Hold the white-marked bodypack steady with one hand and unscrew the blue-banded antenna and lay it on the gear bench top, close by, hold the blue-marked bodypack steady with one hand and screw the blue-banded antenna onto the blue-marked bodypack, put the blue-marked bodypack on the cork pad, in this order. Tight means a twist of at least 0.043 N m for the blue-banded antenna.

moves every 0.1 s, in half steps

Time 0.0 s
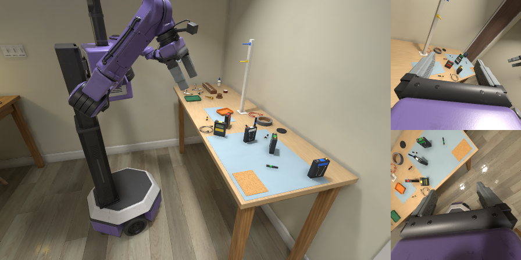C529 R496544409544590501476513404094e417556394 L471551573590507458463464415094e351536642

hold
B500500498
B500500493
B500500485
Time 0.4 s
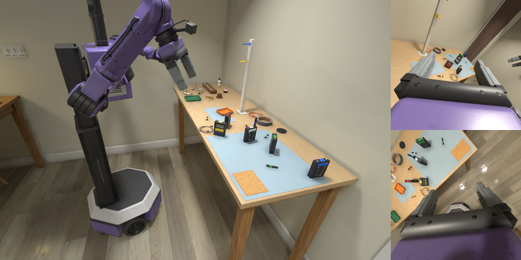C529 R495544408544590501474513404094e416556394 L471551572590507456462464415094e352536642

B500500477
R499500498 B500500469
L501500497 B500500462
R499500498 B500500455
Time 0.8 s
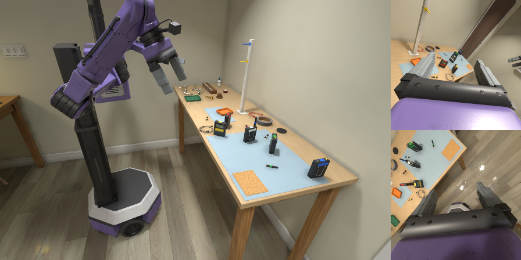C529 R485544396544590497465513407094e406556390 L477551562585507448454464419094e364536643

R499500498 B500500450
B500500444
R497500499 B500500438
R497500499 B500500432
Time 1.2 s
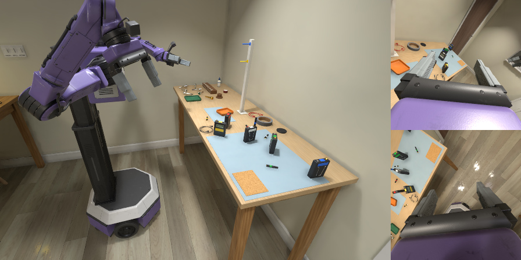C529 R463544378542590489450513414094e386556386 L485551543575507434440464428094e386536642

B500500428
L499500498 B500500424
B500500421
B500500418
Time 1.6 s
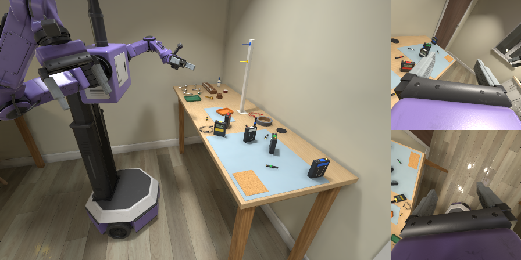C529 R431544360539590480432513428094e358556386 L489551516558507419426464444094e415536636

B500500416
B500500415
R497500499 B500500414
B500500414
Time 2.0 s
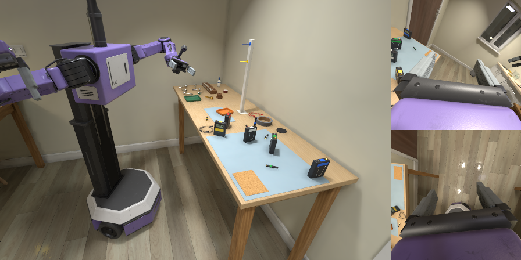C529 R392544349533590471416513447094e328556393 L487551486536507407414464464094e445536620

B500500415
L500498500 B500500416
R501498502 B500500418
B500500421
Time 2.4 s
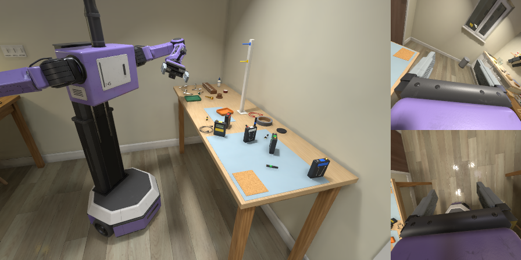C529 R352544349525590464406514469094e300556407 L478551458512507401408464486094e470536598

B500500424
B500500428
B500500433
B500500438
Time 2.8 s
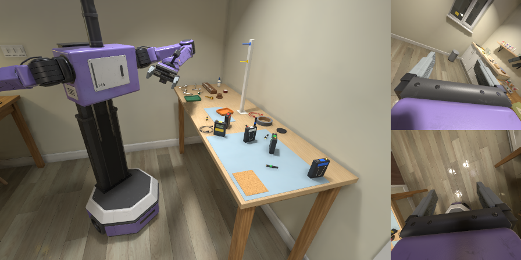C529 R319544356517590460401513490094e280556424 L465551436492507401407464505094e487536575

R502500499 L501500502 B500500444
B500500450
B500500456
B500500463
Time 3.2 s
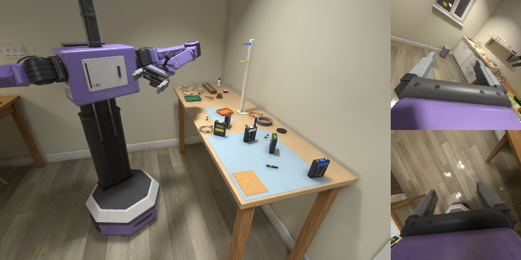C529 R298544365511590458401513504094e268556438 L453551424477507403409464519094e495536556

R503500501 L501500502 B500500470
B500500478
B500500485
R502498499 L503500501 B500500493
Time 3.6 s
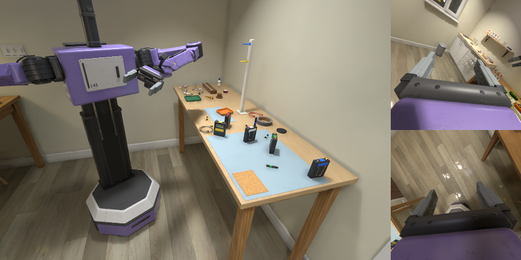C529 R290544369508590457401513510094e263556446 L448551419472507404410464524094e499536548

B502500502
R502500499 L503500501 B508500512
B515500524
B522501535
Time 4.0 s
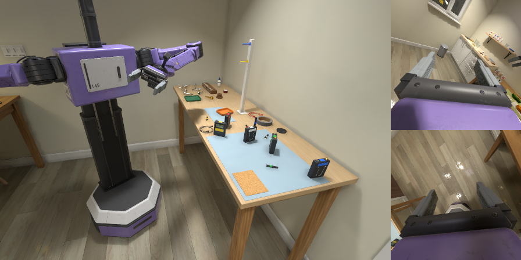C529 R298544363510590457401514505094e267556440 L455551420476507403409464520094e499536549

R508500494 L507504496 B529501545
B535502553
L505502502 B540502560
R504500500 B545503567
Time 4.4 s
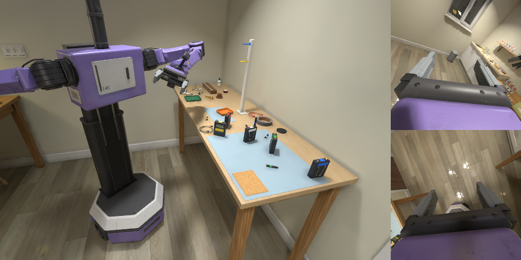C529 R335544342517590460402514489094e289556415 L480551424492507401407464505094e502536559

B548503573
B551504578
R505498502 B553504580
R504498503 B554504580
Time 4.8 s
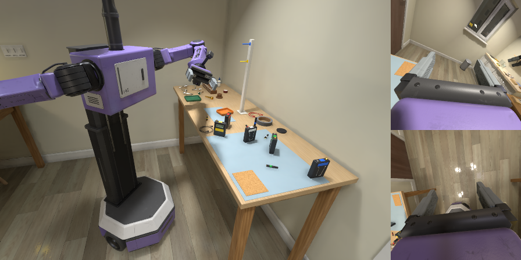C529 R391544324526590465407514467094e328556385 L513551437515507401408464483094e503536573

B553504580
B552504578
B550504575
B547503569
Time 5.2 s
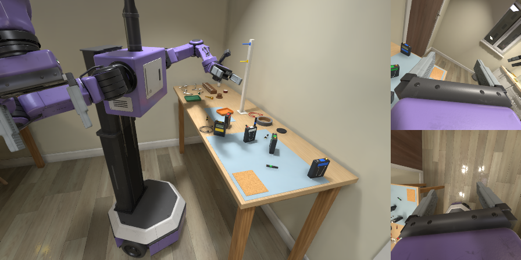C529 R450544319533590472417513446094e375556363 L542552457537507408415464463094e501536587

B542503563
B537502556
R494498501 B531502548
B525502537
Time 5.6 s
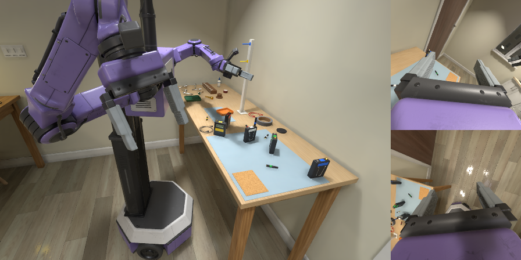C529 R490544323537590477426513434094e411556355 L559552475552507415422464450094e497536597

B519501527
L496498497 B512501516
R492500497 L496498495
hold
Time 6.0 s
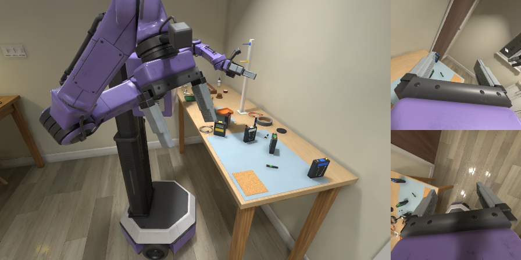C529 R500544325538590478429513431094e423556354 L563552479555507417424464447094e497536600

hold
hold
hold
hold
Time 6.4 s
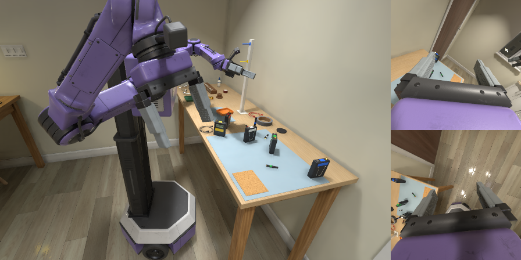C529 R499544325538590478429513431094e423556354 L563551479555507417424464446094e496536600

hold
hold
hold
hold
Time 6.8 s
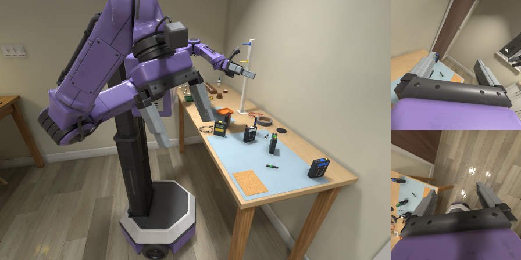C529 R499544325538590479429513431094e423556354 L562551479555507417424464446094e496536600

B500500500
R500506500 L500506500
R500518500e500518500 L500518500e500518500
R500536500e500538500 L500536500e500538500
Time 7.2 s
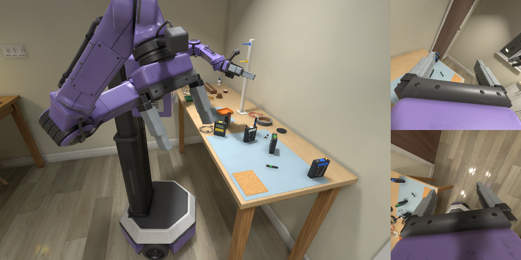C529 R499546325538590478429513431094e423557354 L562554479555507417424464446094e496537600

R500552500e500552500 L500552500e500552500
R500560500e498558501 L500560500e500558500
R500560500e498558501 L500560500e500560500
R500552500e500552500 L500552500e500554500
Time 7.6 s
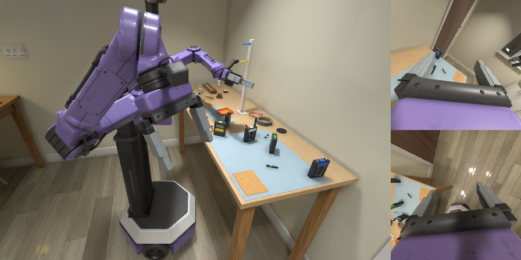C529 R499557325538590479429513431094e423567354 L563564479555507417424464446094e496547600

R500536500e503540496 L500536500e498538501
hold
hold
hold
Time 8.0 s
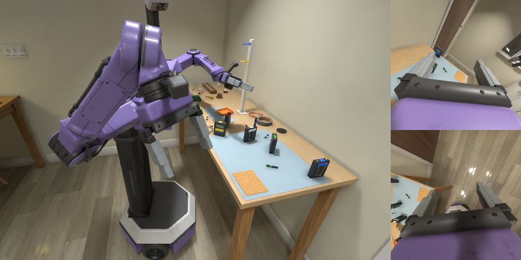C529 R499560325538590479429513431094e423572354 L563567479555507417424464446094e496552600

hold
hold
R523498506505506497460 L525494497499490498462
R551496513512512497460 L551486491498476496500
R590496525522518494460 L584480481497460495500
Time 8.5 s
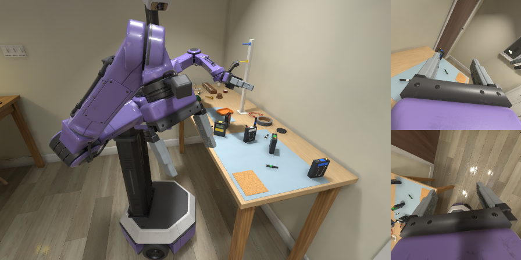C529 R503560327539590480427516433094e426571352 L566566479560506420427464442058e499550598

R617496534528524493500 L601478475497448495500
R630496548530528494500 L602484472499438498500
R630496556530530497460 L590492474503434501500
R624496566529532499463 L565506477506434508500
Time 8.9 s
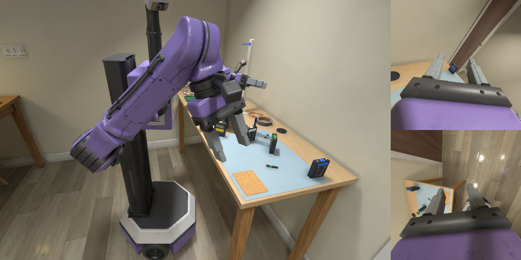C529 R525559334539592490418529451053e445569345 L584563474584504446450465421056e513540581

R620498573530532501500 L543518479511436513500
R616500581529532504500 L514534478512438521500
R610504589527532505500 L490548476515438526500
R604506594523532506500 L463558474516442532500
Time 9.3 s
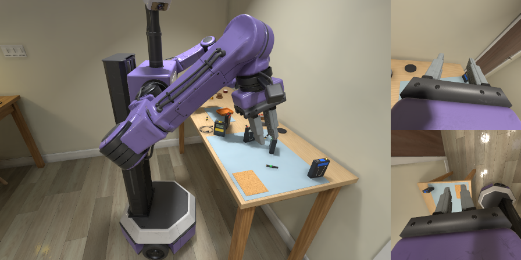C529 R547559348535594500409534474025e464562343 L589569470597517482488468406056e521530557

R598508599524534508500 L438566473518446538500
R592510606522534509500 L413572472519452544500
R588514611521534512500 L395578471518456547500
R581518616518534514500e595476531 L384586472518462547500
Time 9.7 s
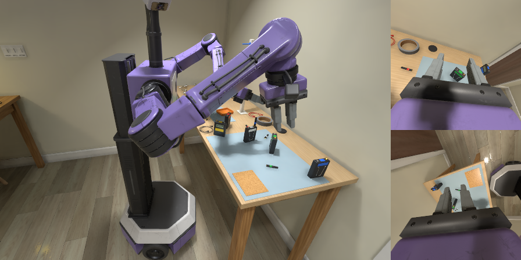C529 R564561367529596506404529499025e480555346 L576581464590541515525480405056e521526534

R574518620518534514500 L385596474518466542500
R565522624515536513500 L408608485518474531500
R560522627513536514500 L439614494516482519500
R552526628512536514500 L478612506512490505500
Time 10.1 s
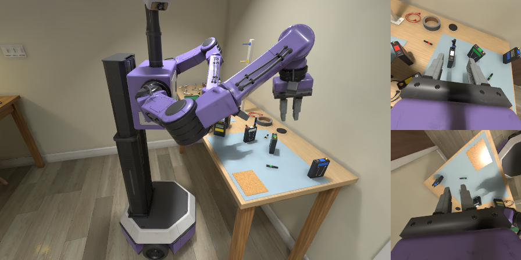C529 R576565389521597509405519523025e498552353 L559600461576555535543498410056e521532517

R545528634510536515500 L505600511508496494500
R537530635507536514500 L517576512505498491500
R530530634504538513500 L512552507504500494500
R521532634503538514500 L507526505
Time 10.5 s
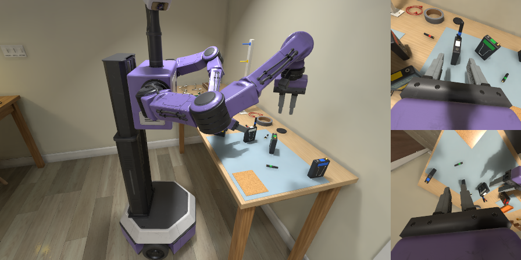C529 R584570414514599509411508546025e513551366 L560615463577551539546500411056e522541511

R513532636502538513500
R506536635500538513500
R500536636499538512500e557520588 L500500500
R493540635499538512500
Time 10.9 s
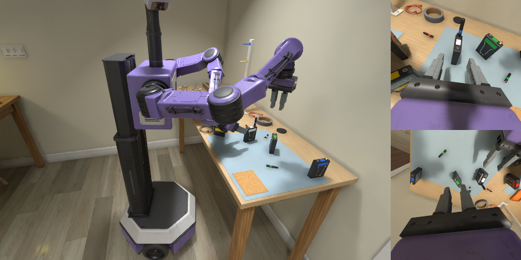C529 R586577438507600506425501566025e525552381 L561617463577550539545500411056e523541511

R486540634498538510500
R477540631495538509500
R472540625493538508500
R473534604494532505500
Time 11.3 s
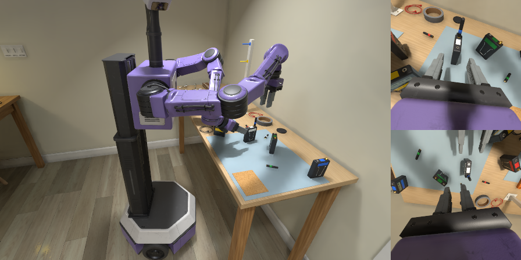C529 R582584462501600502443499582025e532556399 L561617463577551539545500411056e522541511

R478526578495524503500
R487514542
hold
hold
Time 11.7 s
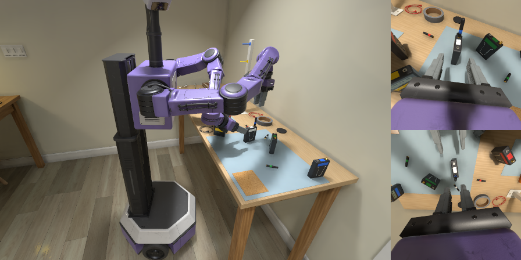C529 R579588473500600499452501588025e534557407 L561617463577551539545500411056e523541511

R500500500502500499500
R500500500
hold
R500502500 L501500502
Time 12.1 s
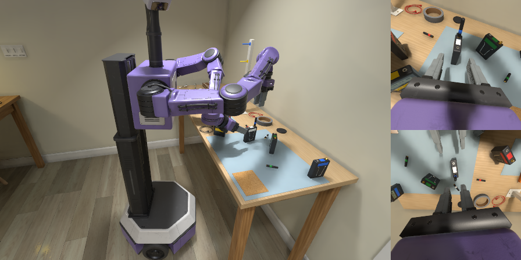C529 R579588473500600500452500588025e534558406 L561617463577551539545500411056e523541511

R500512500500506500500 L506506504499502498500
R500524500500512500500 L515514508
R501538497501516502500 L532528515
R501546497501516502500 L544538521
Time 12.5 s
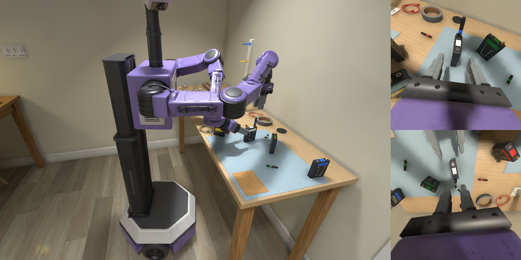C529 R579593472500600500459500591025e534560406 L564620465578550538545500411056e524543512

R502544499500512500500 L553548525502502499500
R500534500500508500500 L553548525
R498518501 L545542525500502500500
R498508501500502500500 L536534518
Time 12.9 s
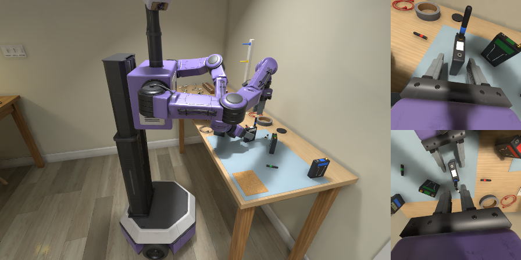C529 R579598472500600500463499593025e534565405 L573628469578550538544500410056e526550515

R500500500 L524522513
L514514506
L506506504
hold
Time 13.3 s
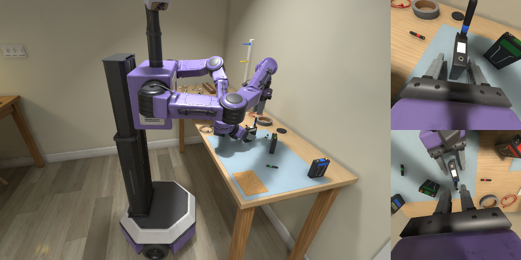C529 R580598472500600500464500593025e534565405 L576631471578550538544500410056e527552516

L500500500
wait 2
L500500500500500500460
L500500500500500500460
L500500500500500500460
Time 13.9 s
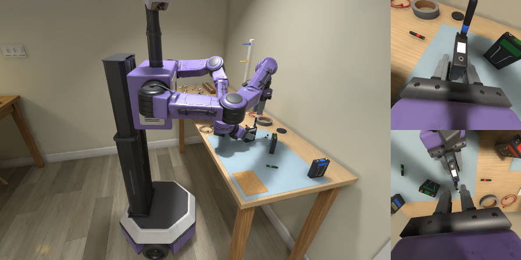C529 R580598472500600500464500593025e534565405 L576631471578550538544500410026e528552516

L500500500500500500474
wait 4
R500508500500498500500
R500518500
R500530500500496500500
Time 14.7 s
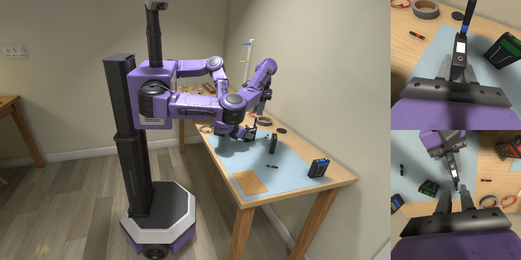C529 R580600472500600500463500593025e534566405 L576631471578550538544500410026e527552516

R498538501500496500500
R498542501500496500500
R500540500
R500530500500498500500
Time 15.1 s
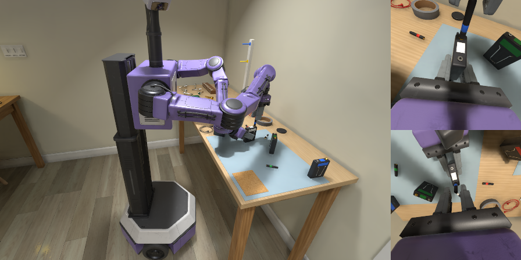C529 R579607472500600500461500592025e534570405 L576631471578550538544500410026e527552516

R500520500
R500510500
hold
hold
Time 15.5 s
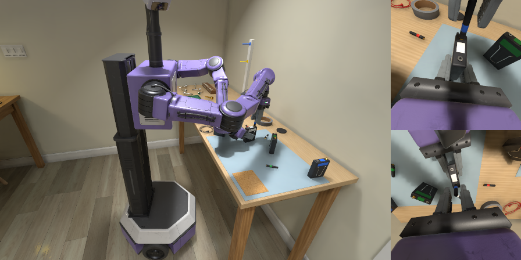C529 R579609472500600500460500592025e533572404 L576631471578550538544500410026e527552516

hold
R500500500500500500476
hold
hold
hold
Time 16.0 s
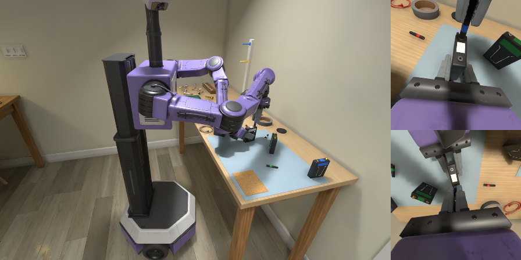C529 R579609472500600500460500592008e533572404 L576631471578550538544500410026e527552516

R500500500500476500500
R500500500500434500500
R500500500500396500500
R500500500500378500500
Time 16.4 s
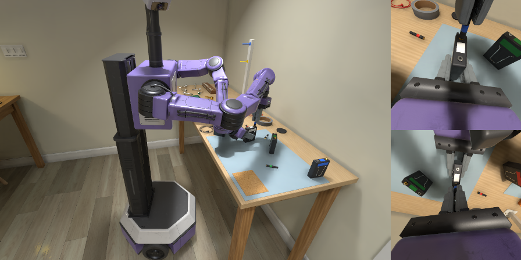C529 R579609472500600501425499566008e533570404 L576631471578550538544500410026e527552516

R500500500499374498500
R500500500499374498500
R500500500500374500500
R500500500498376501500
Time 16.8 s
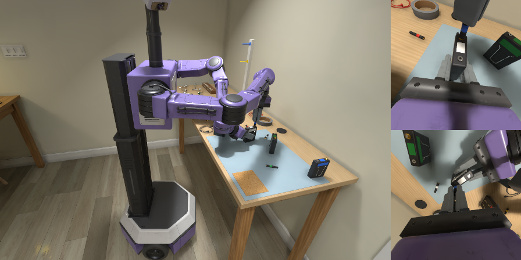C529 R579609472500600500400500492008e534565403 L576631471578550538544500410026e527552516

R500500500500376500500
R500500500499374498500
R500500500500374500500
R500500500500374500500
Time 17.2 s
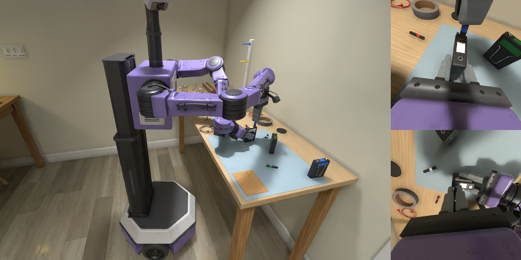C529 R579609472500600500436500423008e533560403 L576631471578550538544500410026e527552516

R500500500500374500500
R500500500500374500500e497484499
R500500500500374500500 Le497494495
R500500500500374500500
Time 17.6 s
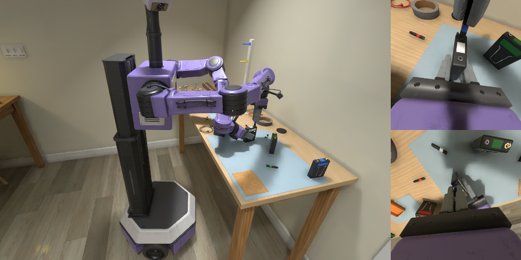C529 R579609472500600500511500401008e533557403 L576631471578550538544500410026e527552516

R500500500500374500500
R500500500502374499500
R500500500500374500500e496490497
R500500500500374500500
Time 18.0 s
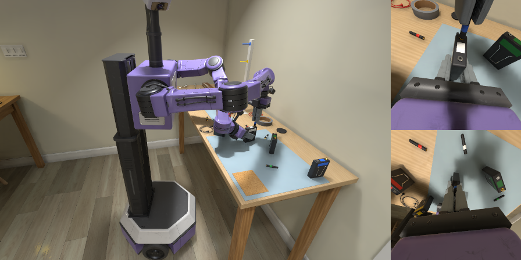C529 R579609472500600500579500439008e533554403 L576631471578550538544500410026e527552515

R500500500500376500500
R500500500500374500500
R500500500500374500500
R500500500500374500500
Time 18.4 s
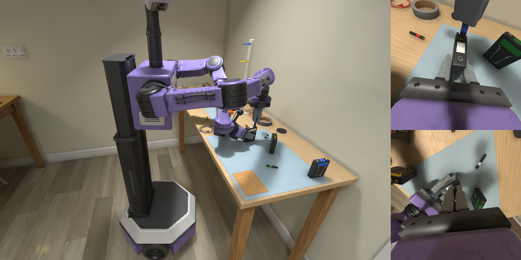C529 R579609472500600500599500514008e532551403 L576631471578550538544500410026e527552516

R500500500500374500500
R500500500500374500500
R500500500500374500500
R500500500498374501500
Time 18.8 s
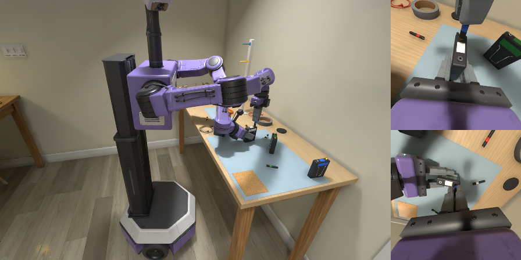C529 R579609472500600500559500581008e532549403 L576631471578550538544500410026e527552516

R500500500498374501500
R500500500500374500500
R500500500500398500500
R500500500500442500500
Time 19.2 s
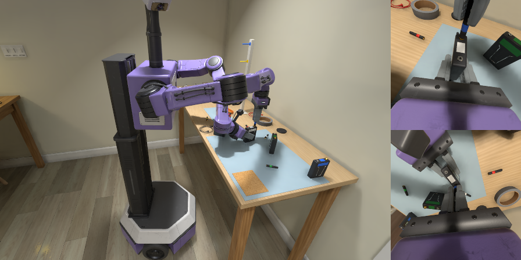C529 R579609472500600500491500600008e531547404 L576631471578550538544500410026e527552516

hold
R500500500500496500500
hold
hold
R500500500500500500514
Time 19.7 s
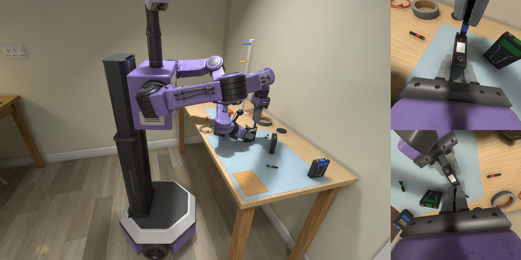C529 R579609472500600500487500599008e531546404 L576631471578550538544500410026e527552516

R500500500500500500509
hold
hold
R498500501500524500500e504510498
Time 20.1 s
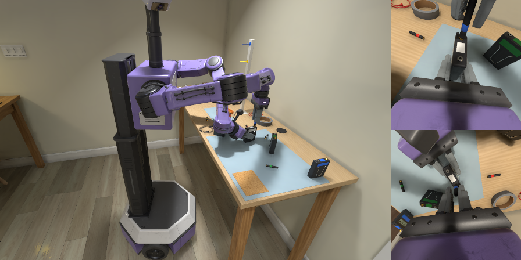C529 R580609472500600500487500599017e531546404 L576631471578550538544500410026e527552516

R498500501500568500500
R500500500500604500500
R500498500500622500500
R500500500500626500500
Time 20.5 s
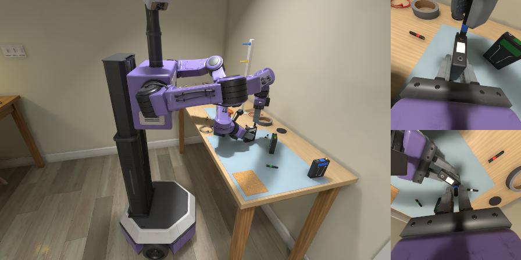C529 R579609472500600500540500592017e532548403 L576631471578550538544500410026e527552516

R500500500500626500500
R500500500500626500500
R500498500500626500500
R500500500500626500500
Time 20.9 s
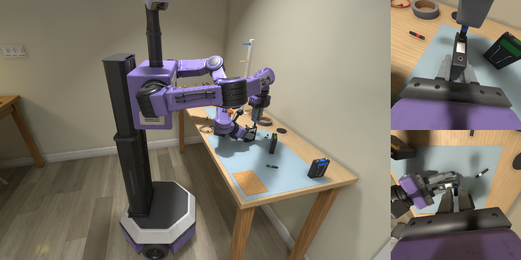C529 R579609472500600500594500535017e532550403 L576631471578550538544500410026e527552516

R500500500500626500500
R498500501500626500500e504520498
R500500500500626500500
R500500500500628500500
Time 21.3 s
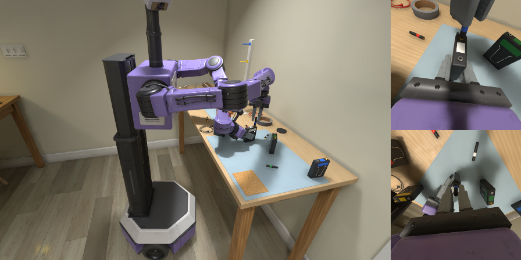C529 R579609472500600500590500457017e533553403 L576631471578550538544500410026e527552516

R500500500500628500500
R498500501500626500500
R500500500499626498500
R500500500500626500500
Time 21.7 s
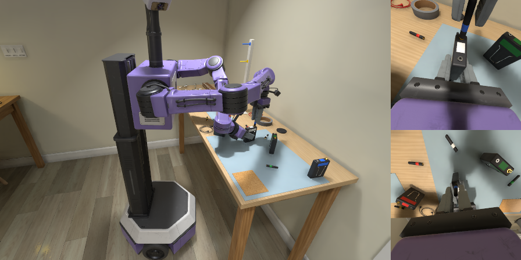C529 R579609472500600500531500405017e533556402 L576631471578550538544500410026e527552516

R500500500500626500500
R501500502500626500500
R498500501500626500500e504524505
R498500501500626500500
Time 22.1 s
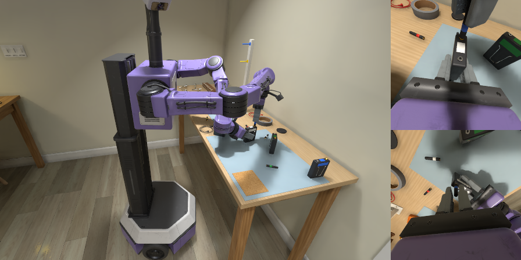C529 R580609472500600500453500411017e533559402 L576631471578550538544500410026e527552516

R500500500500626500500
R500500500500602500500
R500500500498560501500
hold
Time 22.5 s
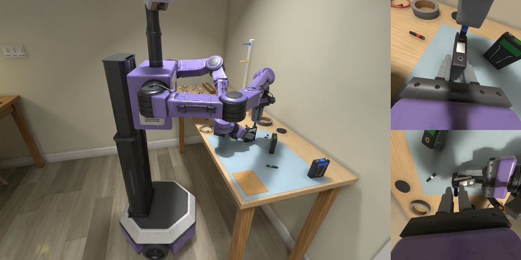C529 R579609472500600500409500458017e533562403 L576631471578550538544500410026e527552516

R500500500
R500500500500500500483
hold
hold
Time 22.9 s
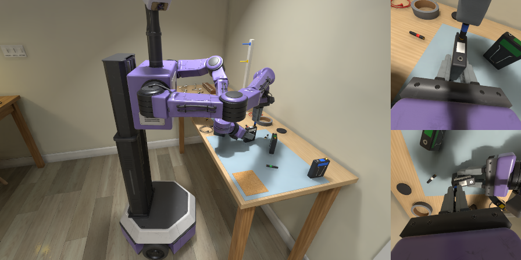C529 R579609472500600500409500459008e534562403 L576631471578550538544500410026e527552516

hold
R500500500500476500500
R500500500500432500500
R500500500500396500500
R500500500500378500500
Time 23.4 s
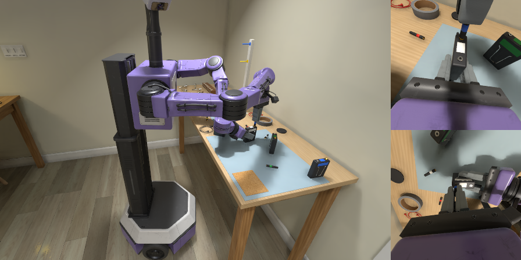C529 R579609472500600500428500431008e533560403 L576631471578550538544500410026e527552516

R500500500500374500500
R500500500500374500500
R498500501500374500500
R498500501500374500500
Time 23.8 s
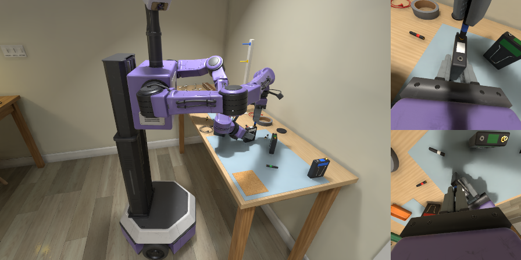C529 R580609472500600500499500400008e533556403 L576631471578550538544500410026e527552516

R498500501500374500500
R500500500500374500500e497488499
R500500500500374500500
R500500500500374500500
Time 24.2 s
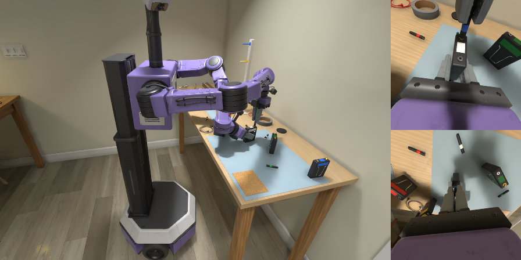C529 R579609472500600500572500430008e533554403 L576631471578550538544500410026e527552516

R500500500500374500500
R500500500500374500500
R500500500500374500500
R500500500500372500500
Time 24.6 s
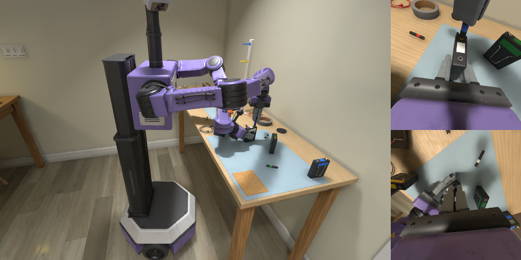C529 R579609472500600500600500503008e532551403 L576631471578550538544500410026e527552516

R500500500498372501500
R500500500498374501500
R500500500500374500500
R500500500500374500500e500496500
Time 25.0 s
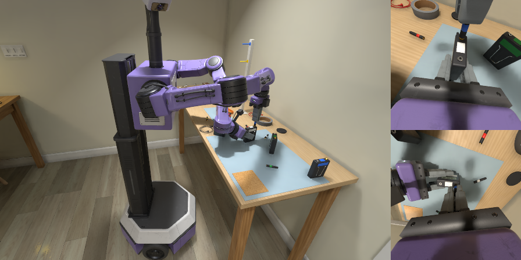C529 R579609472500600500567500574008e532548404 L576631471578550538544500410026e527552516

R500500500500374500500
R500500500500374500500
R500500500500398500500
R500500500500440500500
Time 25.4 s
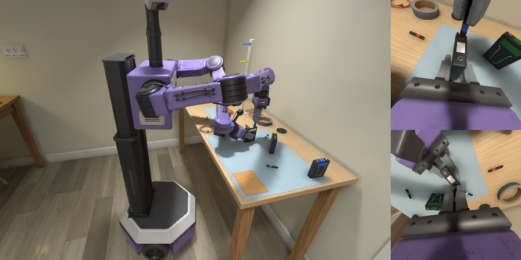C529 R579609472500600500497500600008e532547404 L576631471578550538544500410026e527552515

hold
hold
hold
R500500500500500500514
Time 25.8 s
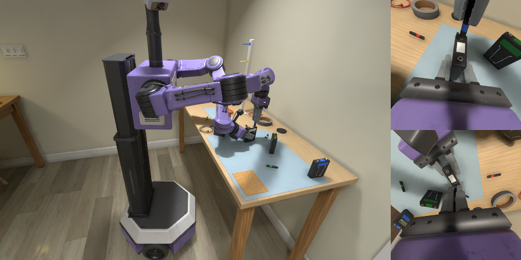C529 R579609472500600500487500599008e532547404 L576631471578550538544500410026e527552516

R500500500500500500509
hold
hold
R500500500500508500500
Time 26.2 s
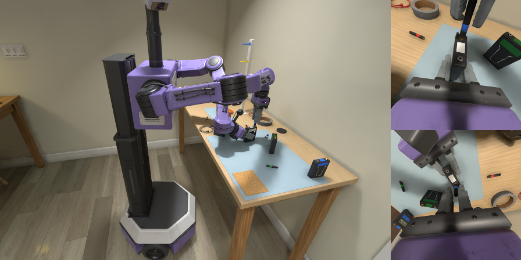C529 R579609472500600500487500599017e532547404 L576631471578550538544500410026e527552516

R500500500500544500500
R500500500500586500500
R500500500500616500500
R500500500500624500500
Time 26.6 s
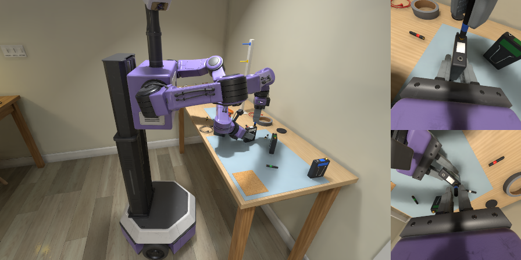C529 R579609472500600500530500595017e532548404 L576631471578550538544500410026e527552516

R500500500500626500500
R498500501500626500500
R498500501500628500500e503516496
R500498500500626500500
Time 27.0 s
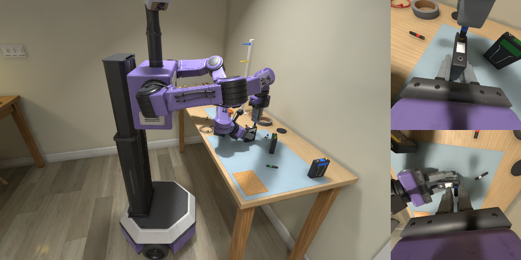C529 R579609472500600500590500544017e532549403 L576631471578550538544500410026e527552516

R500500500500626500500
R500500500500626500500
R500500500499626498500
R500500500499626498500
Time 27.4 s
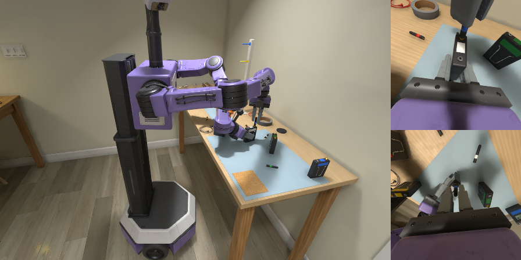C529 R579609472500600500594500466017e532552403 L576631471578550538544500410026e527552516

R498500501500626500500
R500500500500626500500e504524498
R500498500500626500500
R500500500500628500500
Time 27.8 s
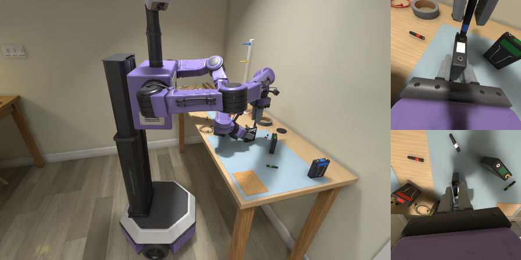C529 R579609472500600500541500409017e533555402 L576631471578550538544500410026e527552516

R500500500500626500500
R500500500500626500500
R500500500500626500500
R500500500500626500500
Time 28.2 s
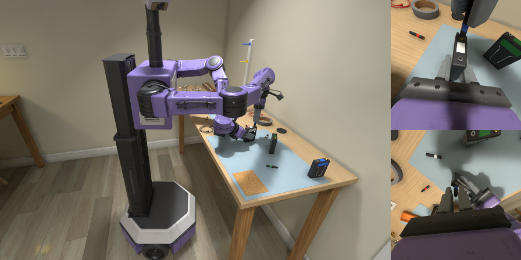C529 R580609472500600500463500407017e533559402 L576631471578550538544500410026e527552516

R498500501500626500500
R498500501500620500500
R498500501500582500500
R500500500498540501500
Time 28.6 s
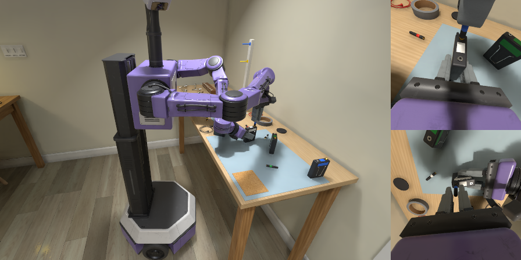C529 R579609472500600500411500455017e533562402 L576631471578550538544500410026e527552516

hold
R500500500500500500483
hold
hold
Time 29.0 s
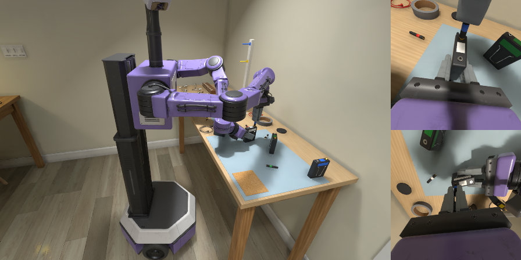C529 R579609472500600500409500459008e533562402 L576631471578550538544500410026e527552515

hold
R500500500500492500500
R500500500500456500500
R500500500500414500500
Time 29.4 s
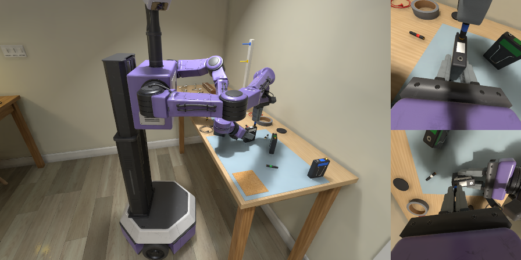C529 R579609472500600500416500445008e533561402 L576631471578550538544500410026e527552515

R500500500500384500500
R500500500500376500500
R500500500500374500500
R500500500500374500500
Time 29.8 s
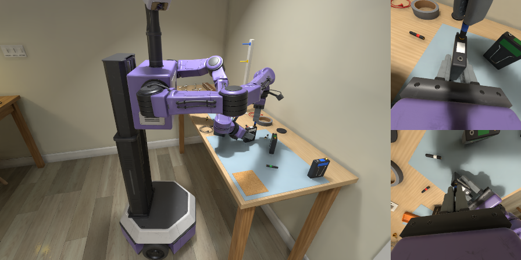C529 R579609472500600500480500402008e533557402 L576631471578550538544500410026e527552515

R500500500500374500500e498486501
R500500500500374500500
R500500500500374500500
R500500500500374500500
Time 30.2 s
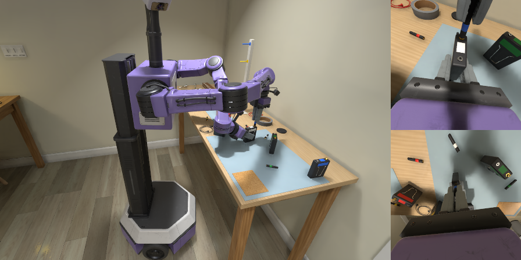C529 R579609472500600500556500417008e533554403 L576631471578550538544500410026e527552516

R500500500500374500500
R500500500500374500500
R500500500500374500500
R500500500500374500500
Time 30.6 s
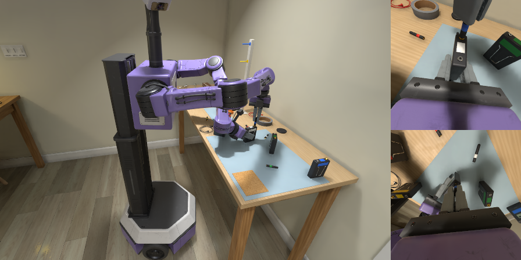C529 R579609472500600500599500483008e532551403 L576631471578550538544500410026e527552516

R500500500500374500500
R500500500500372500500
R500500500500372500500e498492501
R500500500500374500500
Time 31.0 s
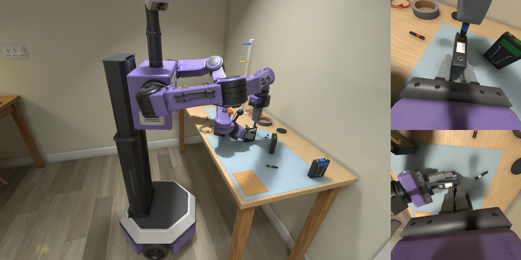C529 R579609472500600500580500560008e532549403 L576631471578550538544500410026e527552516

R500500500500374500500
R500500500500374500500
R500500500500374500500
R500500500500380500500
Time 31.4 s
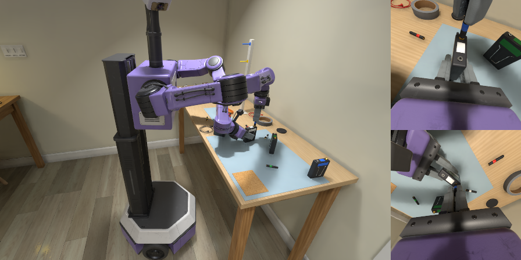C529 R579609472500600500513500599008e531547404 L576631471578550538544500410026e527552516

R500500500498418501500
hold
R500500500500490500500
hold
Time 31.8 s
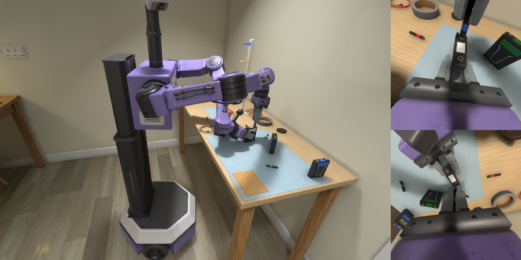C529 R579609472500600500487500599008e531546404 L576631471578550538544500410026e527552516

hold
R500500500500500500514
R500500500500500500509
hold
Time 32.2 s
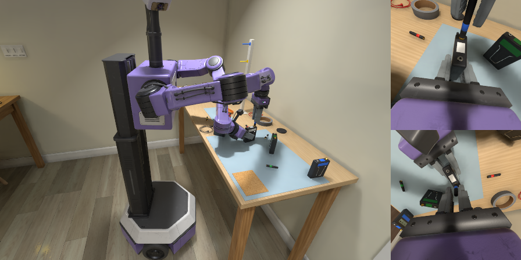C529 R579609472500600500487500599017e531546404 L576631471578550538544500410026e527552516

hold
R500500500500508500500
R500500500500546500500
R500500500500588500500
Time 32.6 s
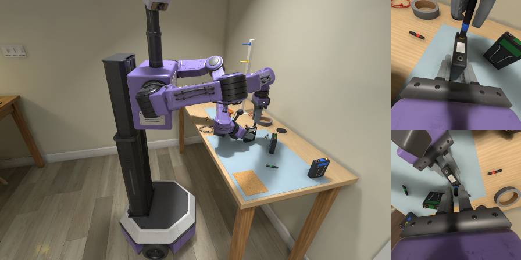C529 R579609472500600500503500600017e531546404 L576631471578550538544500410026e527552516

R498500501500616500500e504512498
R498500501500624500500
R500500500500626500500
R500500500500626500500
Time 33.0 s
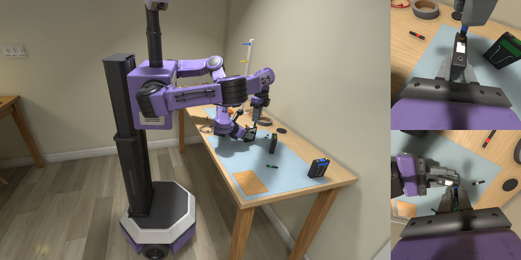C529 R579609472500600500573500569017e532548403 L576631471578550538544500410026e527552516

R500500500500626500500
R500500500500626500500
R501500502500626500500e504518498
R500500500500626500500
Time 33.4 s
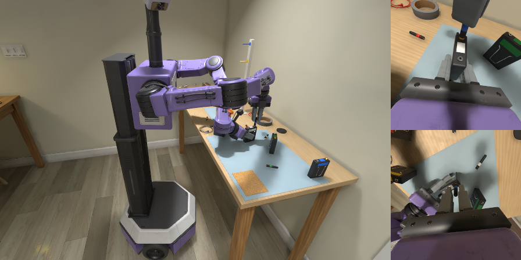C529 R579609472500600500600500496017e532550403 L576631471578550538544500410026e527552516

R500500500500626500500
R500500500500626500500
R500500500500626500500
R500500500500626500500
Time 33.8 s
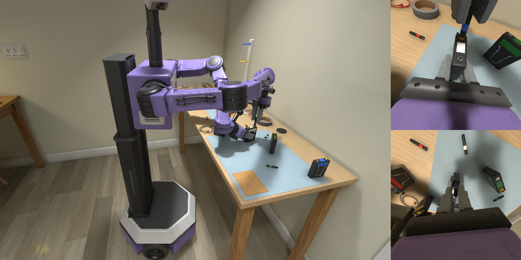C529 R580609472500600500566500425017e533553403 L576631471578550538544500410026e527551515

R500500500500626500500
R498500501500626500500
R500498500499626498500e503520501
R500500500498628501500
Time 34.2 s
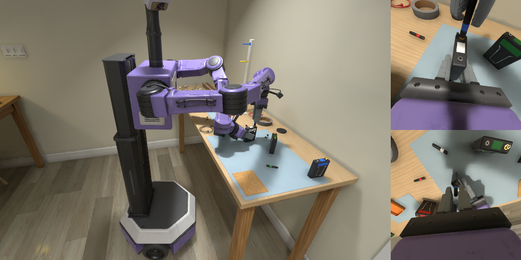C529 R579609472500600500492500400017e533556402 L576631471578550538544500410026e527552516

R500500500500628500500
R498500501500626500500
R498500501500626500500
R500500500500618500500
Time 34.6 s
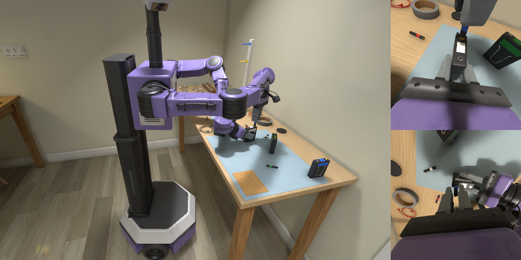C529 R579609472500600500423500437017e533560402 L576631471578550538544500410026e527552516

R500500500500582500500
hold
hold
R500500500500500500483
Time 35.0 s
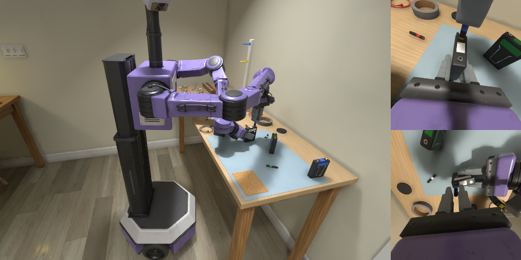C529 R579609472500600500409500459017e533561402 L576631471578550538544500410026e527552516

hold
hold
hold
R500500500500494500500
R500500500498456501500
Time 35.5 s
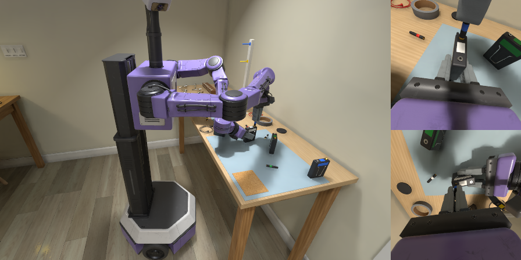C529 R579609472500600500409500458008e533561402 L576631471578550538544500410026e527552516

R500500500498414501500
R500500500500384500500
R500500500500376500500
R500500500500374500500
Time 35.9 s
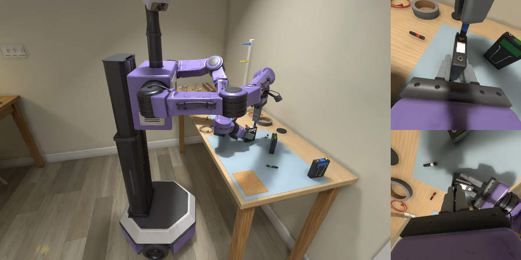C529 R579609472500600500451500413008e533558402 L576631471578550538544500410026e527552516

R500500500500374500500e498484501
R500500500500374500500
R500500500500374500500
R500500500499374498500
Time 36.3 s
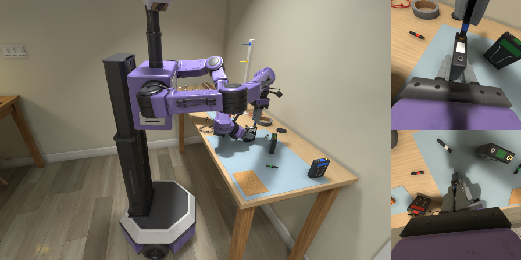C529 R579609472500600500529500404008e533555403 L576631471578550538544500410026e527552516

R500500500499374498500
R500500500500372500500
R500500500500372500500
R500500500500374500500
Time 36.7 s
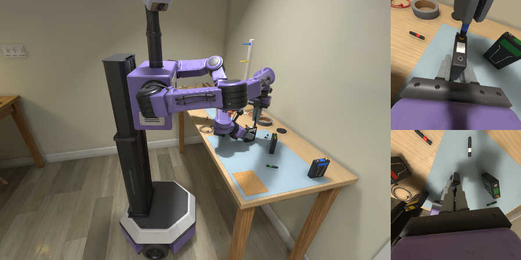C529 R579609472500600500589500455008e532552403 L576631471578550538544500410026e527552516

R500500500500374500500
R500500500500374500500e500496500
R500500500500374500500
R500500500500374500500
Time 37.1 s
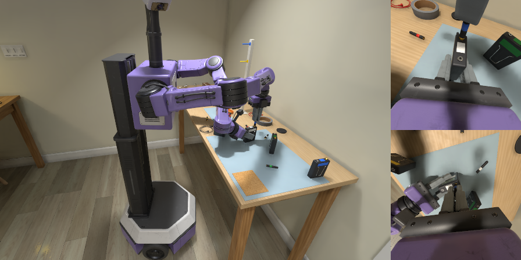C529 R579609472500600500595500533008e532550403 L576631471578550538544500410026e527552516

R500500500500374500500
R500500500500374500500
R500500500500374500500
R500500500500374500500
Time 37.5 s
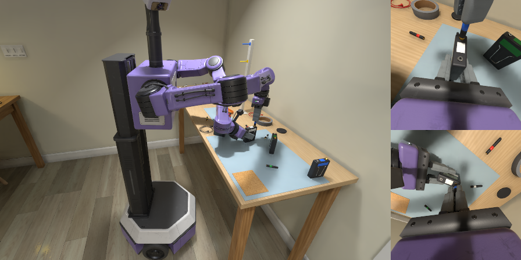C529 R579609472500600500542500591008e532548404 L576631471578550538544500410026e527552515

R500500500500380500500
R500500500500418500500
R500500500500460500500
hold
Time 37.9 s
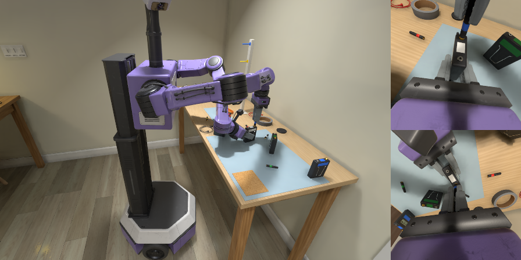C529 R579609472500600500488500599008e531546404 L576631471578550538544500410026e527552516

hold
hold
R500500500500500500514
hold
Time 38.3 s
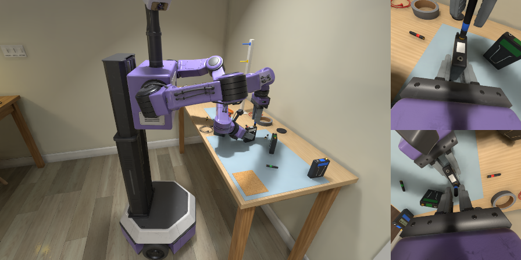C529 R579609472500600500487500599022e531546404 L576631471578550538544500410026e527552516

hold
hold
R500500500500508500500
R500500500500522500500
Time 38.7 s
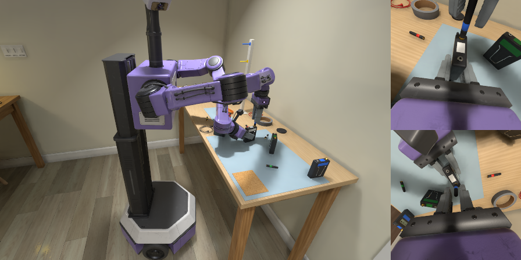C529 R579609472500600500489500599022e531546404 L576631471578550538544500410026e527552516

R500500500500544500500
R500500500500570500500
R500500500500592500500
R498500501500608500500
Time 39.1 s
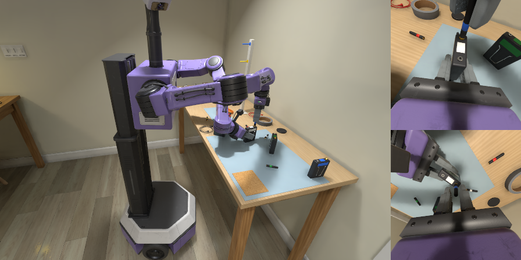C529 R579609472500600500535500594022e532547404 L576631471578550538544500410026e527552516

R498498501500616500500
R500498500500618500500e503516496
R500500500500618500500
R500502500500618500500
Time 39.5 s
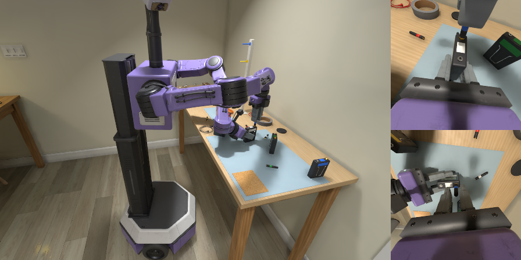C529 R579609472500600500589500545022e532549403 L576631471578550538544500410026e527552516

R501500502500618500500
R500500500500620500500
R498500501500620500500
R500500500499620498500
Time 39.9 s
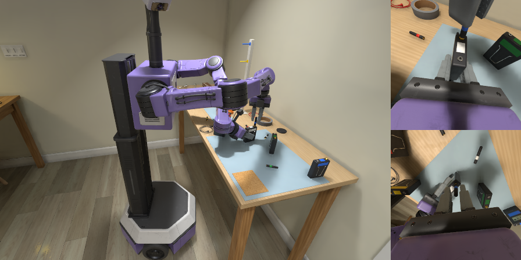C529 R579609472500600500596500471022e532551403 L576631471578550538544500410026e527552516

R500500500499618498500
R500500500500618500500
R500500500500618500500
R500500500500620500500e504522498
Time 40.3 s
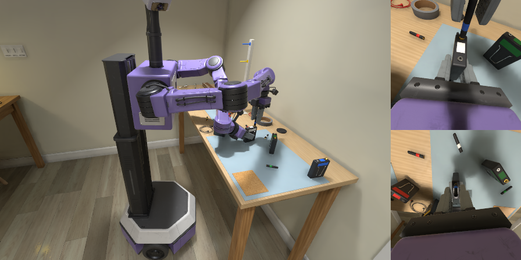C529 R579609472500600500550500413022e533553403 L576631471578550538544500410026e527552516

R500498500500620500500
R500500500500618500500
R500500500500618500500
R500500500499618498500
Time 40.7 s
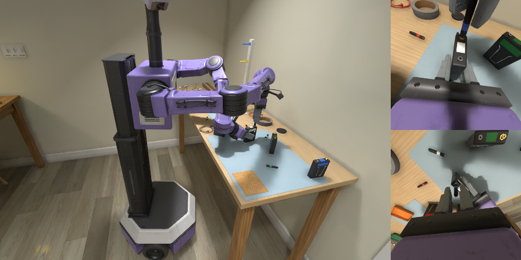C529 R580609472500600500477500403022e533557402 L576631471578550538544500410026e527552516

R498500501500620500500
R498500501500620500500
R500500500501614502500
R500502500506604504500
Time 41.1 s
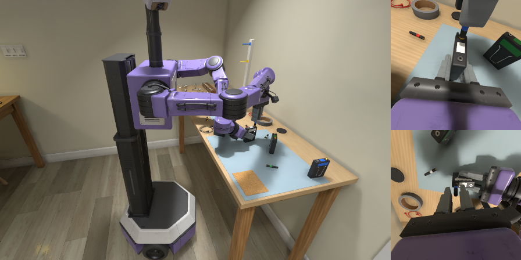C529 R580609472500600501417500444022e533560402 L576631471578550538544500410026e527552516

R500506500516584510500
R499508498530560512500
R499510498545534514500
R501510497556516515500
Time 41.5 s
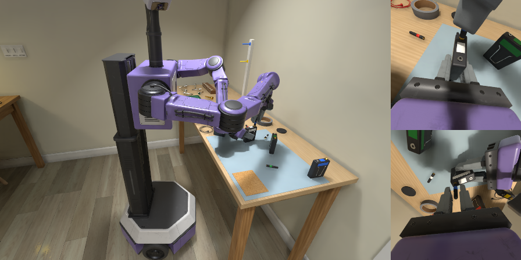C529 R579610472495597522403500477022e532568396 L576631471578550538544500410026e527551516

R501510497562504517500
R501510497563500516500
R501508497563500514500e463584460
R501506497560500513500
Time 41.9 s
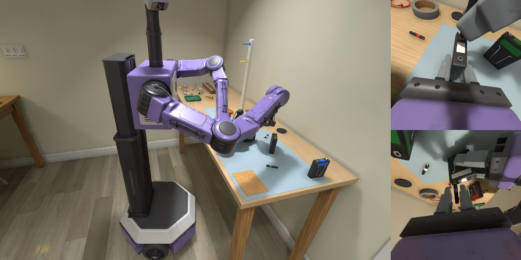C529 R580612472487581558403500478022e526582386 L576631471578550538544500410026e527551516

R500504496552500510500
R501502497538500508500
R499502498522500505500
R500500500513500503500
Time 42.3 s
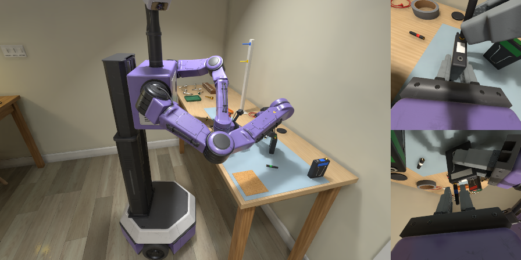C529 R580612471483565574402500478022e521592384 L576631471578550538544500410026e527552516

hold
hold
hold
R498500501498498501478
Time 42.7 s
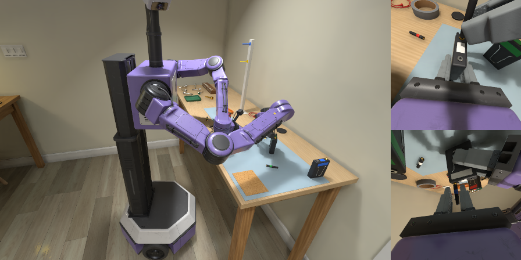C529 R580612471483564575402500478021e521592383 L576631471578550538544500410026e527552516

hold
R500500500500500500500
hold
R500498500
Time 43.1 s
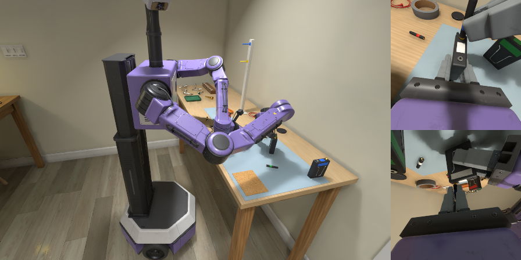C529 R580612471483564575403500478009e521592383 L576631471578550538544500410026e527552516

R500496500
R500492500
R500488500
R500488500
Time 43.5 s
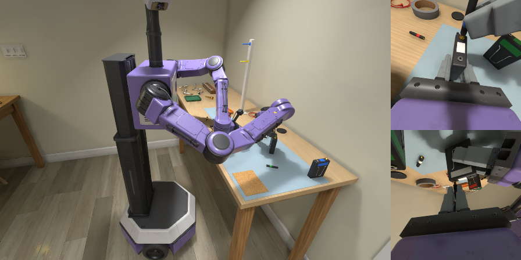C529 R580611471483564575403500478009e521592383 L576631471578550538544500410026e527552516

R498490501
R498494501
R501496502
hold
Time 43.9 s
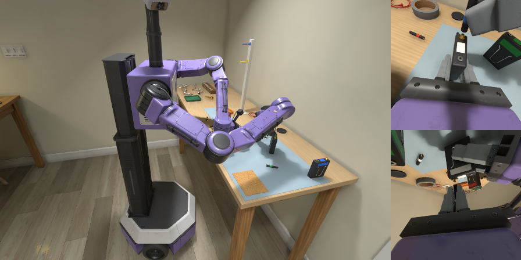C529 R580610471483564575403500478009e521591383 L576631471578550538544500410026e527552516

hold
hold
R497498495495492498500
R496498487487484495500
R492496475476470492500
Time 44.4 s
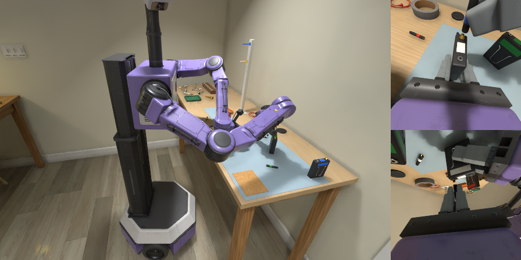C529 R579609470480567572404500473009e523589384 L576631471578550538544500410026e527552516

R489496463467460487500
R489496454461450484500
R491500451459446480500
R493506450461442475500
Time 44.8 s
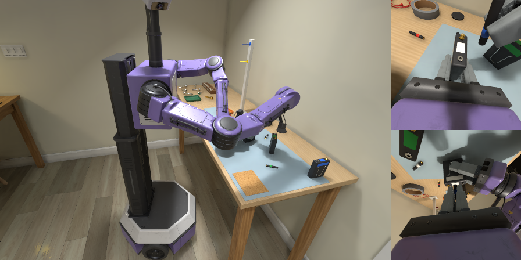C529 R578609463470582548415501447009e528577387 L576631471578550538544500410026e527552516

R495514449461442470500
R495518449465442466500
R498520450466442463500
R500522451472442460500
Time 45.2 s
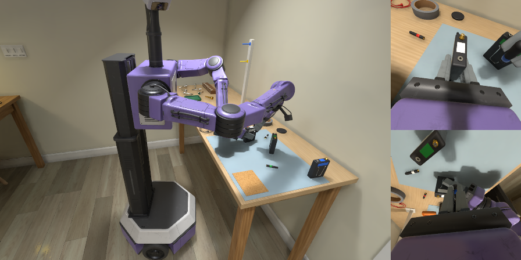C529 R577612454477596518440501420009e529567386 L576631471578550538544500410026e527552516

R502522454475442459500
R503520456479442457500
R505518460482444455500
R506518462489444454500
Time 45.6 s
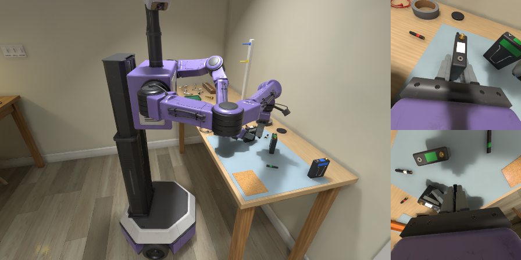C529 R577616445502600500473500404009e525563379 L576631471578550538544500410026e527552516

R505518464493442454500e457516434 Le500500500
R505516464498442454500
R504516467501442453500
R503516470507444454500
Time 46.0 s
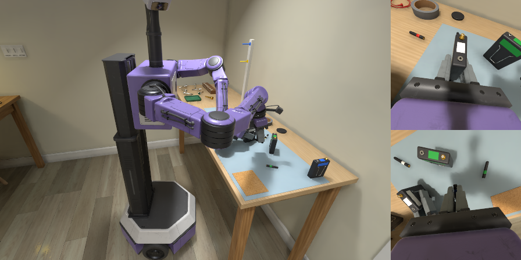C529 R578619439531595503510500401009e516567367 L576631471578550538544500410026e527551516

R502520472511446454500
R501534475514450460500
R499548476514454464500
R497560479514464473500
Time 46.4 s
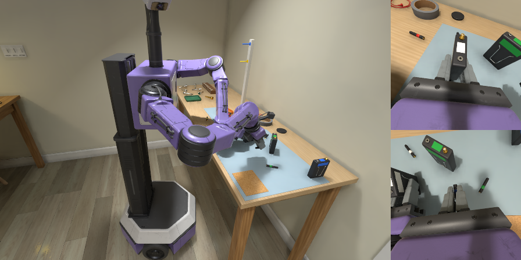C529 R579625434550583523542500409009e501572354 L576631471578550538544500410026e527552516

R496564482511474481500
R497556488508484489500
R499542494504492494500
R501524497
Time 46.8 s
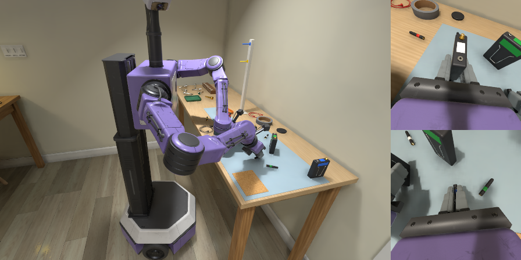C529 R578635432554577534553500415009e494575351 L576631471578550538544500410026e527551516

R502514499
hold
hold
hold
R500502500
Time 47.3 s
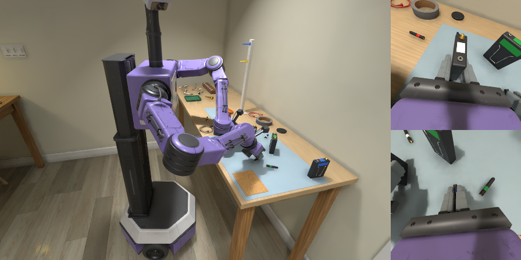C529 R578636431555576534553499415009e494575351 L576631471578550538544500410026e527552516

R500500500500500500517 L500500500500500500530
hold
hold
hold
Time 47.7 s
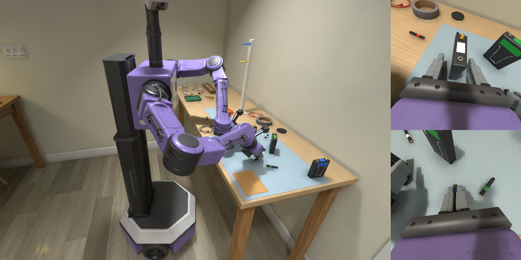C529 R578636431555576534553499415009e494575351 L576631471578550538544500410056e527552516

hold
hold
R500498500 L498498501
R500492500 L495494498
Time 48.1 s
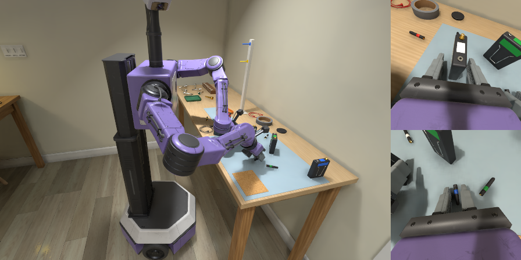C529 R578636431555576534553500415026e494575351 L576631471578550538544500410056e527551516

R500484500 L488488495
R500470500 L477478489
R500460500 L465468484
R498452501 L456456479
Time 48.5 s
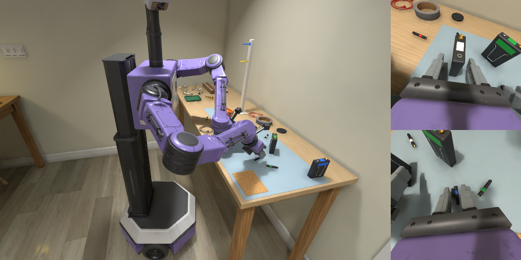C529 R578632431555576534553499415026e494574351 L572627469578550538544500410056e526549515

R499452503 L453446476499500503500
R500462500 L453432476498500505500
R501474502 L456418479497500508500
R500486500 L460404482495498509500
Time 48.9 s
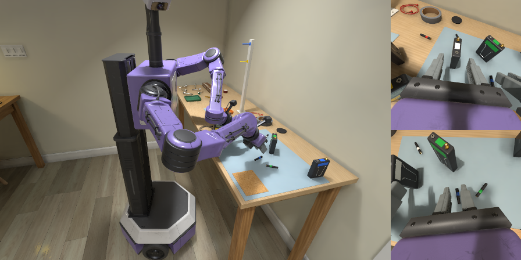C529 R578625431555576534553499415026e493571350 L564616465577552537543500410056e524540514

L460396482495498512500
L463396483495500512500
L468406485495500512500
L477428489
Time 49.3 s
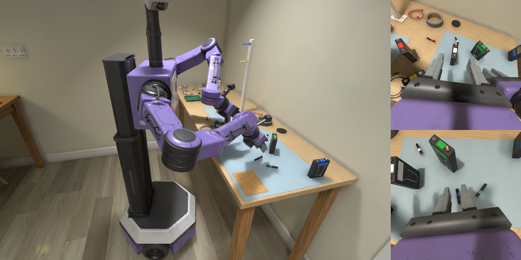C529 R578624431555576534553499415026e493571350 L557597461573559535543500410056e520530518

L483450493498498505500
L491474495
hold
L500498500
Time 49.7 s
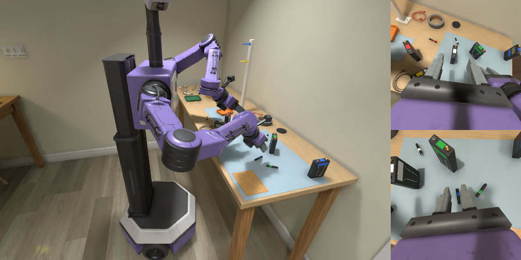C529 R578624431555576534553499415026e493571350 L555591460571561535544500410056e518526519

hold
hold
R500510500
R500522500
R498538501501498502500
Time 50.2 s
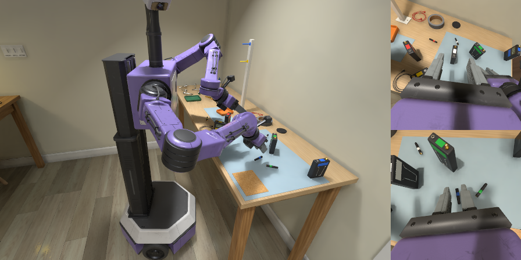C529 R578626431555576534553500415026e493571350 L555591460571561535544500410056e518526519

R498548501e502520504
R500550500
R500544500
R500530500
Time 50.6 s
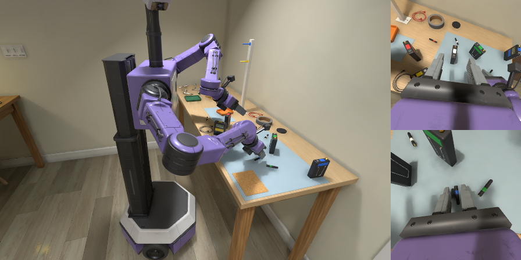C529 R578634431554577535554500416026e494575351 L555591460571561535544500410056e518526519

R500518500
hold
hold
hold
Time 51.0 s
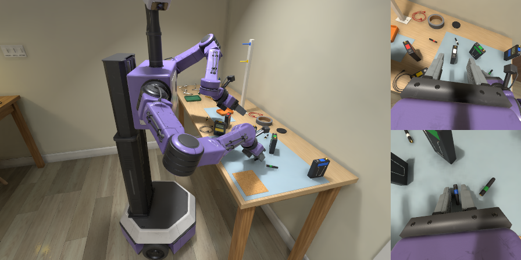C529 R578636431554577535554500416026e494575351 L555591460571561535544500410056e518526519

R500498500500500500474
hold
hold
hold
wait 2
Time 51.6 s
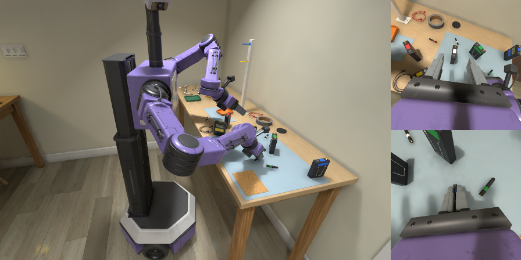C529 R578636431554577535554500416009e494575351 L555591460571561535544500410056e518526519

R498490501
R498476501
R500452500
R500430500
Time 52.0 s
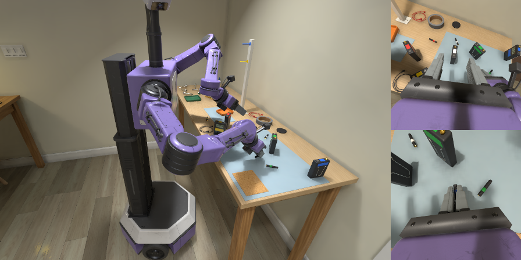C529 R578631431554577535554500416009e494574351 L555591460571561535544500410056e518526519

R500404500
R501388502
R501378502
R501382502
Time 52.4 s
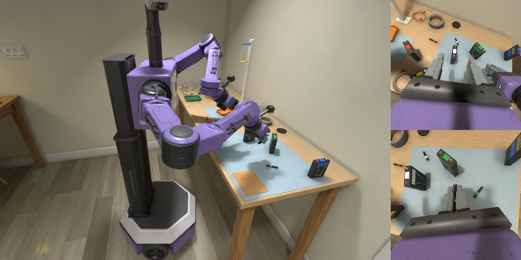C529 R578610431554577535554500416009e493568350 L555591460571561535544500410056e518526519

R501402502500500500500
R500432500e503490505
R500464500
hold
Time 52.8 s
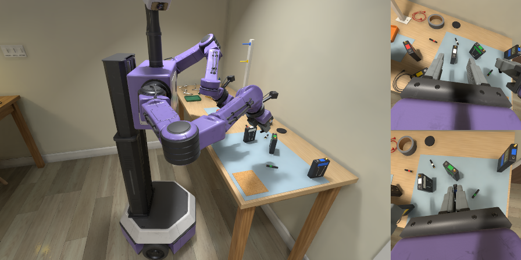C529 R578599431554577535554500416009e493565350 L555591460571561535544500410056e518526519

hold
hold
B500500499
B504500492
B511500479
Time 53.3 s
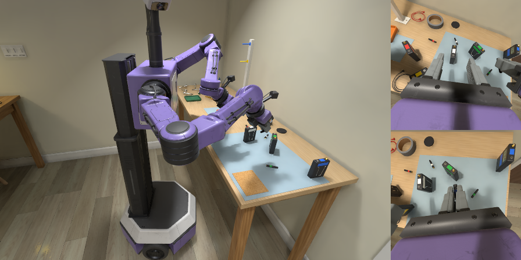C529 R578599429555577534553500415009e493565349 L555590459572561534543500410056e519526519

B518499464
L505502496 B525499451
R502502495 B530498441
B534498433
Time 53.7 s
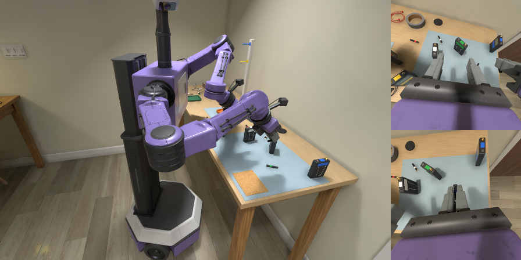C529 R581599408559577525539500408009e485565343 L563591441576561522528500404056e534526507

R499500498500502500500 L499500498 B537498427
L499500498500502500500 B538497426
R500500500 B537497427
B534498434
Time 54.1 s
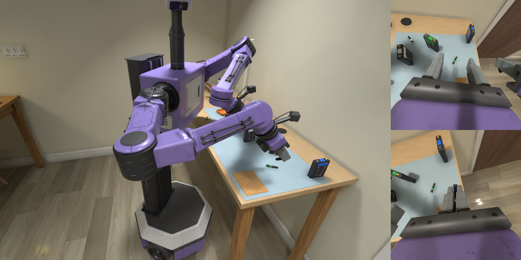C529 R579599379563577511517500402009e470565336 L568591414579561505506500400056e554526486

B530498443
B524499453
R499498503 B517499466
R500498504 B509499481
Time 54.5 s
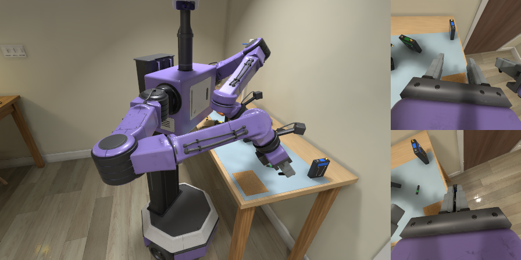C529 R574599362564577503505500400009e461565333 L568591399579561495494500400056e565526469

L498498505
R500498504 L499498507500498500500
hold
hold
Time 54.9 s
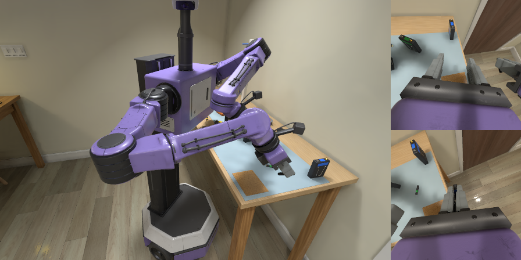C529 R574599362564577503505500400009e460565333 L568590399579561495494500400056e566526468

R502500499
R500500500500498500500
hold
hold
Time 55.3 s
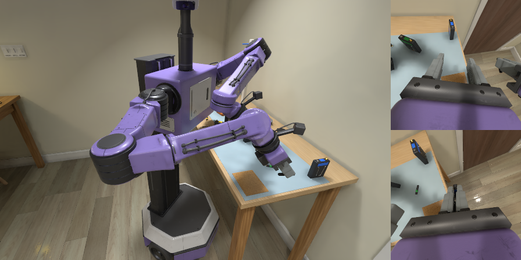C529 R574599362564577503505500400009e460565333 L568591399579561495494500400056e566526468

hold
hold
R504498494 L524500499500494500500
R511496486 L553502499500488500500
R519494471 L593504494499478503500
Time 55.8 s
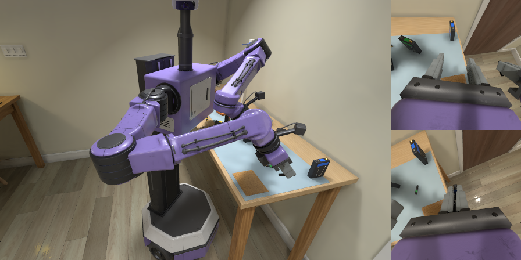C529 R575598361564577503505500400009e460565333 L572591399579561498497500400056e566527468

R527492460 L620506495499472503500
R532492451 L640516496500468500500
R531490454 L643532497502468495500
R524492462 L631558500502474490500
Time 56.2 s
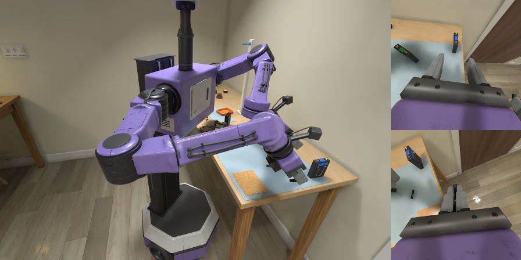C529 R580597353564577504505500400009e464565333 L595594398578561513516501401056e571533468

R515494472 L610580502502480486500
R508496485 L579592506503490483500
L550590507503496483500
L528574506502500486500
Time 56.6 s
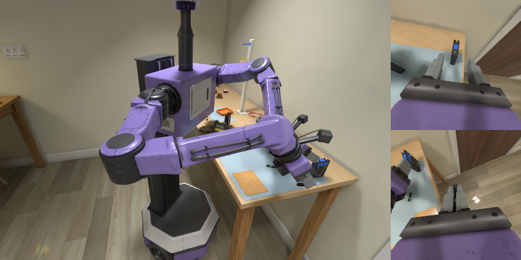C529 R582596349564577504506500400009e465565333 L612609398581554522526501403056e572546463

L513552505
L505528502500502496500
hold
hold
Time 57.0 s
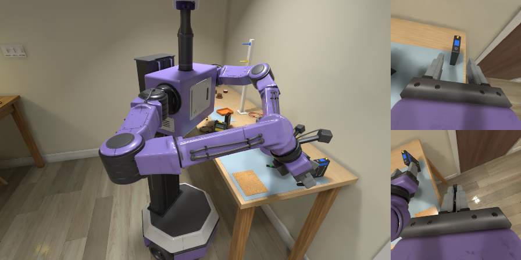C529 R582596349564577504505500400009e465565333 L614616399584550522525500403056e572550462

hold
L508506503
L519516506
L535530512
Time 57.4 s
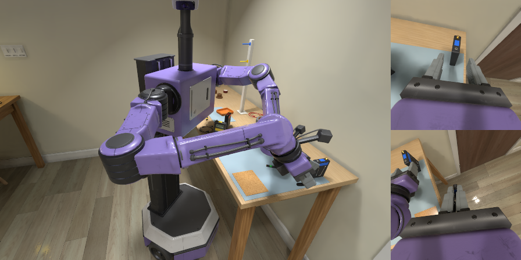C529 R582596349564577503505500400009e465565333 L615617399584550522525500403056e573551462

L545542516500502500500
L553550517
L554552516
L549544514
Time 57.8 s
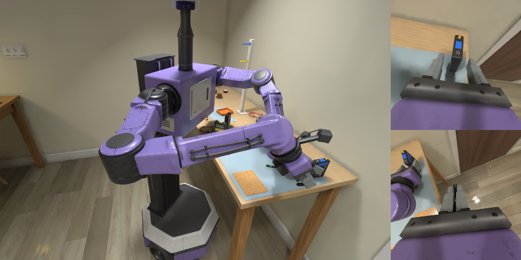C529 R582596349564577503505500400009e465565333 L624625402584550521525500403056e576558464

L539536512
L526524507
L516514505
L507506501
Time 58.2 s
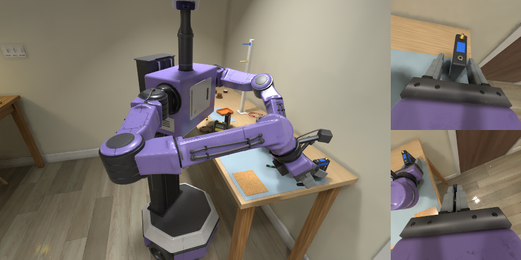C529 R582596349564577503505500400009e465565333 L630631404584550521525500403056e578562465

hold
L500500500
hold
hold
R501500502 L500500500500500500460
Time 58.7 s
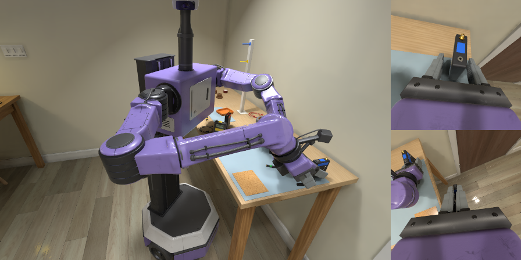C529 R582596349564577503505500400009e465565333 L630631404584550521524500403056e578562465

L500500500500500500460
L500500500500500500460
L500500500500500500474
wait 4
R500500504500504504500 L496494502
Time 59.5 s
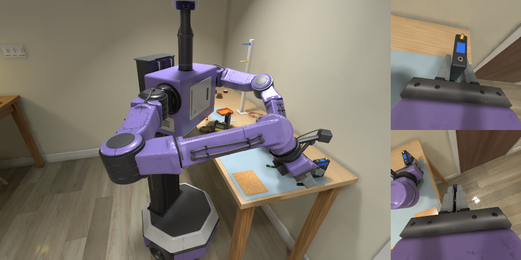C529 R582596349564577503505500400009e465565333 L630631404584550521524500403026e578562465

R502500513500510509500 L491486504500502500500
R505506529501520520500 L476476514500506500500
R508512543500530531500 L457472526500512500500
R508518558502540541500 L429474541500516500500
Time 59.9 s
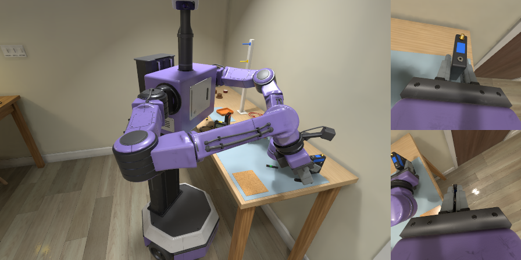C529 R583598355553585496491501400009e472563333 L625627406585550516519500402026e580557468

R508520567505546547500 L407482555500520500500
R509518573510550548500 L390492563500524500500
R507516574514550547500 L387498564500526500500
R508514576518550547500 L393506559502524499500
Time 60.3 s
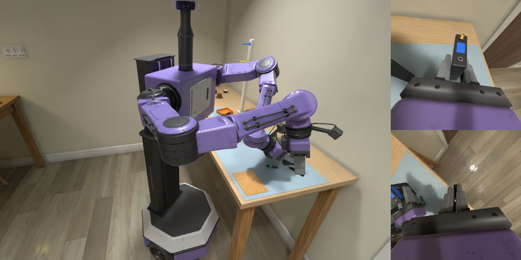C529 R585602368523597491461501408009e493557339 L605626417586550502503499400026e583546475

R509514578522550545500 L407512552502520499500
R510512580525550541500 L434518537502514499500
R511512581528548540500 L457520526500508500500
R512510583534548537500e564524549 L479520512500504500500
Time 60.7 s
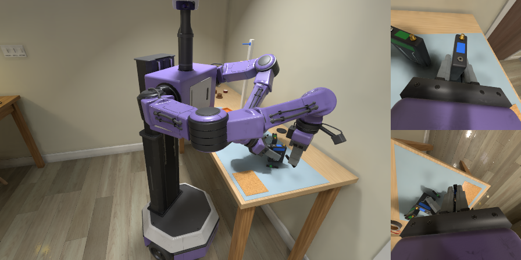C529 R587604383495600505434500425009e510555349 L594629424587550495495500400026e582543476

R515510584536548533500e559532547 L491518504
R515510586537550531500e550544542 L497514499
R517510585538550528500e537548535
R518506587544548525500 L498504501
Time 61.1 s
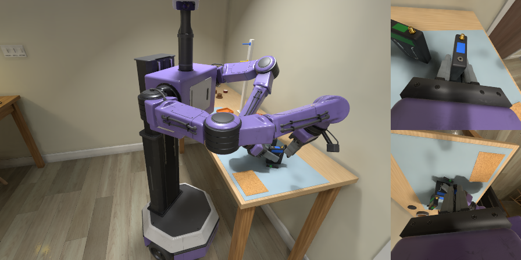C529 R590605398481593532414500449009e519562357 L593631424587550495494500400026e582545475

R520506586545548520500
R523504584546548517500
R525502583546548513500
R524502577545546509500
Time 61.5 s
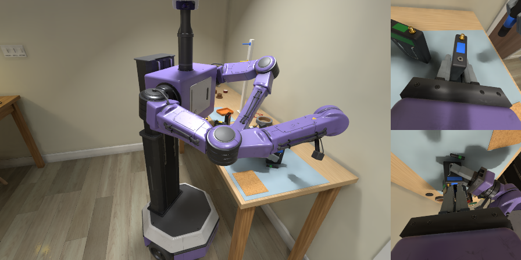C529 R594606414485577562403500477009e522574360 L593631424587550495494500400026e582544475

R523502565538540506500
R518508545529530504500
R512512530520520499500
R505514515511510499500
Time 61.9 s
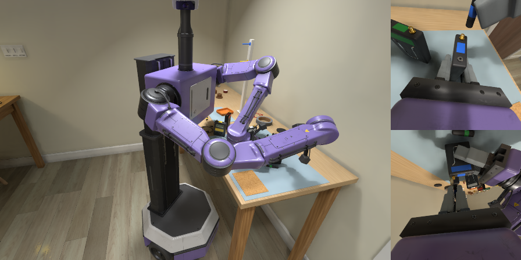C529 R597608422496565576400500495009e519585361 L593631424587550495494500400026e582545475

R503512505
R501508502
hold
R500502500
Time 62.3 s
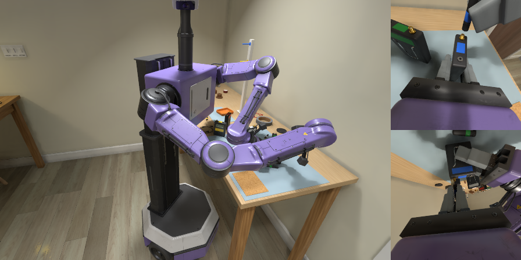C529 R597609423497564577400500496009e518587361 L593631424587550495494500400026e582545475

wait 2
R500504500
R500506500
R498510501
R498508501
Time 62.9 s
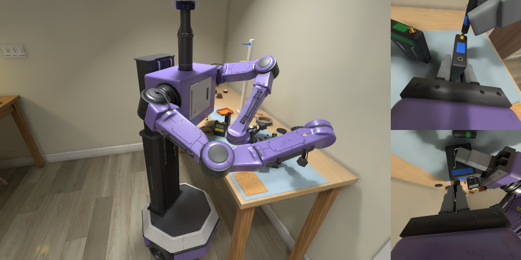C529 R597610423497564577400500496009e518588361 L593631424587550495494500400026e582545475

R501506502
hold
hold
R500500500
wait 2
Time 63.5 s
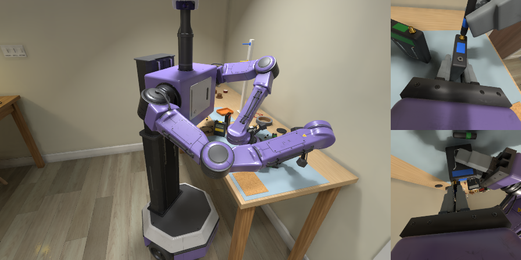C529 R597611423497564577400500496009e518588362 L593631424587550495494500400026e582545475

R500502500
R498504501
R498506501
R498506501
R500506500
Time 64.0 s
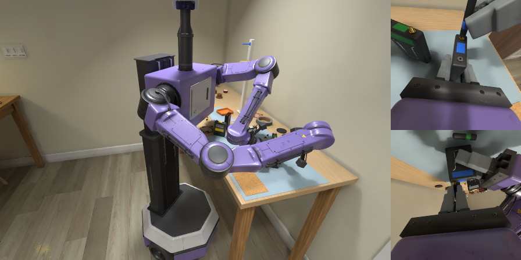C529 R597611423497564577400500496009e518588361 L593631424587550495494500400026e582545475

hold
L500502500
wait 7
R500504500
hold
R501502502
hold
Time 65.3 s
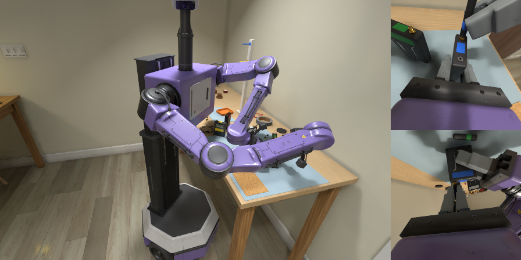C529 R597612423497564577400500496009e518589362 L593631424586550495494500400026e582545475

hold
R498500501
hold
hold
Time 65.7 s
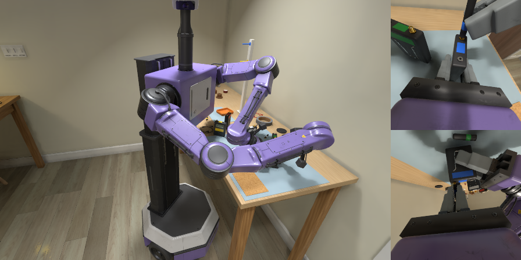C529 R597612423497564577400500496009e518588361 L593631424587550495494500400026e582545475

R497500499
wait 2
R499500498
hold
R501500497
R502500499
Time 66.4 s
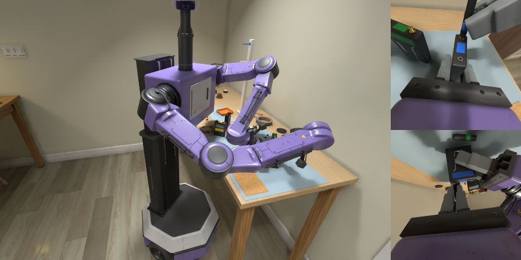C529 R597612423497564577400500496009e518589361 L593631424587550495494500400026e581544474

hold
hold
R503500501
R501500502
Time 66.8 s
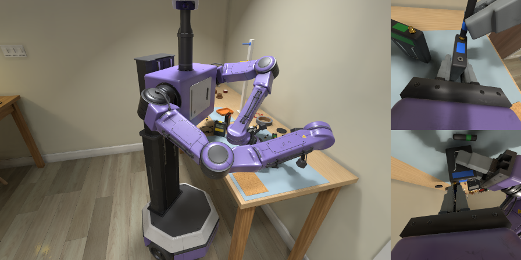C529 R597612423497564577400500496009e518588362 L593631424587550495494500400026e582545475

hold
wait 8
R500502500
R500504500
hold
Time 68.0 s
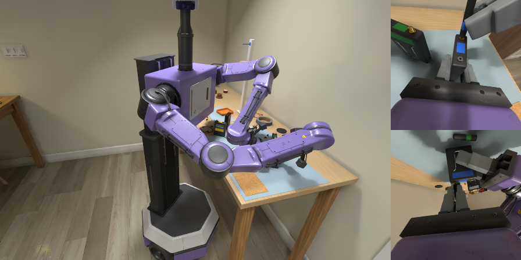C529 R597612423497564577400500496009e518588362 L593631424587550495494500400026e582545475

R500502500
hold
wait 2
R500502500500500500514
R500502500500500500513
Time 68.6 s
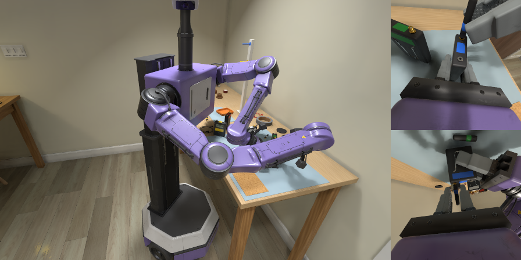C529 R597612423497564577400500496022e518589362 L593631424586550495494500400026e582545475

hold
hold
R500500500496500500500
R500500500488500499500
R499498503475500499500
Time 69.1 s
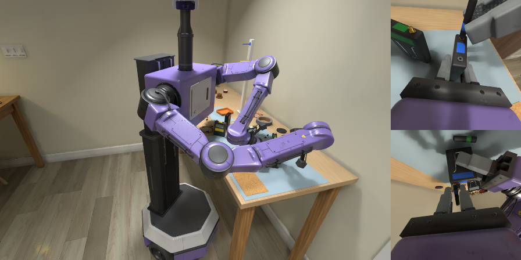C529 R597613423497566575400500496022e518588361 L593631424586550495494500400026e582545475

R500496504462500499500
R500494504448500499500
R502494504439500499500
R501492502436500496500
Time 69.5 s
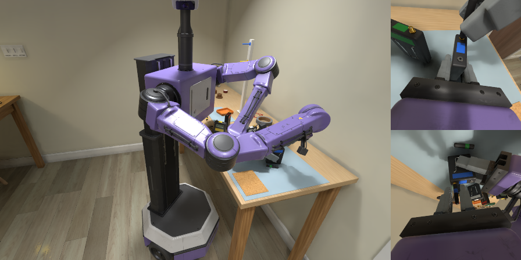C529 R597612424497585553400500496022e522579362 L593631424587550495494500400026e582545475

R501490502434500497500
R500488500436494496500
R501488502442486495500
R500490500454464493500
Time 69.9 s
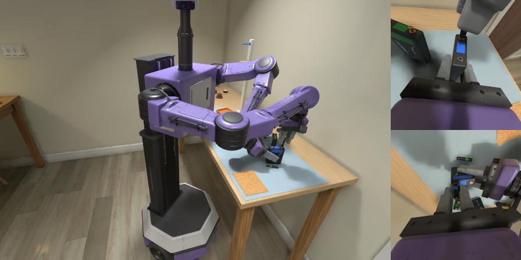C529 R597610424499599515400500492022e528565369 L593631424587550495494500400026e582545475

R502492499468440493500
R501494497482414495500
R500498500492396497500
R500500500498386501500
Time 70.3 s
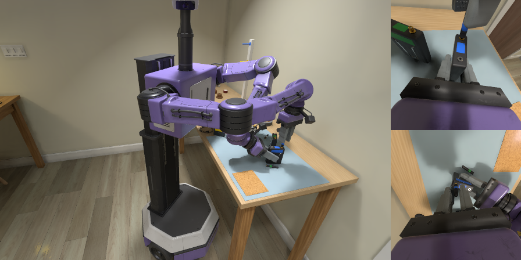C529 R597609424500600500415500447022e530557373 L593631424587550495494500400026e582545475

R500500500500382500500
R500500500500382500500
R500500500500380500500
R500500500501380502500e498492501
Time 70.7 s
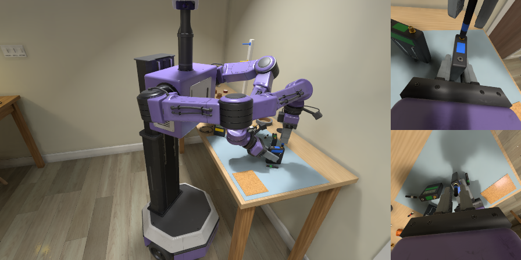C529 R597609424500600500475500403022e530554374 L593631424587550495494500400026e582545475

R502500499501382502500
R500500500501382502500
R500500500500382500500
R500500500502380499500
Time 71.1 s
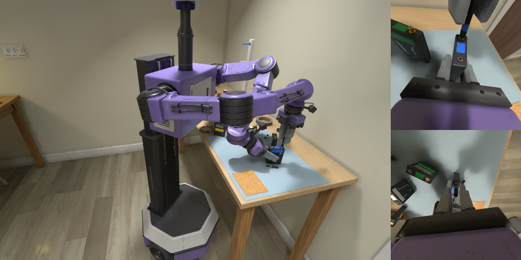C529 R597609424499600500548500412022e530552374 L593631424586550495494500400026e582545475

R502500499502380499500
R500500500500382500500
R500500500500382500500
R500500500500382500500
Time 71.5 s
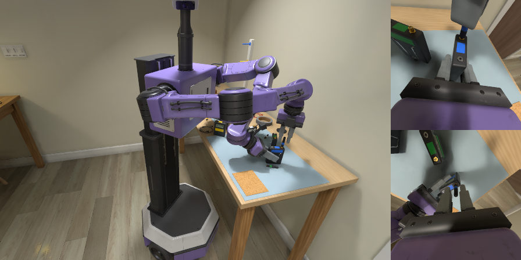C529 R597609424500600500595500469022e529549374 L593631424586550495494500400026e582545475

R502500499500380500500
R502500499500380500500
R500498500500382500500
R500500500500382500500
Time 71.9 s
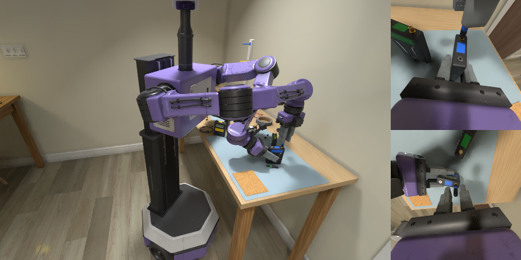C529 R597609424501600500590499543022e529547375 L593631424586550495494500400026e582545475

R500500500498382501500
R500500500498384501500
R500500500500390500500
R500500500501408502500
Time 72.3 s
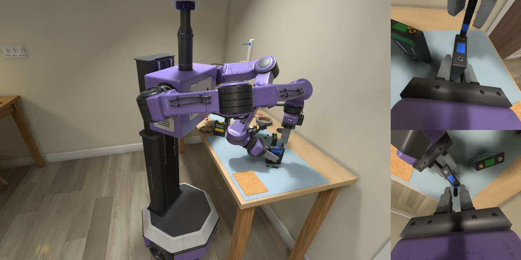C529 R597609424501600500538500593022e529546375 L593631424586550495494500400026e582545475

R502500499501432502500
R502500499500458500500
R500500500
hold
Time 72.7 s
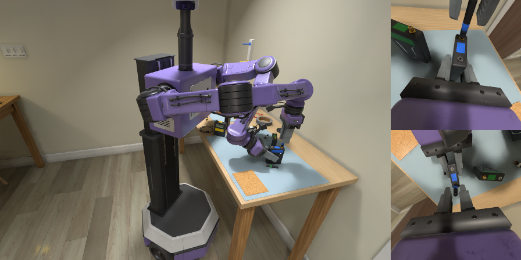C529 R597609424500600500506500600022e529545376 L593631424586550495494500400026e582545475

hold
hold
R500500500500500500497
hold
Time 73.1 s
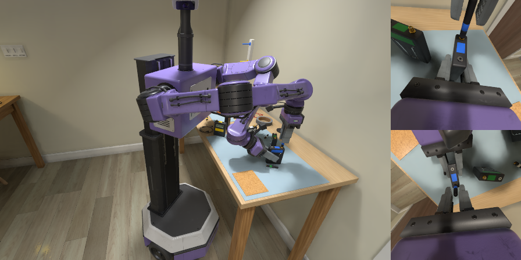C529 R597609424501600500505500600019e529545375 L593631424586550495494500400026e582545475

R500500500500500500497
hold
R502500499500500500497
hold
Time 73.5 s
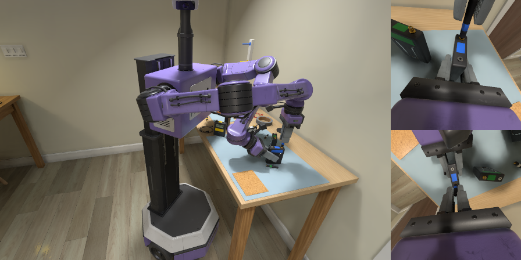C529 R597609424501600500505500600013e529545375 L593631424586550495494500400026e582545475

R500500500500500500497
hold
R500500500500500500497
hold
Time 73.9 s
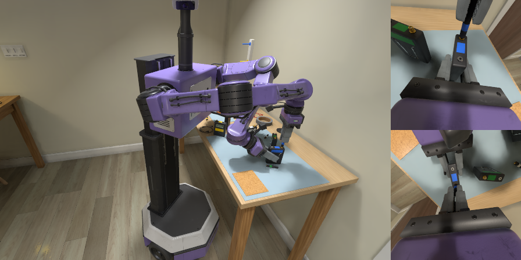C529 R597609424501600500505500600008e529545375 L593631424586550495494500400026e582545475

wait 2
R500500500500526500500
R500502500500570500500
R500502500500608500500
R500502500500626500500e503516496
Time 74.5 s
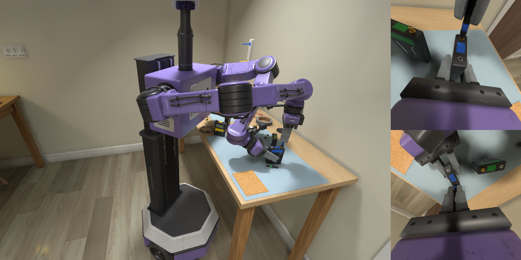C529 R597609424501600500540500592008e529545375 L593631424586550495494500400026e582545475

R500502500500630500500
R500502500500632500500
R500502500502632499500
R500502500502632499500
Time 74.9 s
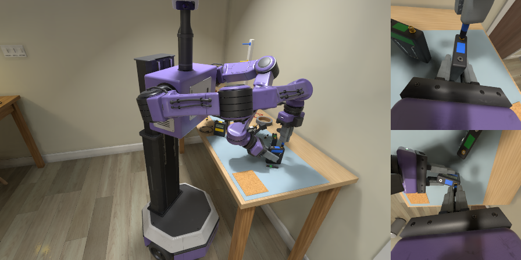C529 R597609424500600499595500532008e529548375 L593631424586550495494499400026e582545475

R500502500502632499500
R500502500500632500500
R501502502500632500500
R501502502500632500500
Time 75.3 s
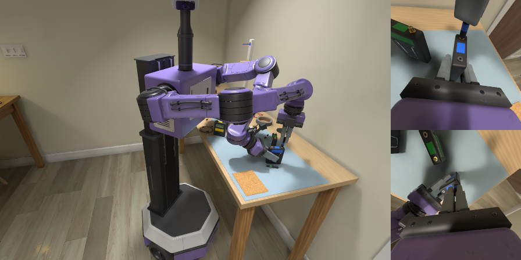C529 R597609424500600499587500451008e529550374 L593631424586550495494500400026e582545475

R501502502502632499500
R500502500502630499500
R500502500502630499500
R500502500500632500500
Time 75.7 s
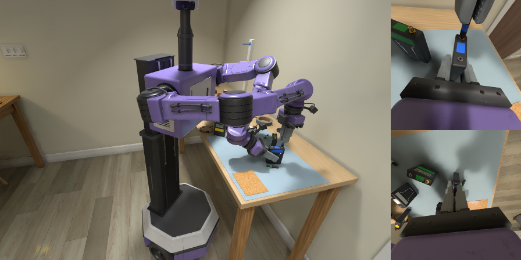C529 R597609424500600500522500402008e530552374 L593631424586550495494500400026e582545475

R501502502500632500500e504524498
R501502502500632500500
R500502500500632500500
R500502500500632500500
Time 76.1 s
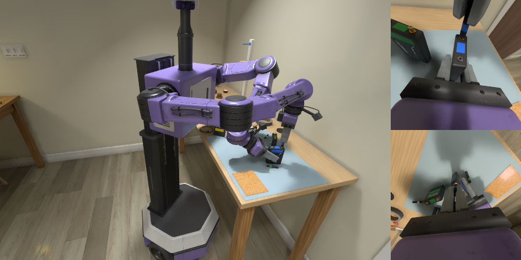C529 R597609424500600500442500418008e530556373 L593631424586550495494500400026e582545475

R500502500500632500500
R500502500500632500500
R500502500500632500500
R500502500500630500500
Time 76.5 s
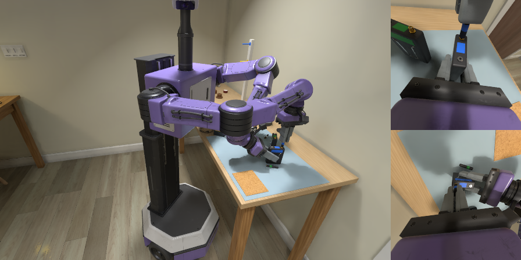C529 R597609424500600500401500489008e530560373 L593631424586550495494500400026e582545475

R500502500500630500500
R500502500500632500500
R500502500500632500500
R500502500500632500500
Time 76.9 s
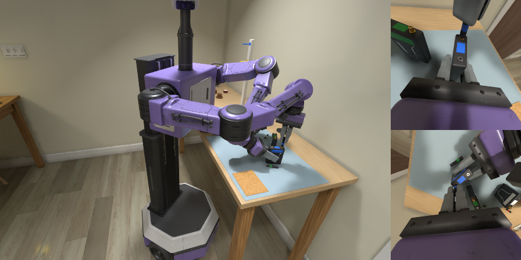C529 R597609424500600500425500566008e531564374 L593631424586550495494500400026e582545475

R500502500500618500500
R500502500502596499500
R500502500502578499500e503530505
R501502502500568500500e502560517
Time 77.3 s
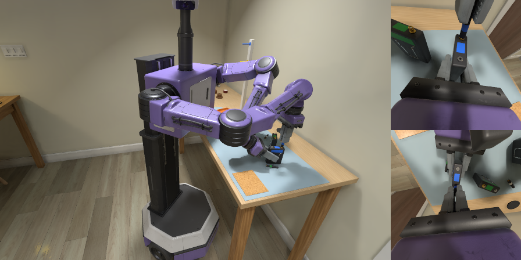C529 R597609424501600500481500598008e531568374 L593631424586550495494500400026e582545475

R501502502500566500500
R501502502502566499500
R500502500502566499500
R500502500503566501500
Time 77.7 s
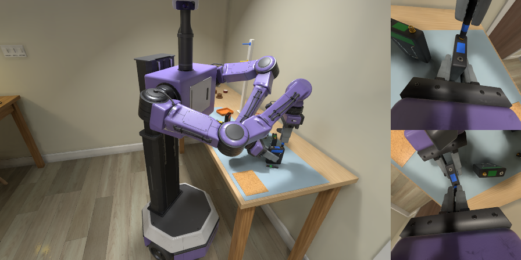C529 R597609424501600499523501597008e531582380 L593631424586550495495499400026e582545475

R501502502503552501500
R501502502503530501500
hold
R499502503500502500500
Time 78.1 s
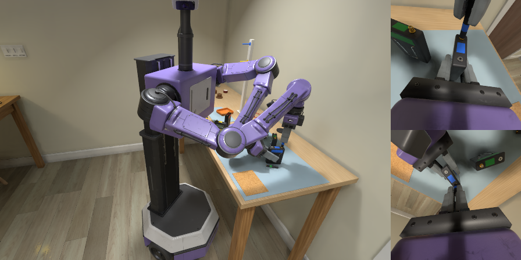C529 R597609424500600500546500589008e531587384 L593631424586550495494499400026e582545475

hold
hold
hold
R501502502500498500509
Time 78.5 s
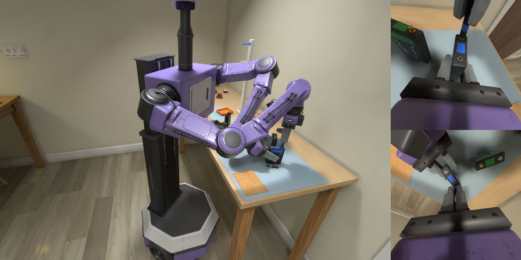C529 R597609424500600500546500589008e531587384 L593631424586550495495499400026e582545475

hold
hold
R500500500
R500500500500474500500
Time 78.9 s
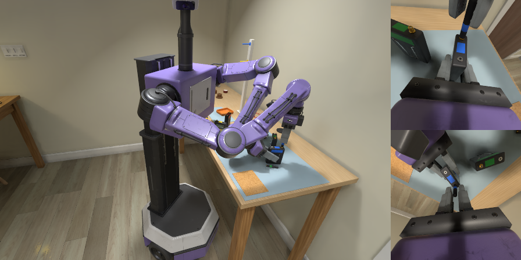C529 R597609424500600500545500589017e531588385 L593631424586550495494500400026e582545475

R500500500500430500500
R500500500500390500500
R500498500500372500500
R499500498500368500500
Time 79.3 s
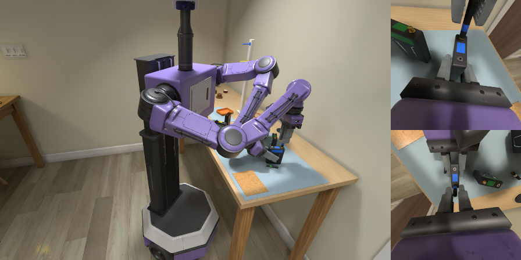C529 R597609424501600500480500598017e531585382 L593631424586550495494500400026e582545475

R500500500500370500500
R502500499501370502500
R502500499501370502500
R502498499500368500500
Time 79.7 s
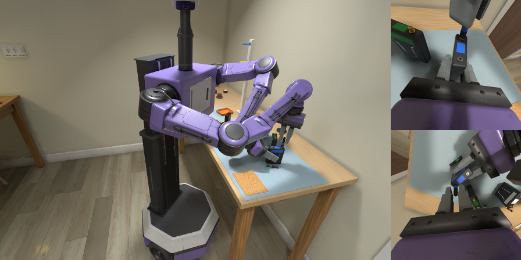C529 R597609424500600500414500551017e531580379 L593631424586550495494500400026e582545475

R500500500500368500500
R500500500500368500500
R500500500500370500500
R500498500500370500500
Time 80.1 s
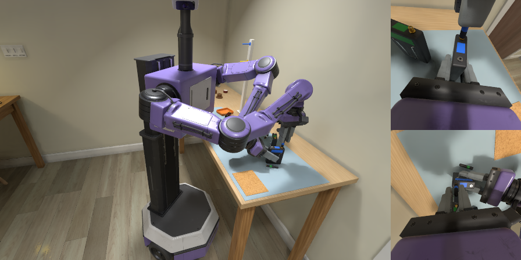C529 R597609424500600500405500470017e531574376 L593631424586550495494500400026e582545475

R500500500500370500500
R500500500500368500500
R500500500500368500500
R500498500500368500500
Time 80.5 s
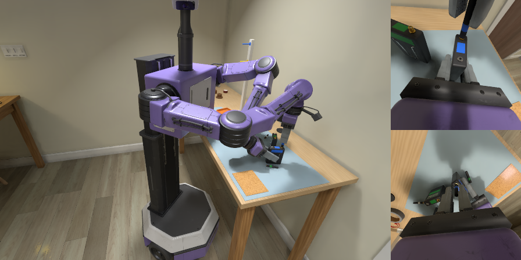C529 R597609424500600500459500409017e531568374 L593631424586550495494500400026e582545475

R500500500501370502500
R501500497501370502500
R502500499501370502500
R500498500500368500500e499480498
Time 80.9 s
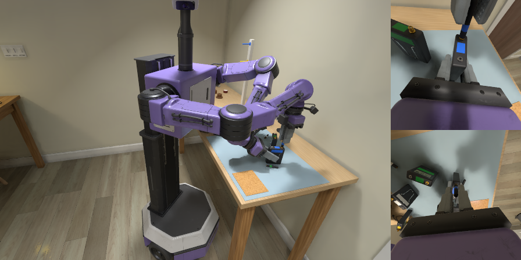C529 R597609424499600500539500408017e531563374 L593631424586550495494500400026e582545475

R500500500502368499500
R500500500502368499500
R500500500500368500500
R500500500500368500500
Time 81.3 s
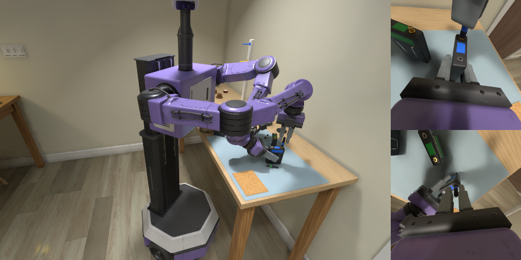C529 R597609424500600500595500468017e530559373 L593631424586550495494500400026e582545475

R500498500500370500500
R502498499500370500500
R502500499500370500500e498484501
R502500499500368500500
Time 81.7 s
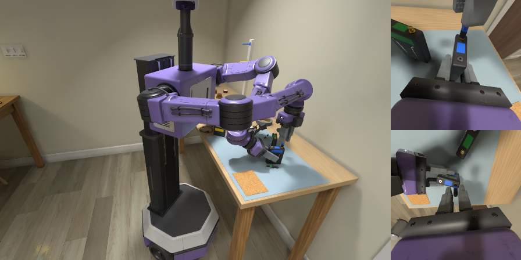C529 R597609424501600500587499548017e530555373 L593631424586550495494500400026e582545475

R500500500499368503500
R500500500498368501500
R500500500500368500500
R500500500500394500500e501494502
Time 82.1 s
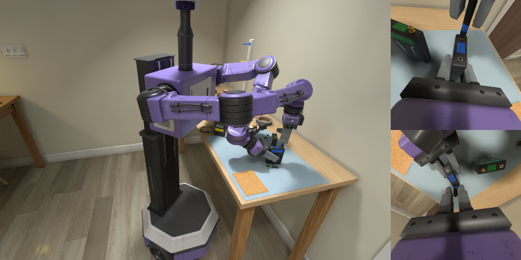C529 R597609424501600500523500597017e529552374 L593631424586550495494500400026e582545475

R500500500501438502500
hold
hold
R500500500500500500497
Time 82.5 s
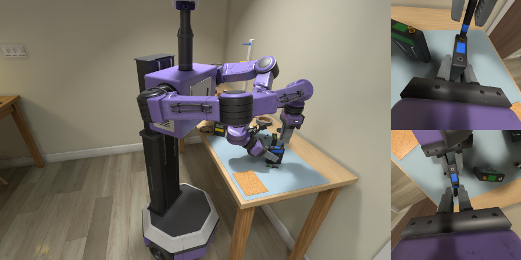C529 R597609424500600500505500600017e529552374 L593631424586550495494500400026e582545475

hold
R500500500500500500497
hold
R500500500500500500497
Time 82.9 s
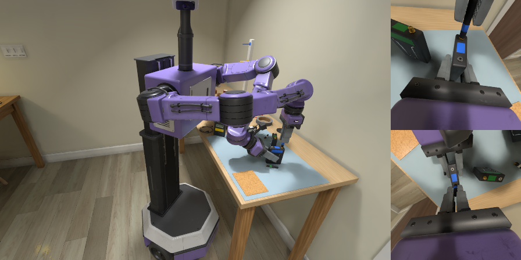C529 R597609424500600500505500600009e529552374 L593631424586550495494500400026e582545475

hold
hold
hold
R500500500500526500500
R500500500500570500500
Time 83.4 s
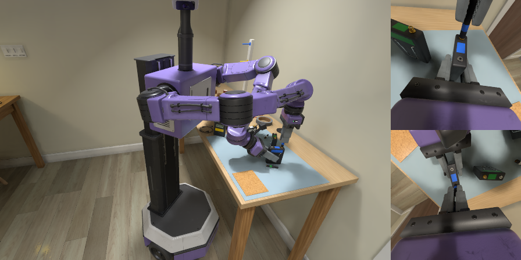C529 R597609424500600500514500599009e529552374 L593631424587550495494500400026e582545475

R500500500500608500500
R500500500500626500500
R500500500500632500500
R501500502500632500500
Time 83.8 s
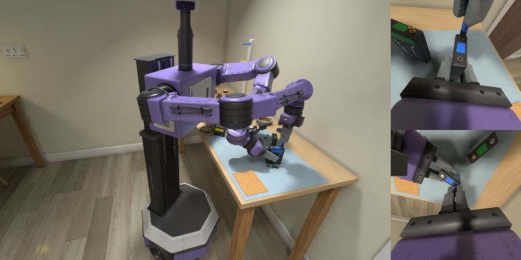C529 R597609424500600500580500560009e530554374 L593631424587550495494499400026e582545475

R501500502500632500500e502520499
R501500502500632500500
R500500500500632500500
R500500500500632500500
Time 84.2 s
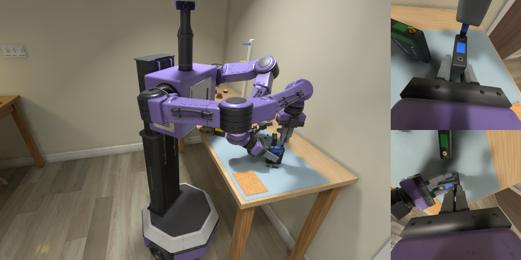C529 R597609424500600500598500480009e530557374 L593631424586550495495499400026e582545475

R500500500502632499500e500528496
R500500500502632499500
R501500502500630500500
R501500502500630500500
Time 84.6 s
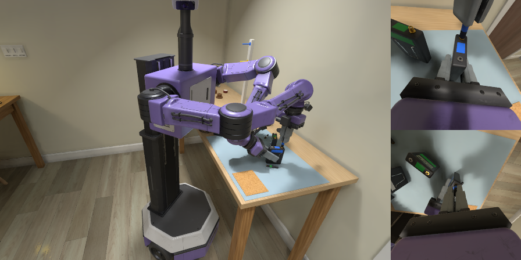C529 R597609424500600500551500414009e530562373 L593631424586550495494500400026e582545475

R501500502500632500500
R500500500500632500500e502530504 Le499500498
R500500500500632500500
R500500500500632500500
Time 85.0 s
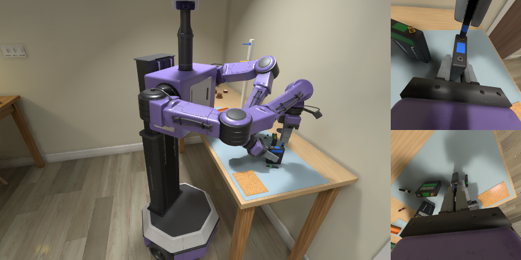C529 R597609424500600500470500405009e531566374 L593631424586550495494500400026e582545475

R501500502500632500500
R501500502500632500500
R500500500500630500500
R500500500500630500500
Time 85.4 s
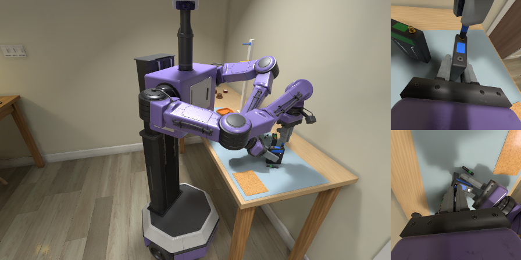C529 R597609424500600500409500458009e531571375 L593631424586550495494499400026e582545475

R500500500500630500500
R500500500500632500500e500536513
R501500502500632500500
R501500502500632500500
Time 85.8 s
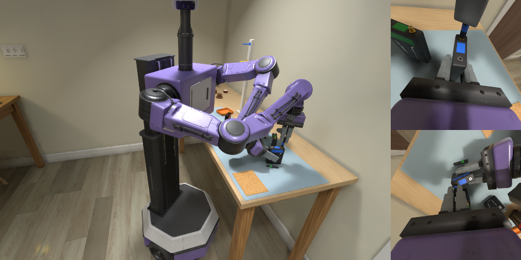C529 R597609424500600500408500540009e531577377 L593631424587550495494499400026e582545475

R500500500500632500500
R500500500500632500500
R500500500502630499500
R500500500502630499500
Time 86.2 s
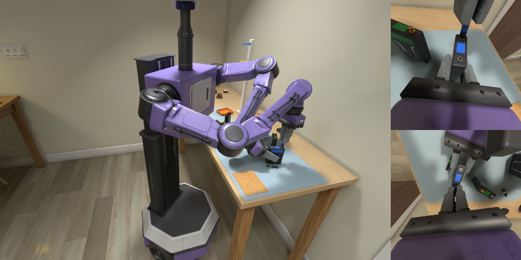C529 R597609424500600500468500595009e531582380 L593631424587550495494500400026e582545475

R501500502502628499500
R501500502500626500500
R501500502500606500500
R501500502500566500500
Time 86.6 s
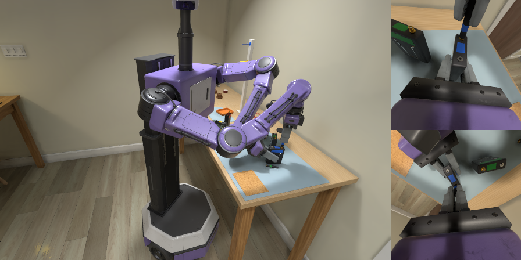C529 R597609424500600500540500592009e531586383 L593631424586550495495499400026e582545475

hold
hold
R498500501502498499497
hold
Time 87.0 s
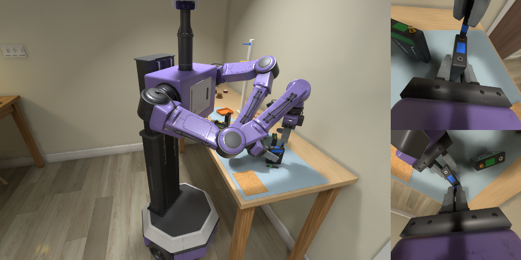C529 R597609424500600500546500589009e531588385 L593631424587550495495499400026e582545475

hold
R501500502500500500506
hold
hold
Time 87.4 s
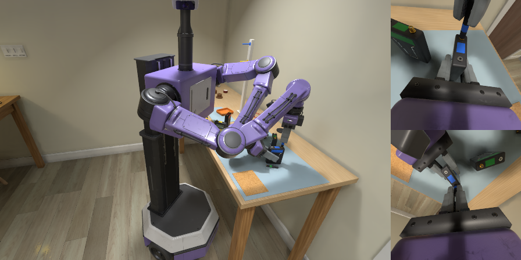C529 R597609424500600500546500589009e531588385 L593631424587550495495499400026e582545475

hold
R500500500500500500514
R500500500500500500509
R500500500500482500500
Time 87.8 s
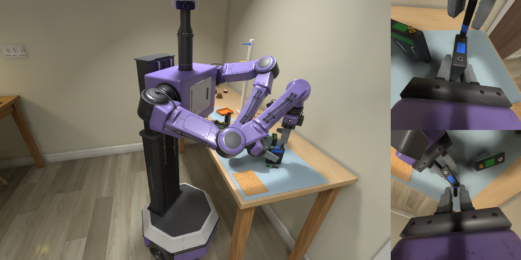C529 R597609424500600500545500589017e531588385 L593631424586550495494500400026e582545475

R500500500500438500500
R500500500500398500500
R502500499500376500500
R502500499501370502500
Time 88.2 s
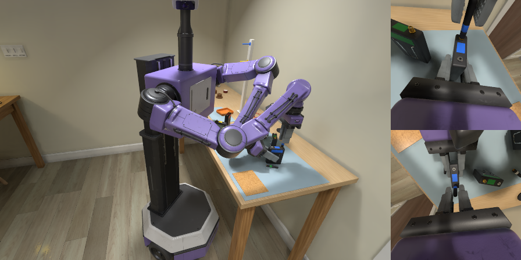C529 R597609424500600500484500599018e531585382 L593631424586550495494500400026e582545475

R500500500501368502500
R499500498500368500500
R499500498500370500500
R500498500500370500500
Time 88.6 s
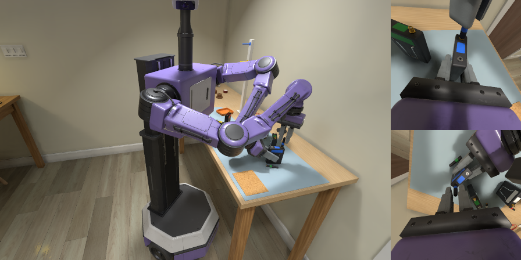C529 R597609424500600500416500554018e531580379 L593631424587550495494500400026e582545475

R500500500500370500500
R500500500500368500500
R500500500500368500500
R502500499500370500500
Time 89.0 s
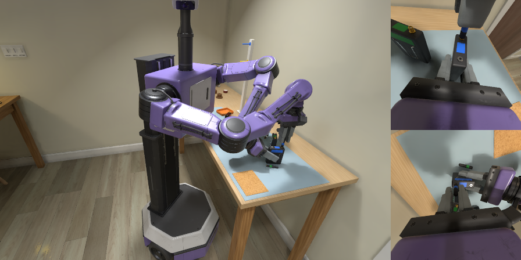C529 R597609424500600500403500474018e531574376 L593631424587550495494500400026e582545475

R502500499501370502500
R500500500500370500500
R500498500500368500500
R500500500500368500500
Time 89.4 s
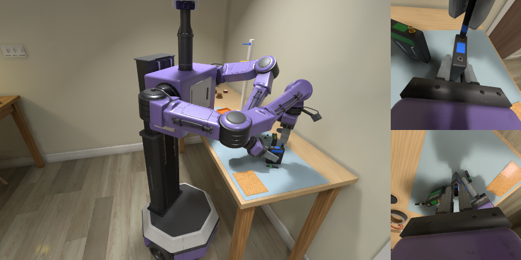C529 R597609424500600500455500411018e531569374 L593631424586550495494500400026e582545475

R502500499500368500500
R500500500501370502500
R500498500501370502500
R500498500501368502500e496482495
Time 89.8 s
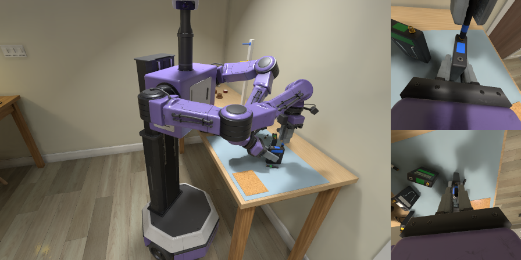C529 R597609424500600500535500406018e531563374 L593631424586550495494500400026e582545475

R502500499502368499500
R500500500502368499500
R500500500500370500500
R500500500500368500500
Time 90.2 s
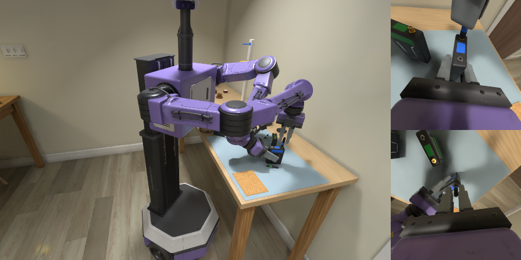C529 R597609424500600500593500464018e530560373 L593631424587550495494500400026e582544475

R500500500500368500500
R500500500500368500500
R502498499500370500500e498486501
R502500499500370500500
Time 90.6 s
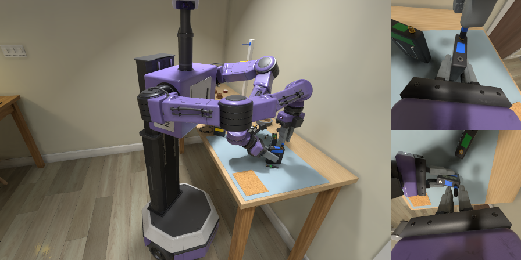C529 R597609424501600500589500545018e530555373 L593631424587550495494500400026e582545475

R500500500501368502500
R500500500500368500500
R500498500500368500500
R500500500500386500500
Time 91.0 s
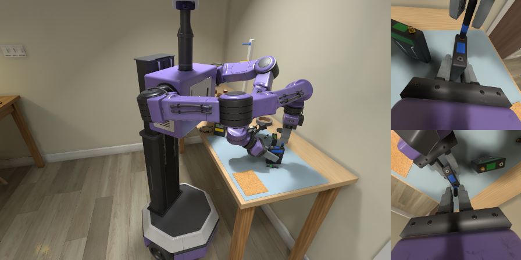C529 R597609424500600500527499596018e529552374 L593631424587550495494500400026e582545475

R500500500498428501500
hold
hold
R500500500500500500497
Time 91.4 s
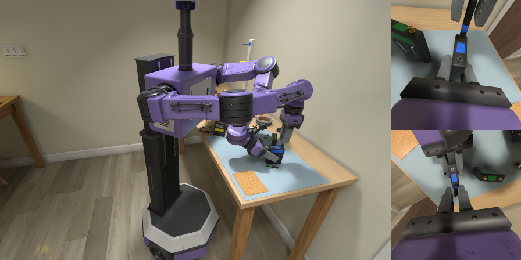C529 R597609424500600500505500600015e529551374 L593631424586550495494500400026e582545475

hold
R500500500500500500497
hold
R502500499500500500497
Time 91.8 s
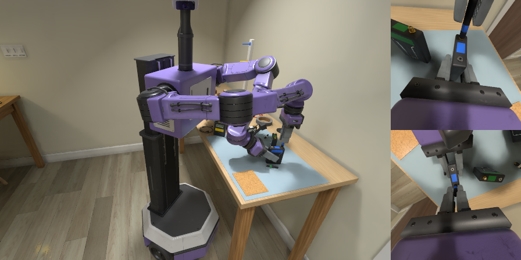C529 R597609424500600500505500600009e529551374 L593631424586550495494500400026e582545475

hold
R500500500500500500497
hold
R500500500500518500500
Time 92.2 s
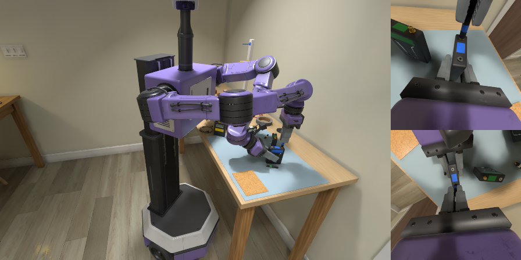C529 R597609424500600500506500600008e529551374 L593631424586550495494500400026e582545475

R500500500500560500500
R500500500500602500500e500518496
R500500500500626500500
R500500500500632500500
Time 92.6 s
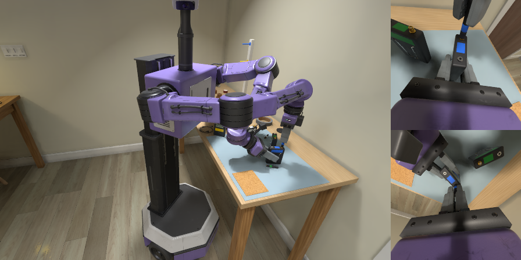C529 R597609424500600500563500578008e530553374 L593631424586550495494500400026e582545475

R500500500502632499500
R500500500502632499500
R500500500500632500500
R500500500500632500500
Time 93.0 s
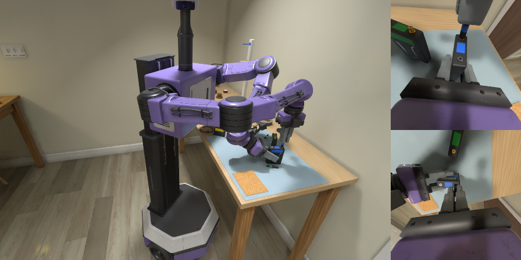C529 R597609424500600500600500505008e530556373 L593631424587550495494500400026e582545475

R501500502500630500500e503524501
R500500500500630500500
R500500500500632500500
R500500500500632500500
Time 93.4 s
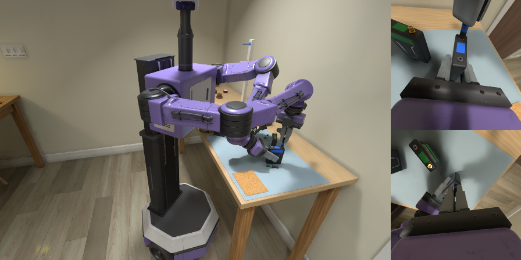C529 R597609424500600500571500429008e530560373 L593631424586550495494500400026e582545475

R500500500500632500500
R500500500500632500500e503528501
R500500500500632500500
R500500500500632500500
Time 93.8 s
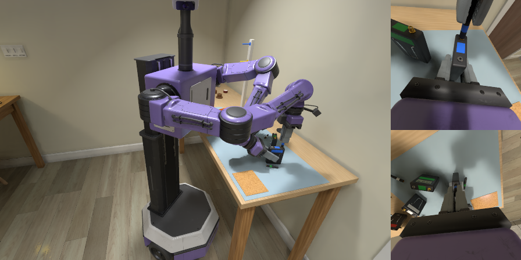C529 R597609424500600500495500400008e531565374 L593631424586550495494500400026e582545475

R500500500500630500500
R501500502500630500500
R501502502500632500500
R501500502500632500500e500534509
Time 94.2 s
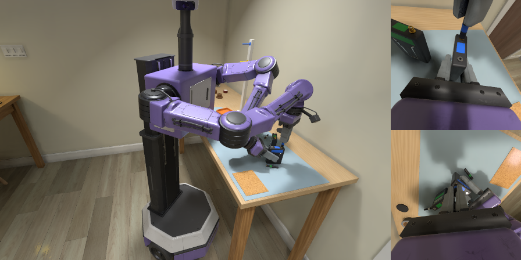C529 R597609424500600500422500437008e531569375 L593631424586550495494499400026e582545475

R500500500500632500500
R500500500500632500500
R500500500500632500500
R501500502500630500500
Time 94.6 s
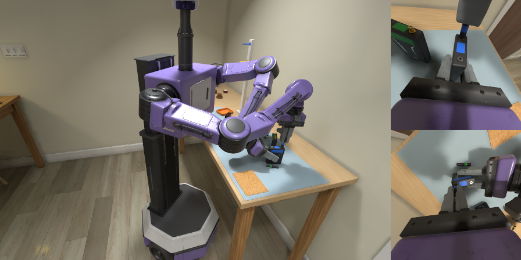C529 R597609424500600500401500516008e531575376 L593631424586550495494499400026e582545475

R501502502500630500500
R500500500502630499500
R500500500502632499500
R500500500502632499500
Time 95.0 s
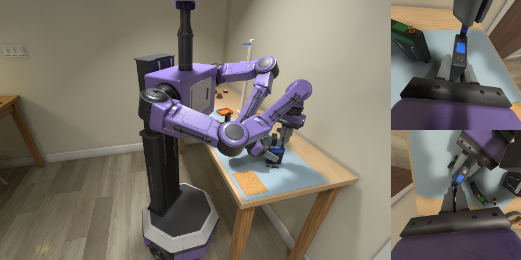C529 R597609424500600500445500584009e531580379 L593631424586550495494500400026e582545475

R501500502500632500500
R501502502500630500500
R499502503500626500500
R498502501500612500500
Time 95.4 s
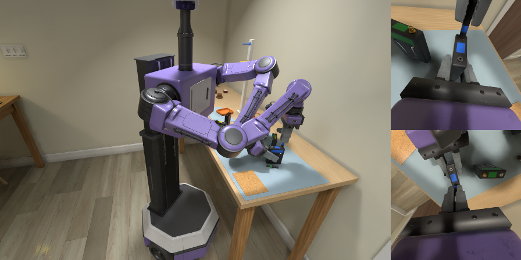C529 R597609424501600500523500597009e531584382 L593631424586550495494499400026e582545475

R498502501501574502500
R501502502503534501500
hold
hold
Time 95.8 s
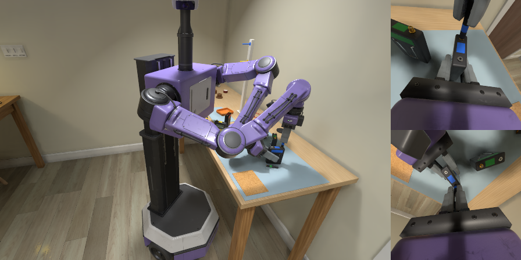C529 R597609424500600500546500589008e531588384 L593631424586550495494499400026e582545475

R501502502500500500509
hold
hold
R500500500500470500500
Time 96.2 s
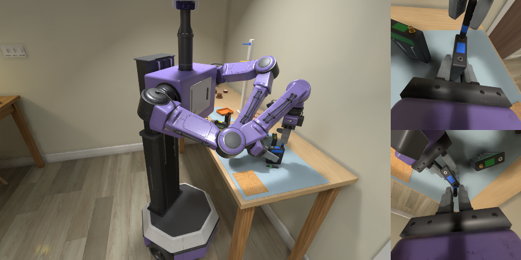C529 R597610424500600500545500589017e531588385 L593631424586550495494500400026e582545475

R499500498500424500500
R499500498500386500500
R499498498500372500500
R500500500500370500500
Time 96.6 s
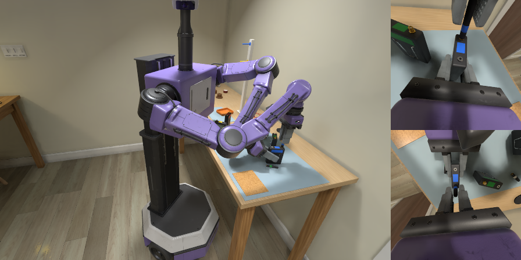C529 R597609424500600500478500598017e531585382 L593631424586550495494500400026e582545475

R502498499500370500500
R502500499500368500500
R502500499500368500500
R500500500500368500500
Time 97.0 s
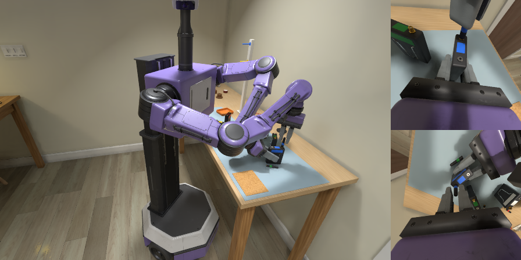C529 R597610424500600500413500549017e531580379 L593631424587550495494500400026e582545475

R499500498500370500500
R499500498500398500500
R500500500500444500500
hold
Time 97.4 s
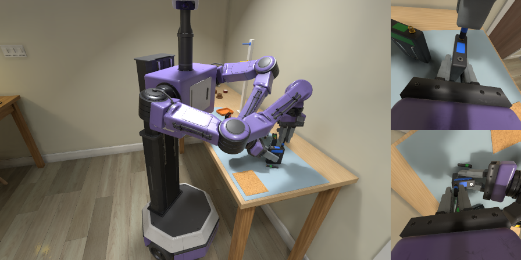C529 R597610424500600500400500495017e531576376 L593631424587550495494500400026e582545475

R500498500500498500497
hold
R500500500500500500497
hold
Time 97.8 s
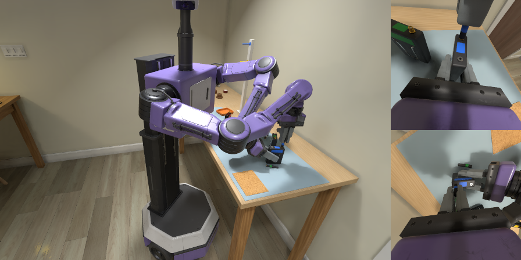C529 R597609424500600500400500495011e531575376 L593631424587550495494500400026e582545475

R500500500500500500497
hold
R500500500
R502500499500528500500
R502500499500570500500
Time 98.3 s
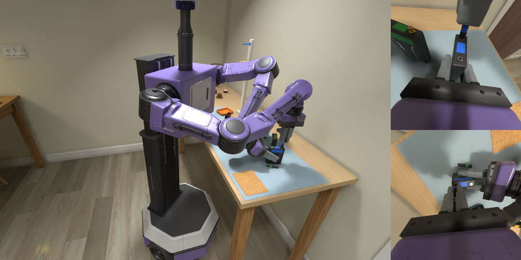C529 R597609424500600500400500499009e531576376 L593631424587550495494500400026e582545475

R500500500500604500500
R500500500500620500500
R501500502500622500500
R501500502500622500500
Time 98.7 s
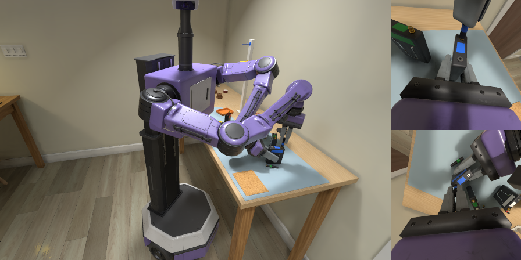C529 R597609424500600500423500564009e531580378 L593631424586550495494500400026e582545475

R500500500500622500500
R500500500500624500500
R500500500500624500500
R500500500500622500500
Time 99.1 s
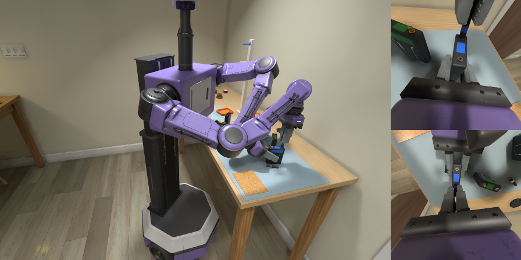C529 R597609424500600500490500600009e531584381 L593631424587550495494500400026e582545475

R500502500500596500500
R500502500500554500500
hold
hold
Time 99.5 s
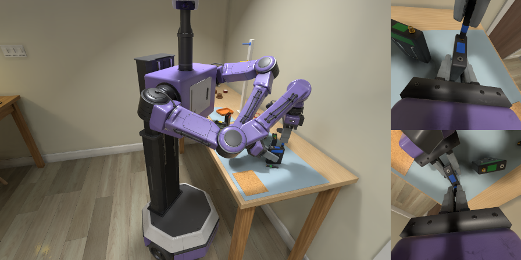C529 R597609424500600500533500594009e531586383 L593631424586550495494500400026e582545475

hold
R500502500500500500515
hold
hold
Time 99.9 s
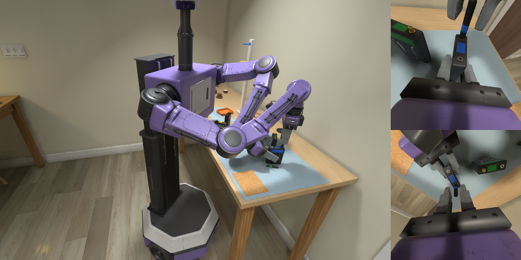C529 R597610424500600500533500594024e531586383 L593631424586550495494500400026e582545475

hold
R500498500
R500490500
R500480500500498500500
R500464500500496500500
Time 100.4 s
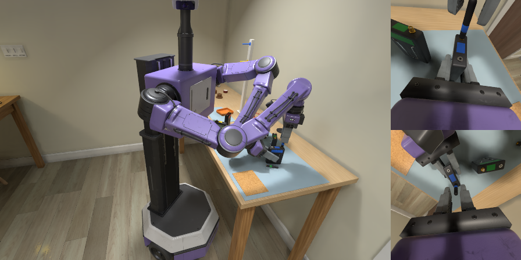C529 R597607424500600500532500595024e531585383 L593631424586550495494500400026e582545475

R500450500500492500500
R502430499500476500500
R502414499500458500500 L500500500
R500400500500432500500 L499492498500502500500
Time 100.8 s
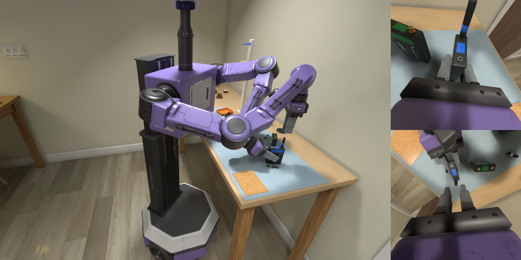C529 R597594424500600500514500599024e533576382 L593631424586550495494500400026e582545475

R500394500500416500500 L493480495500506500500
R500396500500410500500e501386497 L479462479500518500500
R498406501500418500500e493390499 L460452459500532500500
R498428501500436500500e490414503 L437454435500550500500e485462501
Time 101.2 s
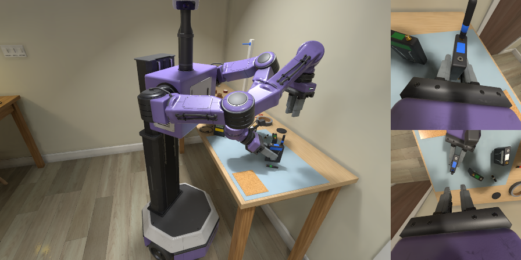C529 R597576424500600500461500592024e533556381 L589624419585550483481500402026e581540476

R498450501502456499500 L417468416500566500500
L402484405500576500500
R500490500500492500500 L396494402500580500500
L398502405500578500500
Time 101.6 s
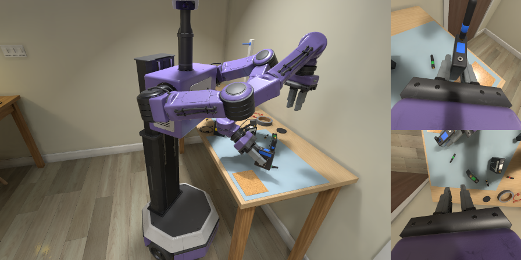C529 R597571424500600500448500586024e532549381 L571621402568550447439501421026e579538475

R500500500 L405506415498572501500
R500500500500500500500 L425508439498556501500e504514498
L449508460498538501500
R500500500 L474504479500520500500
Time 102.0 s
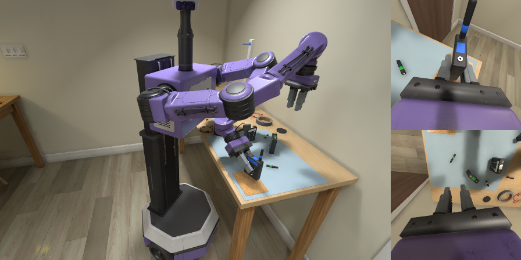C529 R597571424500600500448500586024e532549382 L559623391548550428417500445026e579540474

hold
hold
hold
L501508502
L501516502
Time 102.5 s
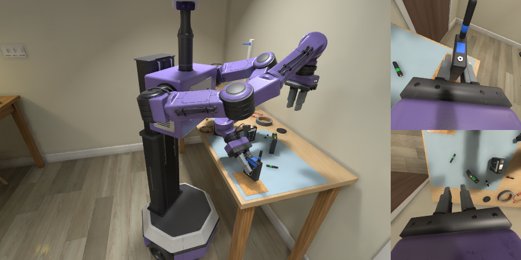C529 R597571424500600500448500586024e532549382 L558623391546550427416500446026e580541474

L499526503
L499530503
L499530503
L498524501
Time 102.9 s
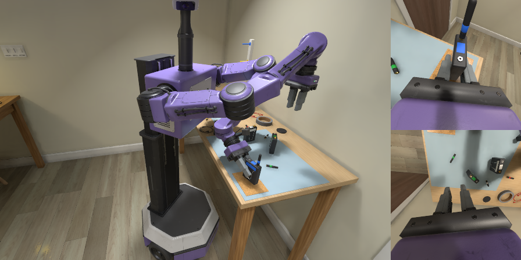C529 R597571424500600500448500586024e532549382 L558628391547550427416500446026e579544472

L498516501
L500508500
hold
L500502500
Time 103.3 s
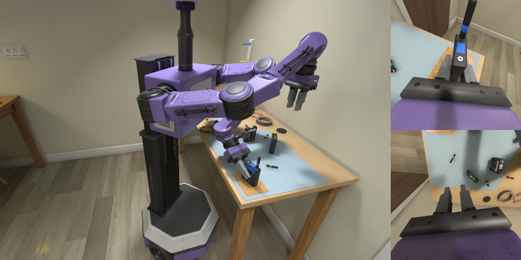C529 R597571424500600500448500586024e532549382 L558630391547550427416500446026e579546471

hold
hold
L500500500
L500500500500500500530
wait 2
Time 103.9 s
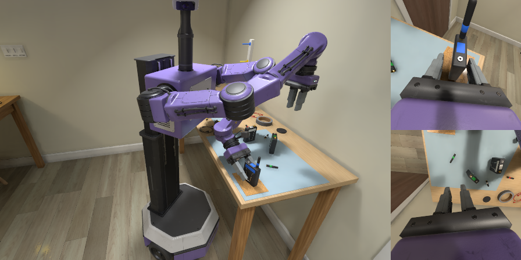C529 R597571424500600500448500586024e532549382 L558630391547550427416500446056e579546471

hold
hold
L498496505
L495490512
L487480520
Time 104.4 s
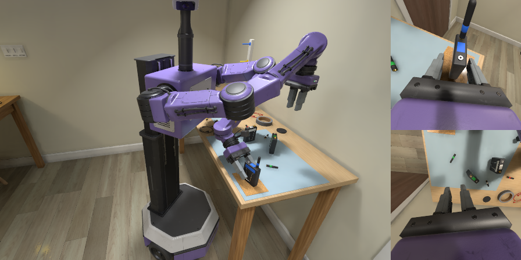C529 R597571424500600500448500586024e532549382 L558629392547550427416500446056e579545471

L481470529
L476462536
L475454539
L475444539503500501500
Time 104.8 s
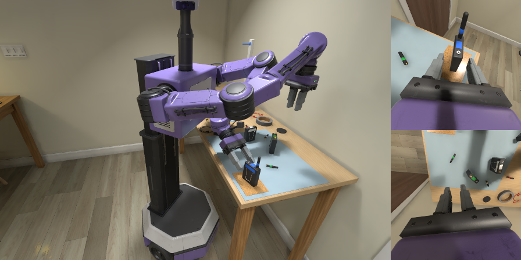C529 R597571424500600500448500586024e532549382 L553622399546550427416500446056e579539474

L476434536504500503500e500448536
L478428533507500505500e501446547
L483430528507500505500e502454550
L487442520506500504500
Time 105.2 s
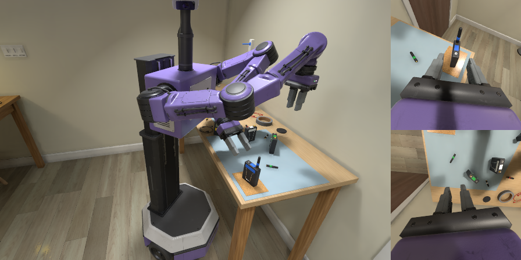C529 R597571424500600500448500586024e532549382 L549609405545554429415500447056e579530482

L491458513505500502500
L495476507
hold
hold
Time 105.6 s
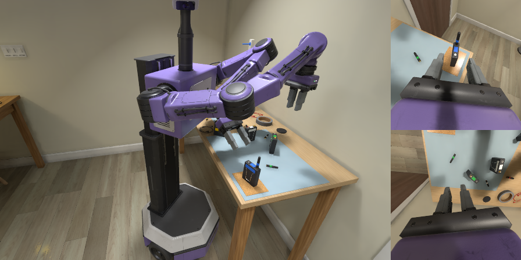C529 R597571424500600500448500586024e532549382 L548605406544556430415500447056e580527486

hold
hold
hold
hold
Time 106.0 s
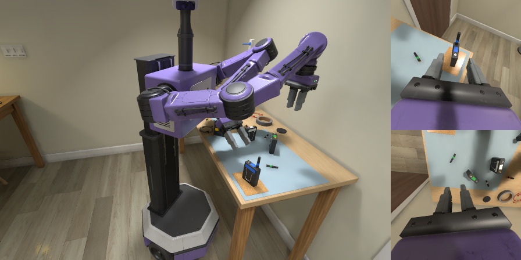C529 R597571424500600500448500586024e532549382 L549605406544556430416500447056e580527486

hold
hold
hold
hold
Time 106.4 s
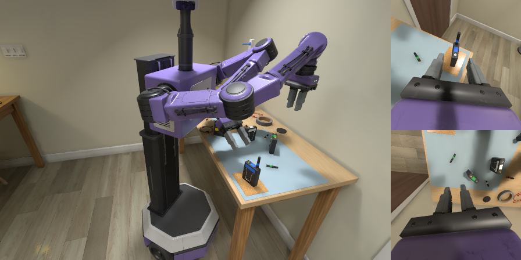C529 R597571424500600500448500586024e532549382 L548605406544556430416500447056e580527486

done
